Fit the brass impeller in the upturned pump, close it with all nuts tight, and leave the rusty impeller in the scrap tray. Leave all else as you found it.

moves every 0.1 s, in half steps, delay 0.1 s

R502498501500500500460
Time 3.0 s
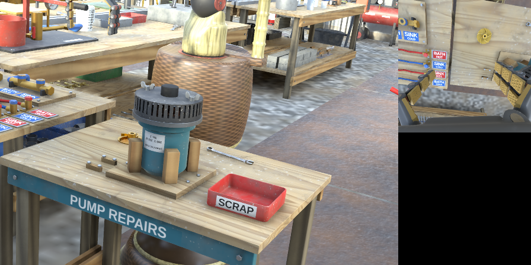C518 R425577710500600500595500468132e490452770

R508498495500502500460
R514500485500504500460
R524502468500504500500
R536506452500504500460
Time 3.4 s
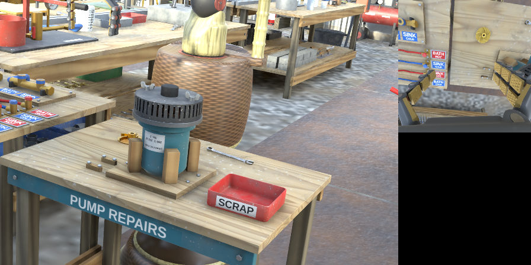C518 R427578707500600500594500466129e490452769

R547510435500506500460
R556512419500506500460
R563512412498504499460
R564512410498504499460
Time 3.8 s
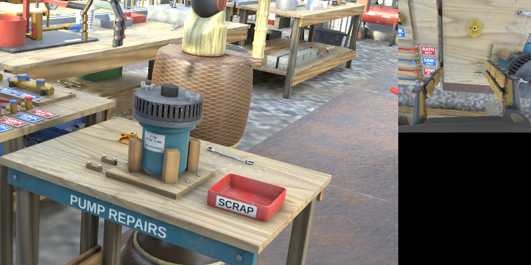C518 R437581692500600501593501462095e490454762

R563512412498504499460
R563512412498506499460
R561514411498506499460
R562514409497504501460
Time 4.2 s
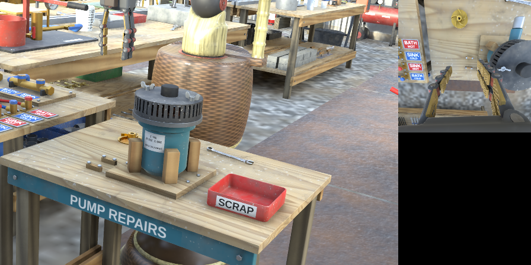C518 R450584673500600501591501459058e492457751

R559512414497504501460
R554510423498504499460
R543506437497506498464
R533506450497506498500
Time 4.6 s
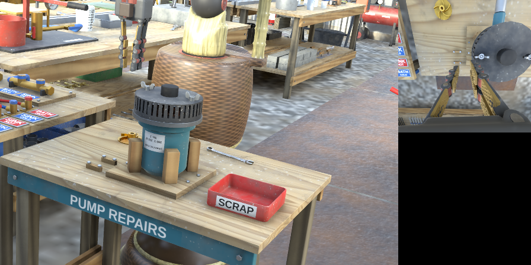C518 R463587655499600501590501456022e494462739

R525502463498506499500
R518502474498504499500
R509500485
R502498497498502499500
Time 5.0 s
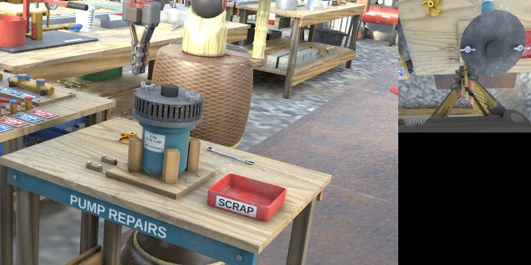C518 R468589647500600500588500453000e496466733

R499496502
hold
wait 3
R497494505
hold
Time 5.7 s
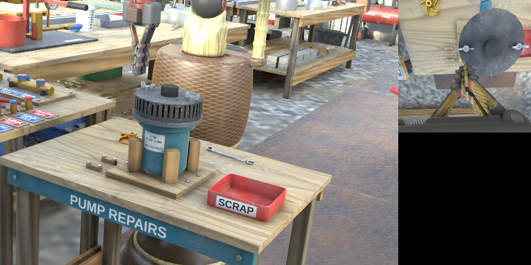C518 R468589646500600500588500452000e496466733

hold
hold
R501498503
R504508505
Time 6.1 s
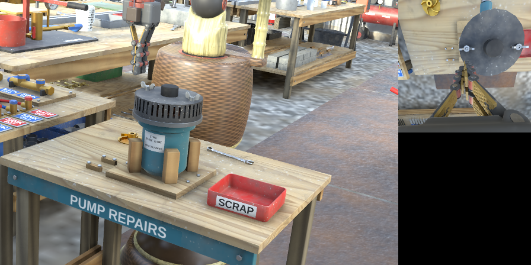C518 R468588647500600500588500452000e496466733

R507518507
R507524507
R506524506
R504524505
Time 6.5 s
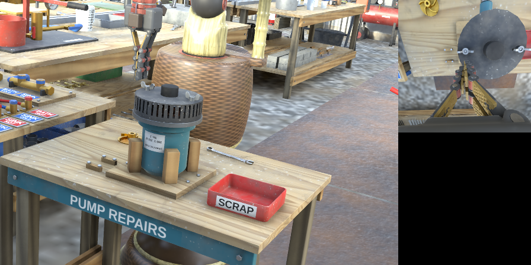C518 R469592647500600500588500452000e496467732

R502524504
R501522503500502500500
R498516503
R499506502
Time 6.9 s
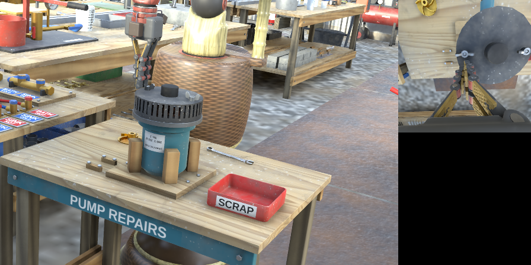C518 R470598648500600500587500452000e496469730

hold
hold
R498496503
R501498503
R521498504
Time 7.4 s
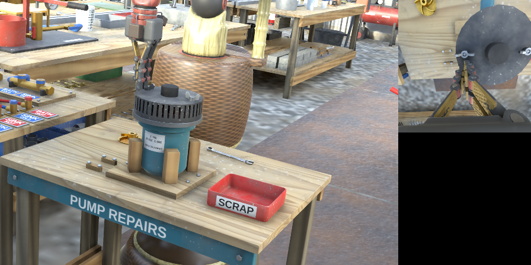C518 R470599648500600500587500451000e495469729

R542496507
R551494524
R548496544
R533496560
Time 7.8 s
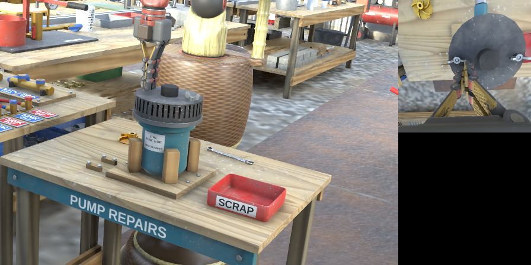C518 R477599649500600500587500451000e499467731

R513496567
R490496562
R474496547
R457498525
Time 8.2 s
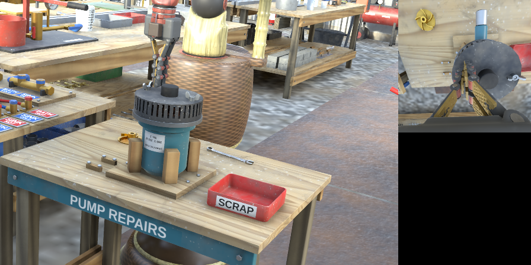C518 R482599660500600500587500451000e501462740

R448498501
R445498476
R451496454
R468496441
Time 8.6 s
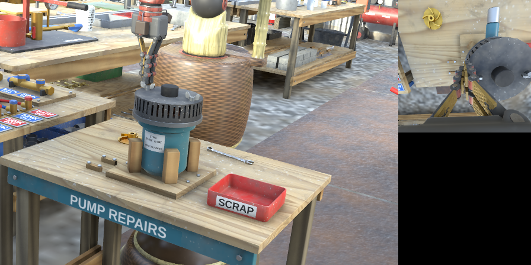C518 R472599662501600500587500451000e497463739

R488498439
R512498449
R532496463
R548494487
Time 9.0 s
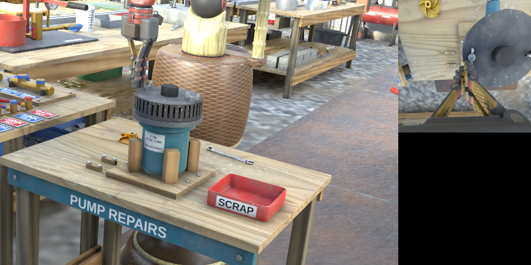C518 R468599650500600501587500451000e495469731

R556494508
R552494534
R542496554
R523496566
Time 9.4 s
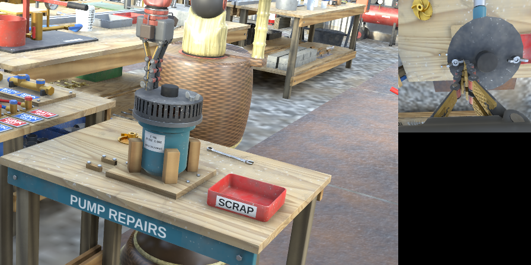C518 R479599650500600500587500451000e500467732

R503498568
R481498554
R464498536
R451496512
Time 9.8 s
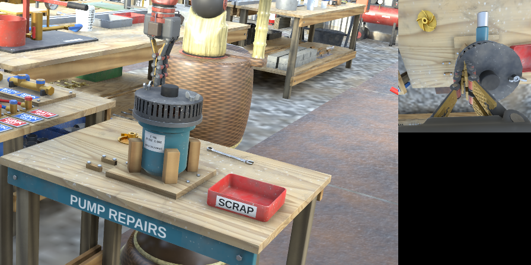C518 R481599662500600500587500451000e501462740

R445496490
R447496463
R458498446
R479498438
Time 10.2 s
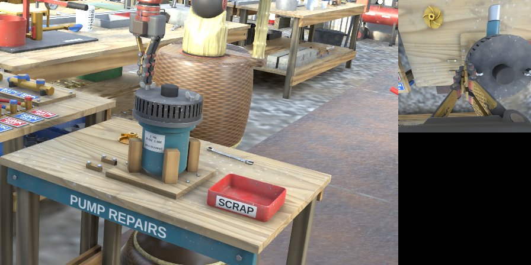C518 R472599662501600500587499451000e496464738

R499498443
R523494455
R540494473
R550494498
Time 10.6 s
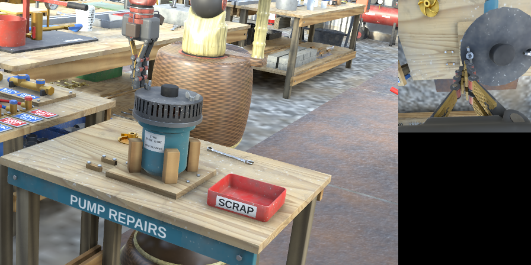C518 R468599650500600501587500451000e495469730

R555496522
R547496545
R535496561
R513496567
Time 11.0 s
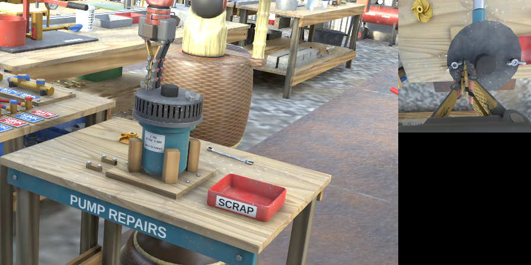C518 R479598650500600500587500451000e500466733

R497498562
R490498539
hold
hold
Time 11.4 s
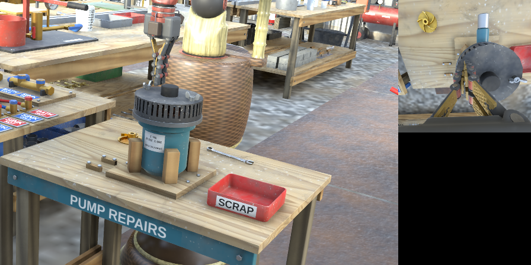C518 R481598663500600500587500451000e501462741

hold
hold
hold
R499494506
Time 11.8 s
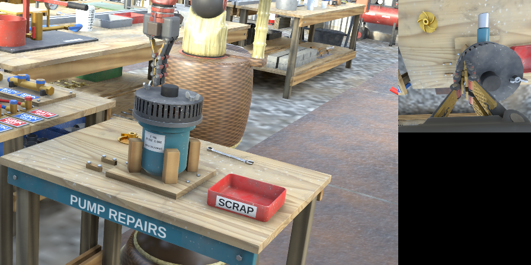C518 R481599663500600500587500451000e501462741

hold
hold
hold
R479496511
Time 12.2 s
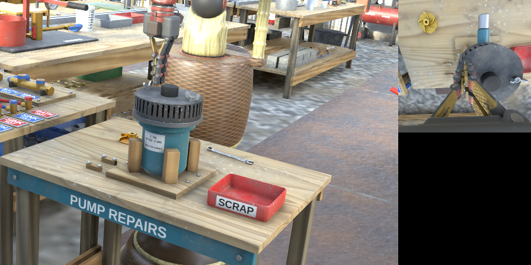C518 R481598663500600500587500451000e501462741

R458496514
R445496502
R443496479
R453498455
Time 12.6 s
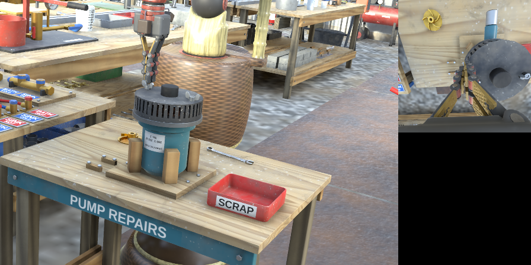C518 R473598664501600500587500451000e498462741

R467498440
R490498440
R513496447
R534494464
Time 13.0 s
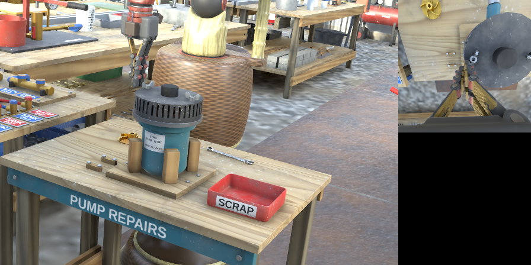C518 R467598651501600501587500451000e495468733

R547494484
R554496512
R554496535
R541496556
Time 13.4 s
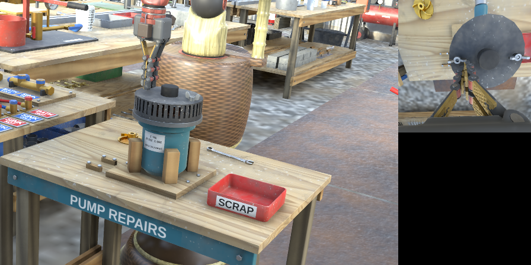C518 R477598649500600500587500451000e498468731

R523496566
R502496567
R482498557
R462498535
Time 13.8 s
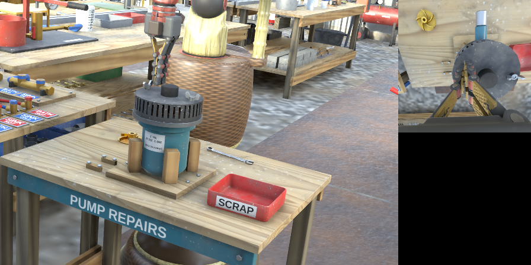C518 R481598662500600500587500451000e502463740

R451498512
R446498486
R449496464
R460496447
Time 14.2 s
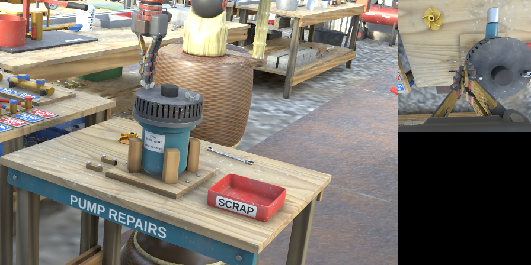C518 R472598662501600500587500451000e498463740

R476496439
R501498444
R524496454
R542494474
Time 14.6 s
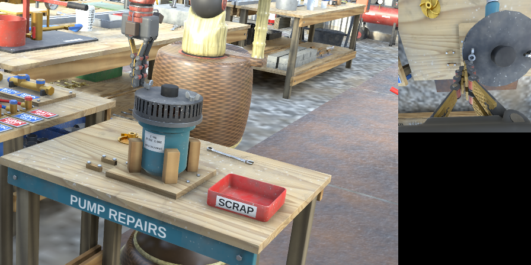C518 R468598650500600501587500451000e495468732

R551494496
R555496524
R549496546
R532496562
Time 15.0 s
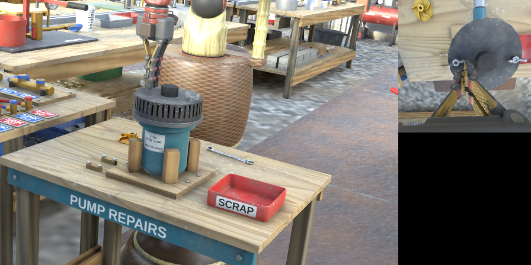C518 R479598651500600500587500451000e499467732

R515494563
R504484543
R498472515500500500532
R492468498
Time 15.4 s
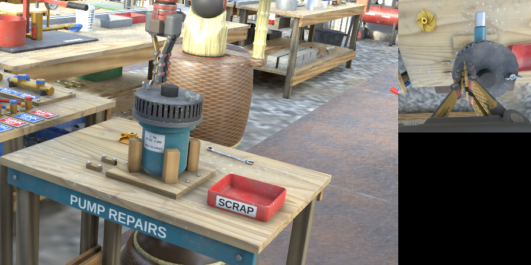C518 R482596661500600499587500451000e502462740

R488474493
R480484490
R474494489
R471500487
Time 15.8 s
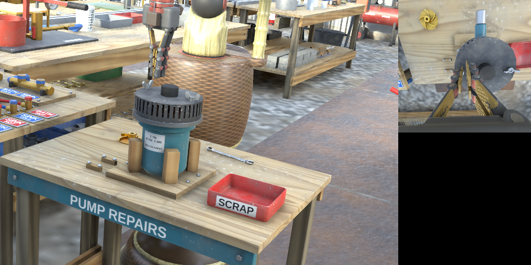C518 R479592659500600500587500451012e502461741

R473500486
R484498492
hold
hold
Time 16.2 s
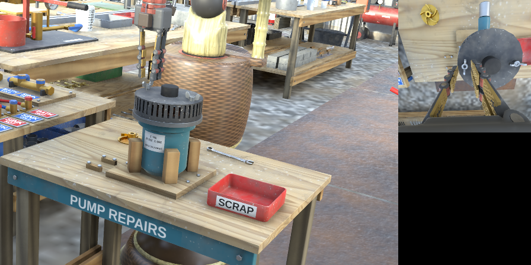C518 R475592656500600500587500451032e499463739

hold
hold
hold
R497498501
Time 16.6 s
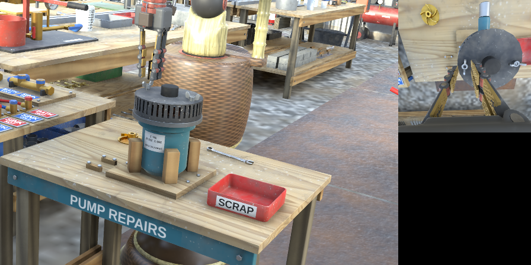C518 R475592656500600500587500451032e499463739

R497500501
R499498502
hold
hold
hold
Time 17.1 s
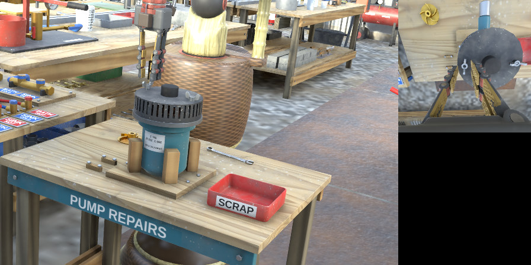C518 R475592656500600500587500451032e499463738

R498506503500504500500
R498514503500508500500
R498518503500510500500
R499516502500510500500
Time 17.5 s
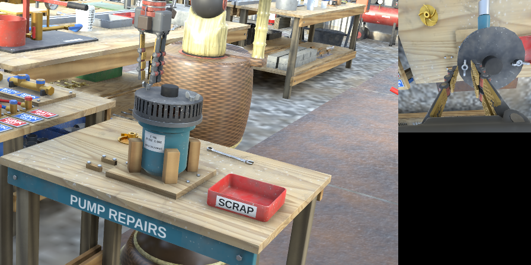C518 R475594656500600500586500449032e499464737

R501516503500510500500
R500514504500510500500
R500508504
hold
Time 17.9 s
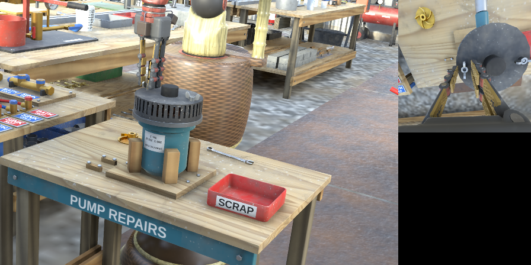C518 R475598656499600500581501442032e499465736

hold
R498496503498500499468
hold
hold
hold
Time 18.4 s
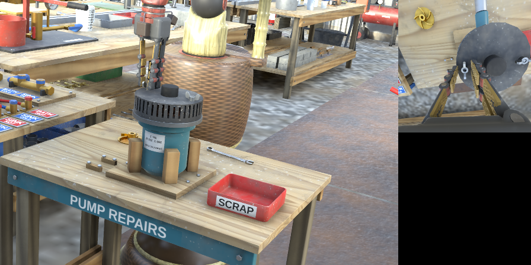C518 R475599656500600500581500442032e498465736

hold
hold
hold
hold
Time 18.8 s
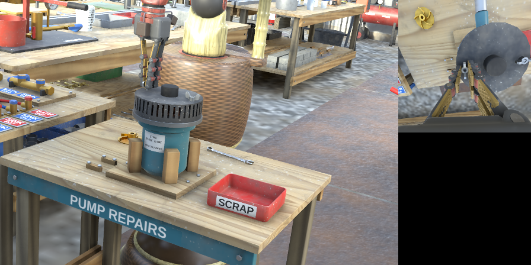C518 R475599656500600500581500442016e498465736

hold
hold
hold
hold
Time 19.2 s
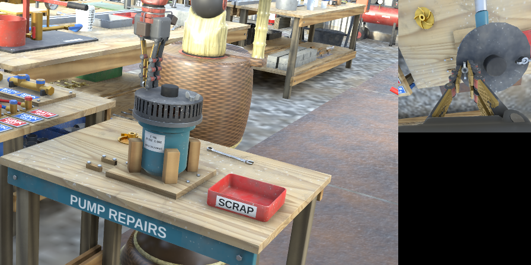C518 R475599656500600500581500442015e498465736

R499490502
R499486502
hold
R500494504
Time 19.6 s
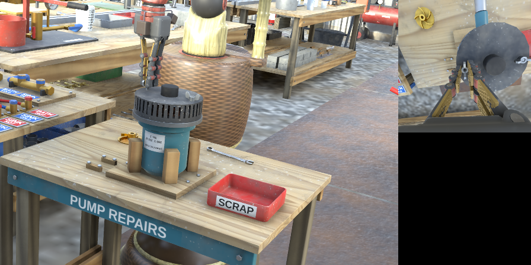C518 R475598656500600500581500442015e499465736

hold
hold
R498484503500504500500
R493472507500508500500
R480468525500508500500
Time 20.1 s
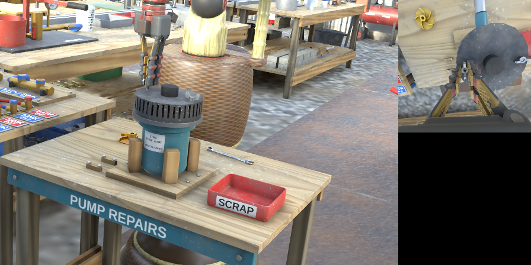C518 R475596656500600500581500441015e499464737

R462476547500508500500
R446496565500508500500
R435522575500510500500
R442564568502510501500
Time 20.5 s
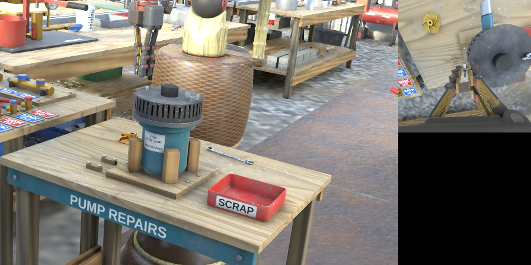C518 R470592662500600500577500437015e497461744

R456596553502508501500
R472620539502508501500
R478626529499508502500
R482628526499508502500
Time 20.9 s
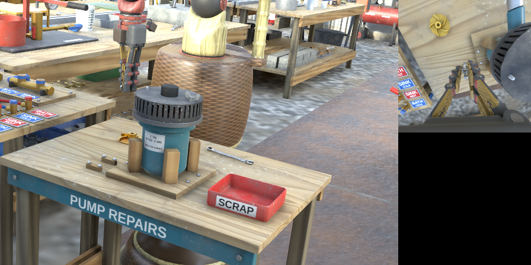C518 R458611675501600501572500431015e489467740

R482626526499508502500e454570437
R483622525499510502500e455576440
R486618522497510501500e456578445
R490602520499508502500
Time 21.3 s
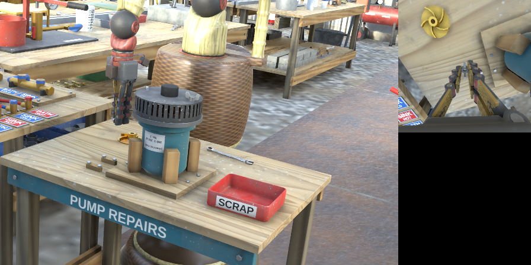C518 R453638680500600501568500426015e480480729

R493576512499508502500
R497554505499508502500
R500538504499508502500
R500522500499508502500
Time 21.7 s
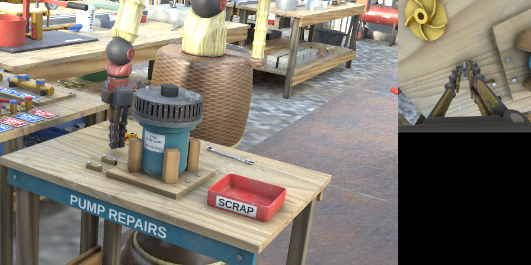C518 R451655683500600501564500423015e474493721

R502512501498508499500
R502504501498506499500
hold
hold
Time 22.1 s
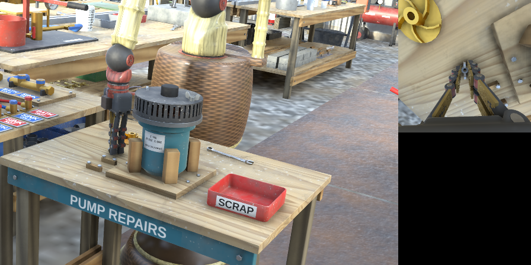C518 R451660683500600500559500419015e473496720

R501498503500500500517
R501496503
hold
hold
hold
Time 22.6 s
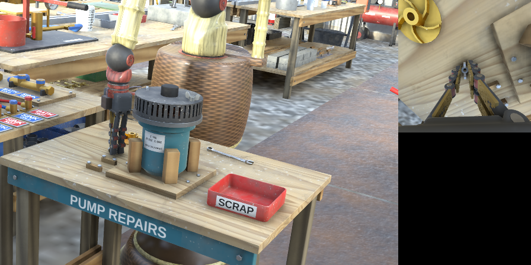C518 R451660683500600500558500419015e473495720

hold
hold
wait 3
R502496501
R503496502
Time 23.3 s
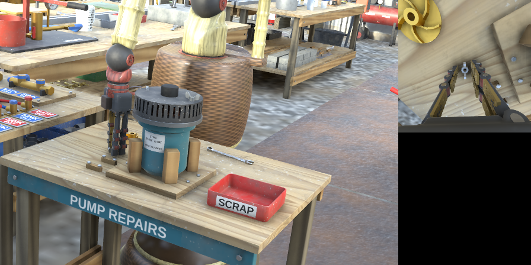C518 R451660683500600500558500419032e473495720

hold
R502498501
hold
hold
R501482503
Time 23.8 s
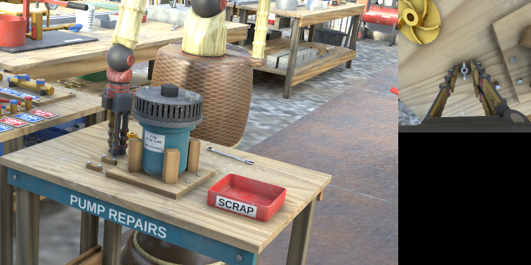C518 R452660683500600500558500419032e473495720

R501466503500498500468
R500446500500494500500
R500432500500490500500
R498408499500490500500
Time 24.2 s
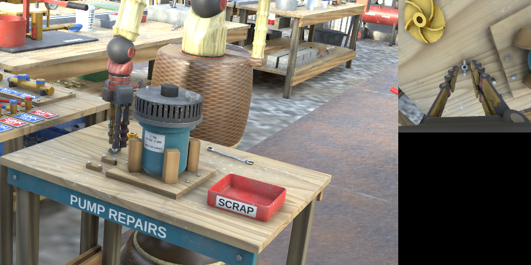C518 R452654683500600500560500420031e475491723

R502392501500490500500
R505376496500488500500
R509368489502488501500
R519366476503488499500
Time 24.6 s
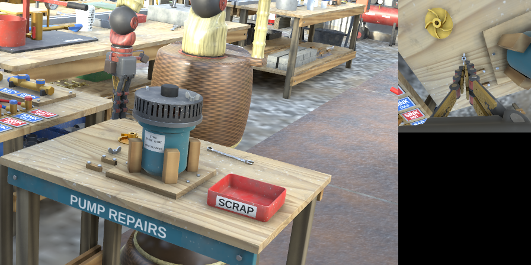C518 R452629682499600499567500426000e481476733

R533372466501488498500
R544380452501488498500
R554388442501488498500
R562396433501488498500
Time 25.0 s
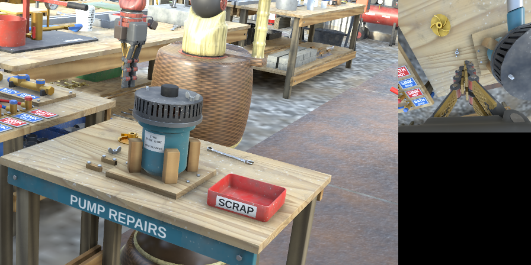C518 R460603674499600499573500432000e491463743

R568404427501488498500
R576422418501488498500
R585444411500488500500
R591470405500488500500
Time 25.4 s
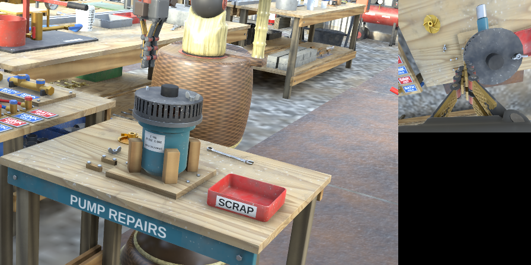C518 R475585658499600500579501439000e500459744

R593488402499488497500
R589506404499488497500
R582522412498488499500
R562542437498490499500
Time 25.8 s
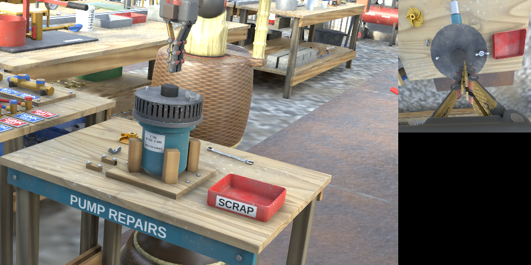C518 R494584638499600501584501446000e506465732

R537554462498490499500
R516554486
R504544498497496498500
R498532503
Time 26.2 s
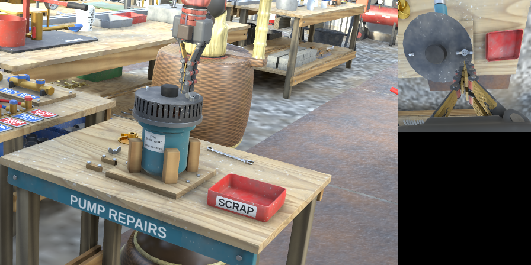C518 R502595630499600501587501451000e509473721

R498520503
R499508502
hold
hold
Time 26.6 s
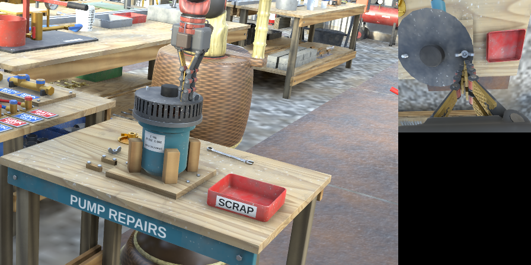C518 R502599630500600500588500452000e509475719

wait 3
R498496503
R497496505
hold
hold
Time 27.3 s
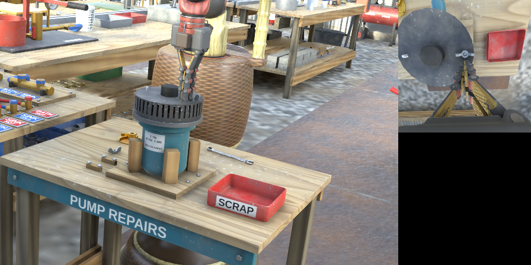C518 R501599630500600500588500452000e509475720

hold
R522496502
R545496507
R555496524
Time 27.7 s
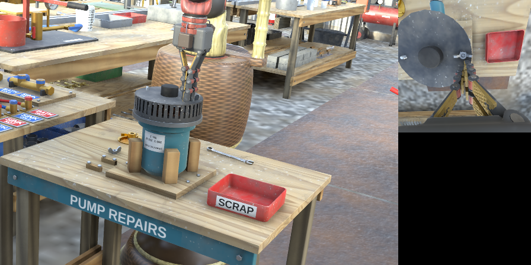C518 R503599630500600500588500452000e510474720

R548496544
R532496562
R513494567
R491496560
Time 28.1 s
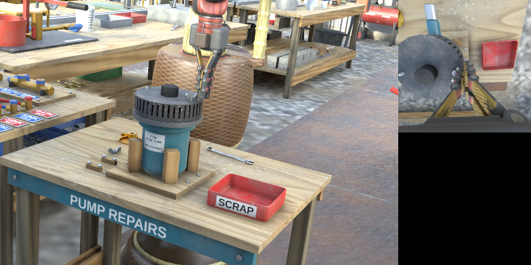C518 R513599637499600500588500452000e514470725

R474496547
R455498524
R445498502
R445498476
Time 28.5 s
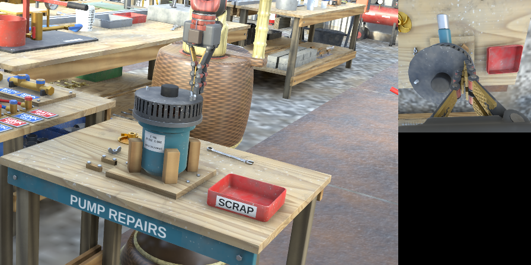C518 R507599647500600499588500452000e512466731

R452496456
R470496442
R488498439
R513496447
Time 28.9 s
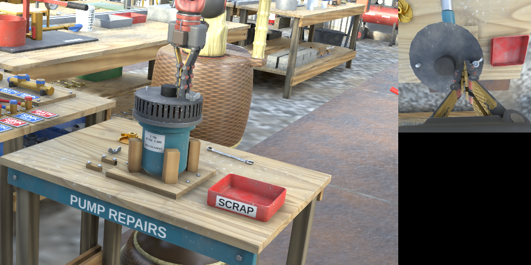C518 R499599637500600500588500452000e508471725

R530494462
R545494488
R555496510
R551494536
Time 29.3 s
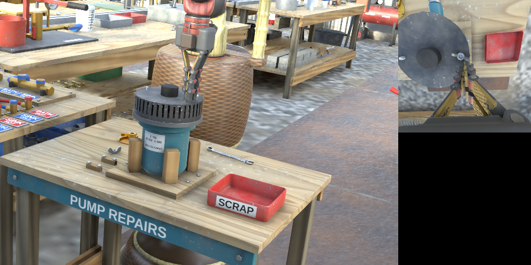C518 R506599630500600500588501452000e511475720

R542494554
R523496566
R505498569
R480496556
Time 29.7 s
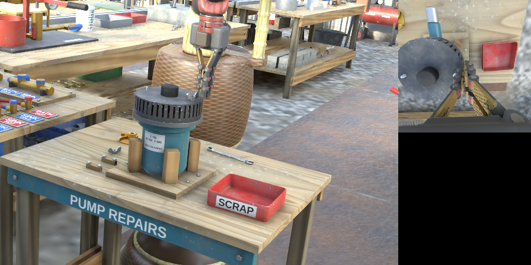C518 R514599641499600499588500452000e515469726

R461496537
R450496509
R445498490
R449498464
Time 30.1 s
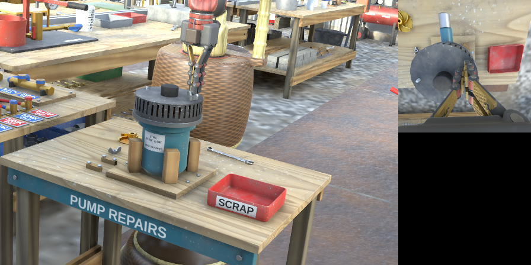C518 R506598646500600500588500452000e512467731

R460496447
R479496438
R499498443
R522496457
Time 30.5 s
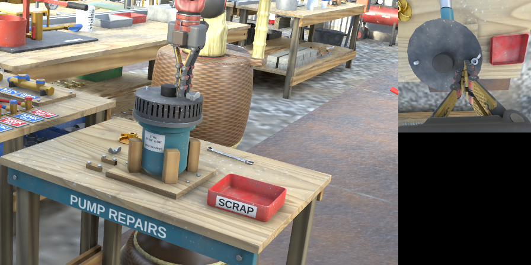C518 R499599635500600501588500452000e508472724

R538494472
R550494498
R555496522
R546496547
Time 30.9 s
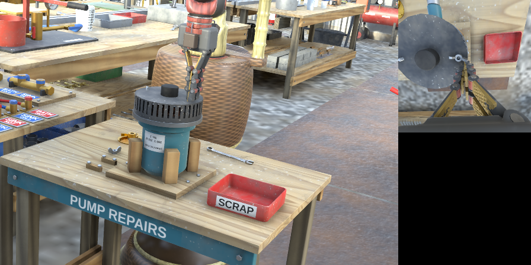C518 R507598630499600500588501452000e511474720

R534496563
R513494567
R497496562
R490496539
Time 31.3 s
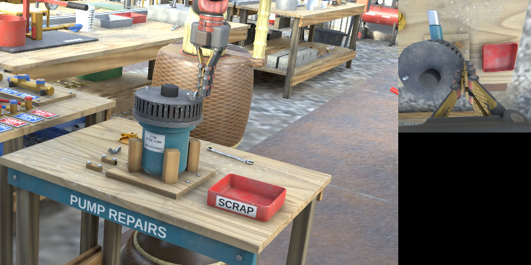C518 R513598643499600499588500452000e515469728

hold
hold
hold
hold
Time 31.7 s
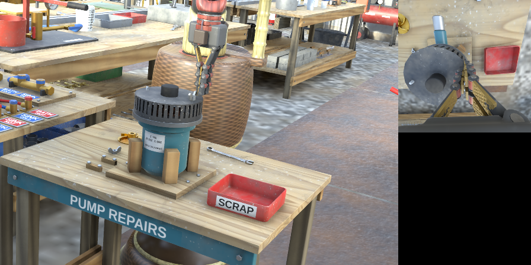C518 R512598645500600500588500452000e514467730

hold
hold
R498496503
hold
hold
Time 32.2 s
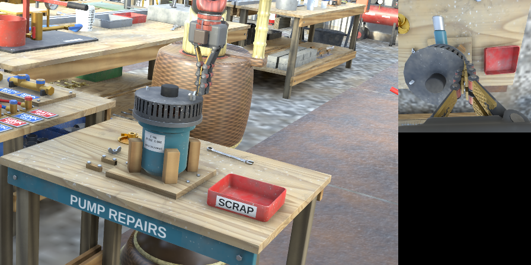C518 R512598646500600500588500452000e514467730

R479496511
R460496515
R445494502
R443496479
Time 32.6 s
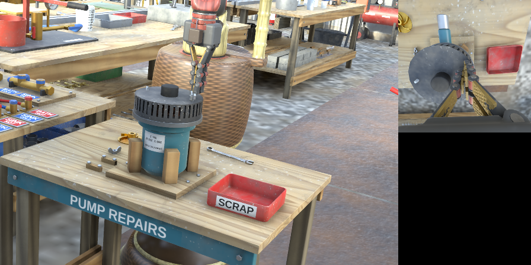C518 R508598647500600500588500452000e512466731

R453498455
R468498441
R490498440
R511496448
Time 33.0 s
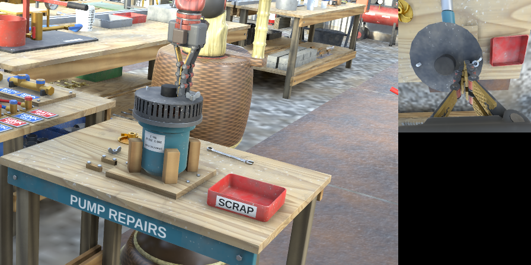C518 R499598637500600500588500452000e508471725

R533494466
R546494486
R554496512
R552496534
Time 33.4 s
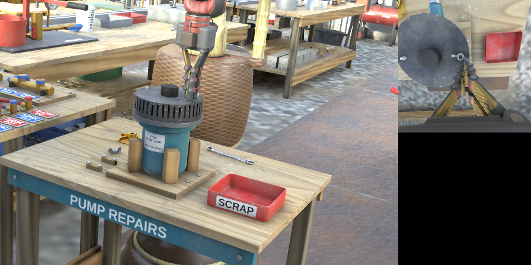C518 R505598630500600500588500452000e511474720

R540496557
R523494566
R502496567
R482498557
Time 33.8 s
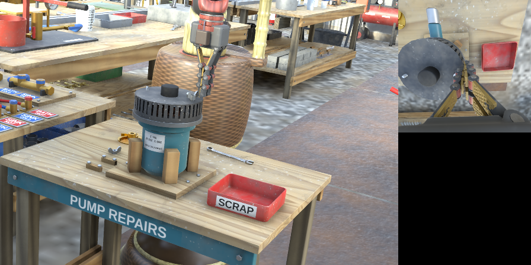C518 R514598641499600500588500452000e515469727

R462496535
R452496510
R446498486
R446498465
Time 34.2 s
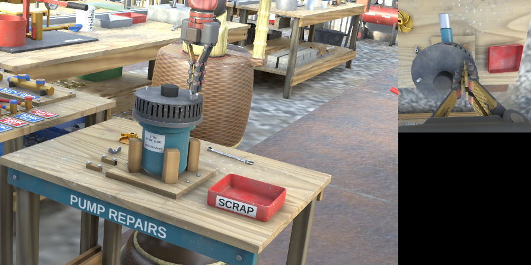C518 R506598647500600500588500452000e512466732

R460496447
R476496439
R502496443
R523496455
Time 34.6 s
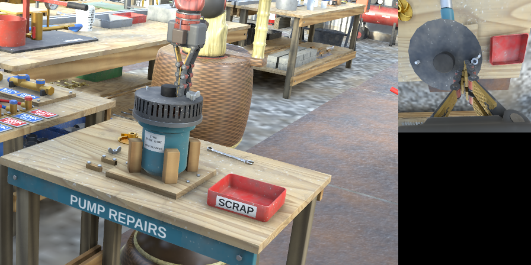C518 R499598635500600501588500452000e508471724

R541494476
R550496498
R554496523
R547496545
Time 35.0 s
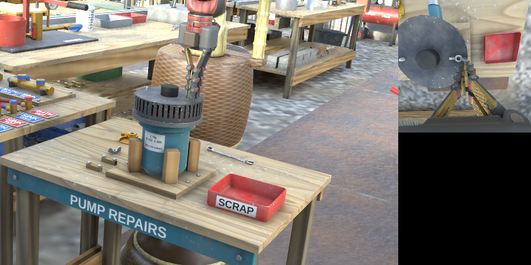C518 R507598631500600500588500452000e511474720

R532494562
R515492563
R504482543
R498472515501500498532
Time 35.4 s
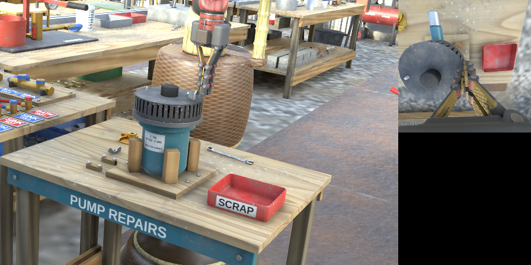C518 R514597642499600499588500452000e515468728

R492470498
R486474492
R480482490
R476492490
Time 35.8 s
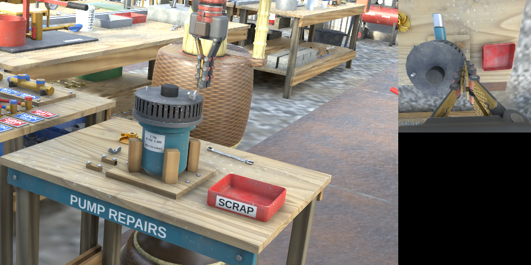C518 R512592642500600500588500452000e514466731

R472500488
R473500486
R484498492
hold
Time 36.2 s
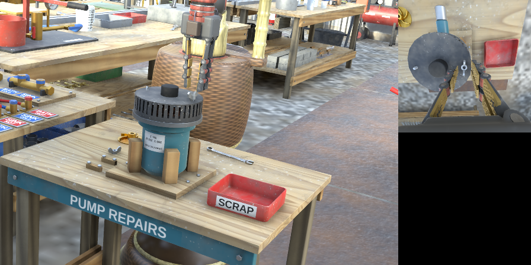C518 R507592639500600500588500452032e512468728

hold
hold
hold
R497498501
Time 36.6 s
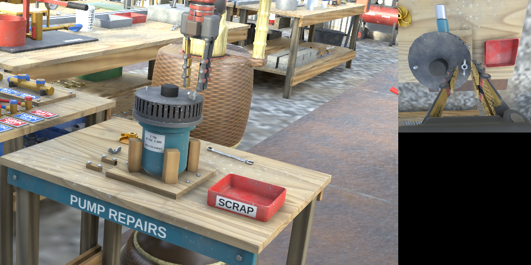C518 R507592638500600500588500452032e512468728

R497500501
hold
hold
hold
R501504503500504500500
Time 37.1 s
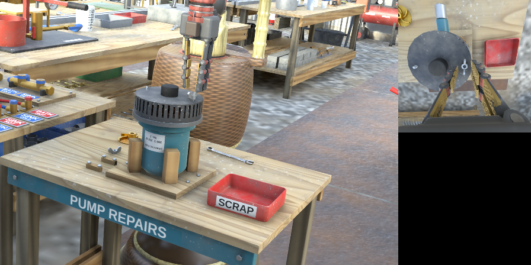C518 R507592638500600500588500452032e512468728

R499512502500508500500
R498516503500508500500
R498516503500508500500
R500516504500508500500
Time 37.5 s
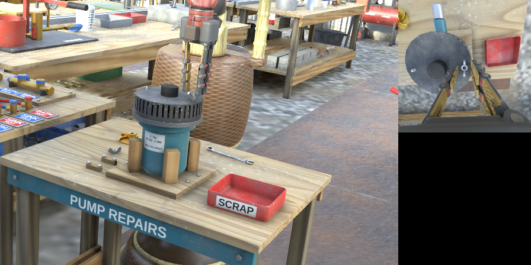C518 R507596638500600500585500448032e512469727

R500514504499508502500
R498506503
R498500503498502499500
hold
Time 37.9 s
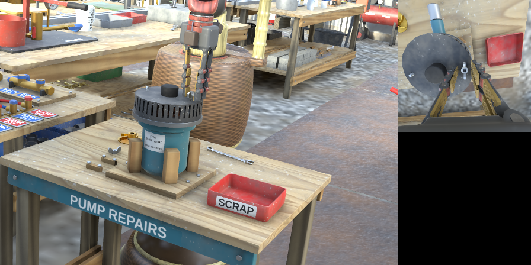C518 R507599638499600500583501444032e512471725

R498496503500500500468
hold
hold
hold
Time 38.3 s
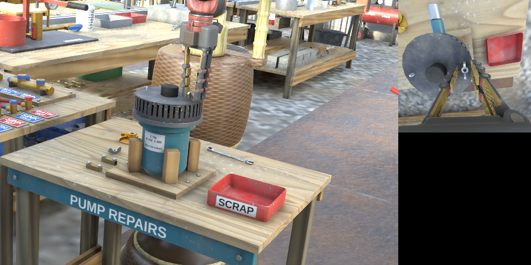C518 R507599638500600500583500444031e512471725

hold
hold
hold
hold
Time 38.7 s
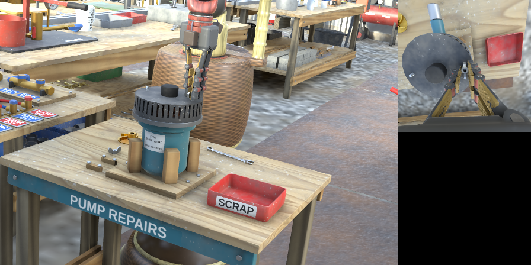C518 R507599638500600500583500444015e512471725

hold
hold
hold
hold
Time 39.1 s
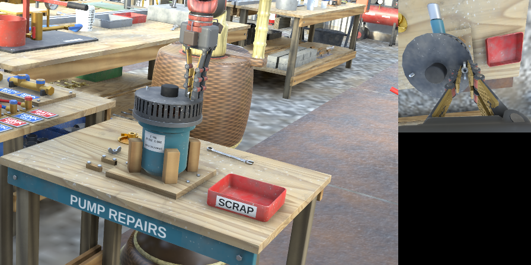C518 R507599638500600500583500444015e512471725

R499490502
R499486502
R501488503
R500494504
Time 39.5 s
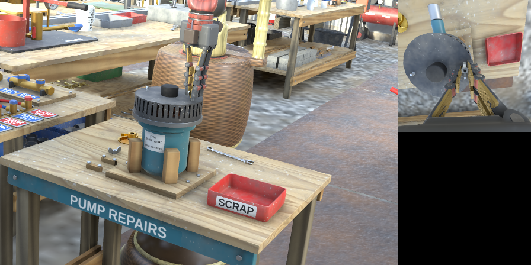C518 R507597638500600500583500444015e512470726

hold
hold
R501484503
R506470506500498500500
R524466519
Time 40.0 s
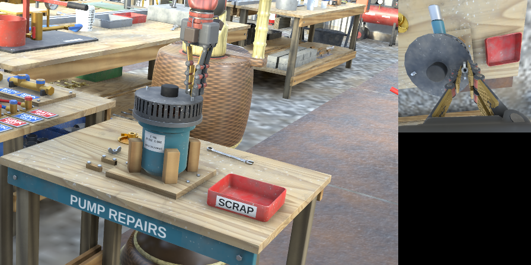C518 R507595638500600500583500444015e512470726

R547476534500498500500
R571492548500498500500
R583508556
R578540552501498498500
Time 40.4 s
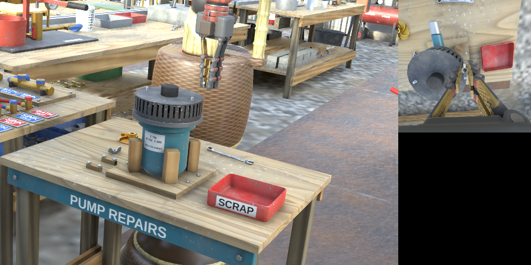C518 R519592646499600500584501445015e516465732

R564566541501496498500
R544592532
R532600524499498497500
R526604523
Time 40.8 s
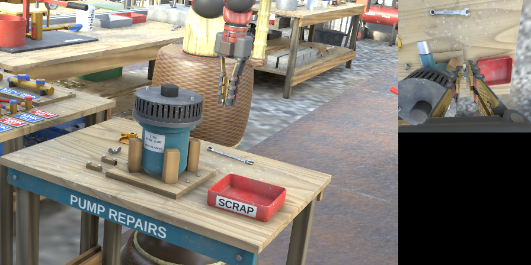C518 R531605653499600501585501447015e522468731

R522602521498498499500
R524604519
R524606519498496499500
R522606518
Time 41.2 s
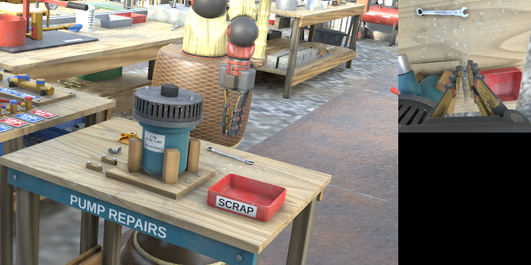C518 R537631657500600501585501448015e526478722

R520602517498498499500
R517590515498498499500
R510572511
R505552508498498499500
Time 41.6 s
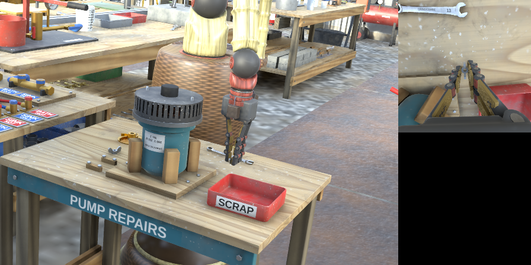C518 R541652660500600501586501450015e531491713

R502536504
R501520503500498500500
R498512503500498500500
hold
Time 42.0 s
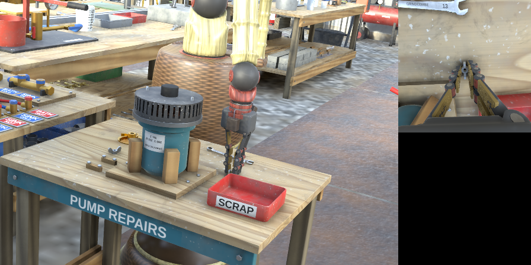C518 R542660660500600500587500451015e532498709

hold
R499498502500500500517
R499496502
hold
hold
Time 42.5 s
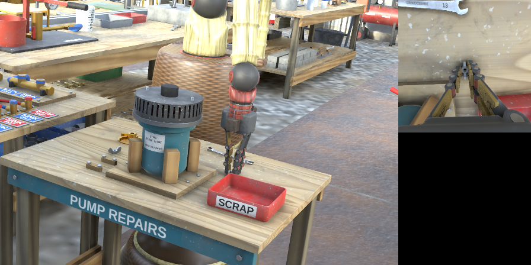C518 R542660660500600500587500451015e532499708

hold
hold
hold
hold
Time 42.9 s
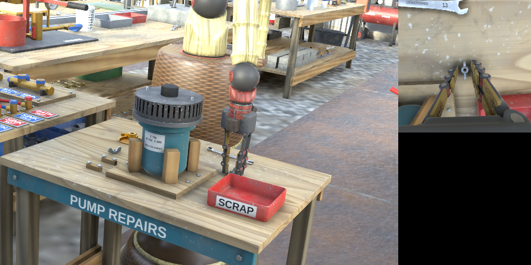C518 R542660660500600500587500451032e532498709

R499482502
R499466502500500500532
R499446502
R498430503
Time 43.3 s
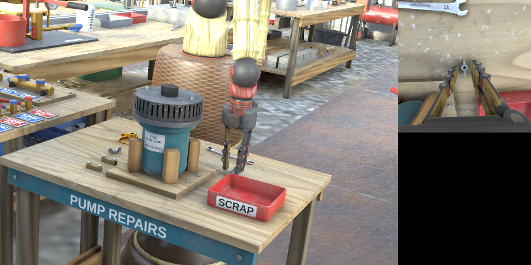C518 R542657660500600500587500451032e532496710

R499408502
R498390499
R496374500500500500500
R489366498
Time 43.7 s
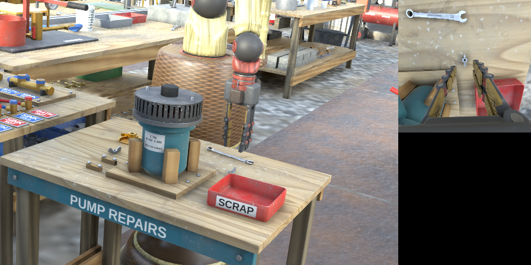C518 R542636660500600500587500451045e530483719

R477364495
R463366491
R449370488
R437376485
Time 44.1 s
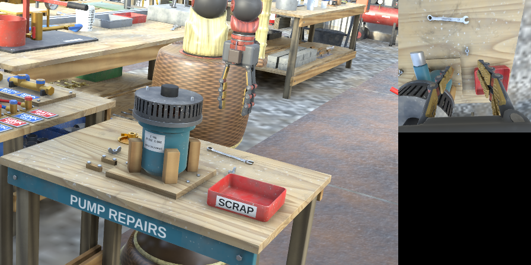C518 R536608659500600499587499451064e525468733

R423386481
R409400477
R392424474
R379452471
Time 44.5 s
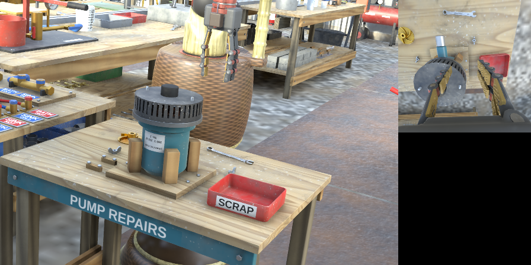C518 R519586654500600499587499451064e518460742

R375492471
R381522472
R414550483
R451562491
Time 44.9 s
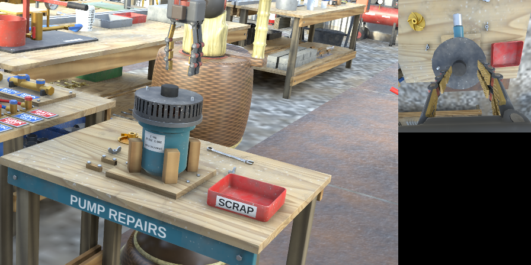C518 R495585648501600500587499451064e508462738

R481558500
R496546502
R500530504
R498522503500500500460
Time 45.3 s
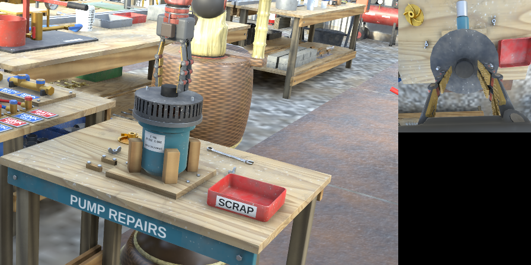C518 R491597647500600500587500451064e505467732

R496508502498500499460
R499502502498500499460
R499496502
hold
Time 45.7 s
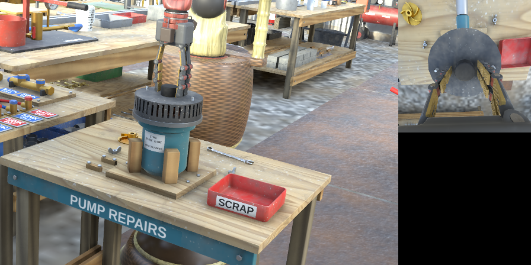C518 R491599647500600500587500451063e505468731

R498496503500500500460
R498496503500500500460
R499496502500500500490
R499496502500500500490
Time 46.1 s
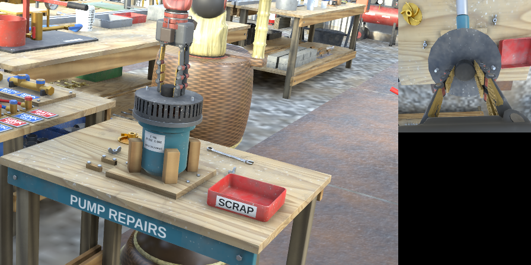C518 R491599647500600500587500451047e505468731

R499496502500500500490
Re500498488
hold
hold
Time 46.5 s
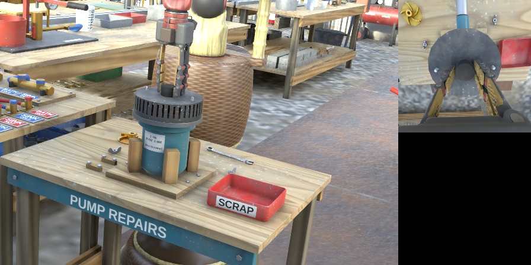C518 R491599647500600500587500451046e505468730

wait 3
R498482503
R498466503
R499444502
R498426503
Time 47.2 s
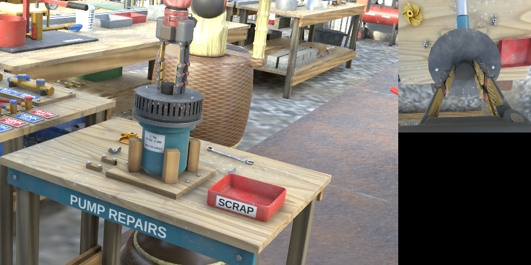C518 R491597647500600500587500451046e505467732

R493404503
R484394507
R453398516
R417418529
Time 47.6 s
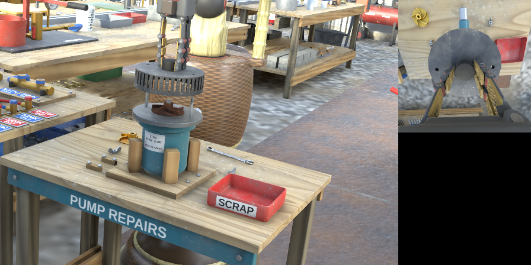C518 R490582647500600500587500451046e506460739

R387452539
R375488543
R376524542
R384552540
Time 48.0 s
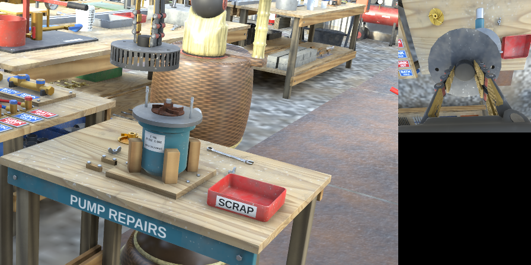C518 R469568654501600500587499451046e499457745

R401578536
R415598532
R426608530
R428610529
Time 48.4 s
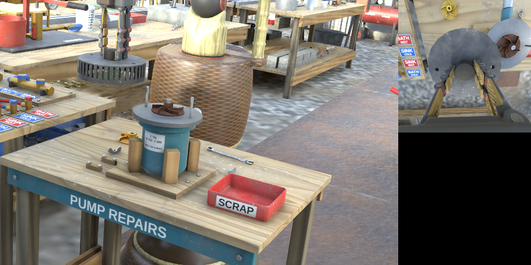C518 R447584661501600500587499451046e488463742

R429610527
R431612526
R432614527
R435614526
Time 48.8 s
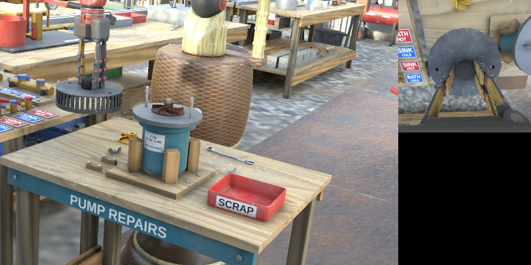C518 R431608666501600500587499451046e476473735

R442612523
R453608520
R472596516
R486576508
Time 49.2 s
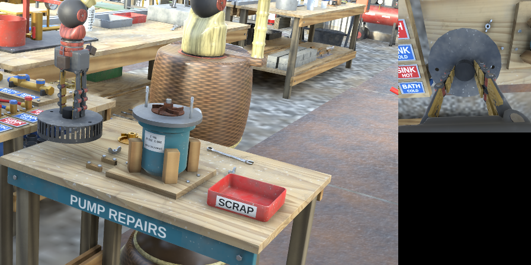C518 R419629670501600500587499451046e464488728

R495554504
R501536503
R503522502
R503510499
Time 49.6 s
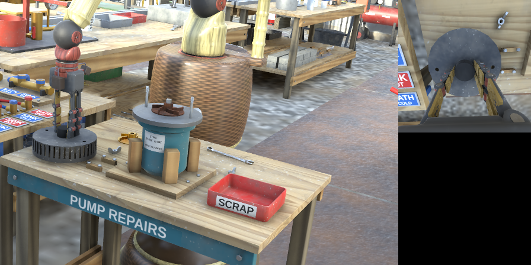C518 R416645671500600500587500451046e459497725

R502502501
R503500502
hold
hold
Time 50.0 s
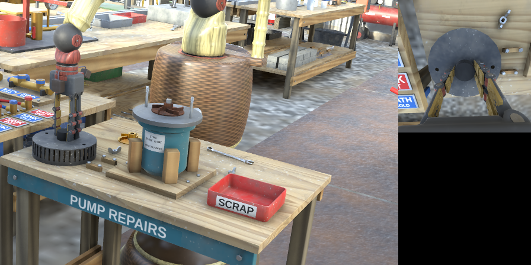C518 R416647671500600500587500451046e459498724

R503498502500500500518
R503496502
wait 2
R502496501
hold
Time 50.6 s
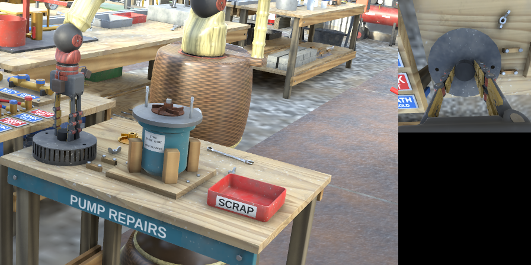C518 R416647671500600500587500451048e459498724

hold
hold
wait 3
R504496500
R507496500
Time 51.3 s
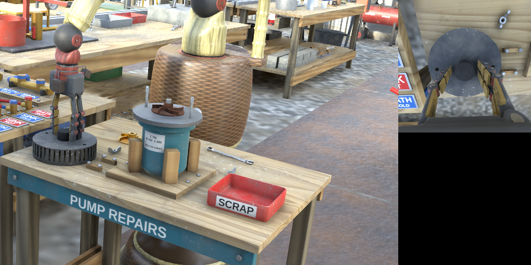C518 R416647671500600500587500451064e459498724

hold
hold
R502496501
R502494501
R502482501
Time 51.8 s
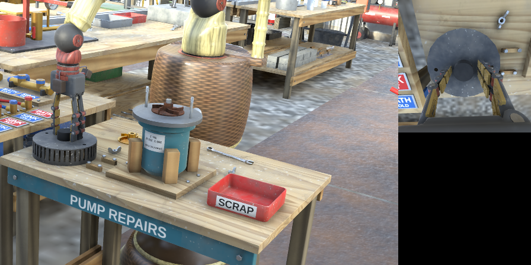C518 R416647671500600500587500451064e459498724

R502468501499504502462
R505448499499526502500
R515432498500550500500
R537418490500560500500
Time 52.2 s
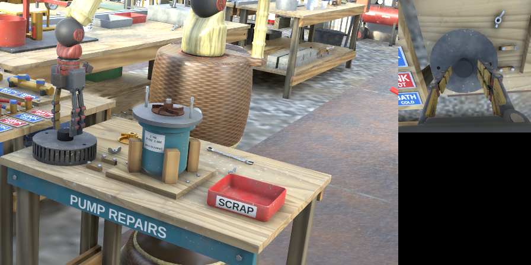C518 R416641671500600500583500445064e461494726

R557410483500562500500
R576406476501564498500
R587404473501564498500
R590402471503564499500
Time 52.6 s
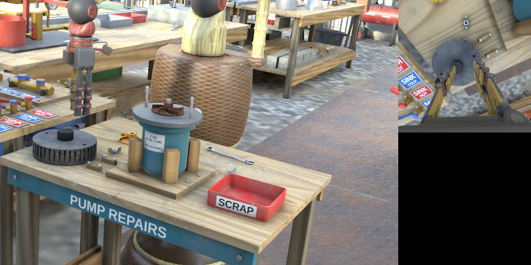C518 R427623668499600499550500414041e471481730

R590402471501564498500
R593406470501564498500
R599414469501562498500
R608428465501562498500
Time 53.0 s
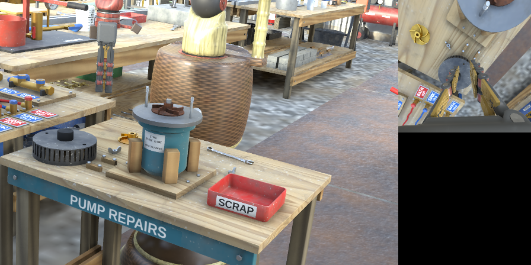C518 R446603661499600500505500400026e485470735

R615446462501564498500
R622470462501564498500
R621486459500564500500
R607500467498564499500
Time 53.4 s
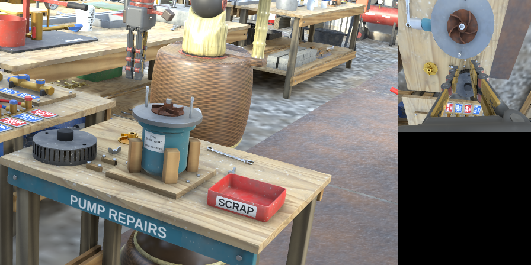C518 R467592655499600500465500406026e497465736

R584510474498564499500
R556522485499564497500
R533528492499560497500
R513528498498538499500
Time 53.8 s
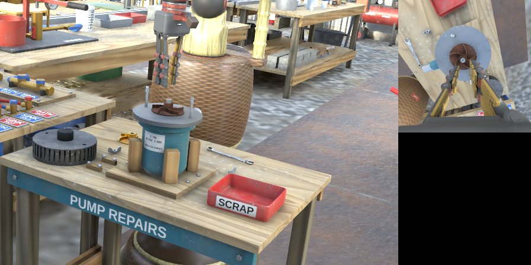C518 R489594647499600501423500436026e505466733

R503522502
R500510504
hold
R499496502
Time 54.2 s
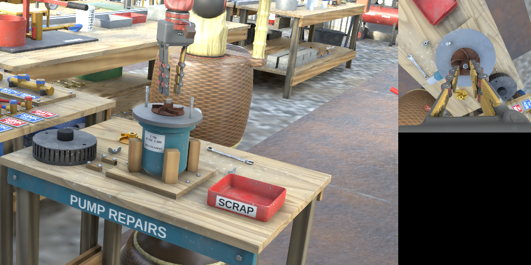C518 R491600647500600500413500450026e505468730

hold
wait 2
R496496502
R495496504
hold
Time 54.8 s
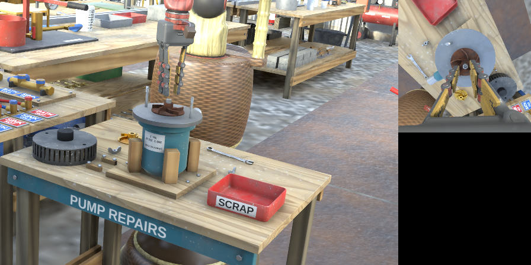C518 R491600647500600500413500450026e505468730

R498498503
hold
hold
R500504500
R501510498
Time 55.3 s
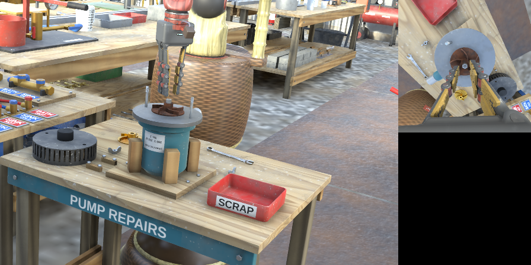C518 R491600647500600500413500450026e505468730

R501514498
R501514498500498500500
R500514500
R500512500
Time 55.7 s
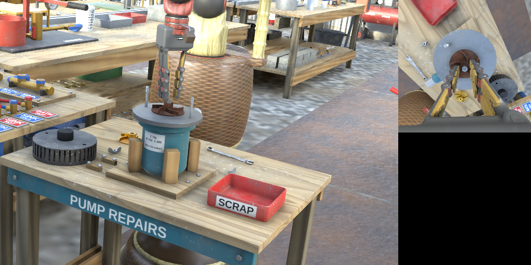C518 R491602646500600500414500450026e505470728

R500506500
hold
hold
R498496503500500500474
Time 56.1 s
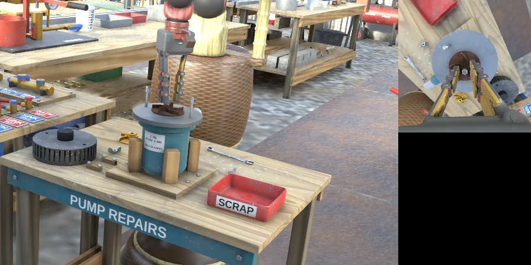C518 R492605645500600500414500449026e505471727

hold
hold
hold
hold
hold
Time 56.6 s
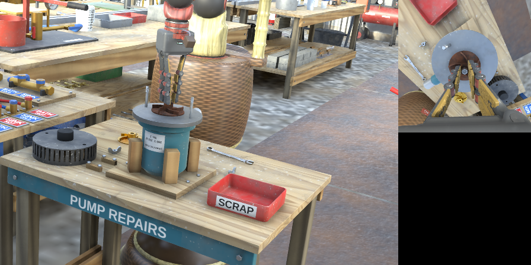C518 R491605645500600501414500449014e505471727

hold
hold
hold
hold
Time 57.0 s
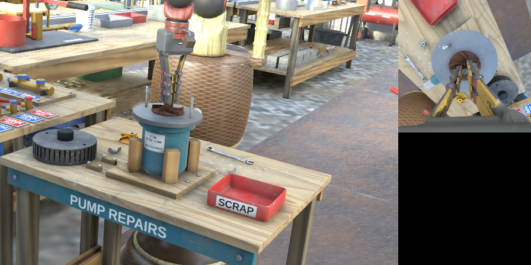C518 R491605645499600501414500449012e505471727

hold
hold
R499496502498488499500
R501496503498476499500
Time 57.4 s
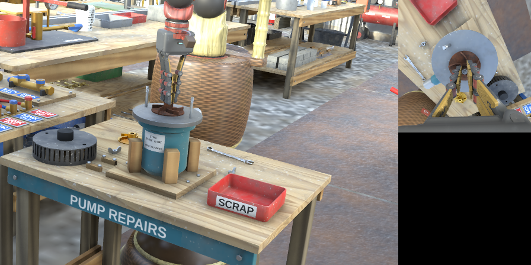C518 R491605645499600500414500449012e505471727

R501496503500468500500
R501496503500462500500
R500496504501456498500
R500496504501450498500
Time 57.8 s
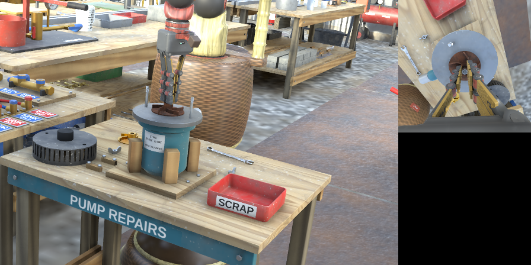C518 R492605646499600500424500436012e505471727

R500496504500442500500
R501496505500432500500
R500496507500416500500
R500496507501400498500
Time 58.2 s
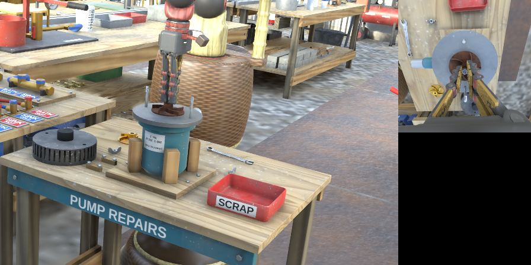C518 R492605646500600500453500412012e505471727

R498498508501392498500
R498498508501390498500
R496498507500388500500
R496498507500388500500
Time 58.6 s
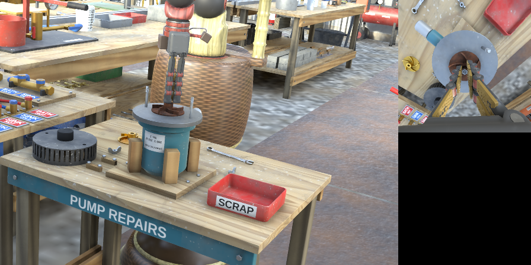C518 R492605647500600500534500406012e505470728

R494498506500390500500
R494498506501390498500
R492498505501390498500
R493498503500390500500
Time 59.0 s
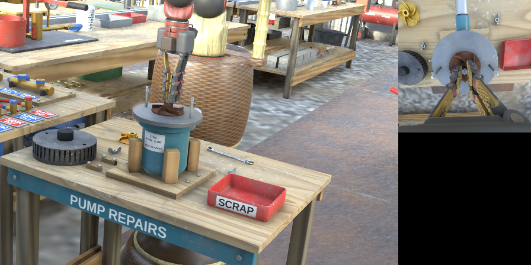C518 R491605648500600500592500460012e505470729

R493498503498390499500
R493498500498388499500
R493498500500388500500
R494498499500390500500
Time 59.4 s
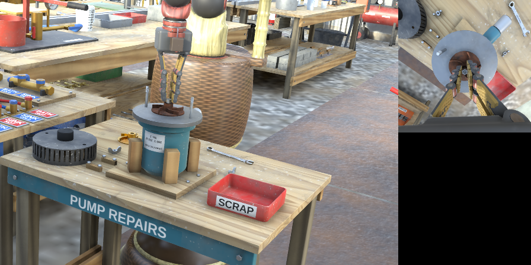C518 R490605648500600500592500539012e504470729

R496498500500390500500
R497498498500390500500
R497498498500390500500
R499498497500390500500
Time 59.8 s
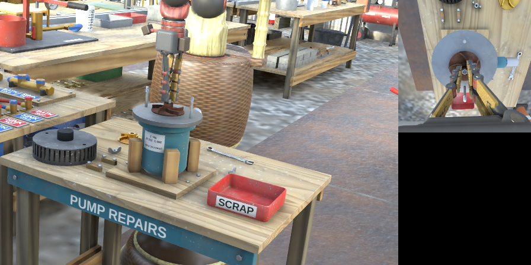C518 R489605647500600500536500593012e504471728

R499498497500388500500
R501498498498396499510
R500498500498434499509
Re496502484
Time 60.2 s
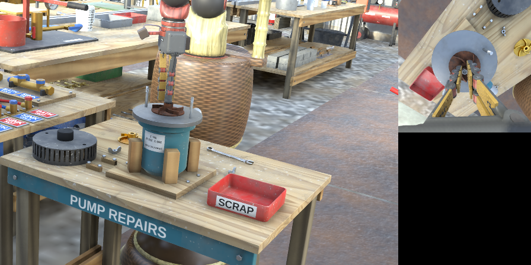C518 R489605646500600500459500591012e504471727

R499498502500496500500
hold
hold
hold
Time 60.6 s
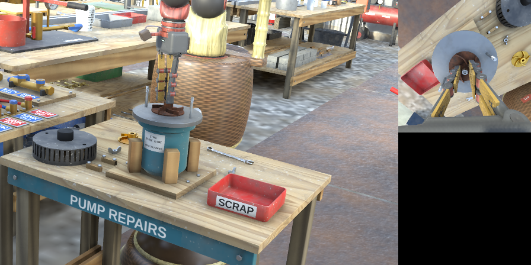C518 R489605646500600500449500586021e504471727

hold
R500498504500544500500
R500498504500588500500
R500496504500608500500
R499496502499608502500
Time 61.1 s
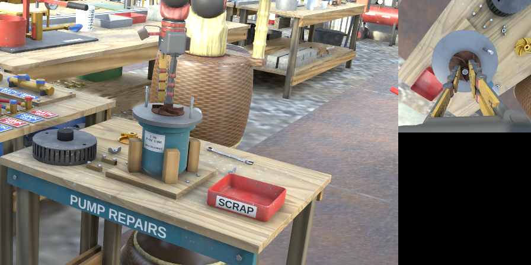C518 R490605646500600500477500597021e504471727

R501496503499608502500
R501496503500608500500
R501496503500610500500
R498496503500610500500
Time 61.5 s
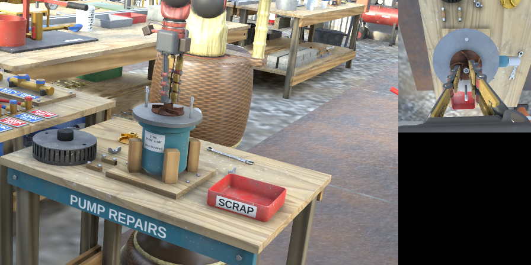C518 R490605646500600500553500585021e504471727

R499496502500608500500
R499496502500608500500
R500498504500608500500
R500496504500608500500
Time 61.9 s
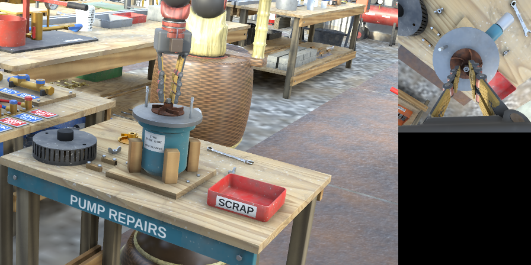C518 R490605646500600500598500521021e504471727

R500496504500608500500
R501496503499608502500
R501496503499608502500
R501496503500610500500
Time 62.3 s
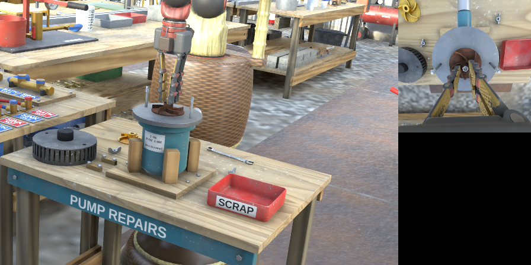C518 R490605646500600500583500445021e504471727

R500496504500610500500
R498498503500608500500
R500496504500608500500
R501496503500608500500
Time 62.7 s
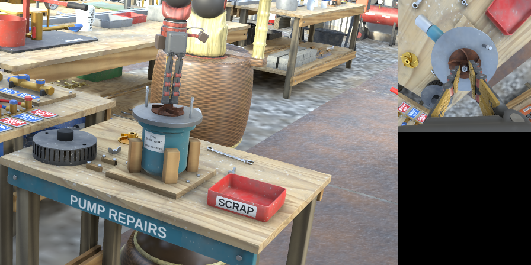C518 R490605646500600500519500402021e504471727

R501496503499608502500
R501498503499608502500
R500496504500608500500
R498496503500608500500
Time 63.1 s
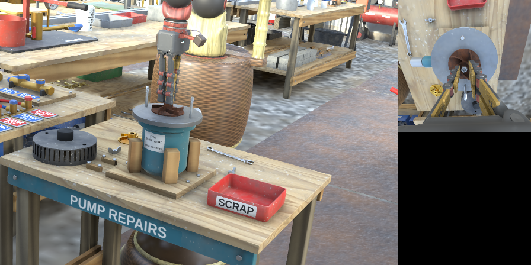C518 R491605646499600500452500412021e504471727

R498496503500610500500
R501498503500602500479
R501496503499562502500
R499496502499512502500
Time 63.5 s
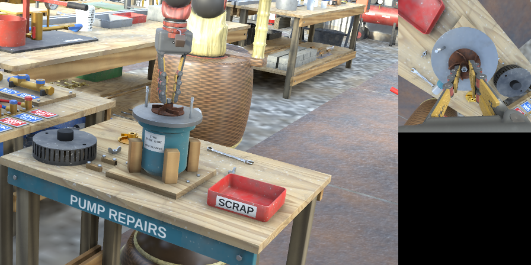C518 R491605647500600501402500481021e504471727

R499496502500454500500
R498498503501410498500
R498498503498390499500
R496496502498386499500
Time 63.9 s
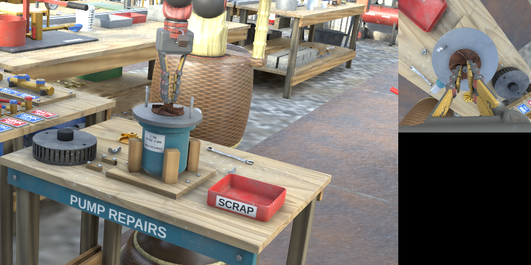C518 R491605647500600501409500459012e504471727

R496496502500386500500
R496496502500386500500
R497498501500386500500
R497498501500384500500
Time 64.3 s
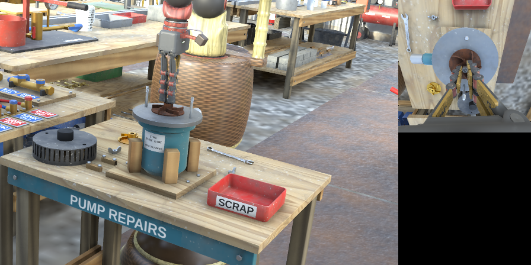C518 R491605647500600500469500405012e504470728

R497498501500384500500
R497498501501386498500
R497498501501386498500
R499498502498386499500
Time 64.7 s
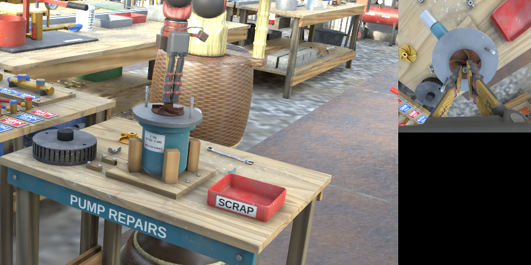C518 R491605647500600500549500413011e504471728

R499498502498384499500
R499498502500384500500
R499498502500386500500
R501498503501386498500
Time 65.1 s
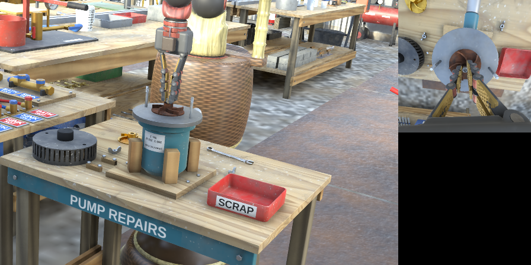C518 R491605647499600500598501479011e504471728

R501498503501386498500
R501498503499386497500
R501498503499386497500
R501498503501388498500
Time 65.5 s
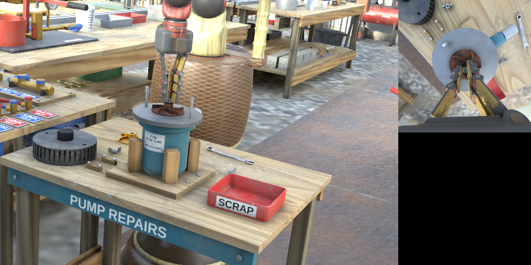C518 R490605647500600500581500558011e504471728

R500498504500388500500
R500498504501386498500
R500498504501386498500
R500498504501386498500
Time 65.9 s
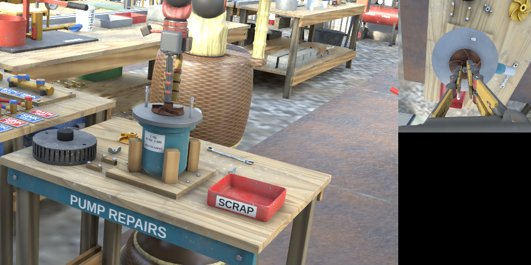C518 R491605646500600500512500599011e504471728

R500498504501386498500
R499498506499386497500
R499498506499386497500
R497498505500394500510
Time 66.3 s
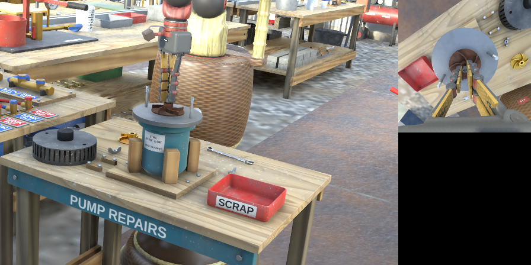C518 R491605646500600500435500576011e504471728

R497498505500432500500
R497498505500474500500
Re497502482
hold
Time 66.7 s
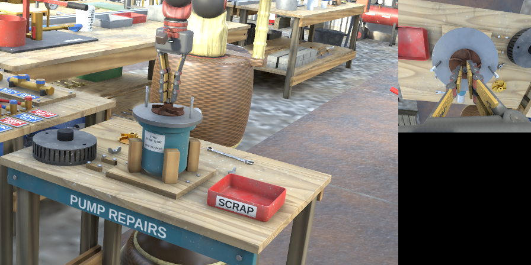C518 R491605647500600500406500534012e504471728

hold
R500496500
hold
hold
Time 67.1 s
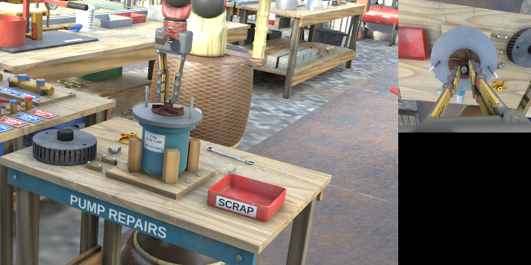C518 R491605647500600500406500534021e504470727

hold
hold
R498496503500546500500
R498496503500592500500
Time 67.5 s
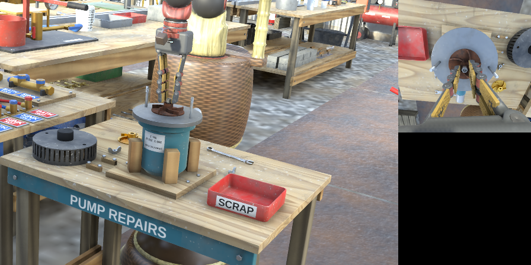C518 R491605647500600500407500537021e504470727

R498496503500612500500
R499496502500614500500
R499496502500614500500
R499498502499614502500
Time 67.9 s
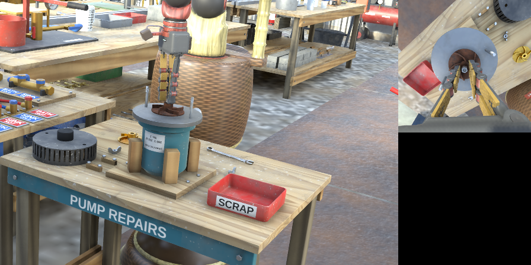C518 R491605647500600500454500589021e504470728

R498498503499614502500
R500496504500614500500
R501496503500614500500
R499496502500614500500
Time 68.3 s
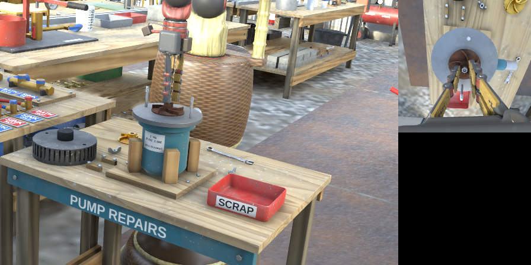C518 R491605647500600500544500590021e504470728

R499496502500614500500
R498496503500616500500
R498496503500614500500
R498496503500614500500
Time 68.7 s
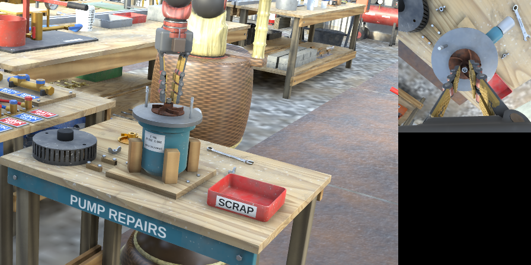C518 R491605647500600500596500527021e504470728

R499496502500614500500
R501498503500614500500
R501498503500614500500
R498496503500614500500
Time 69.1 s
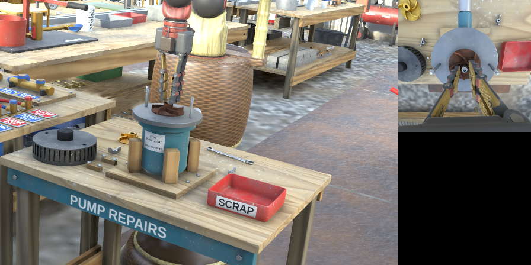C518 R491605647500600500585500447021e504470728

R498496503500614500500
R498496503500614500500
R499498502500614500500
R499496502500614500500
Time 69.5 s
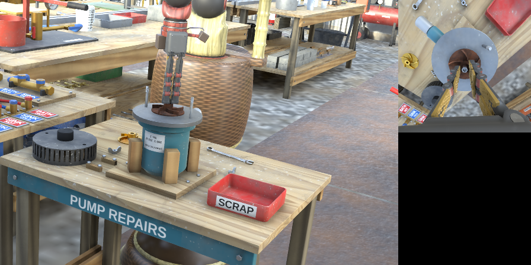C518 R491605647500600500527500404021e504470728

R500496504500614500500
R500496504499614502500
R498498503499614502500
R499498502500614500500
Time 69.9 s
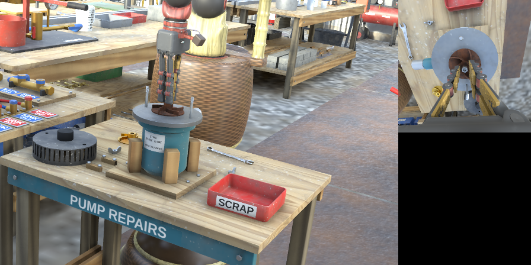C518 R491605647500600500439500421021e504470728

R499496502500614500500
R499496502500606500479
R501496503500566500500
R500498504500516500500
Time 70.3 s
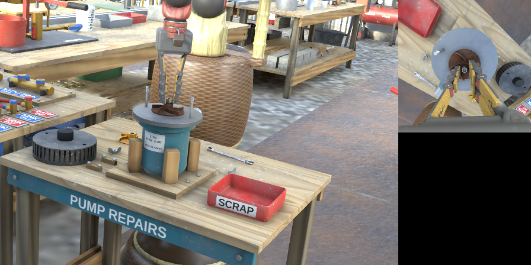C518 R491605647500600500402500480021e504471728

R498496503500456500500
R499496502500410500500
R499496502500390500500
R498498503498386499500
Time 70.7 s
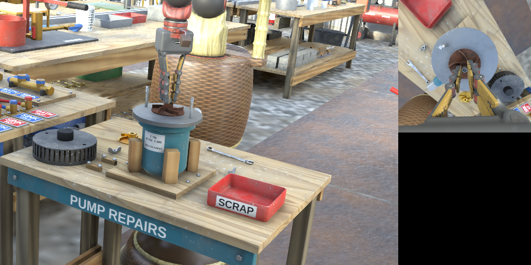C518 R491605647500600501414500450013e504471728

R496496502499386497500
R497496501500386500500
R497498501500386500500
R497498501500386500500
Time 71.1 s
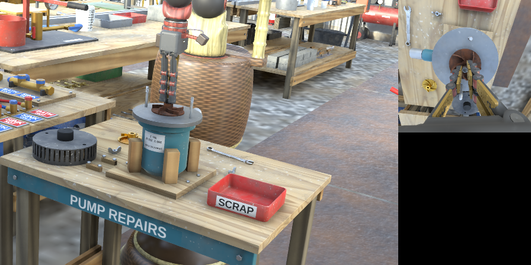C518 R491605647500600500479500402012e504471728

R497498501498386499500
R499498502498386499500
R499498502500386500500
R499498502500386500500
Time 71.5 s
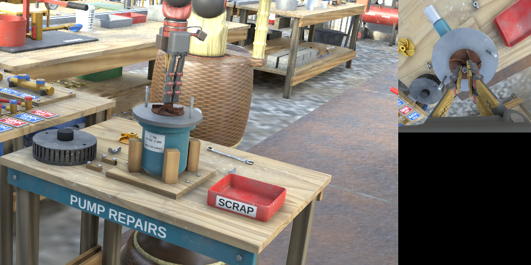C518 R491605647500600500559500419011e504471728

R499498502501386498500
R499498502501386498500
R499498502500386500500
R501498503498388499500
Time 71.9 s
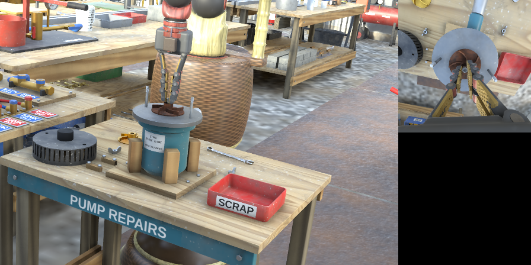C518 R491605647500600500599500489011e504471728

R501498503499388497500
R501498503501386498500
R501498503500386500500
R500498504500386500500
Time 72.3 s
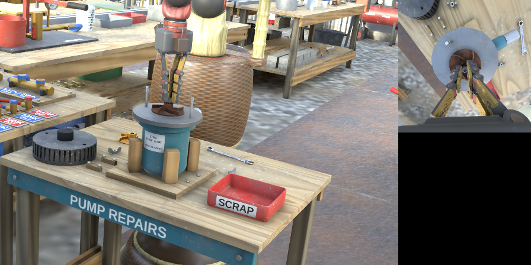C518 R491605647500600500575500566011e504471728

R500498504501386498500
R500498504501386498500
R500498504501386498500
R500498504501386498500
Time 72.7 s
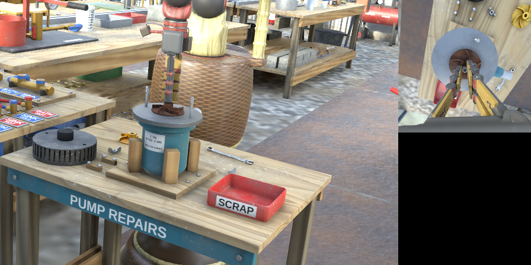C518 R491605646500600500502500600011e504471728

R500498504501386498500
R500498504501386498500
R498498503501386498500
R498498503501394498510
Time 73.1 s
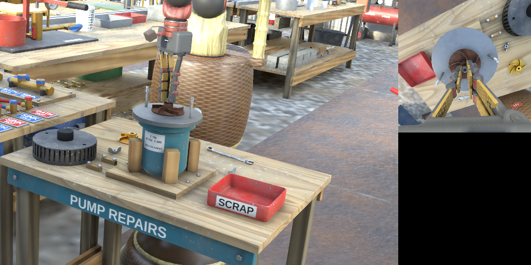C518 R491605646500600500435500576011e504471728

R498498503500432500500
hold
hold
hold
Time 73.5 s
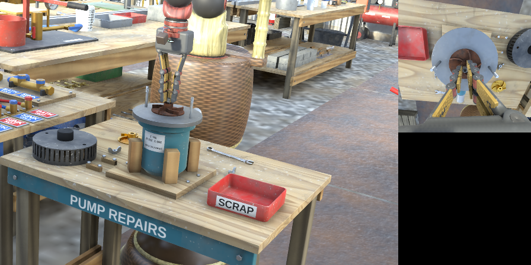C518 R491605647500600500406500534013e505471728

hold
hold
hold
hold
R498496503500546500500
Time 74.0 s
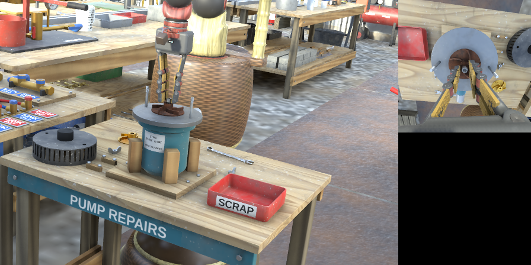C518 R491605647500600500406500535022e504471728

R498496503500592500500
R498496503500612500500
R499496502500614500500
R499496502499614502500
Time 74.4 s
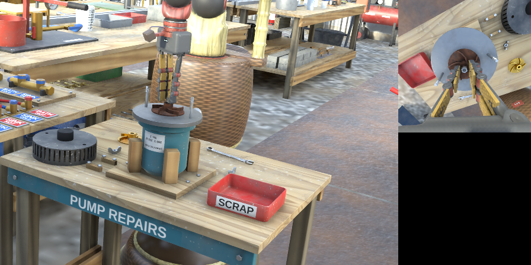C518 R491605647500600501436500577022e504471728

R499496502499614502500
R501496503500614500500
R498496503500614500500
R498496503500614500500
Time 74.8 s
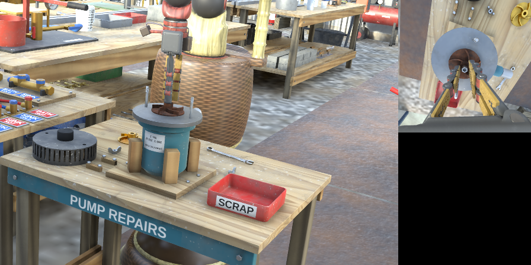C518 R491605647500600500525500597022e504471728

R498496503499614502500
R499496502499614502500
R501496503500614500500
R501496503500614500500
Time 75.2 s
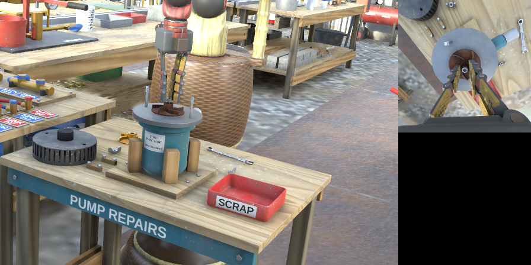C518 R491605647500600500588500547022e504471728

R498496503500614500500
R498496503500614500500
R498496503500614500500
R499496502500614500500
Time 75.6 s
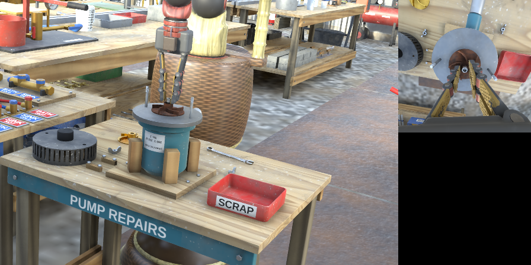C518 R491605647500600500597500476022e504471728

R499496502500614500500
R499496502500614500500
R498496503499606502479
R498496503499566502500
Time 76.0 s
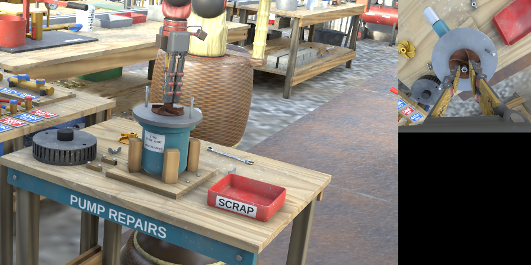C518 R491605647500600500538500408022e504471728

R501496503500514500500
R501496503500456500500
R499496502500412500500
R498496503501390498500
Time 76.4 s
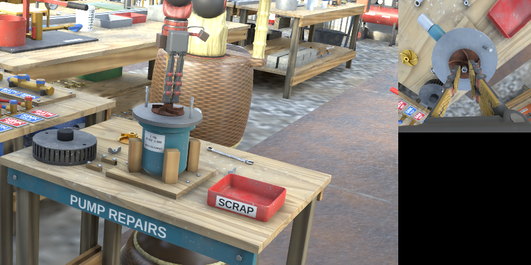C518 R491604647499600500541500409018e505471728

R498496503499386497500
R499496502498386499500
R499496502498386499500
R499496502500386500500
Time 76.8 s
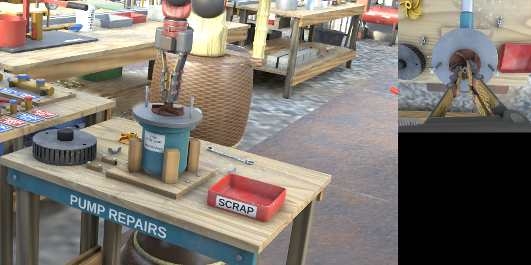C518 R491605647500600500595500469012e504470728

R499496502500386500500
R501496503500386500500
R501496503500388500500
R501496503501388498500
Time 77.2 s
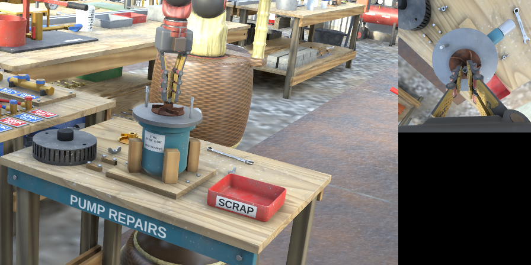C518 R491605647500600500592500540011e504471728

R501496503501386498500
R501496503501386498500
R500496504499386497500
R500496504499386497500
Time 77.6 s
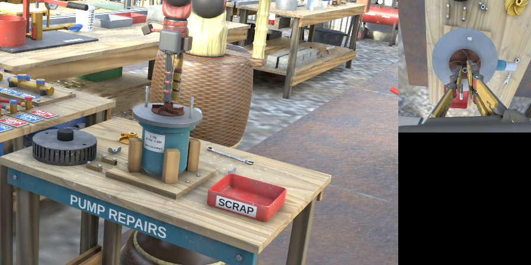C518 R491604646500600500532500595011e505471728

R500496504500386500500
R500496504500386500500
R500496504501386498500
R500496504501388498500
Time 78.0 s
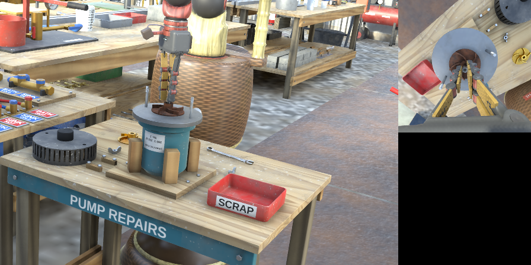C518 R491604646500600500452500587011e504471728

R498496503500394500500
R498490503500432500500
R498486503
R498488503500496500500
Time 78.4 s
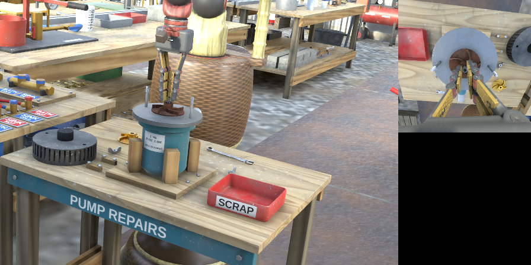C518 R491604647500600500407500536011e505471729

R498492503
hold
hold
R499484502500534500500
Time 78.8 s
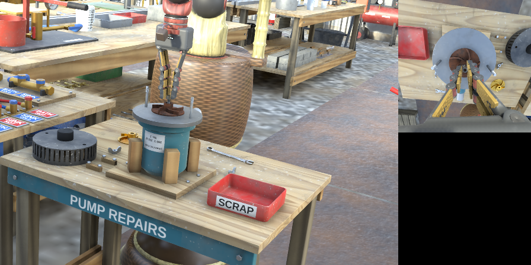C518 R491603647500600500406500534011e505470729

R497468505500568500500
R492452516498582499500
R483448536500580500500
R468458565500580500500
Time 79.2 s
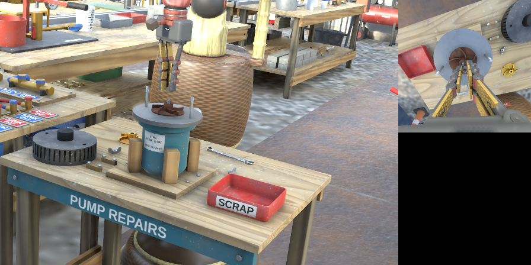C518 R490596649500600500431500573011e505467732

R454482587502582501500
R450520598502582501500
R450554594502580501500
R457584582502580501500
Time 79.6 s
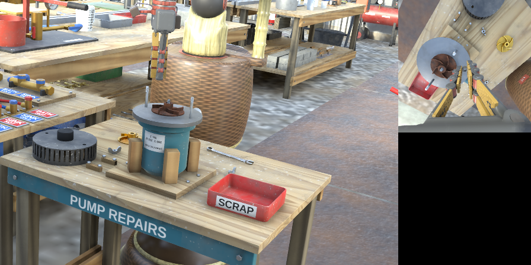C518 R480596666500600500484500599011e502461744

R466598568502582501500
R471608562502582501500
R472610558499582502500
R472610558499582502500
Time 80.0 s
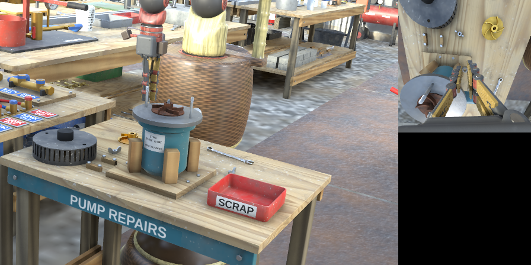C518 R473618680501600501543499590011e497466742

R473608556499580502500
R476610551499580502500
R480610544499582502500
R487596529501582503500
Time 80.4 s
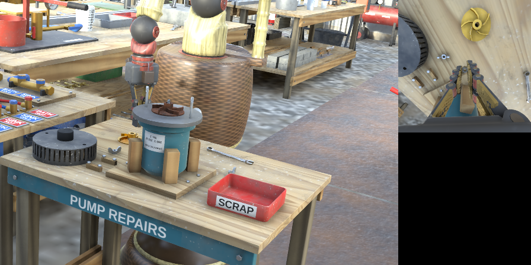C518 R467642691501600500586500551011e488477734

R492576516501580503500
R498552508499580502500
R500536504499582502500
R501520503500582500500
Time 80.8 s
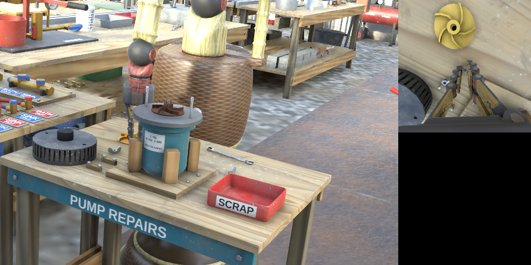C518 R466657694500600500600500493011e482490726

R501512503500576500500
R500504500499548502500
R500500500500518500500
hold
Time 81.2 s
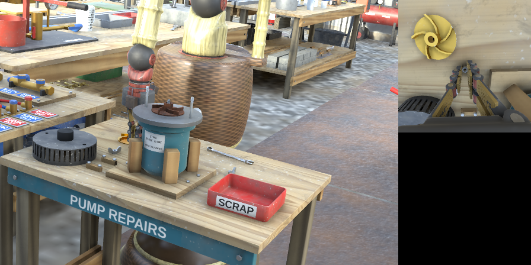C518 R466660694499600500587501452011e481492724

R499498502
R499498502498500499516
Re490496478
R501496503
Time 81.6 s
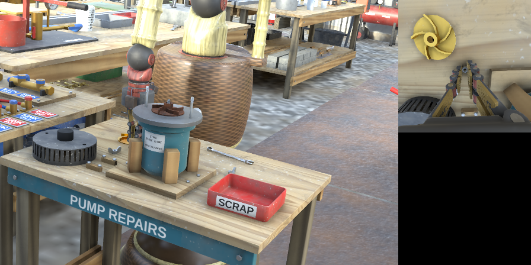C518 R466660694500600500587500451011e481493724

Re495496481
hold
hold
hold
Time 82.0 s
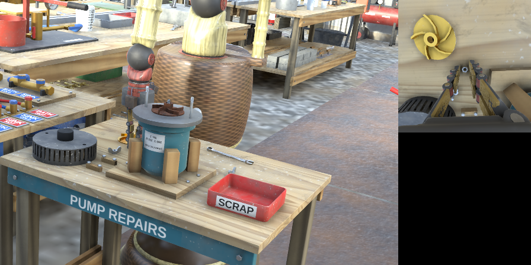C518 R466660694500600500587500451026e480492723

hold
hold
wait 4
R502484501500500500514
R502468501
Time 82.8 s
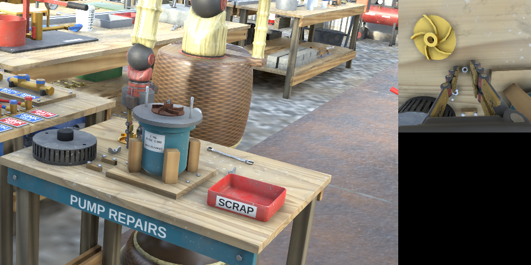C518 R466660694500600500587500451028e480492723

R500448500
R500430500
R503410495
R507396488
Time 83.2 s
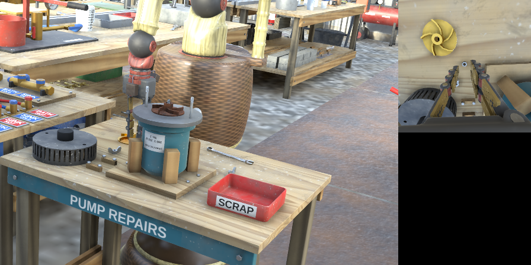C518 R466648694500600500587500451031e483484728

R512388477
R516388465
R522394457
R525398447
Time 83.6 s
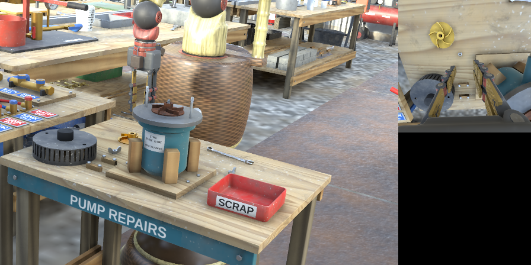C518 R469628689500600499587500451042e491470739

R527398444
R529400441500500500500
R533404438
R535410435
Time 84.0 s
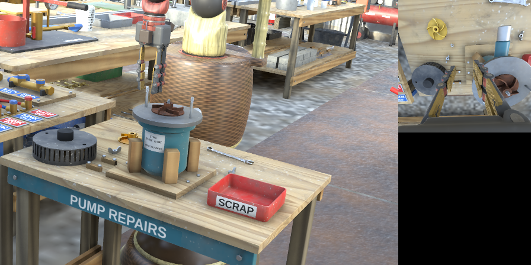C518 R475604676499600499587500451042e498461745

R540426423
R544448412
R547482407
R545516410
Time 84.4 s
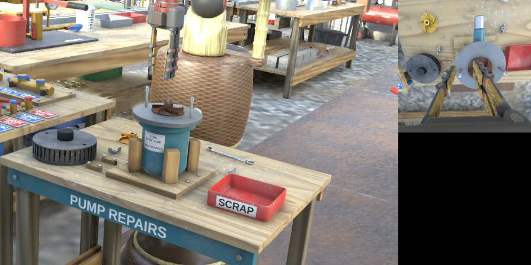C518 R484591659499600500587501451042e503460743

R534546436
R518562467
R505558491498500499500
R499544502
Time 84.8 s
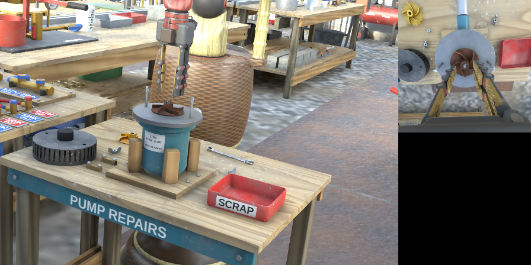C518 R491601647500600501587501451042e505468730

R498528503
R500520504
hold
hold
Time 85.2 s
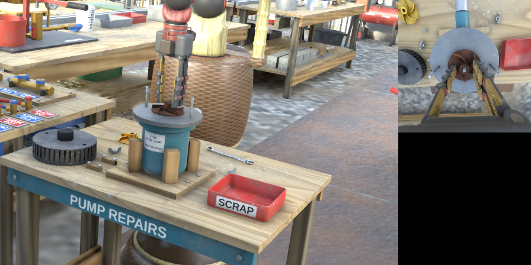C518 R491607647500600500587500451042e504471726

hold
R498498503500500500460
R499498502500500500460
R499498502500500500460
hold
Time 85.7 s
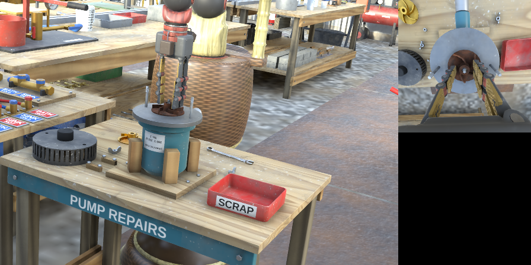C518 R491608647500600500587500451042e504471726

R498496503498500499460
hold
R499496502500500500500
hold
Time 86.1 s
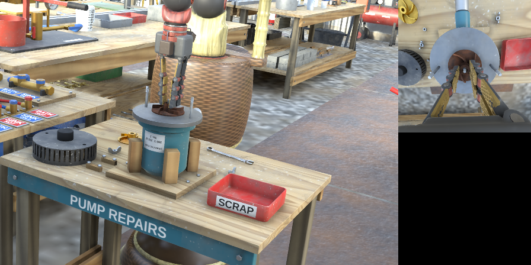C518 R491608647500600500587500451025e504471726

R499496502
hold
hold
hold
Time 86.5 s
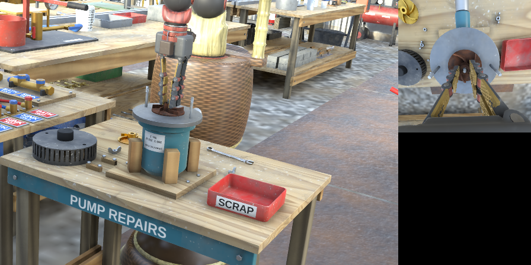C518 R491608647500600500587500451024e504471726

hold
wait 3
R499482502
R499466502
R499444502
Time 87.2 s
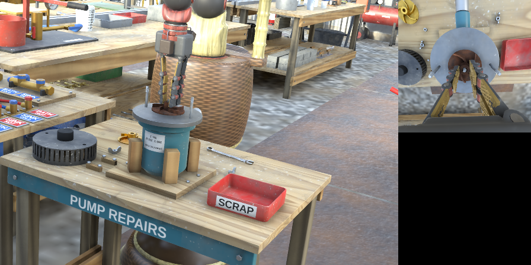C518 R491606647500600500587500451024e504471727

R502426501
R513406494
R528402484
R554422465
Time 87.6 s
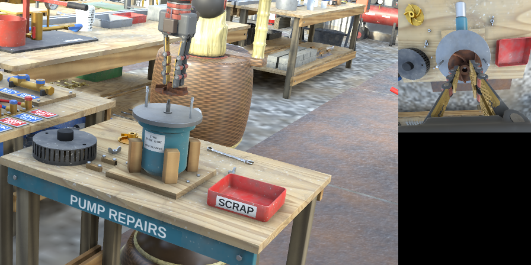C518 R493590646500600500587500451024e506465733

R580454450
R593490444
R594514442
R585540449
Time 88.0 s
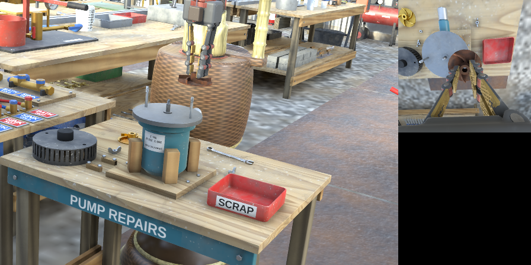C518 R507583636499600501587501451024e512466730

R576558455
R568574462
R561584465
R558590467
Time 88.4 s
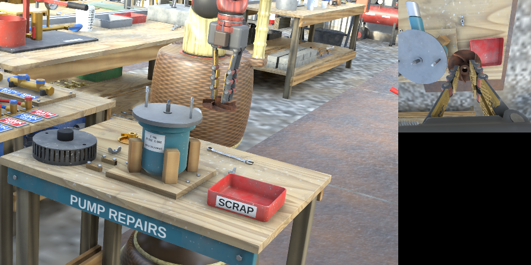C518 R526597625499600501587501451024e520476718

R556592469
R554592470
R554592470
R547586473
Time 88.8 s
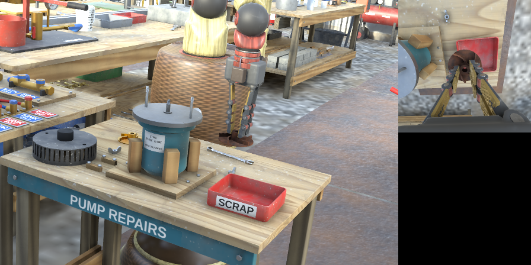C518 R539617617500600501587501451024e526489706

R541578478
R531564484
R521552489
R510538495
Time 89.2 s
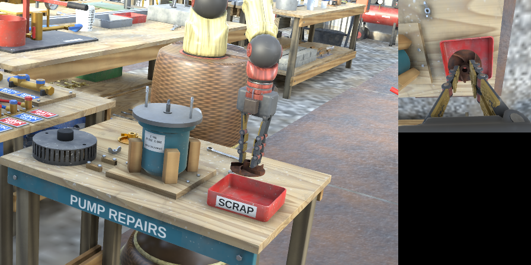C518 R547633612500600501587501451024e532503698

R504530500
R502514501
hold
hold
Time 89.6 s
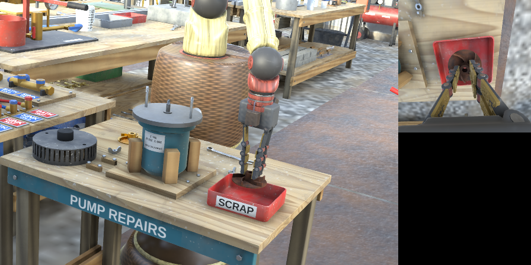C518 R549639611500600500587500451024e533509696

hold
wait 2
R497508498
R496520495
R497530498
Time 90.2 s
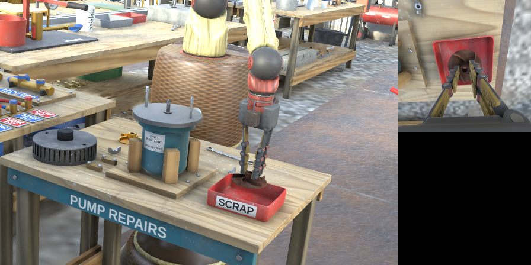C518 R549640611500600500587500451024e533510696

R498530499
R498532503
R498532503
R498532503
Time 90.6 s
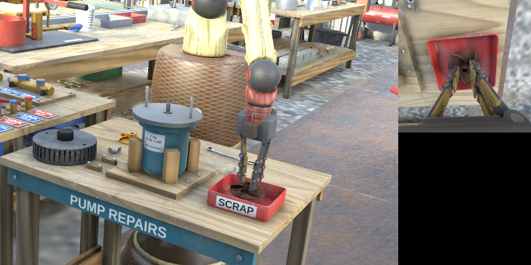C518 R548648610500600500587500451024e533515693

R499528502
R499518502
R501510503
hold
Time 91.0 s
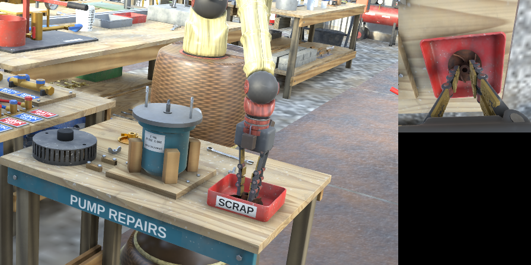C518 R548655610500600501587500451024e533520692

hold
R498498503500500500518
R498496503
hold
hold
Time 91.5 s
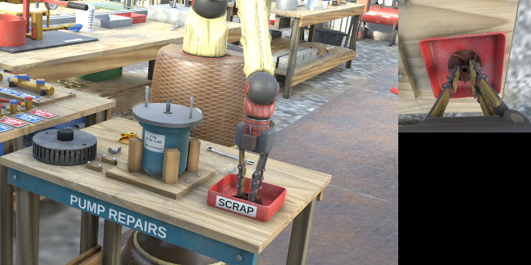C518 R548655610500600500587500451024e533520692

hold
hold
hold
hold
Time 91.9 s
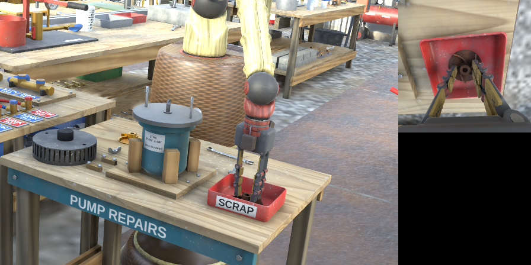C518 R548655610500600500587500451039e533520692

hold
R501482503
R499466502
R499444502
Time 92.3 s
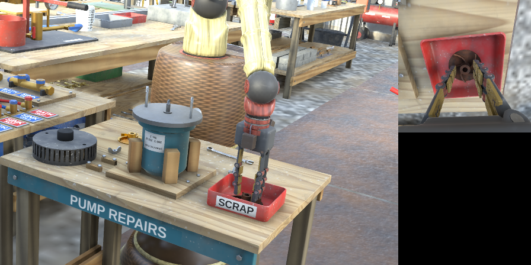C518 R548653610500600500587500451042e533520692

R498428503
R499406502
R499390502500500500500
R499376502
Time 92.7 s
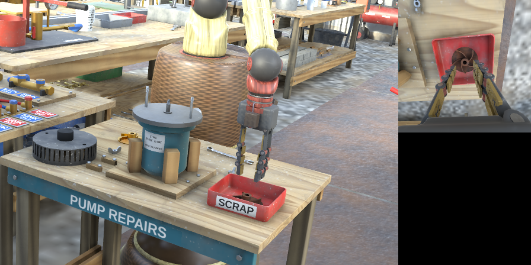C518 R548637610500600500587500451042e533510695

R498370503
R491368511
R481376524
R459402552
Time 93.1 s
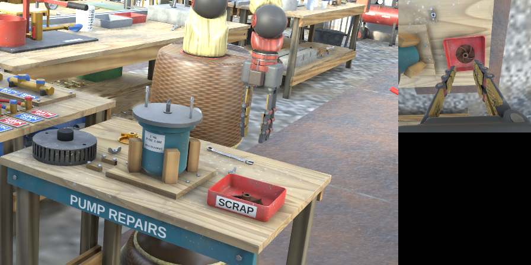C518 R547611611500600499587500451042e531494703

R438430579
R423462596
R419484603
R418498604
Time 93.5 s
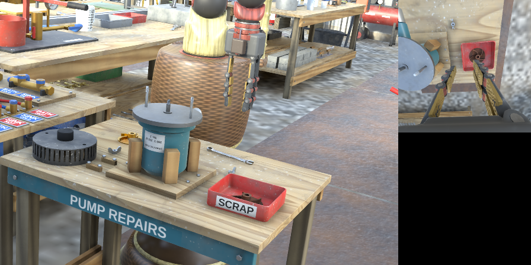C518 R534598628500600499587499451042e525477717

R418498604
R416498603
R417498606
R417498606
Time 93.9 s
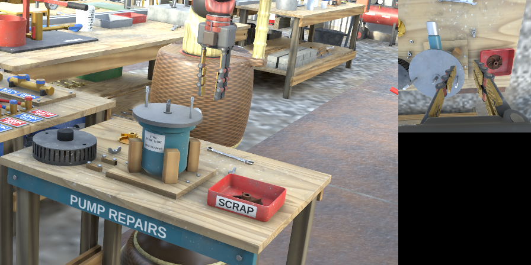C518 R516599649500600499587499451042e517467731

R418500604
R417512602
R420526601
R423544596
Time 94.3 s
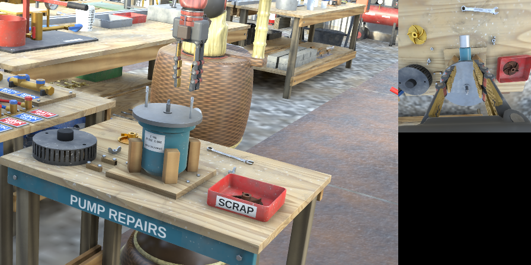C518 R501600668500600499587499451042e510460745

R428558592
R431572587
R436580583
R437582581
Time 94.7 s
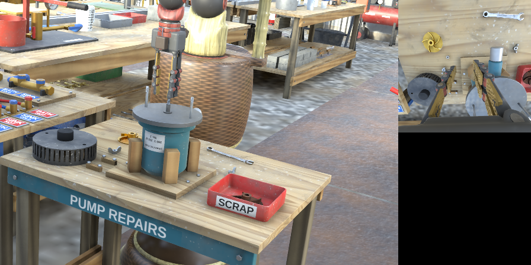C518 R484614689501600500587499451042e503461749

R437582581
R436582583
R438582579
R446574570
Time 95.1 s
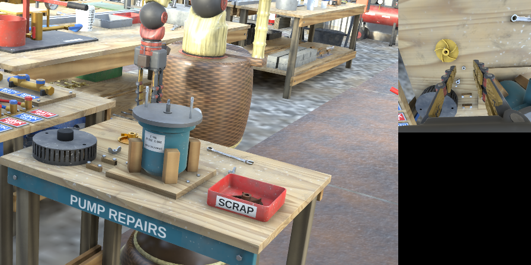C518 R471632705501600500587499451042e492467746

R457564556
R469554542
R480546530
R487536518
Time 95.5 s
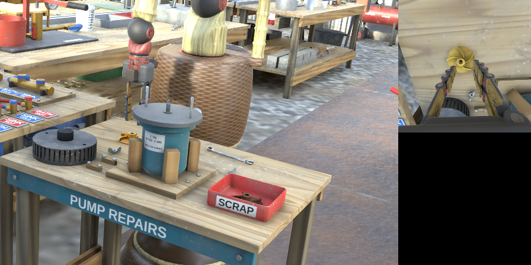C518 R463645716500600500587500451042e481476742

R492526509
R497514505
hold
hold
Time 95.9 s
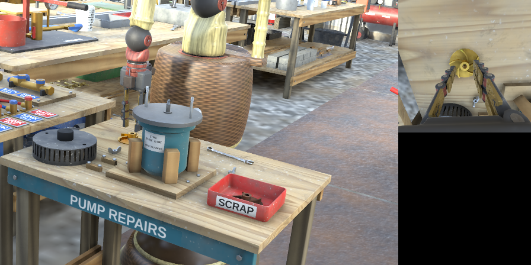C518 R461650717500600500587500451042e477481740

R502496501
hold
hold
hold
R503498499
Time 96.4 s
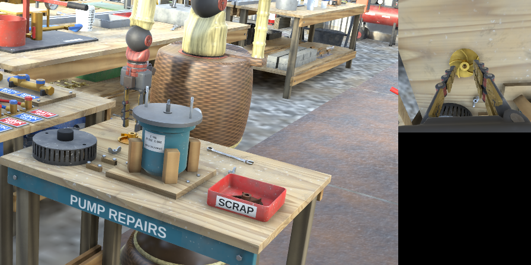C518 R461650717500600500587501451042e477481740

hold
Re486498484
hold
hold
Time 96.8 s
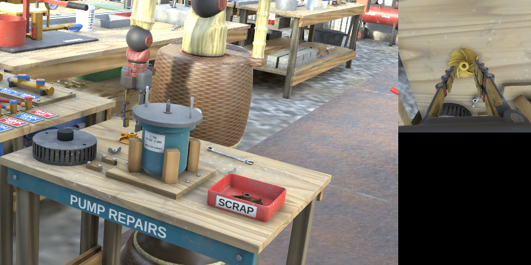C518 R461650717500600500587500451042e477481739

R500506504
R500512504
R501516503
R500514500
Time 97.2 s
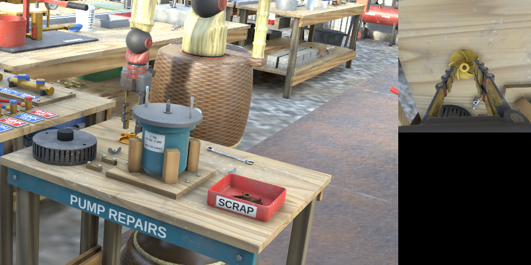C518 R461652717500600500587500451042e476482738

R499514502
R501512503
R501506503
hold
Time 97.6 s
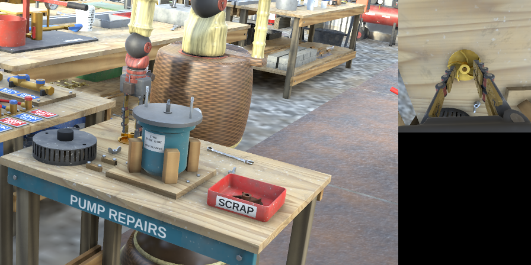C518 R461656717500600500587500451042e474485736

hold
R502496501498500499460
R502498501500500500460
R501498503500500500460
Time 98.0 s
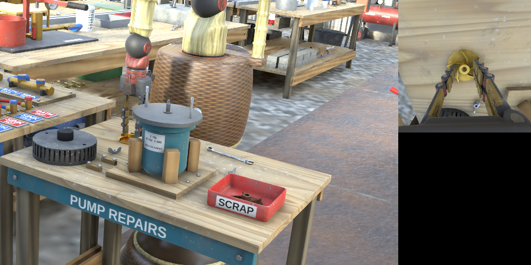C518 R461656717500600500587500451042e474485736

hold
R499496502500500500463
hold
hold
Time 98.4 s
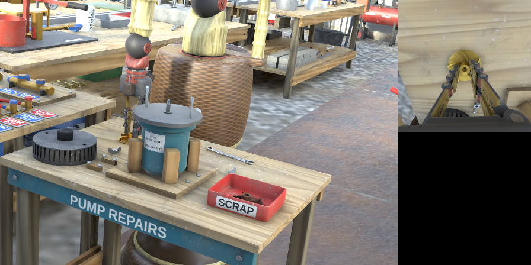C518 R461656717500600500587500451025e474485735

hold
hold
hold
hold
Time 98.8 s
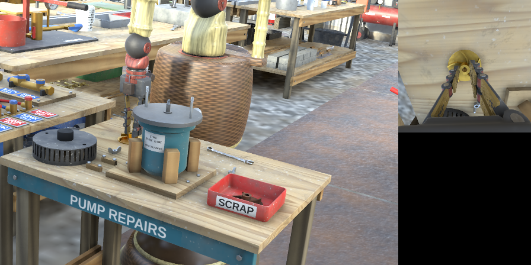C518 R461656717500600500587500451024e474485735

hold
R502484501
R501468498
R505448489
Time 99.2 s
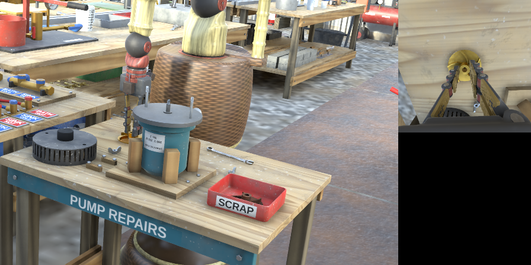C518 R461654717500600500587500451024e474484736

R512434477
R520422460
R523412444
R527406432
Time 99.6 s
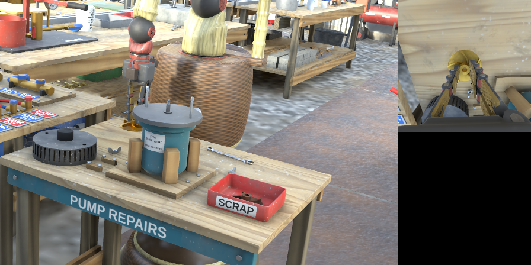C518 R464640711499600500587501451024e482475741

R530406427
R532404424
R531404423
R531402423
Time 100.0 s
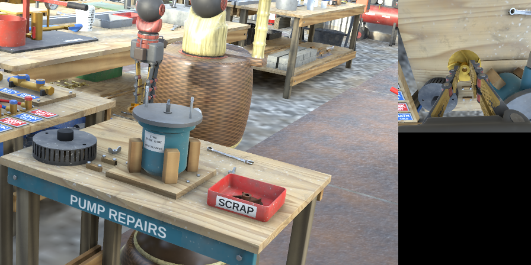C518 R470621695499600500587501451024e493465746

R531404425
R531404423
R530406420
R533414415
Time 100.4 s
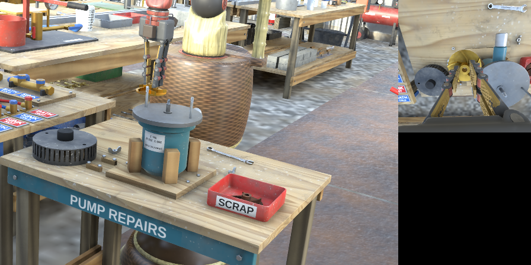C518 R477601679499600500587501451024e500459749

R536426410
R540450400
R542476397
R536506414
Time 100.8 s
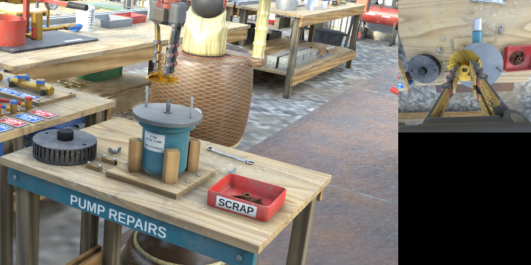C518 R484589662500600501587501451024e504459744

R526526438
R513534468
R505532489
R499524502
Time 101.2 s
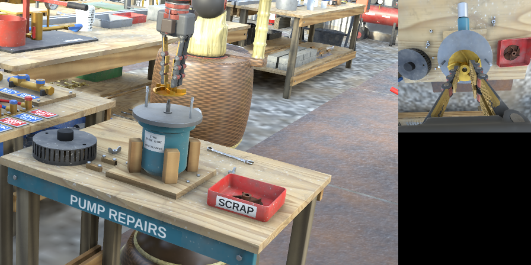C518 R491593647500600501587501451024e505465733

R498516503
hold
hold
hold
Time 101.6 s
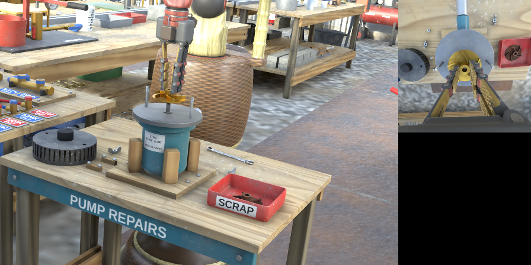C518 R491598647500600500587500451024e505467731

R500496504
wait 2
R498496503
R497496505
hold
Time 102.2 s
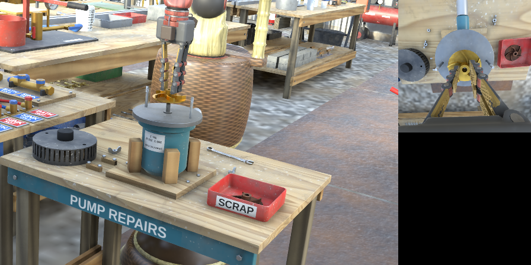C518 R491598647500600500587500451024e505467731

hold
hold
R499498502
R499500502
R499504502
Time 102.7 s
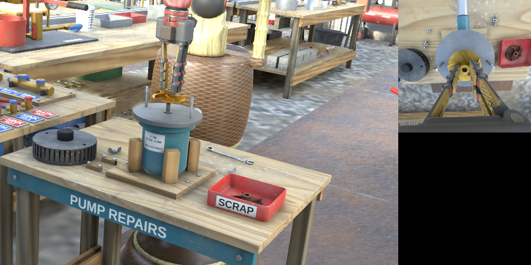C518 R491598647500600500587500451024e505467731

R499508502
R501510503
R500508504
R498508503
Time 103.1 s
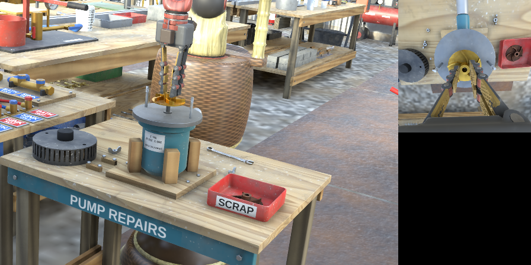C518 R491600647500600500587500451024e505468729

R498508503
hold
hold
hold
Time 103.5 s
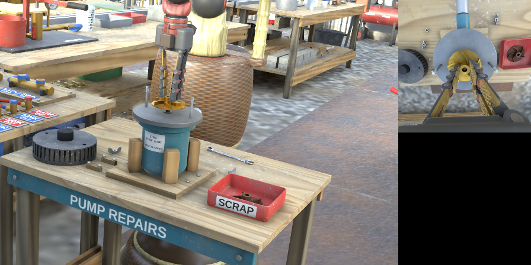C518 R491603647500600500587500451024e504469728

hold
R499502502
R499512502
R498516503
R498514503
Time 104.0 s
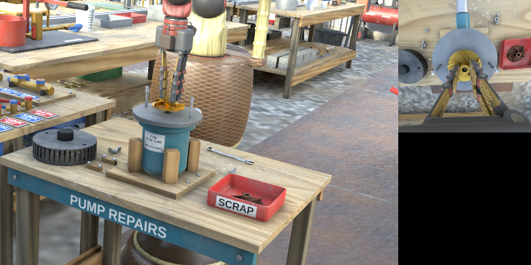C518 R491604647500600500587500451024e504470728

R498512503
R498510503
R499504502
hold
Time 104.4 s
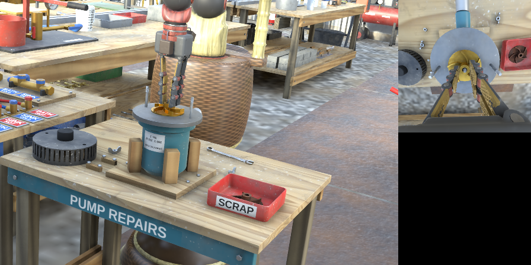C518 R491607647500600500587500451024e504471726

hold
R501498503
R500494504
R500492504
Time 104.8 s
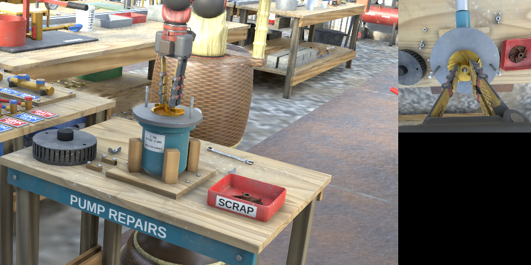C518 R491607647500600500587500451024e504471726

hold
R500496504
R500500504
hold
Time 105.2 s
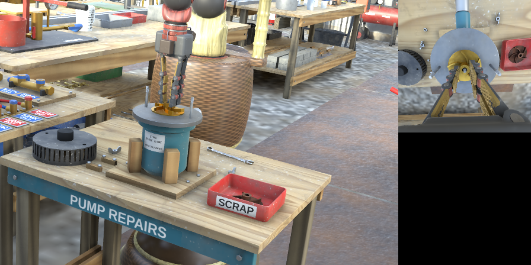C518 R491607647500600500587500451024e504471727

R499500502
hold
hold
R499496502
R499494502
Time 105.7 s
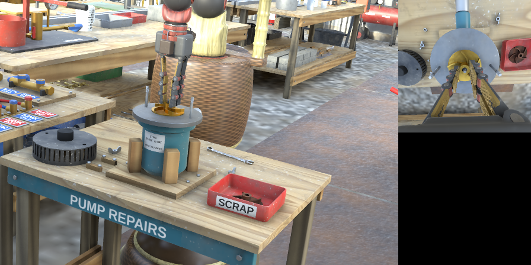C518 R491607647500600500587500451024e504471726

R499492502
hold
R500496504
R500502504
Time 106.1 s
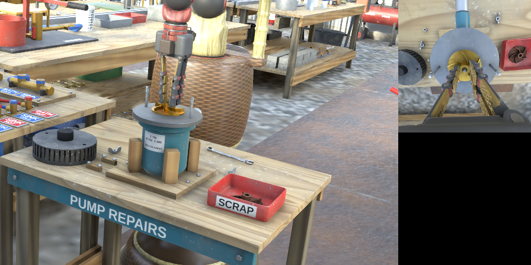C518 R491607647500600500587500451024e504471727

hold
hold
R498496503
R498492503
hold
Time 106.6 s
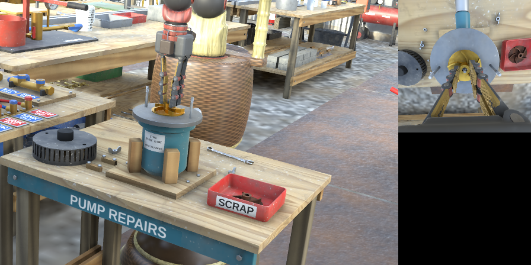C518 R491607647500600500587500451024e504471727

R499494502
R499498502
R499500502
hold
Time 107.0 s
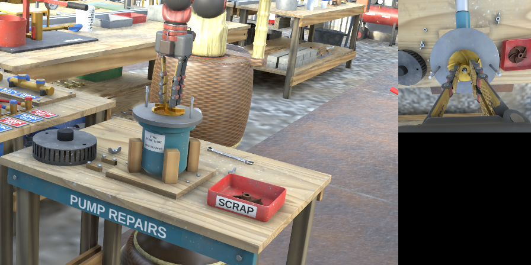C518 R491607647500600500587500451024e504471727

hold
R498500503500500500512
hold
hold
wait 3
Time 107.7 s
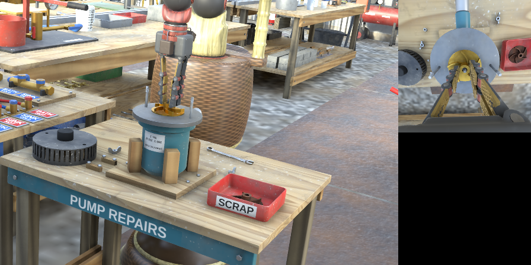C518 R491608647500600500587500451027e504471726

R501496503
hold
hold
hold
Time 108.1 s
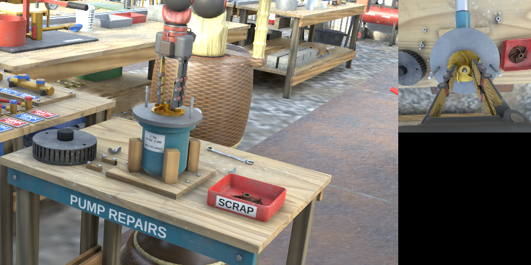C518 R491608647500600500587500451036e504471726

R498484503
R498468503500500500492
R497446505500496500500
R493432515500494500500
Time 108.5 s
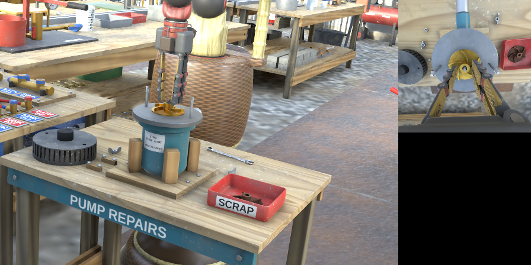C518 R491604647500600500588500452036e504470728

R480428537498492499500
R466440568500492500500
R452474590500492500500
R447512599500492500500
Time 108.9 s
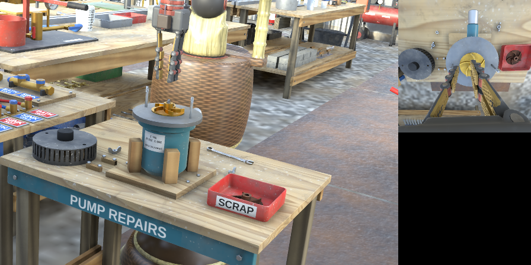C518 R486591657500600499590500457028e504462739

R449550595503492499500
R455572585503492499500
R461590575502492501500
R466596571501492503500
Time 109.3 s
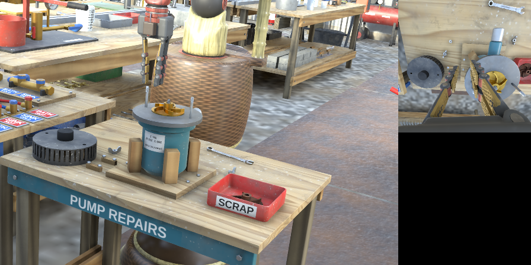C518 R476603676501600500593499462028e500460746

R469598566499492502500
R471600562500492500500
R474606554500492500500
R478608543500492500500
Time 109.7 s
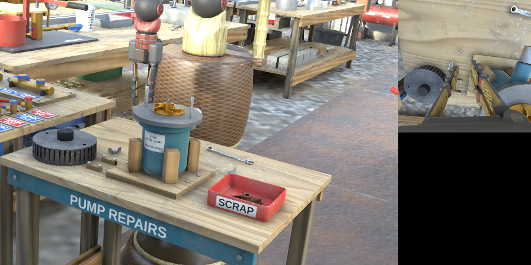C518 R470622687500600500594499467028e493467741

R485600528499492502500
R491588518499492502500
R498570511499492502500
R501554505499492502500
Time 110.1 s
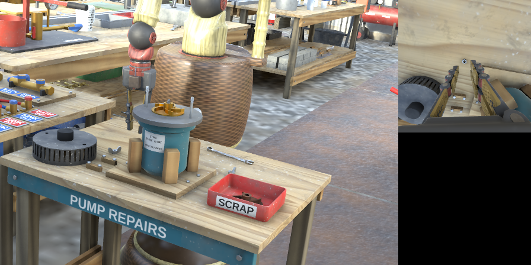C518 R466646694501600500596499473028e484479731

R501538503499490502500
R499528502500492500500
R499512502500496500500
hold
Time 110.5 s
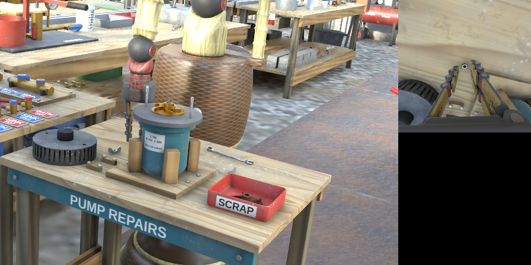C518 R466654694500600500598500479028e482487726

R500496500
hold
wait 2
R500496500
R501496498
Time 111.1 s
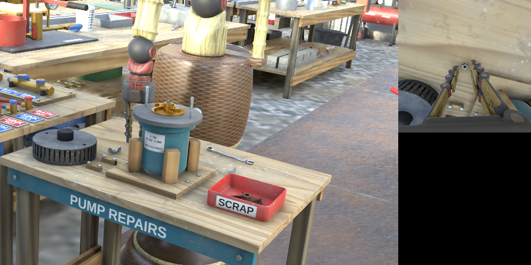C518 R466655694500600500598500479028e482487726

hold
hold
hold
R499504502
R499512502
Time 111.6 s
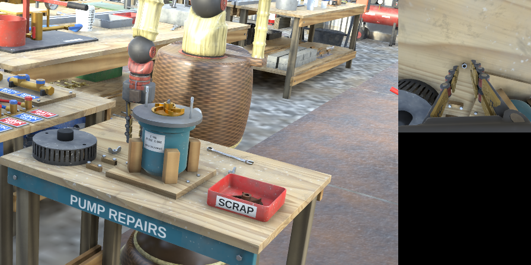C518 R466654693500600500598500479028e482487725

R501516503500502500500
R501516503
R500516504
R500512504500502500500
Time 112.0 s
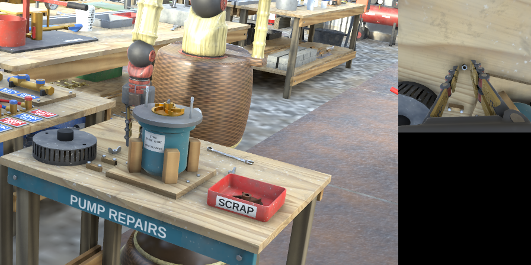C518 R466658693500600500598500478028e481490724

R501506503
hold
hold
R501498503499500502472
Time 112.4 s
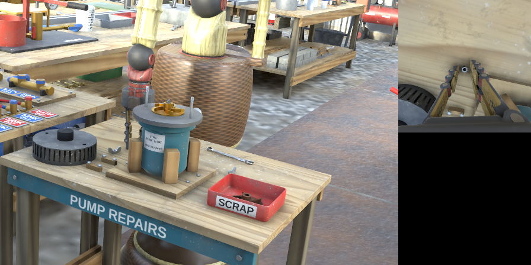C518 R466660693500600500597500477028e480492723

hold
hold
hold
hold
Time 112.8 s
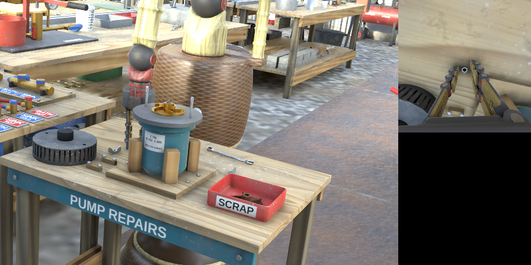C518 R466660694499600500597501477028e481492723

hold
R499496502
hold
hold
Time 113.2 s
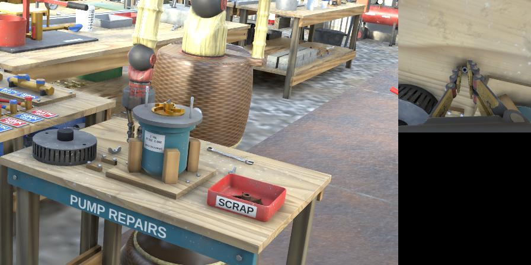C518 R466660694499600500597501477012e481492723

hold
hold
hold
R500484500498470499500
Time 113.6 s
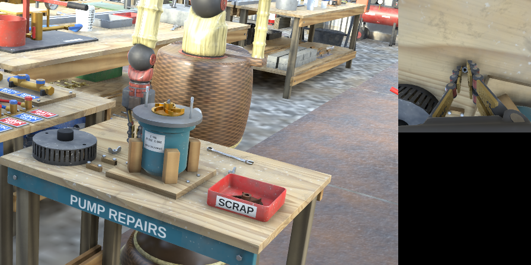C518 R466660694499600500597501477011e481492723

R500468500499438497500
R502446497501426498500
R506432490500426500500
R511412478500426500500
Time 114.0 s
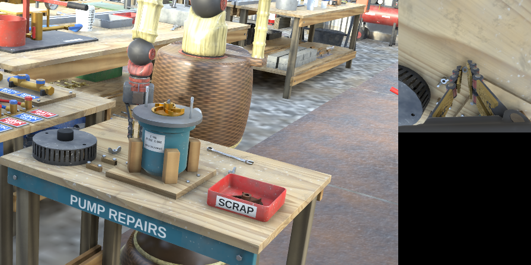C518 R466654693500600500599500512011e482487726

R516398474500426500500
R515388467500426500500
R518386467501424498500
R518384462501424498500
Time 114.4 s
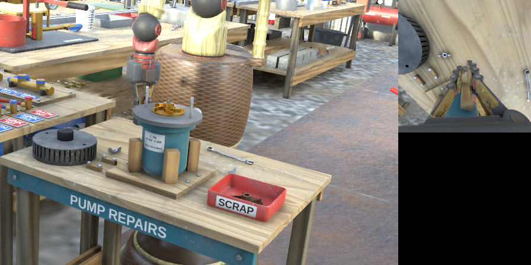C518 R469634688499600499578501562011e490474735

R520384460501426498500
R519384458501426498500
R523390451501426498500
R532406435501426498500
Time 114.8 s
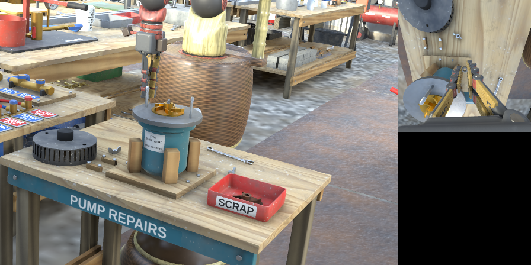C518 R473610680500600500534500594011e497463745

R542428420500426500500
R548456405500426500500
R553482399499426497500
R545504410499426497500
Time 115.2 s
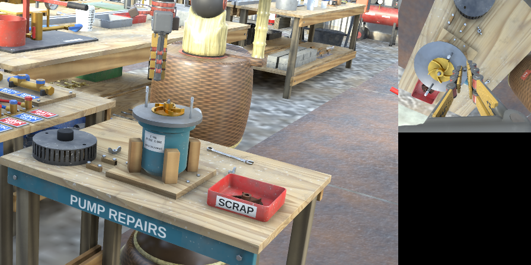C518 R482595664499600500480499598011e503461743

R536514430498426499500
R523522458497426498500
R513524480497426498500
R504522493498426499500
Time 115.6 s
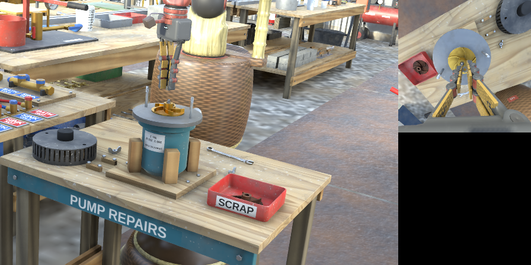C518 R490598648500600501432499573011e505467731

R500516500498430499500
R499508502498456499500
hold
R498496503500498500500
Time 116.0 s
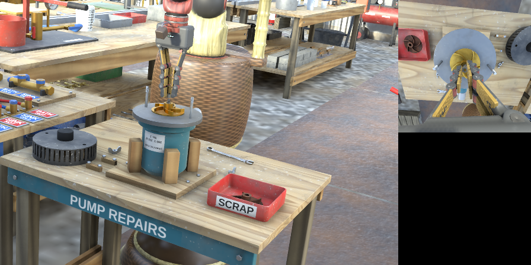C518 R491601646500600500407500537011e505469729

R500498504
hold
hold
hold
R497496505
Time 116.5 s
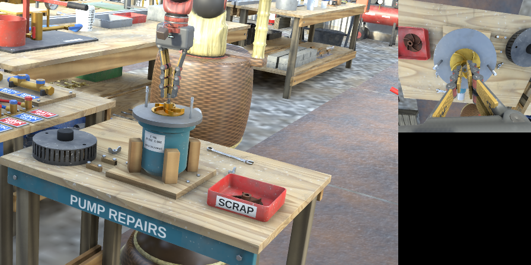C518 R491602646500600500406500534011e505469729

hold
hold
R501498503
hold
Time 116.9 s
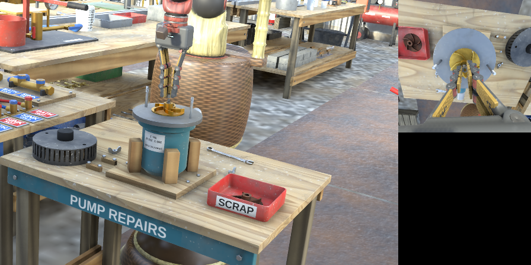C518 R491602647500600500406500535011e505469729

hold
R499500502
R498502503
R498506503
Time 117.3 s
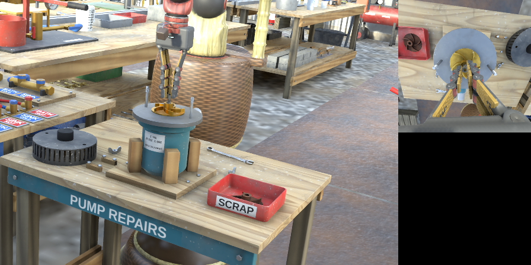C518 R491602647500600500406500535011e505469729

R498508503
R499510502
R499506502
hold
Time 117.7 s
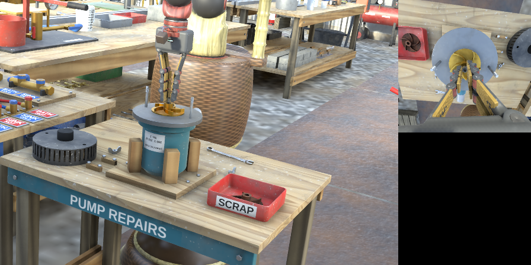C518 R491604647500600500406500535011e504470728

hold
R499500502500546500500
R499500502500592500500
R499500502500614500500
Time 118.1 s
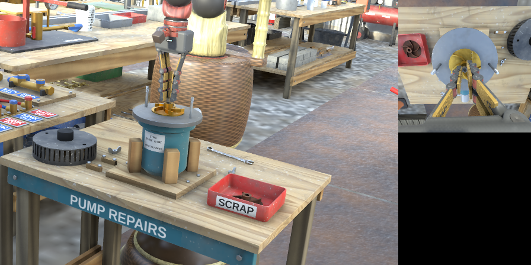C518 R491604647500600500416500554011e504470728

R501500503500616500500
R501500503499616502500
R501500503499614502500
R501500503500614500500
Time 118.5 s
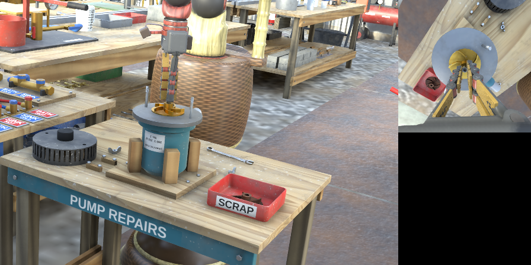C518 R491605647500600500483500599011e504470728

R501500503500616500500
R501500503500616500500
R501500503500616500500
R501500503500616500500
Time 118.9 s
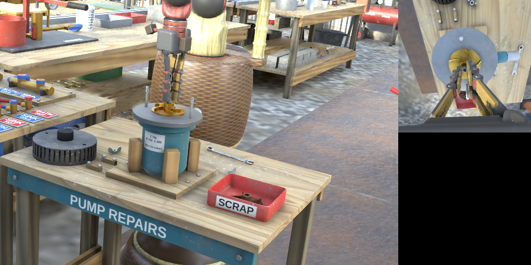C518 R491605647500600500562500579011e504470728

R501500503500616500500
R501500503499616502500
R501500503499616502500
R502498501500616500500
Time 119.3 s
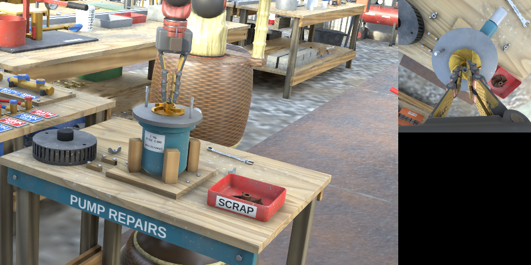C518 R491605647500600500600500507011e504470728

R502498501500616500500
R502498501500614500500
R502498501500614500500
R502498501500616500500
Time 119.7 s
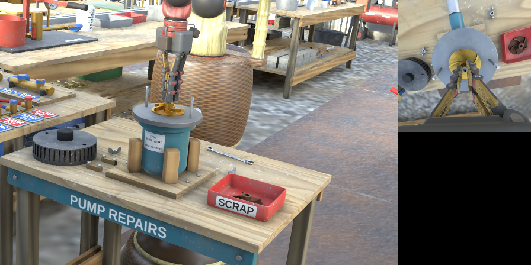C518 R491605647500600500572500431011e504470728

R502498501500616500500
R502498501500616500500
R502498501500616500500
R500498500499616502500
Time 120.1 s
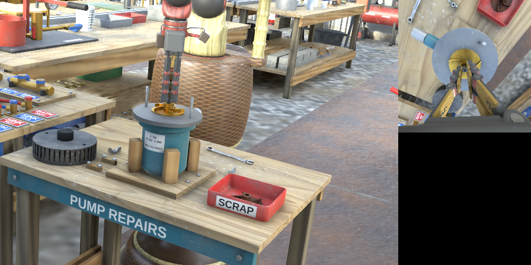C518 R491605647500600500507500400011e504470728

R500498500499616502500
R500498500500616500500
R500498500500616500500
R499498502500614500500
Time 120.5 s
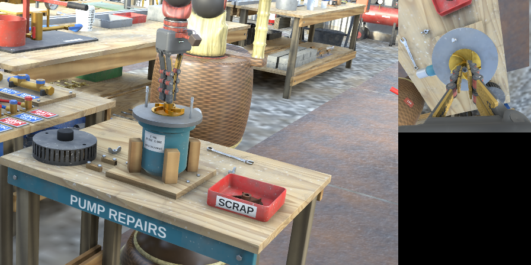C518 R491605647500600500423500436011e504471728

R499498502500606500510
R499498502500570500500
hold
hold
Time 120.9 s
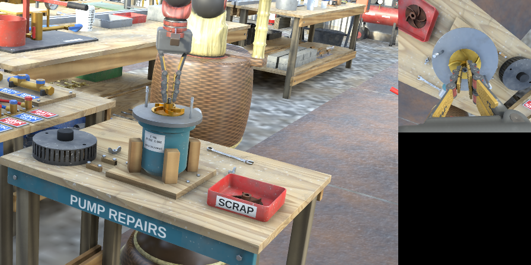C518 R491605647501600500400501492013e504471728

hold
hold
hold
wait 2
R499496502500454500500
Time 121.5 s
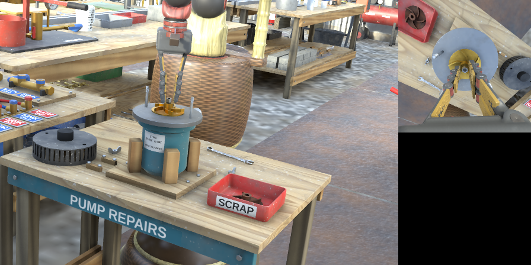C518 R491605647500600500400500492021e504471728

R499496502500408500500
R501496503500388500500
R500498504500386500500
R498496503498386499500
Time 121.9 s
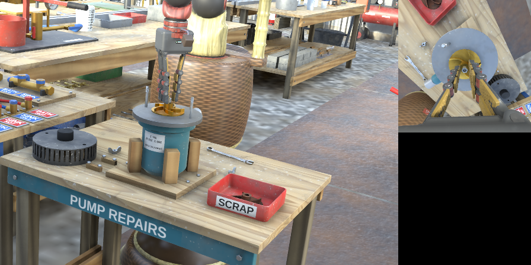C518 R491605646500600500413500451021e504471728

R498496503498386499500
R498496503500386500500
R499498502500386500500
R499498502501386498500
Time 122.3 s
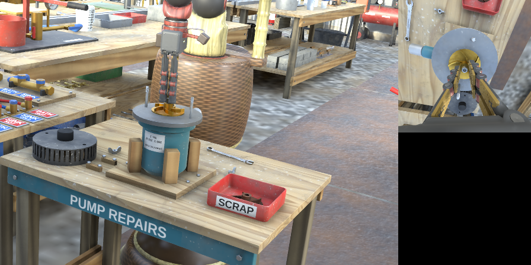C518 R491605647500600500488500401021e505470728

R498498503501386498500
R498496503500386500500
R499496502498386499500
R501496503500386500500
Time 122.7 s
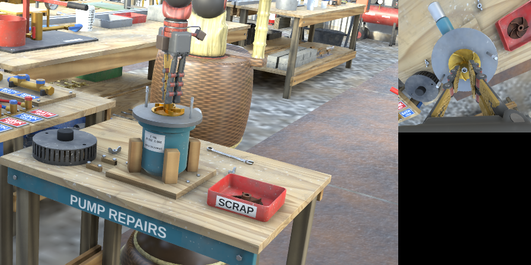C518 R491605647500600500565500424021e504471728

R498496503500386500500
R499496502500386500500
R499496502501386498500
R501498503501386498500
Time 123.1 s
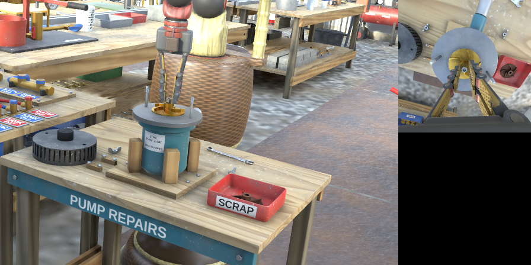C518 R491605647500600500599500487021e505470728

R498498503498386499500
R498496503498386499500
R498494503500386500500
R499496502500386500500
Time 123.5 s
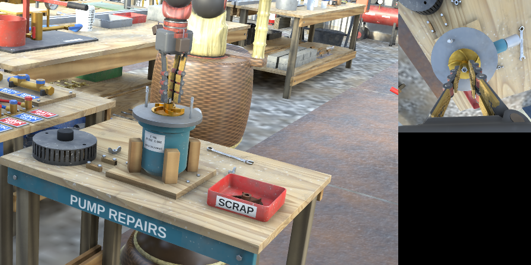C518 R491605647500600500569500573021e504471728

R499498502500386500500
R499498502498386499500
R501496503498386499500
R500496504500386500500
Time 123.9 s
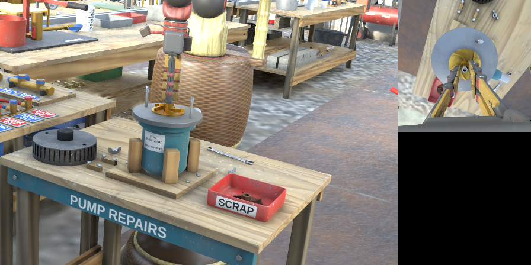C518 R491605646500600500492500600021e504471728

R498496503500384500500
R499496502501386498500
R499496502501394498500
R499498502500432500500
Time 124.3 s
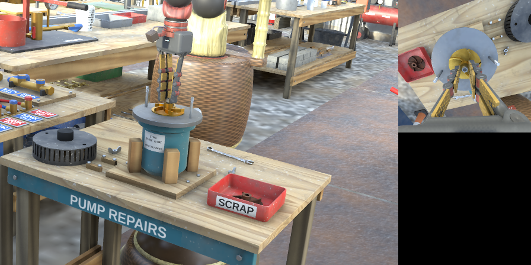C518 R491605647500600500427500569021e504471728

R498498503498474499500
hold
R498494503500500500479
hold
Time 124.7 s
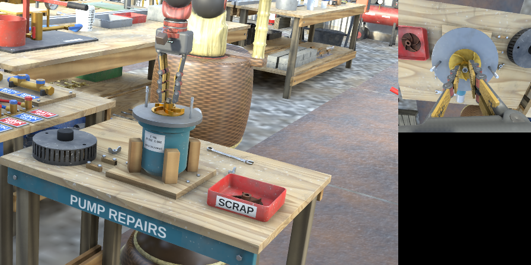C518 R491605647500600500406500534021e504471728

hold
hold
hold
hold
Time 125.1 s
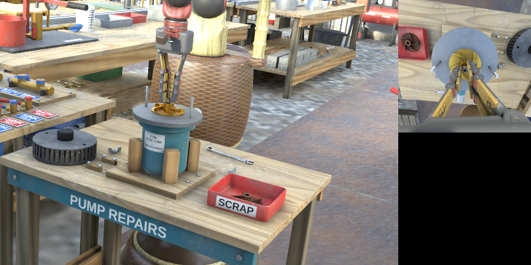C518 R491605646500600501406500534013e504471728

hold
hold
R498498503500508500500
R498498503500546500500
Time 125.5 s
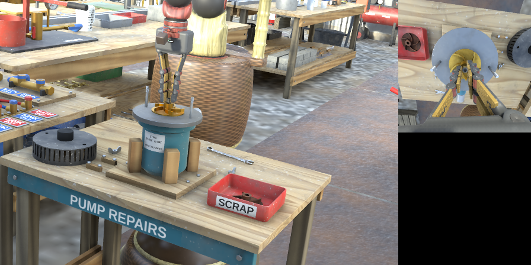C518 R491605647500600500406500534012e504471728

R498498503500588500500
R498498503499610502500
R500496504499614502500
R500496504500614500500
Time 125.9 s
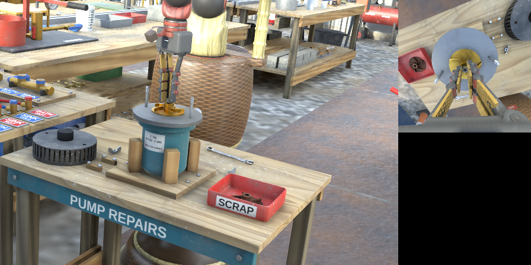C518 R491605646500600500437500577011e504471728

R500496504500614500500
R500496504502614501500
R500496504500614500500
R500496504500614500500
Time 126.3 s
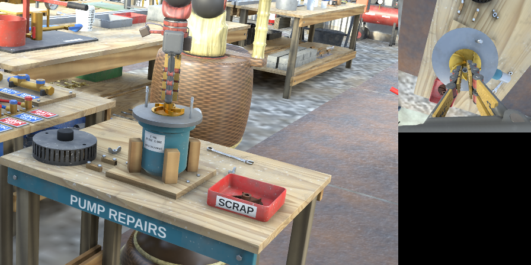C518 R491605646500600500515500599011e504471728

R502496504500614500500
R502496504500614500500
R502496504500614500500
R502496504500614500500
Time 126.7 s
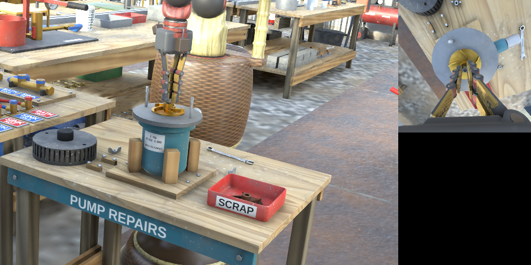C518 R491605647500600499583501555011e505471728

R502496504500614500500
R502496501500616500500
R502496501500616500500
R502496501500614500500
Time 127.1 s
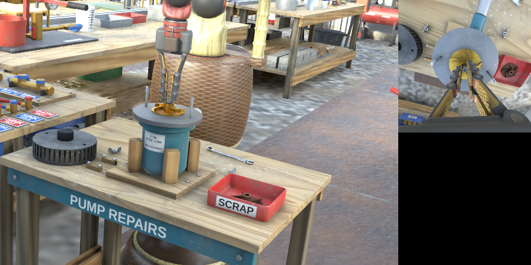C518 R491605647499600500597500475011e505471728

R502496501500614500500
R502496501500614500500
R502496501500614500500
R502496501500614500500
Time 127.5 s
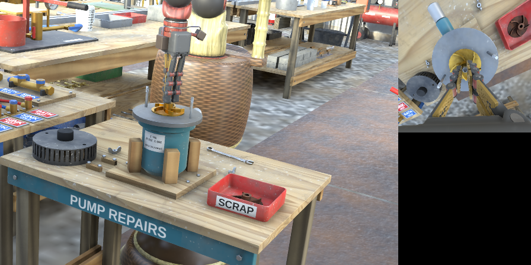C518 R491605647500600500546500411011e504471728

R500496500499614502500
R500496500499614502500
R500496500500614500500
R500496500500614500500
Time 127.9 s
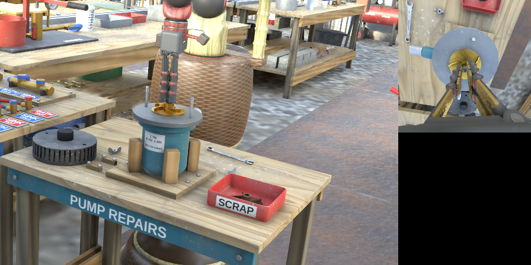C518 R491605647500600500466500406011e505471728

R500496500499614502500
R499496502499614502500
R499494502499608502510
R499494502499568502500
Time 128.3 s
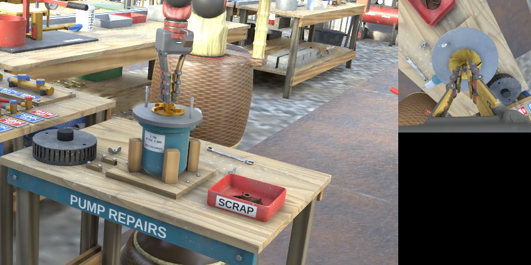C518 R491605647500600501412500453011e504471728

R499494502500526500500
hold
hold
hold
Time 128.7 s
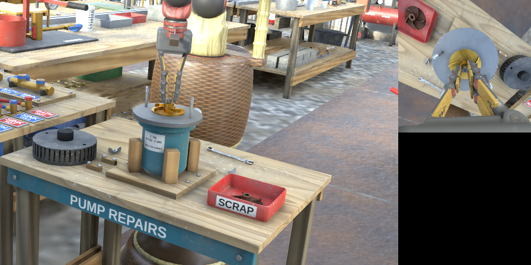C518 R491605646501600501400501493015e504471728

hold
R498498503
hold
Re498496487
hold
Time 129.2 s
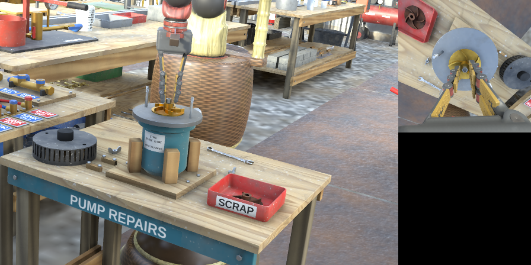C518 R491605647500600501400500492021e504471728

hold
R499496502500454500500
R499496502498406499500
R501496503498386499500
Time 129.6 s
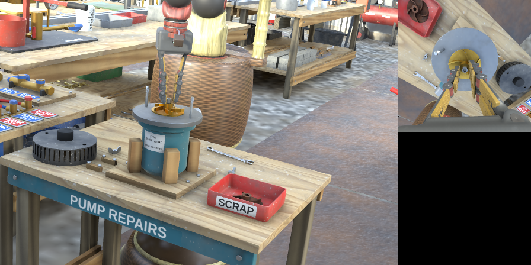C518 R491605647500600501402500480021e504471727

R498496503500386500500
R498496503500386500500
R498496503500386500500
R498496503499386497500
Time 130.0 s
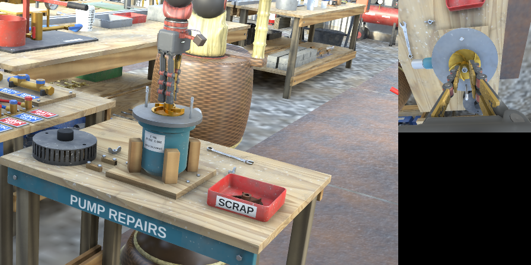C518 R491605647500600500458500409021e505470728

R501496503501386498500
R499498502500386500500
R499498502500386500500
R498496503500386500500
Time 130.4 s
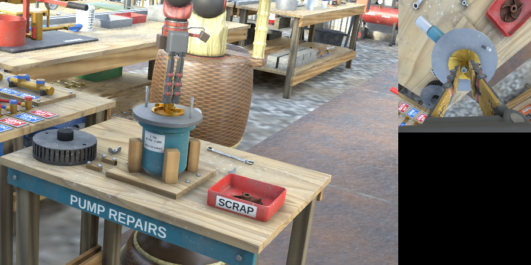C518 R491605646499600500539500408021e505470728

R498496503499386497500
R498496503499386497500
R498498503500386500500
R501498503500386500500
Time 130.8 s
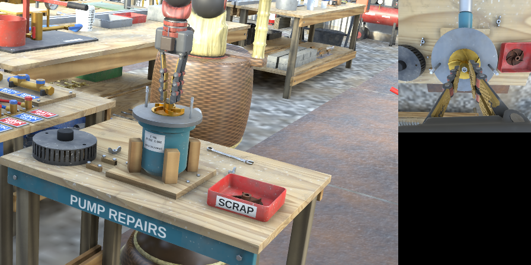C518 R491605647500600500594500467021e504470728

R501496503500386500500
R499496502500386500500
R498496503500386500500
R498498503501386498500
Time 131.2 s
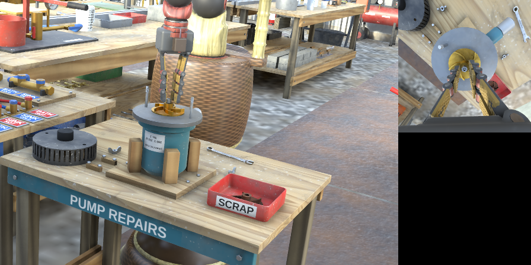C518 R491605646500600500588500548021e505470728

R499496502499386497500
R499496502498386499500
R499496502498386499500
R500498504500386500500
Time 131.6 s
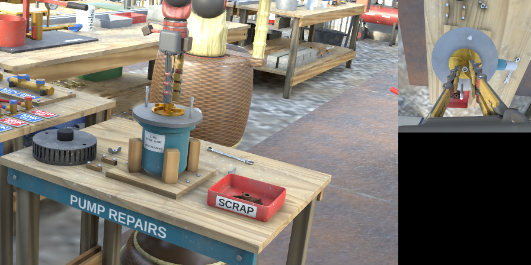C518 R491605646500600500523500597021e504470728

R500498504500386500500
R499496502500386500500
R499496502498386499500
R499496502498386499500
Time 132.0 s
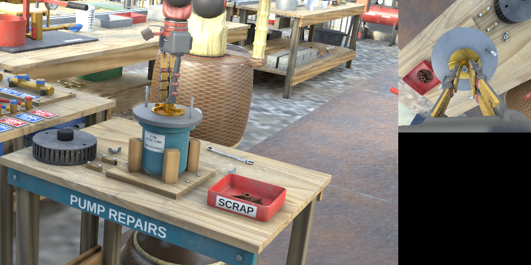C518 R491605646500600500443500582021e504471728

R498496503500394500500
R498496503500432500500
R501498503500474500500
hold
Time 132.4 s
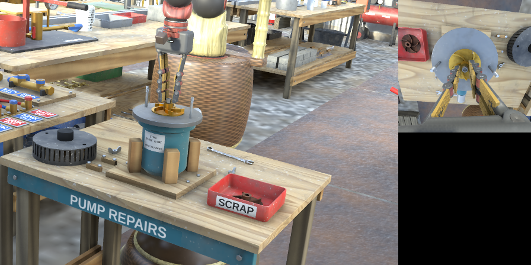C518 R491605647500600500407500536021e505471728

R498496503500500500479
hold
hold
hold
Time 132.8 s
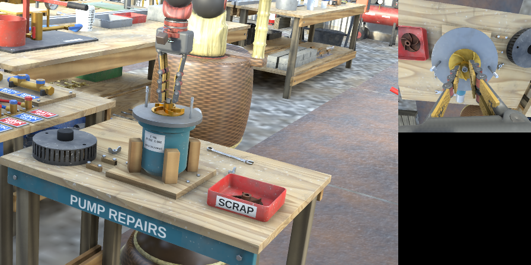C518 R491605647500600500406500534021e505471728

hold
hold
hold
hold
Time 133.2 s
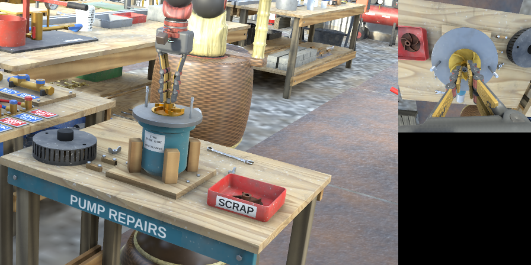C518 R491605647500600500406500534012e505471728

hold
hold
R499496502500508500500
R499496502500546500500
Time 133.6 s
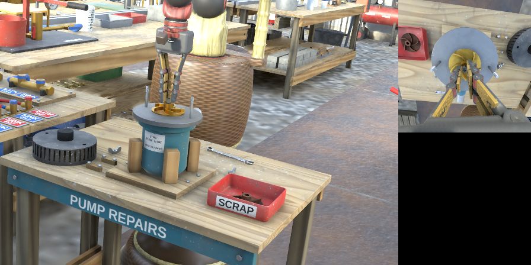C518 R491605647500600500406500535011e505471728

R499496502500588500500
R499496502500610500500
R499496502500614500500
R499496502499614502500
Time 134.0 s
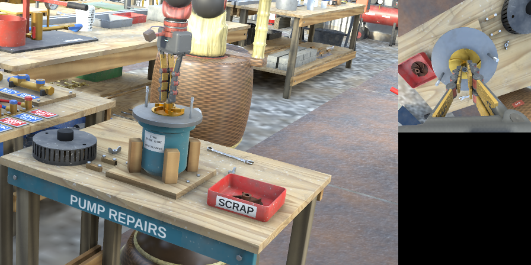C518 R491605647500600500437500577011e504471728

R500496504499614502500
R500496504500614500500
R500496504500614500500
R501496503500614500500
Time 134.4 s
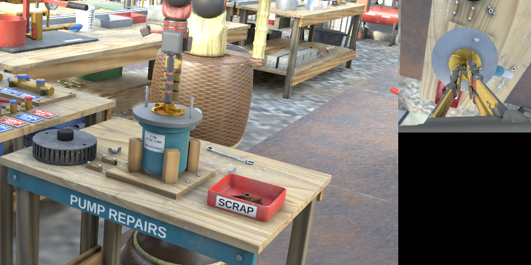C518 R491605646500600500525500597011e504471728

R501496503500614500500
R501496503500614500500
R501496503500614500500
R501496503500614500500
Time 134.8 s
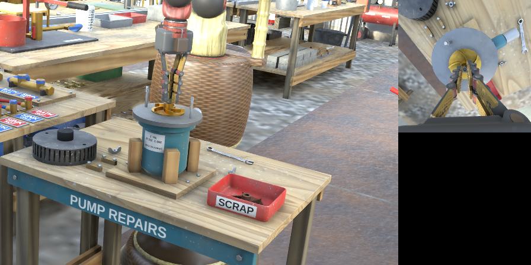C518 R491605647500600500589500546011e504471728

R501496503500616500500
R501496503500616500500
R501496503500614500500
R502496501500614500500
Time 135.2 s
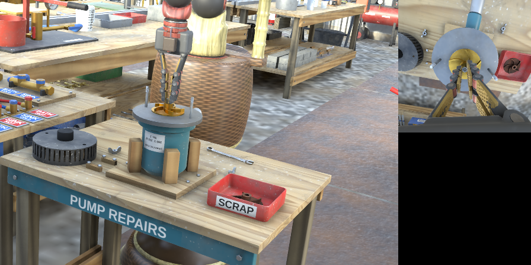C518 R491605647500600500594500465011e504471728

R502496501500614500500
R502496501500614500500
R502494501500614500500
R502494501499614502500
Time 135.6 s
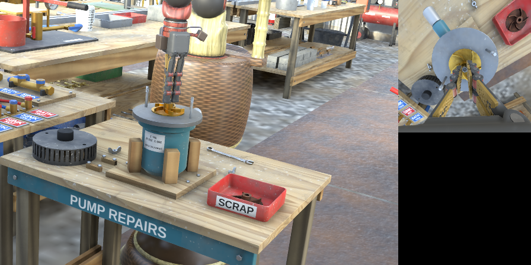C518 R491605647500600501537501407011e504471728

R502494501499614502500
R502494501499614502500
R500494500498614499500
R500494500498614499500
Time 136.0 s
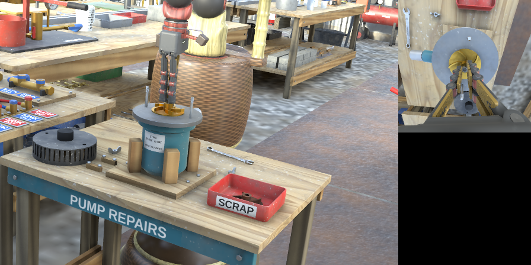C518 R491605647500600501456501410011e505471728

R500494500499614502500
R500494500499614502500
R499494502499608502521
R499494502499568502500
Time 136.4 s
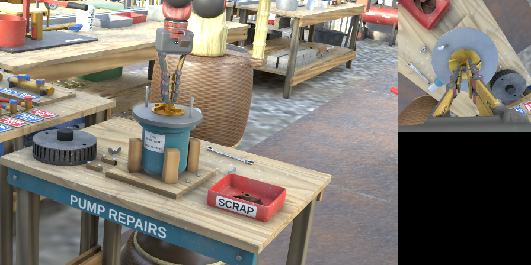C518 R491605647500600501407500462011e504471728

R499494502500526500500
Re498496487
hold
hold
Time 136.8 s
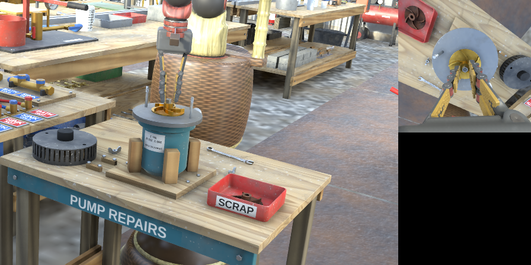C518 R491605647500600501400500492026e504471728

hold
hold
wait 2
R496498510498466499500
R494500513498434499500
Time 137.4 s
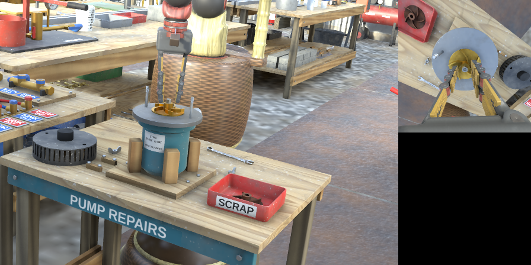C518 R491605647500600501400500492032e504470727

R493500512500420500500
R495498504500420500500
R496498500500420500500
R496496500500420500500
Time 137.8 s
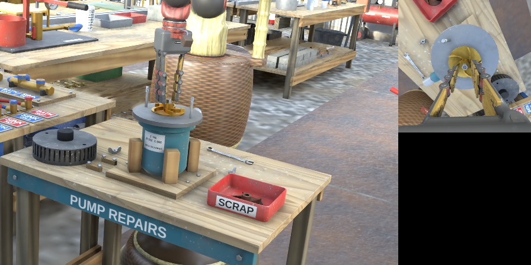C518 R490605648500600500418500443032e504470728

R497496501500418500500
R497496501498418499500
R498496499499420497500
R498496499501420498500
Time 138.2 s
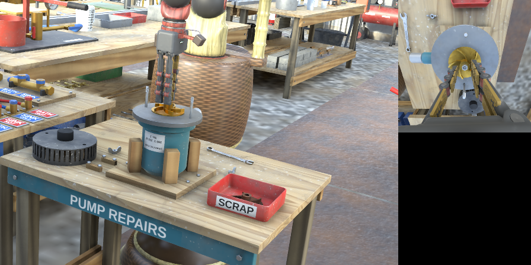C518 R490605647499600500457500409032e504470728

R498498499500420500500
R499498497500418500500
R499496497500418500500
R501496498500424500468
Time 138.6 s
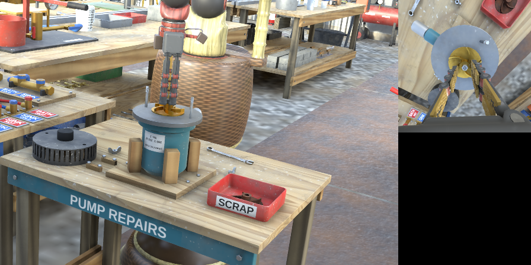C518 R489606647500600500515500401032e504471727

R500496500498454499500
R499496502498482499500
hold
hold
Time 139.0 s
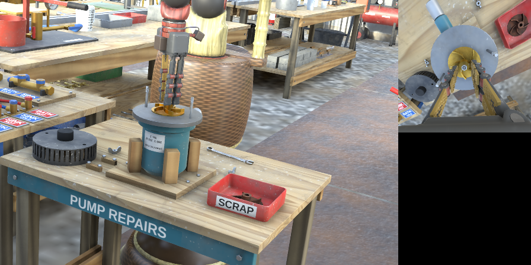C518 R490605646500600500556500417032e504471727

hold
hold
hold
hold
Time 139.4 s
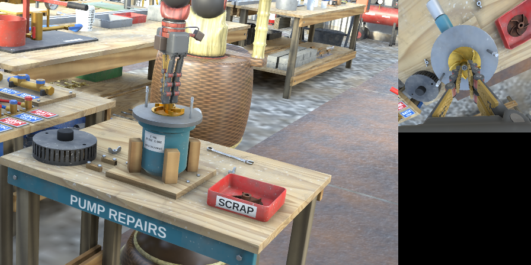C518 R490605646500600500556500417013e504471727

hold
hold
hold
hold
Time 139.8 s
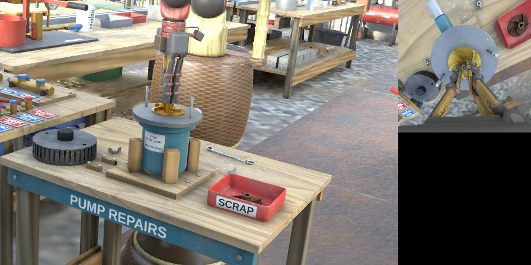C518 R490605646500600500556500417012e504471727

hold
R497496505500538500500
R498496508500576500500
R498496508500590500500
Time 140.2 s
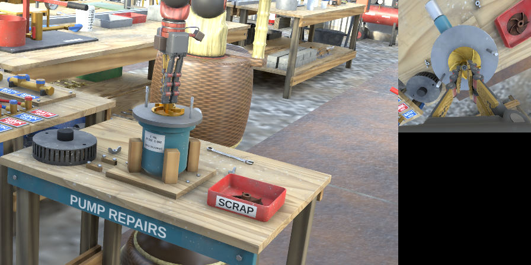C518 R490605646500600500547500412012e504471727

R498496508502590501500
R499496509502590501500
R500496507499588502500
R500496507500572500500
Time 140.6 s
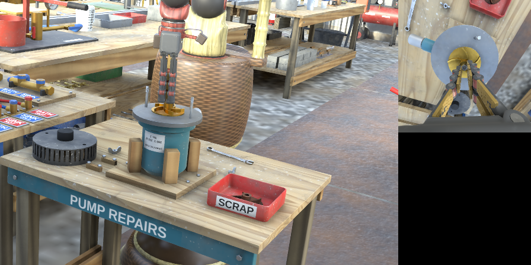C518 R489605647500600500483500401012e504471728

R500496507500554500500
R501496505500544500500
R501496505502542501500
R501496505502542501500
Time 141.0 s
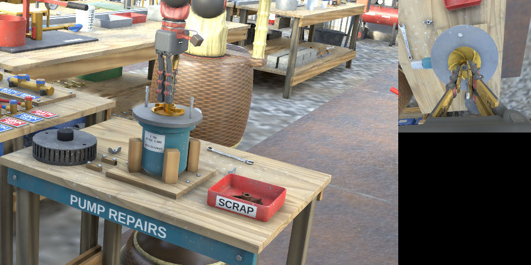C518 R490606647500600500442500418012e504470728

R501496505500542500500
R501496505498542499500
R501496505500544500500
R501496505500544500500
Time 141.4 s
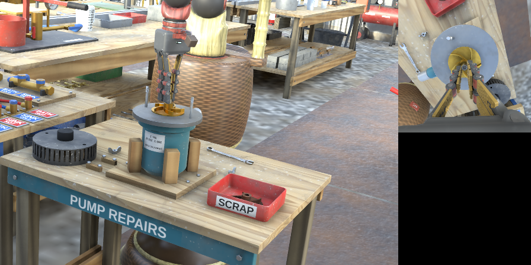C518 R490605648500600500421500439012e504470729

R501496505501540498500
R501496503501528498500
hold
hold
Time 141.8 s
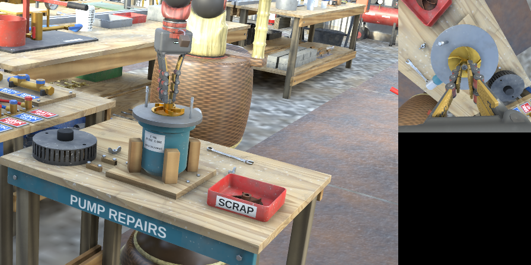C518 R490605648500600501408500460013e504470728

hold
R500496504498502499519
hold
hold
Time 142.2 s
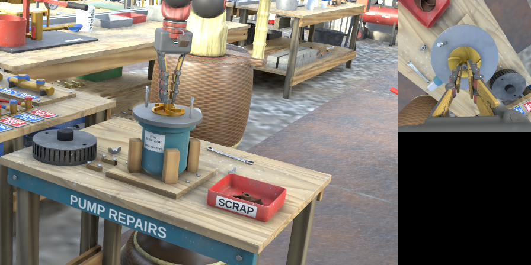C518 R490605648500600500408500462013e504470728

hold
hold
hold
R497496501500500500500
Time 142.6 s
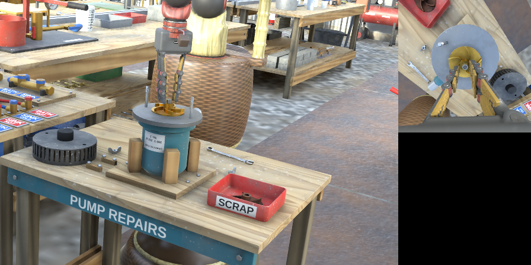C518 R490605648500600500407500462029e504470729

hold
R499498502
hold
hold
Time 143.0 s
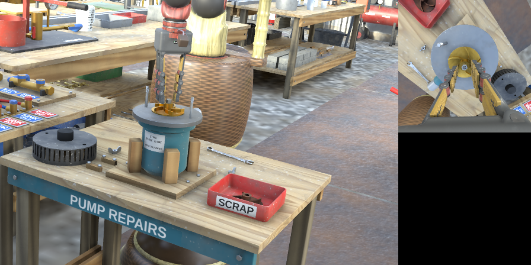C518 R490605648500600500407500462032e504470728

hold
R498482503500480500532
R499466502500458500500
R498446503500450500500
R492432505500450500500
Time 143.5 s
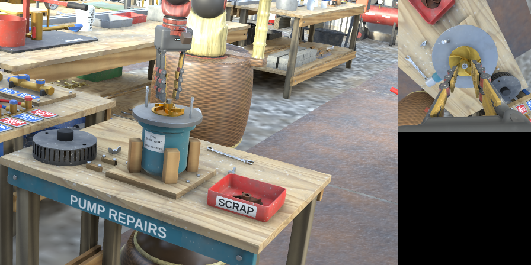C518 R490604648500600500412500453032e504469730

R470422510498448499500
R445428518500448500500
R415468528501450498500
R398510534501450498500
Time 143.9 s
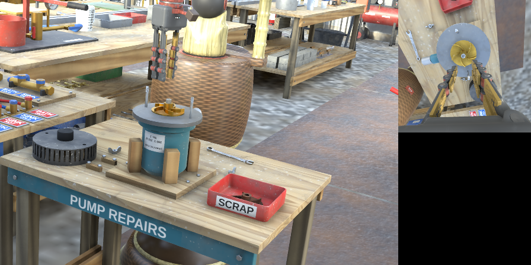C518 R485588650500600500439499421039e503463737

R391538537501450498500
R391542537500450500500
R393546538499450502500
R394546539499448502500
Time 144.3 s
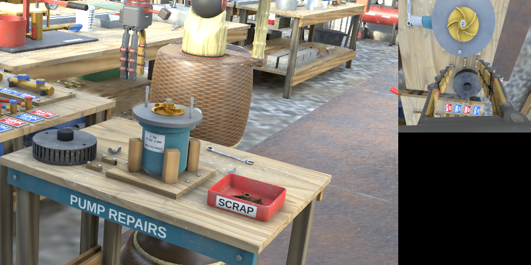C518 R465592656501600500467500406064e493465737

R394546539501448503500
R394548536501450503500
R395548534499450502500
R398552536499448502500
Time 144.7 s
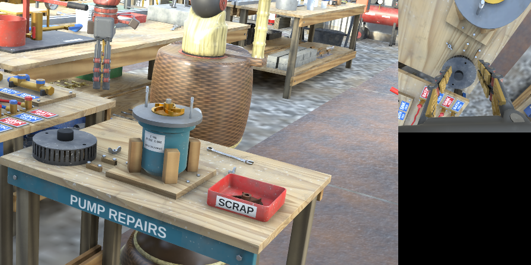C518 R443603663501600500504500400064e481471735

R407566533499448502500
R422578528499450502500
R448586520499450502500
R471582513499450502500
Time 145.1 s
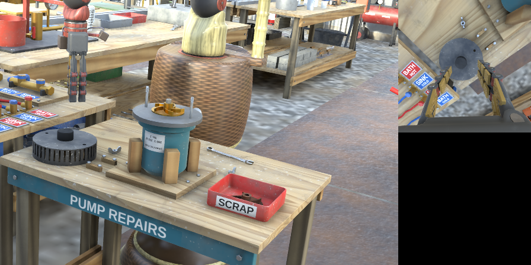C518 R422616670501600500540500409064e468480733

R490568505500448504500
R498554503500448504500
R503538502499450502500
R503528502500454500500
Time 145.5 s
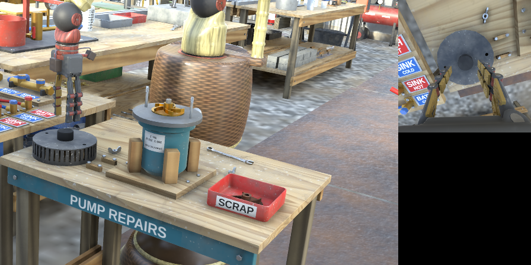C518 R415633672500600500574500433064e462489729

R502512501499470502500
hold
Re491502488
hold
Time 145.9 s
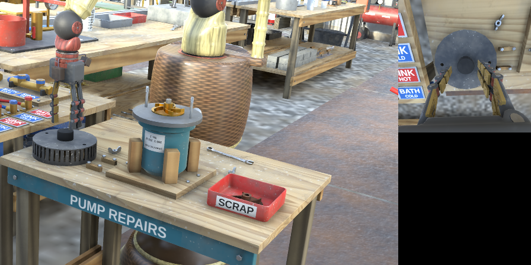C518 R415638672500600500588500452064e461492727

hold
R503510499
R503524499
R504534500
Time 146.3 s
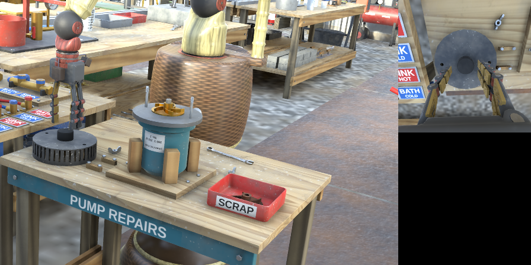C518 R415638672499600500587500451064e461492727

R503532499
R502524501
R503516502
hold
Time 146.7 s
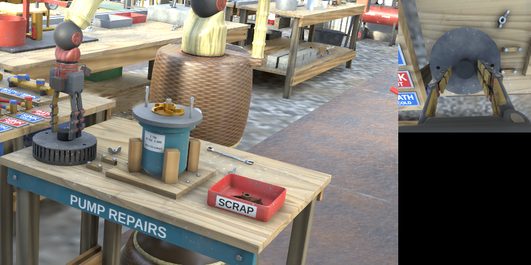C518 R415646671500600500587500451064e459497724

hold
hold
R502496501500500500460
R502498501500500500460
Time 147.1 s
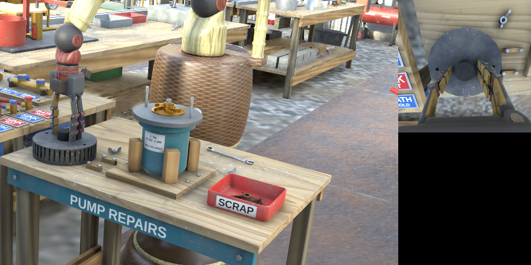C518 R416647671499600500587500451064e459498724

R502496501500500500460
R502496501
hold
R502496501500500500460
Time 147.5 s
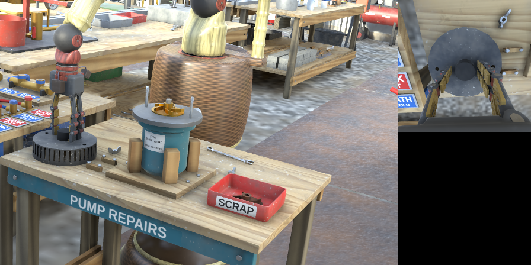C518 R415647671500600500587500451060e459498724

R502496501500500500460
R502496501500500500460
R502496501500500500490
R502496501500500500490
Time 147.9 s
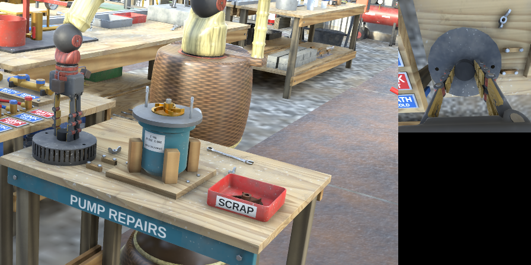C518 R415647671500600500587500451047e458498724

R503496502500500500490
hold
hold
hold
hold
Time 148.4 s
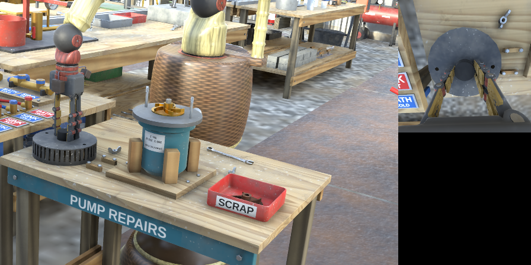C518 R416647671500600500587500451046e459498724

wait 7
R503496499
hold
hold
hold
R503482502
R503466502
R505442499
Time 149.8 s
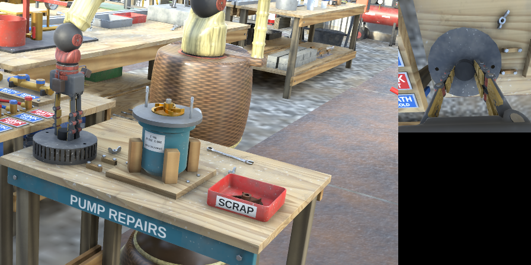C518 R416645671500600500587500451046e459497724

R513426498
R524408491
R538396488
R550390484
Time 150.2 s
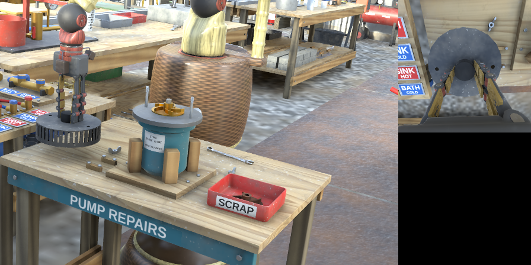C518 R419630670500600500587500451046e464488728

R559390480
R567394478
R569394479
R567394478
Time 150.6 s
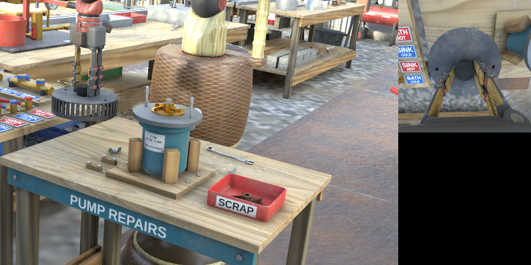C518 R432608666499600500587501451046e476474734

R567396478
R568396476
R570396477
R578404475
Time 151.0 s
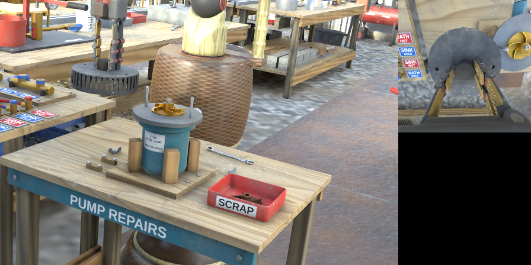C518 R444589662499600500587501451046e487464740

R588416472
R601438468
R609456463
R615482462
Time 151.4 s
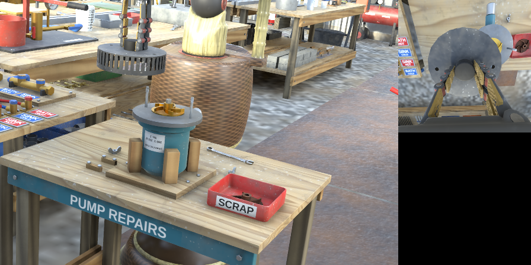C518 R466572655499600500587501451046e497458745

R612504463
R596540470
R574568479
R540582492
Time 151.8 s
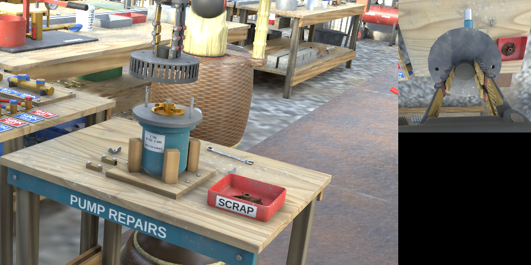C518 R488576648499600501587501451046e505459741

R513574498
R500560504
R497542505
R498526503
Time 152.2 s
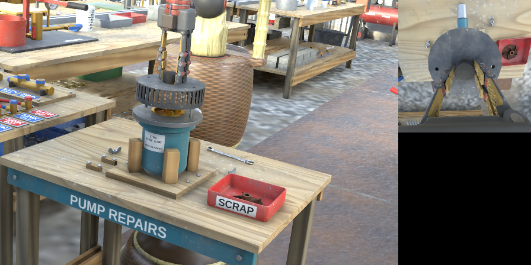C518 R491591647500600500587500451046e506465734

R500516504
hold
R499498502
hold
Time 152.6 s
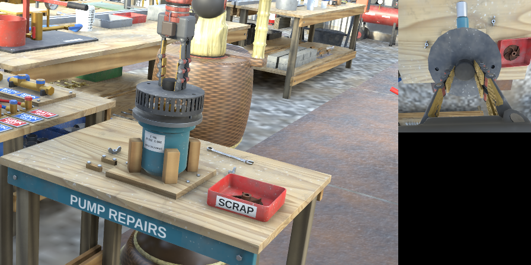C518 R491595647500600500587500451046e505466732

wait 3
R497494505
R495494504
hold
hold
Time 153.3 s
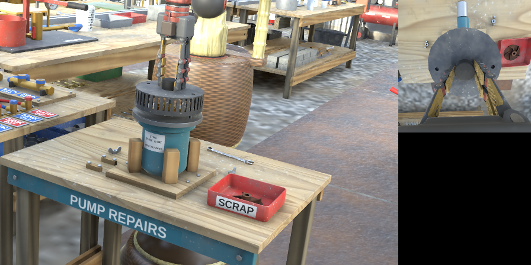C518 R491595647500600500587500451046e505466732

hold
R500498504
R500500504
R498504503
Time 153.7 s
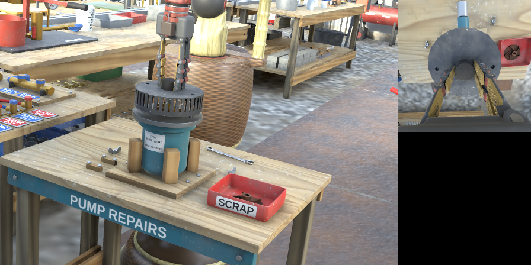C518 R491595647500600500587500451046e505466732

R499508502
R499510502
R498508503
R498508503
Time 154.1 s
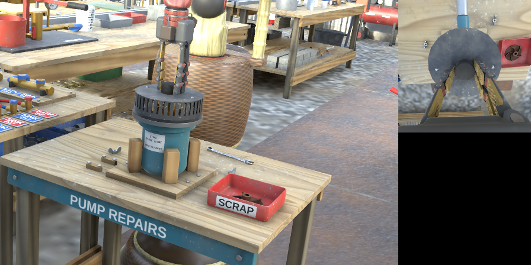C518 R491598647500600500587500451046e505467731

R500508504
hold
hold
R498500503500500500514
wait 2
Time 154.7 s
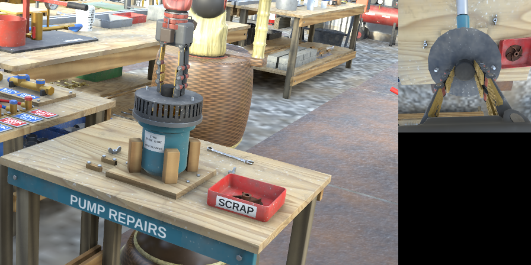C518 R491600647500600500587500451046e505468730

hold
hold
hold
R501498503
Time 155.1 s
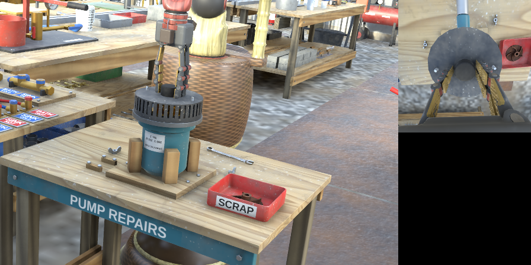C518 R491600647500600500587500451056e505468730

hold
hold
hold
R498482503
R498466503500500500472
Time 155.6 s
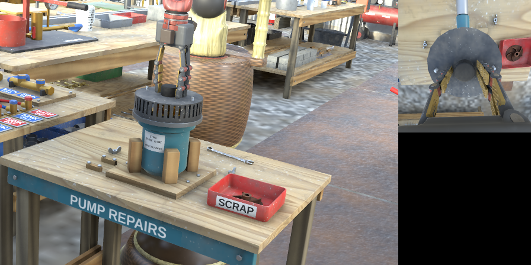C518 R491600647500600501587500451060e505468730

R501444503
R507430504
R524416507
R546416514
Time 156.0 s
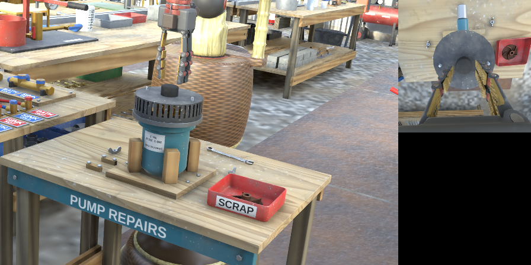C518 R492588647500600500587500451050e506464734

R578444522500500500500
R604482529
R611526530
R603556528
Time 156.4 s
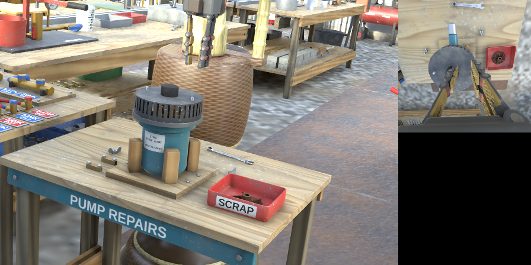C518 R510580652499600500587501451032e512459742

R589580526
R579590525
R573596523
R568600523
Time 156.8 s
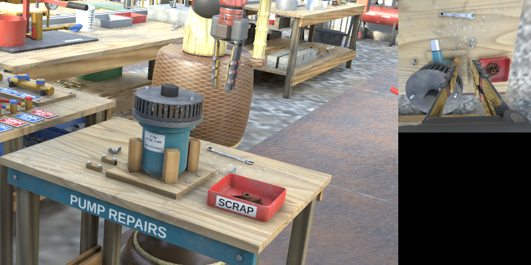C518 R529597656499600501587501451032e520462739

R559608522
R546614516498502499500
R529620511
R514620508
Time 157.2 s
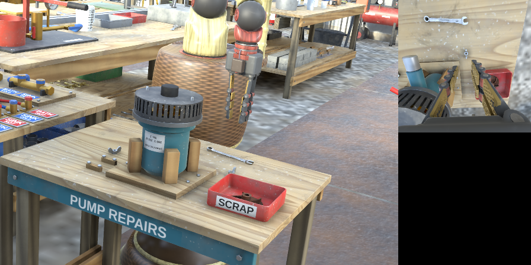C518 R541621660499600501587501451032e527471729

R503608507
R500592504
R498572503
R498556503
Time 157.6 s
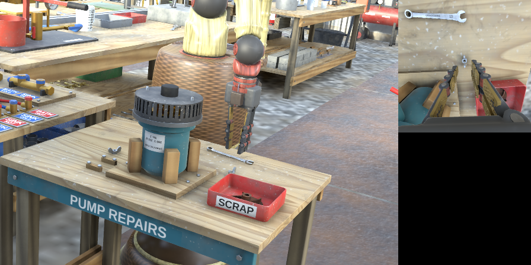C518 R542643660499600501587501450032e531485718

R498540503
R498528503
R498514503
hold
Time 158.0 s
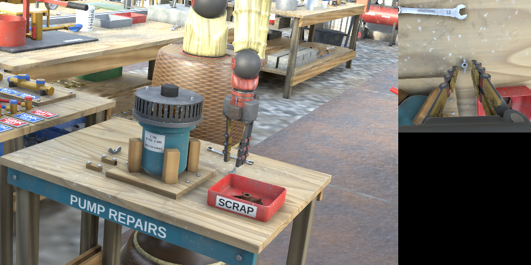C518 R542651660500600500587501450032e532492713

hold
hold
R497508501
R498522499
R497530501
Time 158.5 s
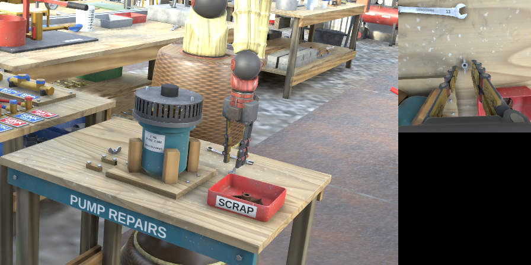C518 R542652660500600500587500450032e532493712

R499528502
R498520503
R500514504
hold
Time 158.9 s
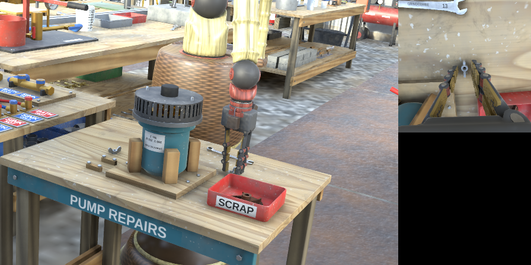C518 R542659660500600500587501450032e532498709

hold
R499496502
R499496502500500500468
hold
hold
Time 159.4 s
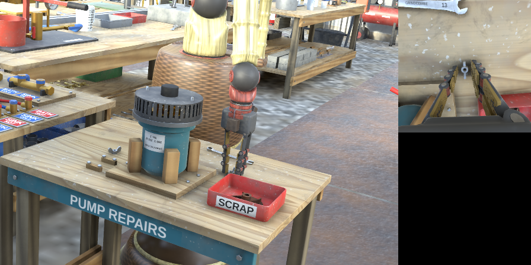C518 R542660660500600500587500450032e532498709

hold
hold
hold
hold
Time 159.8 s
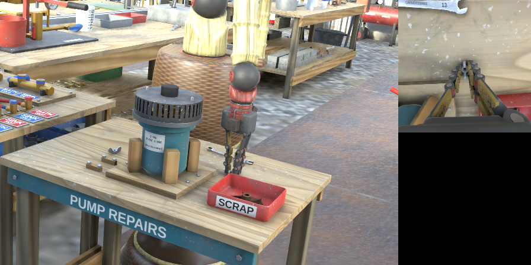C518 R542660660500600500587500450016e532498709

hold
hold
hold
hold
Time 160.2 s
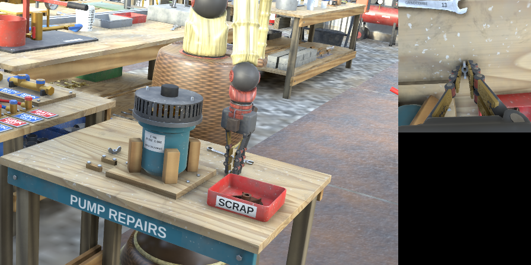C518 R542660660500600500587500450015e532498709

hold
R499484502500476500500
R497468501498452499500
R494446499498442499500
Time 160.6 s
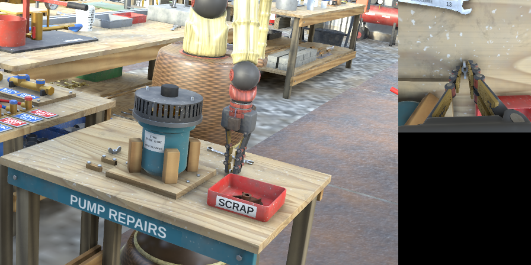C518 R542659660499600500590501456015e532498709

R489430498500442500500
R486408492502442501500
R480394487503440499500
R473378483503440499500
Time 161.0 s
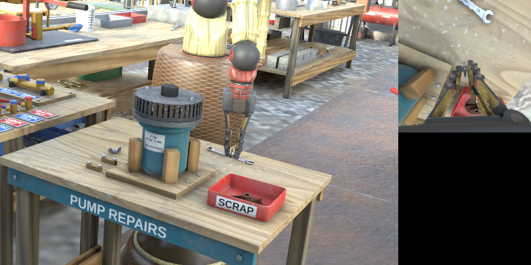C518 R540642658500600499600500503015e530488715

R468368483500442500500
R468364483500442500500
R467364482502442501500
R461368476502440501500
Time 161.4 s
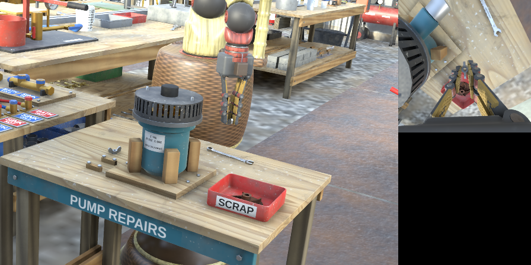C518 R533615655501600499589500545015e524473727

R450378467502440501500
R428406456502442501500
R413438447500442500500
R415474448500442500500
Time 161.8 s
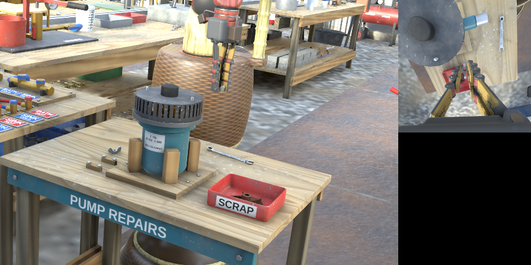C518 R521593647500600500562500578015e519465734

R427496458500440500500
R448510473499440502500
R469516486497444501500
R486516496497466501500
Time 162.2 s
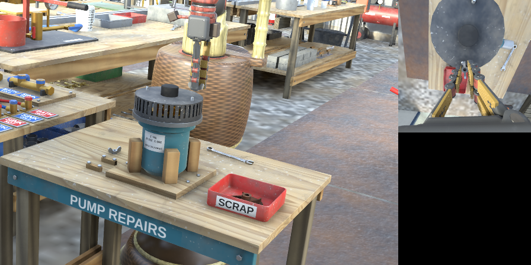C518 R508593638501600501523499597015e512468728

R495512501499488502500
R498506503
hold
hold
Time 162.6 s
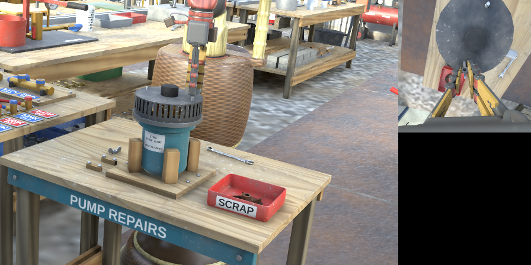C518 R507596638500600500513500599015e512470726

R499500502
R499502502
R499506502
R499506502
R498508503
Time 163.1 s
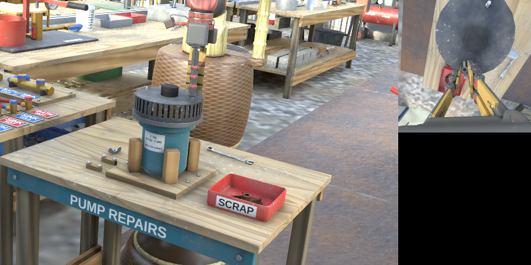C518 R507597638500600500513500599015e512470726

R498508503
hold
hold
R499502502500542500500
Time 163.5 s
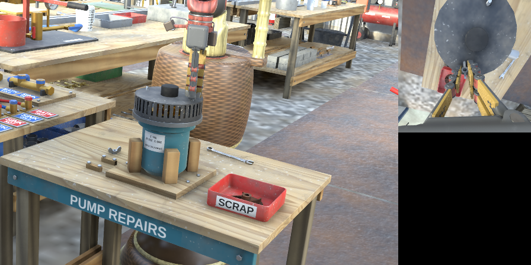C518 R507598638500600500513500599015e511471725

R499502502500586500500
R499502502499606502500
R499502502499608502500
R499502502500608500500
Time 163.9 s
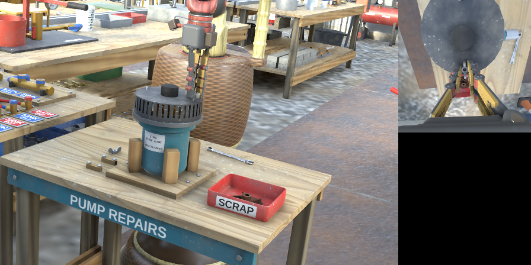C518 R507598638500600500558500581015e511471725

R499502502498608499500
R499502502497608501500
R499502502499608502500
R499502502499608502500
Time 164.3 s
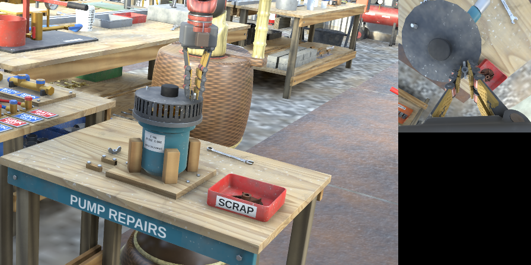C518 R506598638500600500597500526015e511471725

R499502502500600500510
R499502502498564499500
hold
R499502502499506502500
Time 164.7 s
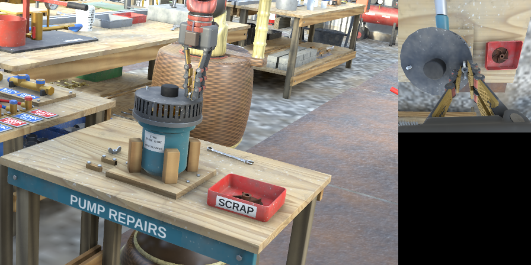C518 R506598638500600501590500456015e511471725

hold
hold
R499490506
R500480504
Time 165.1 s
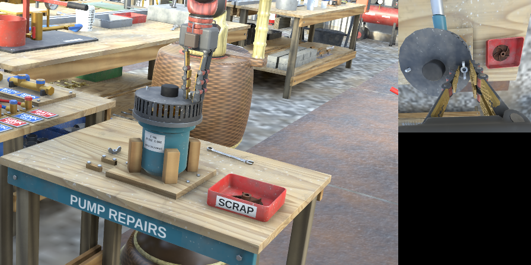C518 R506599637499600500587501451025e512471725

R502470501498500499475
R516464493
R526468488
R527492486
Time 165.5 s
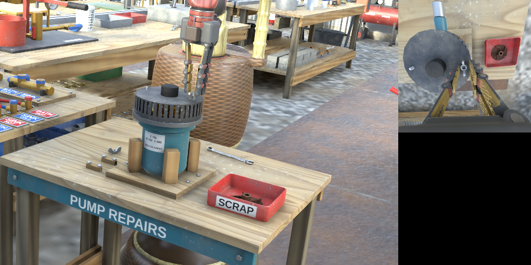C518 R508594637500600499587500451024e512470727

R519518493
R508526498
R502518501
R498508503
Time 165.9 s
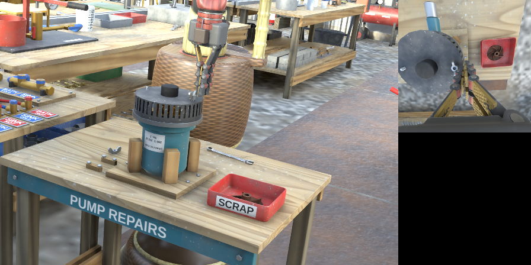C518 R512596635499600500587500451000e514472724

hold
hold
hold
R479496485
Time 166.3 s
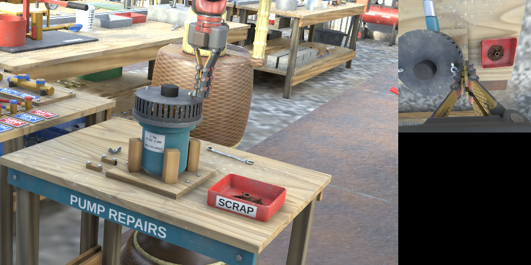C518 R512598635500600500587500451000e514472724

R459498468
R446498474
R447498495
R456494522
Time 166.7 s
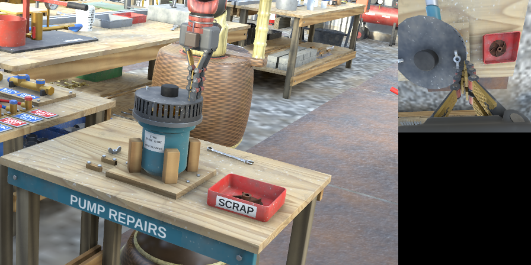C518 R505598630500600500587500451000e511475720

R470494545
R490494562
R509496566
R530498563
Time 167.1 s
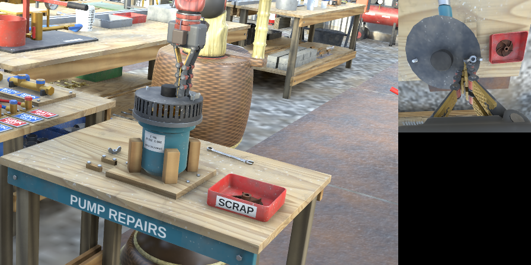C518 R499598635500600499587500451000e508471725

R543498549
R550496526
R551498505
R542500481
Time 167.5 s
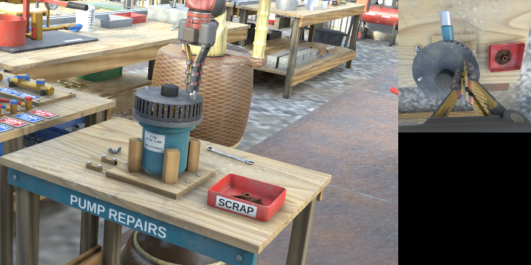C518 R507598647499600499587500451000e512467732

R529498459
R507496443
R485496440
R465496446
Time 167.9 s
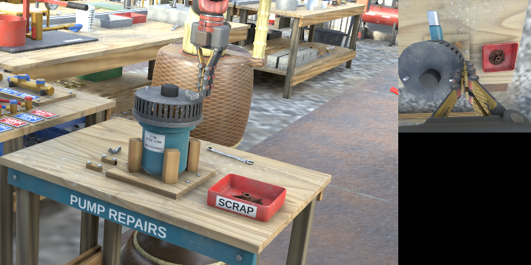C518 R513598639499600500587501451000e515470726

R452498459
R447496479
R449496504
R457494528
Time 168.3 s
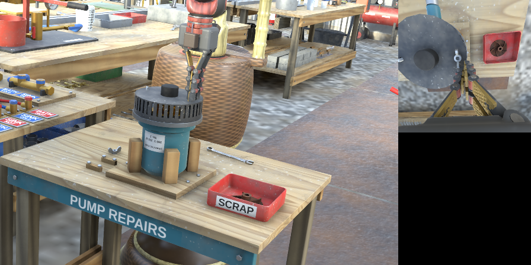C518 R505599630500600500587500451000e511475720

R472496546
R493496561
R512496566
R532498562
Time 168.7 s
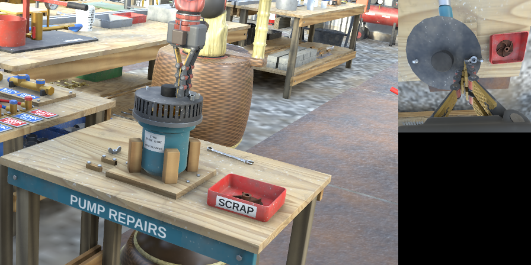C518 R499598636500600499587500451000e508471726

R546498547
R552498522
R551498501
R540498477
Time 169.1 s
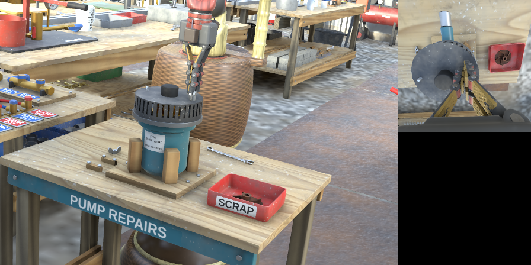C518 R507598647499600499587500451000e512467732

R524498456
R504498444
R483496440
R462496447
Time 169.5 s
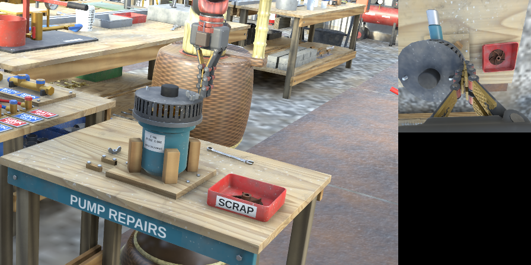C518 R513599639499600500587501451000e515471726

R454496460
R466496479
hold
hold
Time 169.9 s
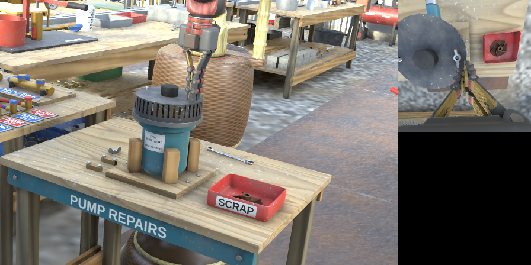C518 R506599629500600500587500451000e511475720

hold
Re499504483
hold
R486496503
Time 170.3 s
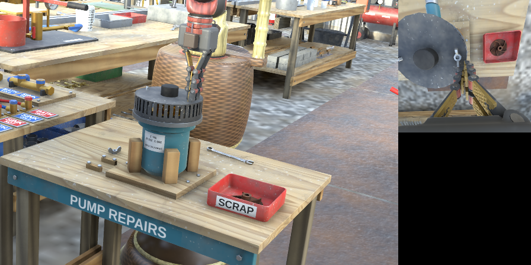C518 R506599629500600500587500451000e511475720

R467496508
R459496522
R465496542
R483496558
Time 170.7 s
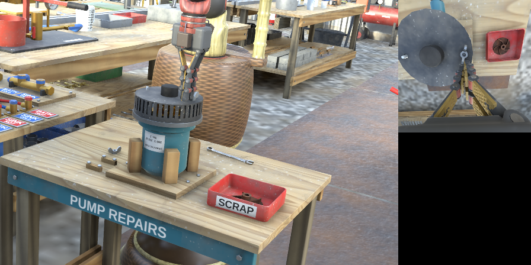C518 R502599630500600500587500451000e509474721

R504494566
R527496563
R545498553
R551496531
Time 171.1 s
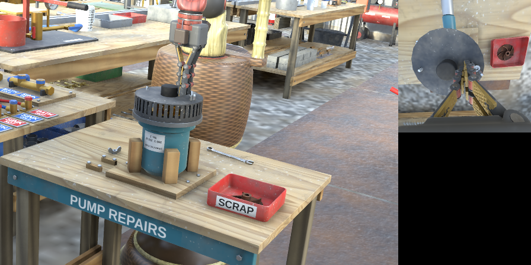C518 R500599641500600499587500451000e509468729

R551498508
R543500484
R530500462
R511496448
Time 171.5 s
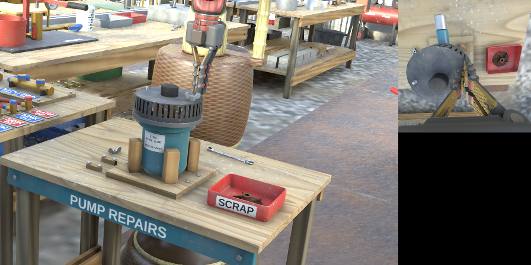C518 R511599645499600499587500451000e514467730

R490496440
R469496444
R454498456
R447496475
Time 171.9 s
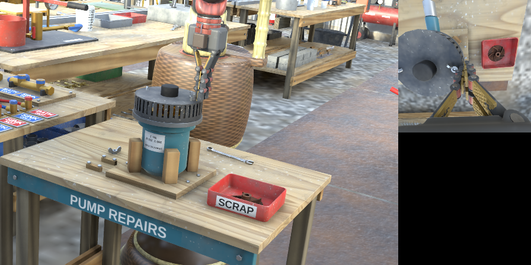C518 R511599633500600500587501451000e513473722

R446496500
R455496524
R471494543
R490496559
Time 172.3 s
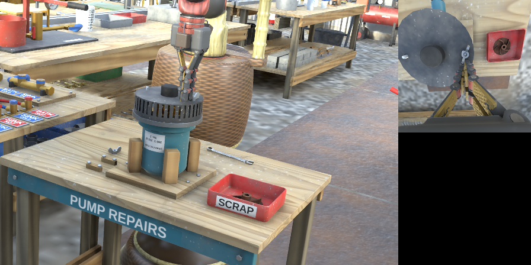C518 R500599631500600500587500451000e509474721

R509496566
R529498564
R545496549
R541490529502500501532
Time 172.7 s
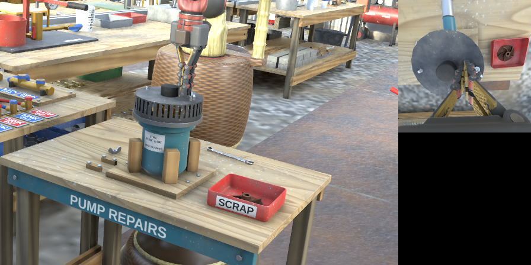C518 R502599644500600499587500451000e510468729

R521478515
R503470499
R495468490
R495478481
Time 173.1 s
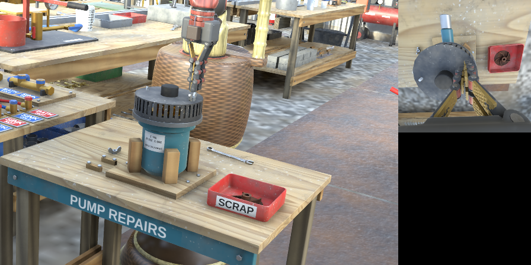C518 R507596647499600500587501451000e512466733

R498490473
R500498469
R498500468
R497498477
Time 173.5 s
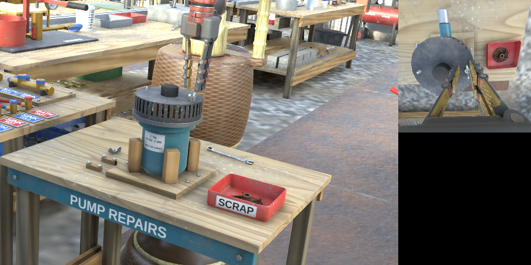C518 R507593642499600500587501451026e512467729

hold
hold
hold
hold
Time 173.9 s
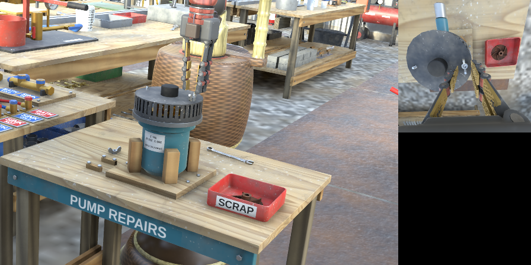C518 R507594638499600500587501451032e512469727

R499506502500496500500
R499514502500492500500
R499518502501492498500
R499516502498492499500
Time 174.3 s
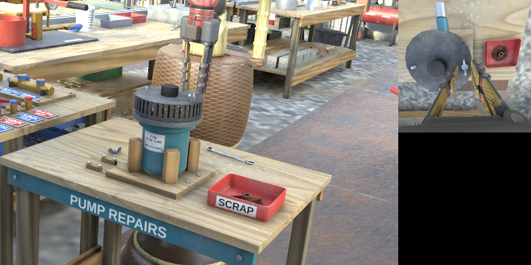C518 R507595638499600500588501453032e512470726

R498514503498492499500
R500512504500494500500
R498506503500496500500
hold
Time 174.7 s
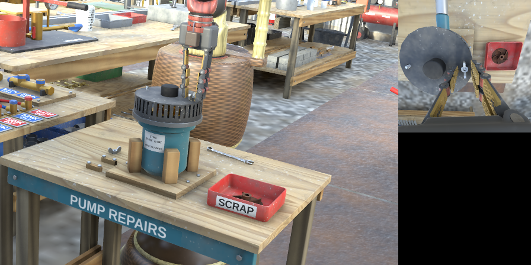C518 R507599638500600500591500458032e512471725

hold
R499496502500500500468
hold
hold
hold
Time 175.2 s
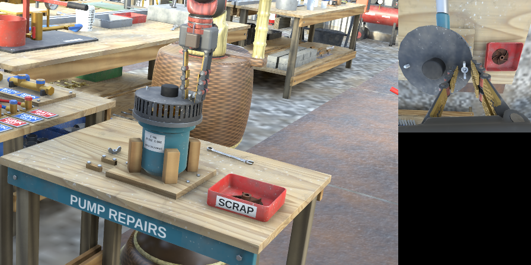C518 R507600638500600500591500459032e512471725

hold
hold
hold
hold
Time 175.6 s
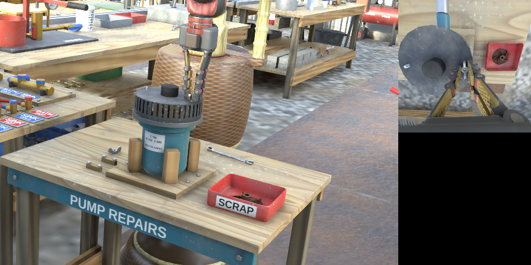C518 R506600638500600500591500459016e511471725

hold
hold
R500496504498506499500
R501496503498542499500
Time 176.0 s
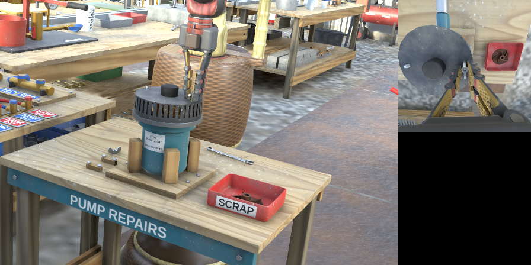C518 R506600638500600500591501459015e512471724

R501496503500580500500
R501496503500598500500
R501496503500602500500
R501496503500604500500
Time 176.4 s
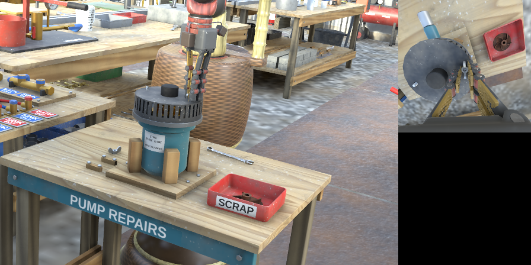C518 R506600638500600500563500422015e511471725

R501496503500604500500
R501496503499604502500
R499496502499604502500
R500496500500604500500
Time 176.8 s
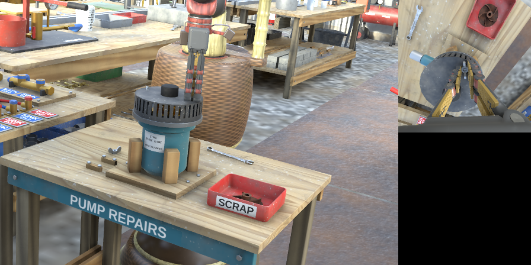C518 R506600638500600500502500400015e512471725

R499496502500604500500
R499496502500604500500
R499496502499598502500
R499496502499564502500
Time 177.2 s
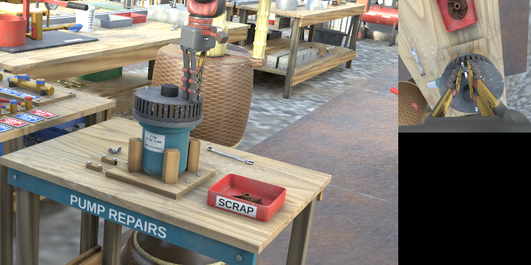C518 R507600638500600501427501431014e511472724

R499496502497528501500
hold
R498496503
R498496503499504502517
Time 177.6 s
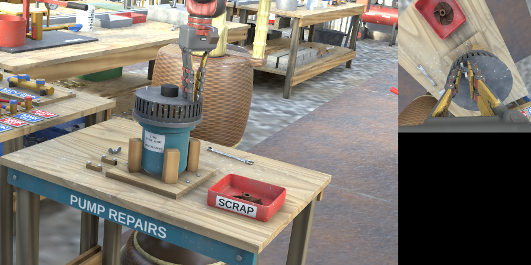C518 R507600638500600501412501452015e511472724

R498496503499484502500
R498496503497466501500
R498496503497472501500
hold
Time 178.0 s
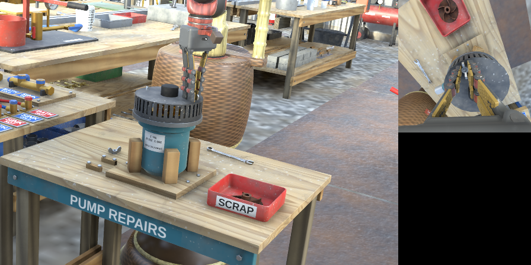C518 R507600638500600500421500439015e511472725

R499496502500498500500
hold
R499496502
hold
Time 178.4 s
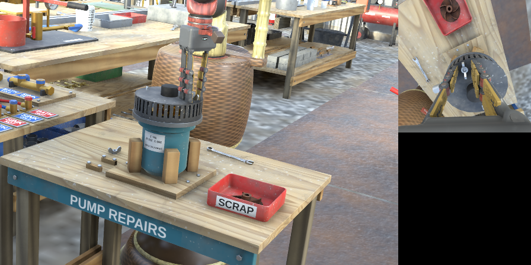C518 R507600638500600500422500437032e511471725

hold
R498482503
R498466503500498500500
R497446505500486500500
R488434512500474500500
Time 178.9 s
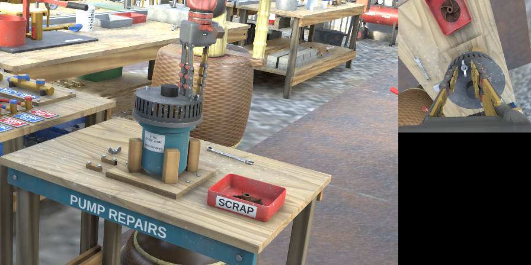C518 R506595638500600500423500436032e511470726

R465430530500468500500
R439438550500466500500
R419460568501466498500
R406480576501466498500
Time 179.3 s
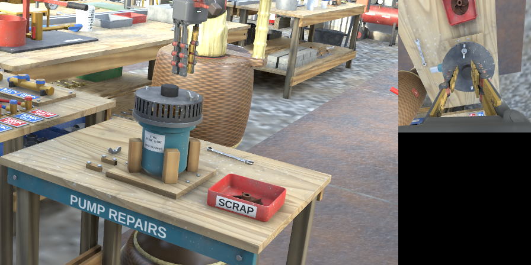C518 R498583645500600500441500420032e509463735

R403494582500466500500
R404500580502466501500
R407512579502466501500
R409530576502466501500
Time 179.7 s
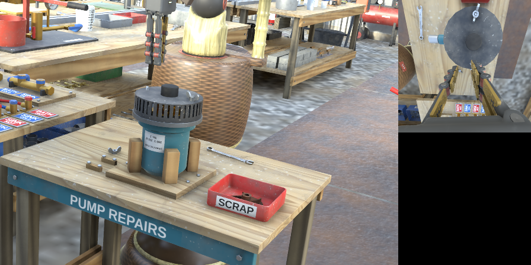C518 R477582661501600500462500407032e503458746

R422560567501466503500
R436584555501466503500
R453604542502466501500
R465614530502466501500
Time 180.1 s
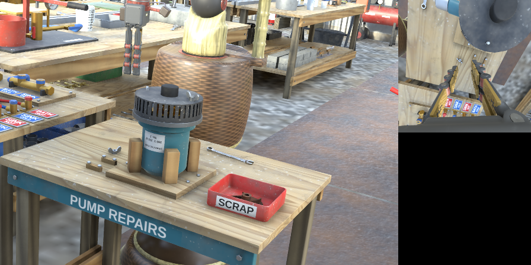C518 R462596674500600500487500401032e496460749

R473618526499466502500
R473616526499466502500
R474616527499466502500
R476616523499466502500
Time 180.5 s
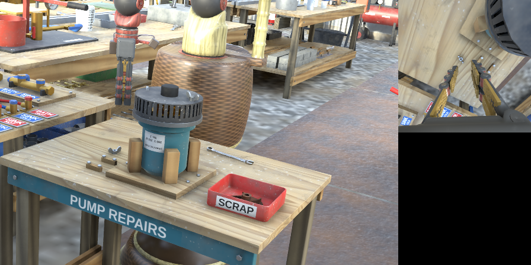C518 R456618679501600501509501400032e487470739

R484608518499466502500
R489592514499466502500
R493572507497466501500
R497556505497466501500
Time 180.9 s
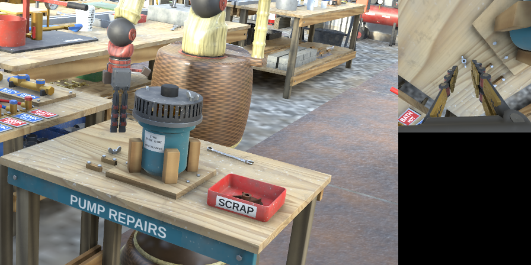C518 R452641682500600501533501406032e479483729

R498538503499466502500
R501528503500468500500
R502514501500480500500
hold
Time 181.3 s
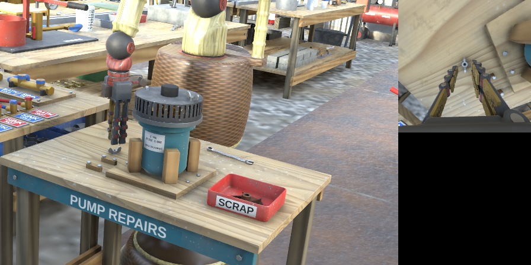C518 R451651683500600501557500418032e476489725

hold
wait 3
R502498501
hold
hold
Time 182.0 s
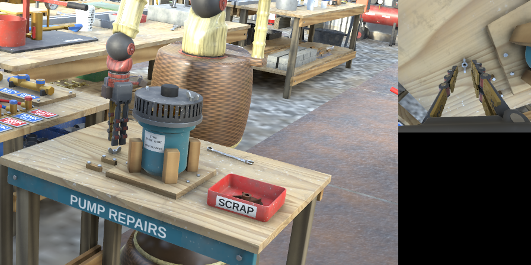C518 R451652683500600500558500418032e476490725

hold
R502510501
R499522502
R501530503
R499528502
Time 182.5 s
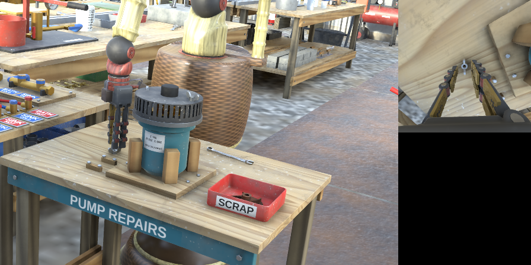C518 R451654683500600501558501418032e475492723

R502522501
R501514503497502501500
hold
R501498503
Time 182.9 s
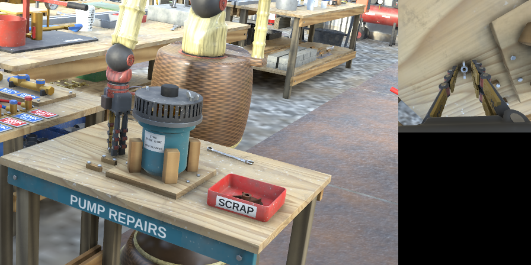C518 R451660683500600500557500418032e474496721

R500496500500500500500
R502498501500500500468
hold
hold
hold
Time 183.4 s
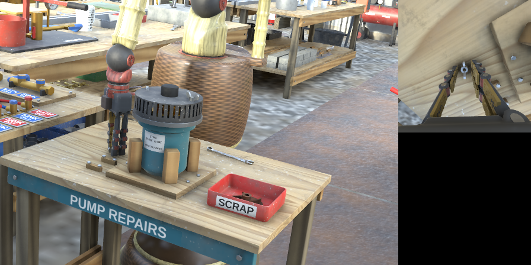C518 R451660683500600500557500418032e474496721

hold
hold
hold
hold
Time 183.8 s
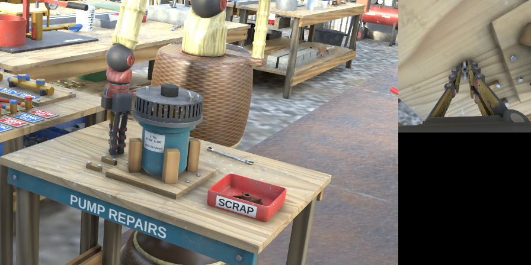C518 R451660683500600500557500418016e474496721

hold
hold
hold
hold
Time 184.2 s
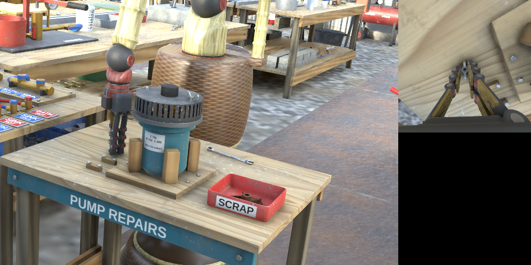C518 R451660683500600500557500418015e474496721

R499484502500472500500
R500468500500446500500
R503446495500436500500
R509430494500434500500
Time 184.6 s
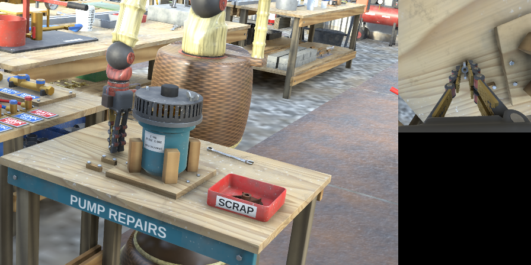C518 R451658683500600500568500426015e474494723

R514410485500434500500
R520396479501434498500
R522388476503436499500
R522384471501436498500
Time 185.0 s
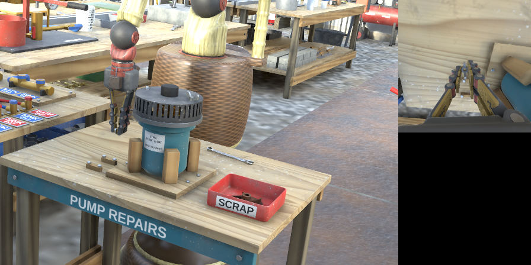C518 R454640680500600499596500472015e481482729

R524384472501434498500
R524384472501434498500
R525384471500434500500
R527386467500434500500
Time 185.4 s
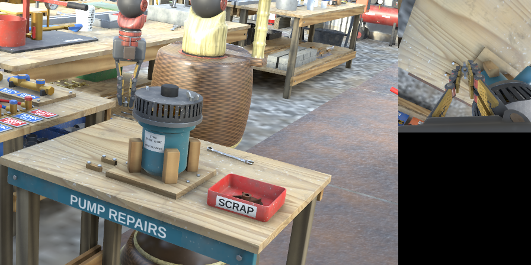C518 R459616674500600500598500519015e489469738

R535394458501436498500
R544410447501436498500
R548446440501434498500
R548482445501434498500
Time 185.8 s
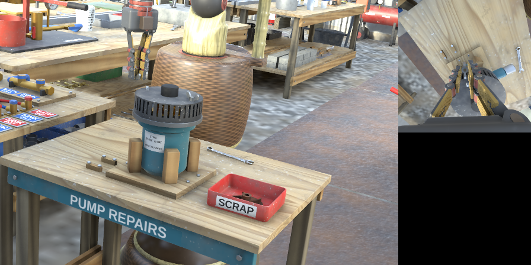C518 R467594665500600500578500562015e497462743

R537508459501434498500
R522518476498440499500
R510518492497462498500
R502514501
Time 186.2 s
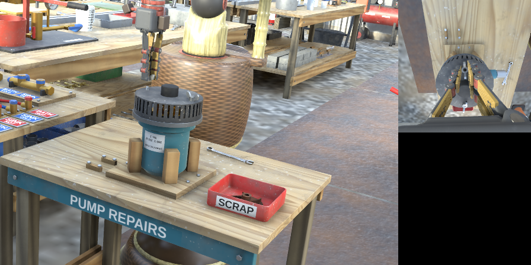C518 R475594655500600501541499591015e499464737

hold
R498500503
hold
hold
hold
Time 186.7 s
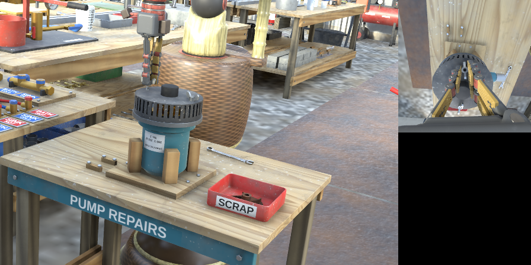C518 R475596655500600500535500594015e499465737

hold
R497496505
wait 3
R499500502
R499502502
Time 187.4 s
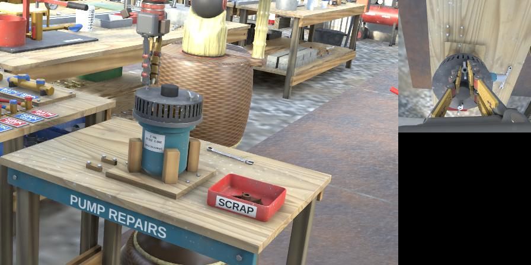C518 R475596655500600500535500594015e499465737

R498506503
R498508503
R498508503
R499508502
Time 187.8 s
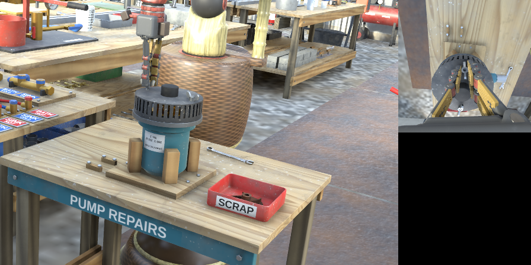C518 R475598655500600500535500594015e498466736

hold
hold
R499504502499536502500
R499504502499576502500
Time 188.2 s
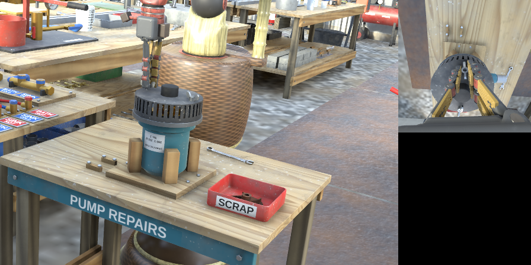C518 R475599655501600500536500593015e498466735

R499502502500594500500
R499502502500594500500
R499502502500594500500
R499502502500596500500
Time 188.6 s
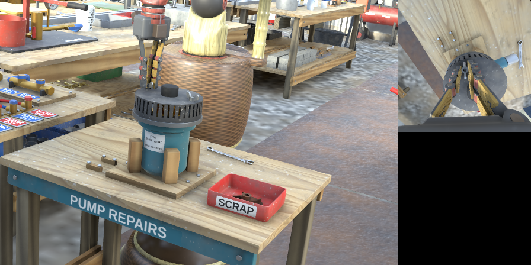C518 R475599655500600500582500557015e498466735

R499502502500596500500
R499502502500596500500
R499502502500596500500
R499502502499590502510
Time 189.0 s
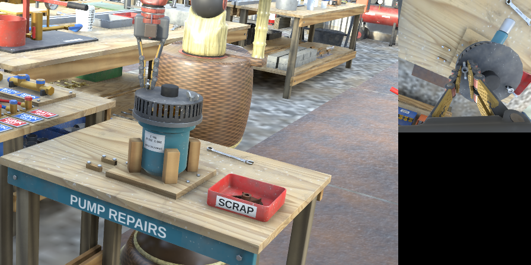C518 R475599655500600500600500492015e498466735

R499502502499558502500
hold
Re494498482
hold
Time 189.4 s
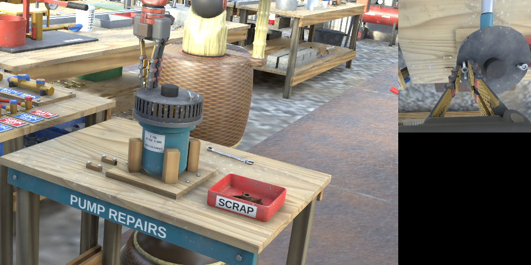C518 R475599655500600500587500451019e498467735

hold
R500492504
R500482504
R498472503500500500475
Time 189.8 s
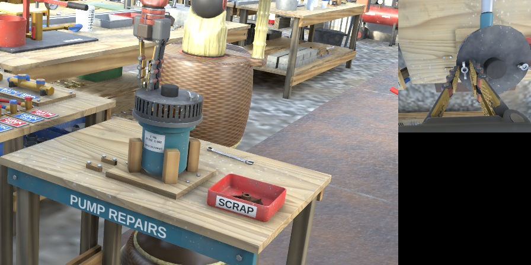C518 R475599655500600500587500452025e498466735

R492464505
R488464509
R477476514
R470492519
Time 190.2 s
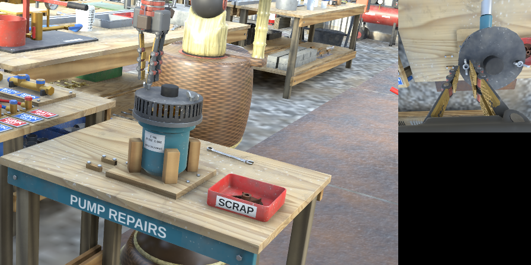C518 R474593656499600500587500452025e499463738

R472510518
R481522512
R493526507
R498520503
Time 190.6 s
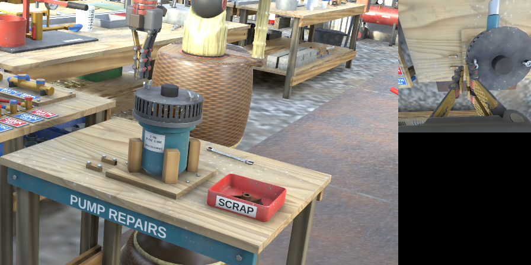C518 R469595659500600500587500452000e496464739

R500510504
hold
hold
hold
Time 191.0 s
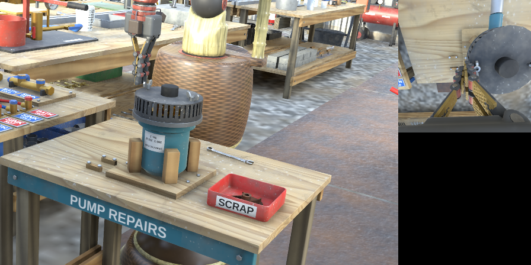C518 R468598659499600500587501452000e496465738

R520496521
R541496537
R553496532
R552496511
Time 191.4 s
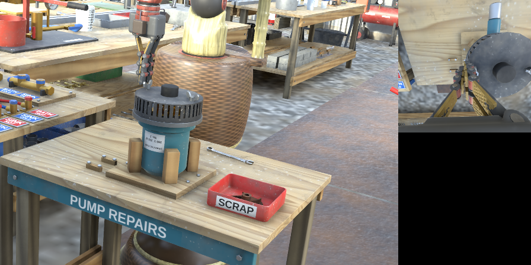C518 R472598663499600500587501451000e498463741

R542500481
R528500458
R508500444
R487498441
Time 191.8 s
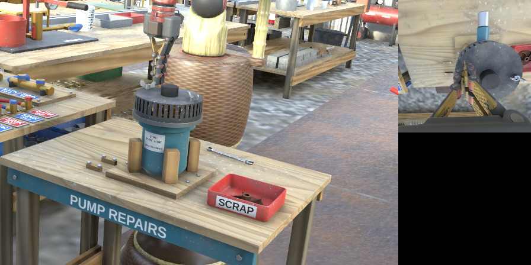C518 R481598660499600500587501451000e502463739

R468496445
R453496457
R445496478
R447496503498500499500
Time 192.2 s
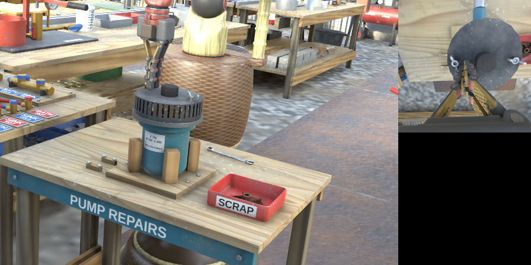C518 R476598648500600501587501452000e499468731

R457496528
R472496546
R493496561
R513496567
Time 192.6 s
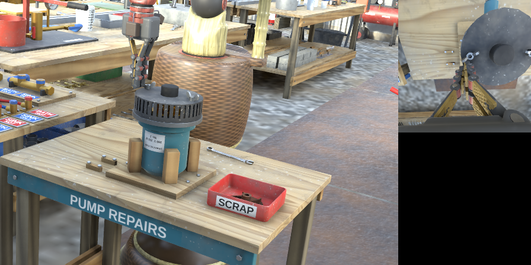C518 R468598650500600500587500451000e495468733

R532498562
R546498547
R552498522
R551498501
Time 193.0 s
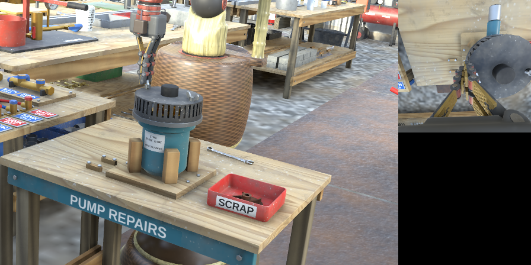C518 R473598663500600499587500451000e498463741

R541500476
R524498456
R505498442
R484496438
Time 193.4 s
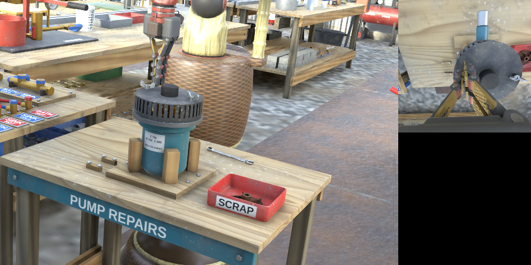C518 R482598659499600500587501451000e502464738

R462496447
R448496462
R446496486
R448496508
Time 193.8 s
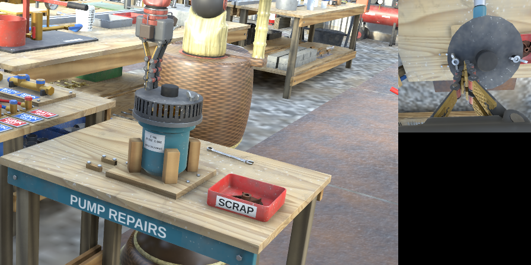C518 R476599648500600501587500452000e498469730

R461496533
R478496552
R498496564
R518498567
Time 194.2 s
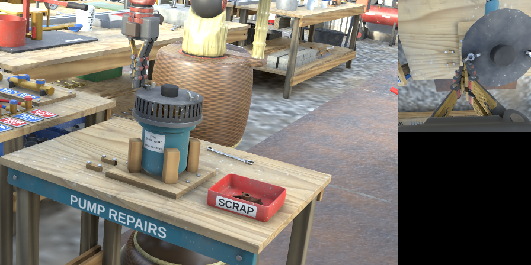C518 R468599651500600500587500451000e495467733

R536498560
R545496542
R531498522
R512500507
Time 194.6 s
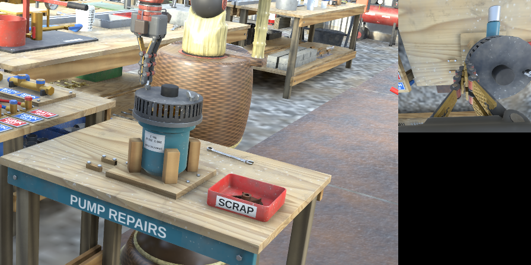C518 R472598663500600499587500451000e499463741

hold
hold
hold
hold
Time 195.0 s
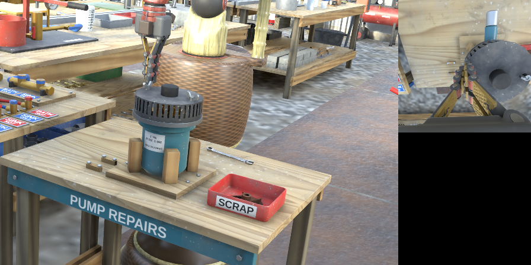C518 R475599665500600500587500451000e499462741

R501496503
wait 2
R521496496
R540496489
R539496470
R524498454
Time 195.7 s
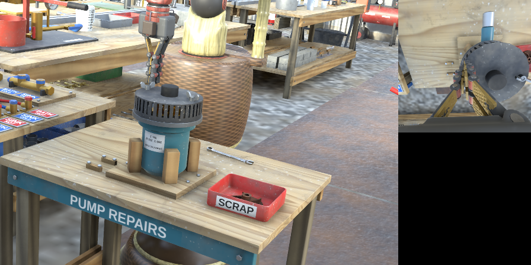C518 R479599663500600500587500451000e501462741

R499498441
R476498439
R457498451
R448496466
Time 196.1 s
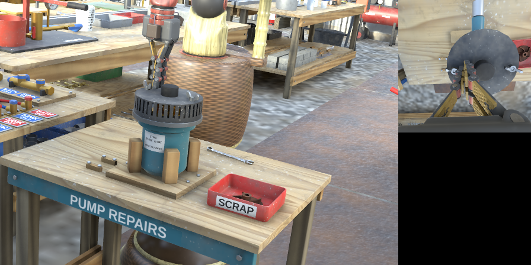C518 R480599652500600501587501451000e500467733

R446496493
R451496515
R465496537
R481496554
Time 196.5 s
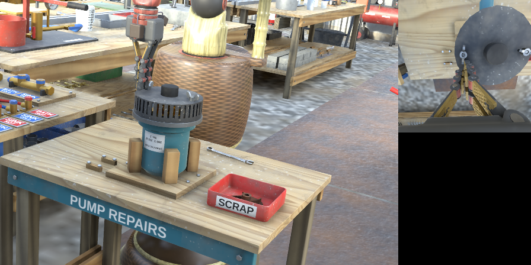C518 R470599648500600500587500451000e495469730

R503496565
R523498566
R541498556
R551496536
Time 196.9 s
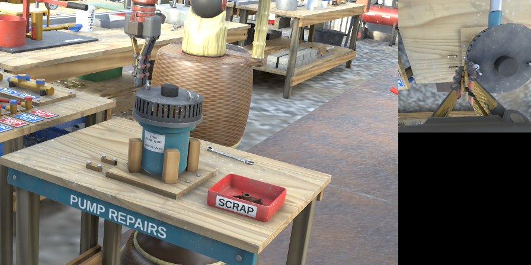C518 R469599660500600499587500451000e496465738

R552498511
R547500489
R534500464
R516496447
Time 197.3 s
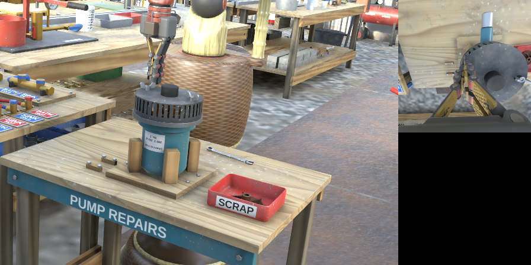C518 R480599663499600500587500451000e501463741

R492496441
R472498443
R456498457
R449494469497500501532
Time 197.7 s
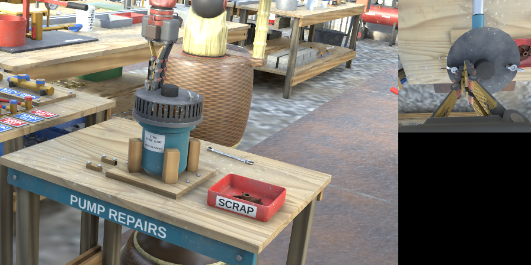C518 R481599653500600501587501451000e500467732

R465482488
R488472500
R501466510
R505472519500500500500
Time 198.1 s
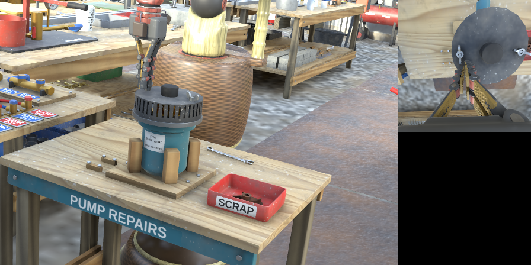C518 R473596646500600500587500451005e497468731

R505484526
R506494532
R507500535
R505500534
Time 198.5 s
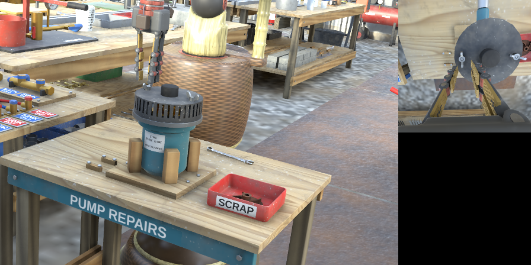C518 R474593651500600500587500451032e498465735

R504498521
R501498510
hold
hold
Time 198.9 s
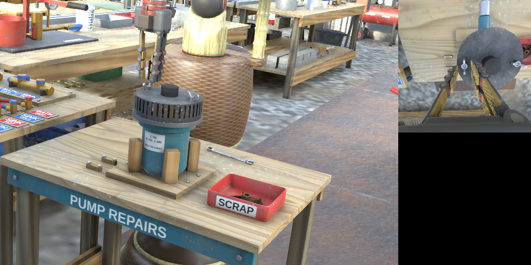C518 R475593655500600500587500451032e499464738

hold
R498504503
R498512503500502500500
R500516504
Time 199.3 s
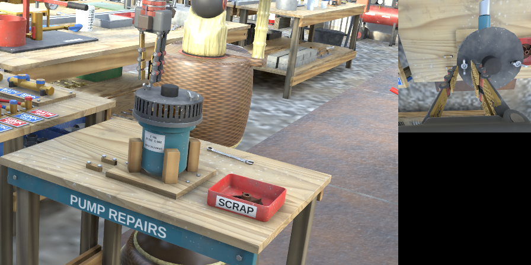C518 R475594655500600500587500451032e499464737

R499516502
R499516502500502500500
R498514503
R500508504
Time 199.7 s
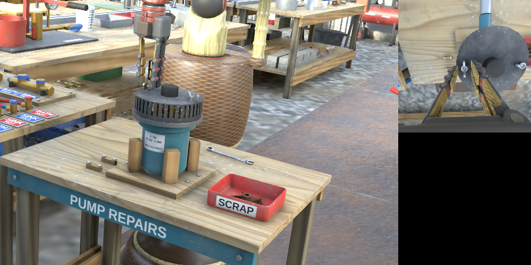C518 R475598655500600500587500450032e499466735

hold
hold
R499496502498500499468
hold
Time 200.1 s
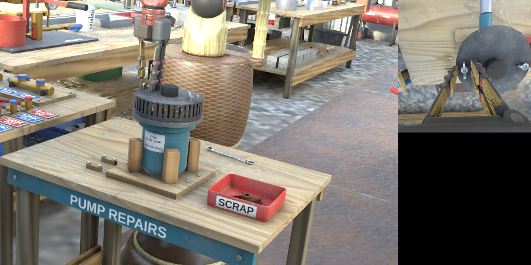C518 R475600655500600500587500450032e498466735

hold
hold
hold
hold
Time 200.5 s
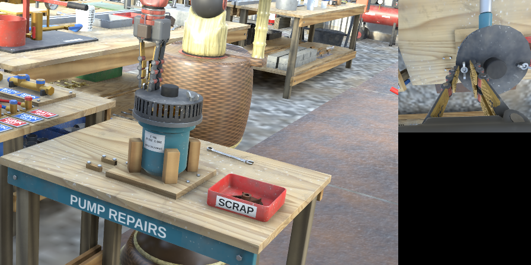C518 R475600655500600500587500450026e498466735

hold
hold
hold
hold
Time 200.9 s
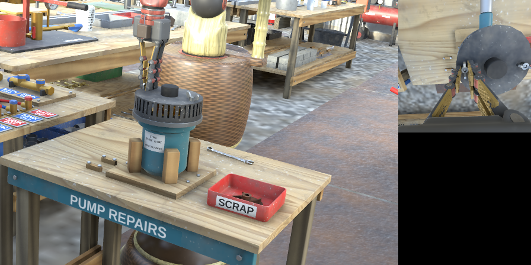C518 R475600655500600500586500450015e498466735

R501496503500508500500
R501496503500544500500
R501496503500584500500
R501496503500604500500
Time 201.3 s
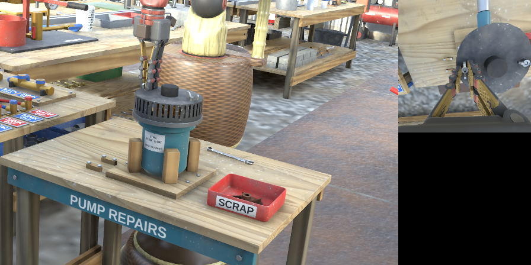C518 R475600656500600500579500439015e498466735

R502496501499608502500
R502496501499608502500
R500496500500608500500
R500496500500610500500
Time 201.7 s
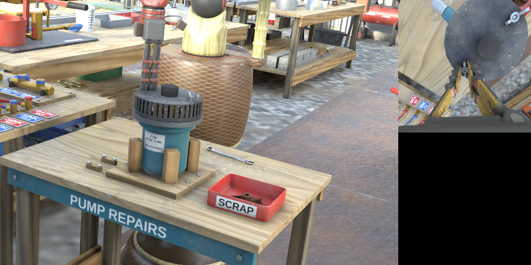C518 R475600656500600500515500401014e498466735

R500494500500610500500
R500494500500608500500
R499494502500608500500
R499494502499610502500
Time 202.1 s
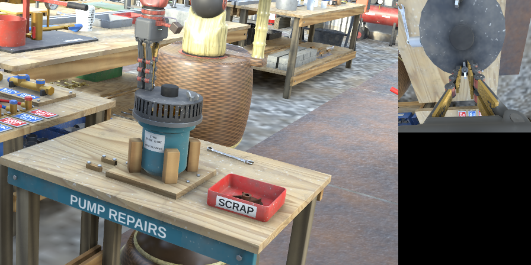C518 R475600656500600500441500419014e498466735

R499494502499604502500
R499494502499566502500
R499494502500528500500
hold
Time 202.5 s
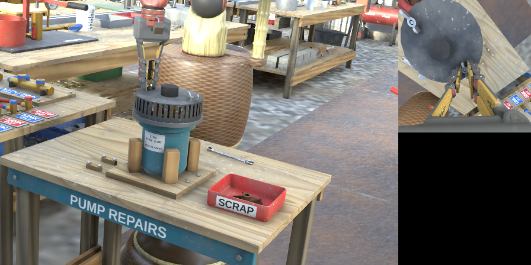C518 R475600655500600500404500471015e498466735

hold
R499494502499484502517
R499494502499464502500
R499494502499470502500
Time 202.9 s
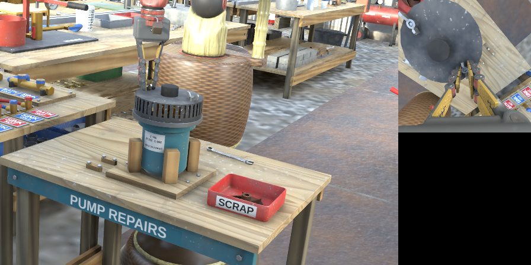C518 R475600655501600501405501468014e498467735

hold
hold
R499496502498498499500
hold
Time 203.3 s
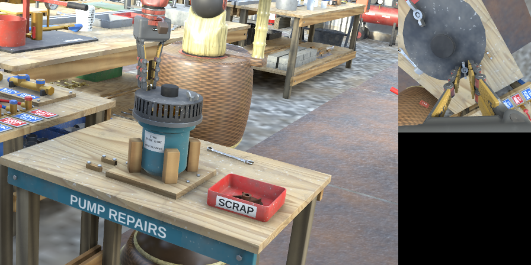C518 R475599655500600500410500457021e498466735

hold
hold
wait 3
R497498505
hold
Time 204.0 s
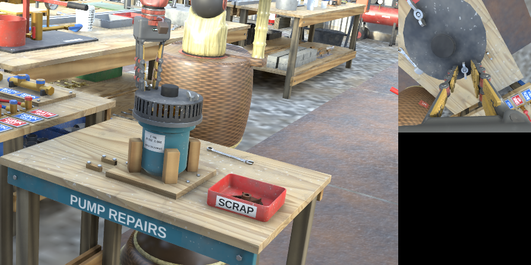C518 R475600655500600500410500456032e498466735

hold
hold
R499482502
R499466502500500500540
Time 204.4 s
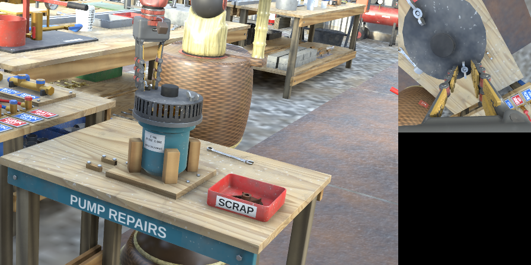C518 R475600656500600500410500456032e498466735

R501446503500500500540
R502432508500500500540
R504422524500500500540
R511426544500500500540
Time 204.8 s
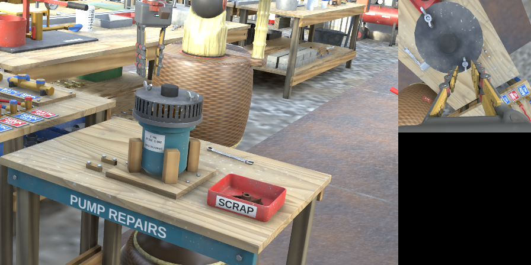C518 R475588656500600500410500456032e500462740

R515438563500500500540
R521452576500500500540
R523460582501500498540
R523464582503500499540
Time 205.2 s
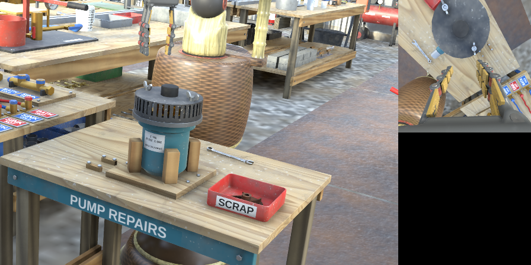C518 R479576670500600499410499456063e504454755

R518470570503500499540
R515478556503500499540
R511482544501500498540
R507486535501500498538
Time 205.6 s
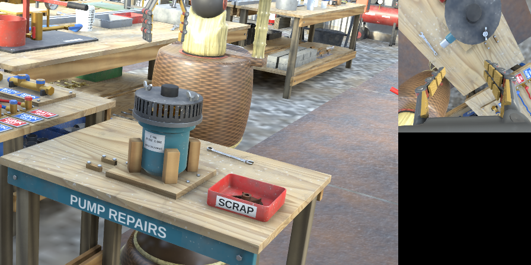C518 R483571682500600500410500456094e508450769

R504490521
hold
hold
hold
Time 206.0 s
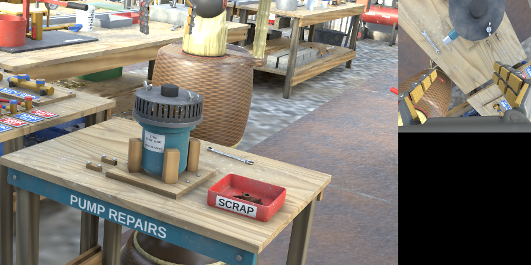C518 R484570687500600500410500456132e510449774

hold
hold
hold
hold
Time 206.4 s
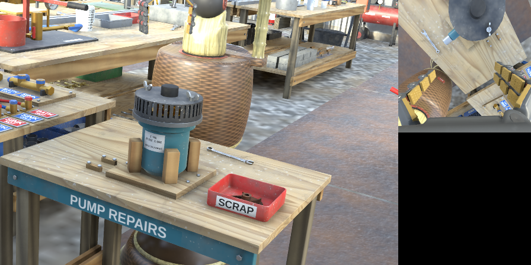C518 R484570687500600500410500456132e510449773

hold
hold
hold
hold
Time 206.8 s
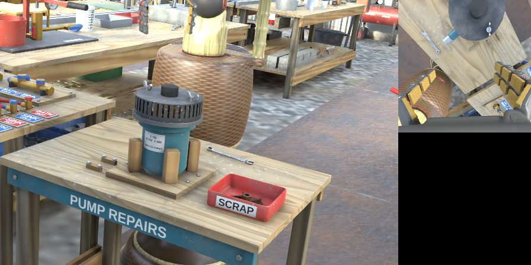C518 R484570687500600500410500456132e510449773

hold
hold
hold
hold
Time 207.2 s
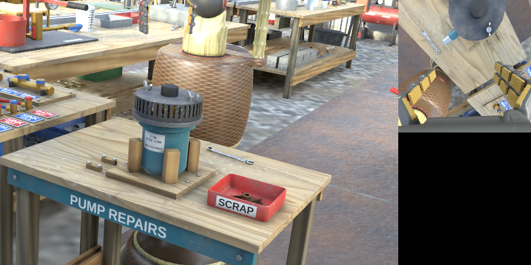C518 R484570687500600500410500456132e510449773

done
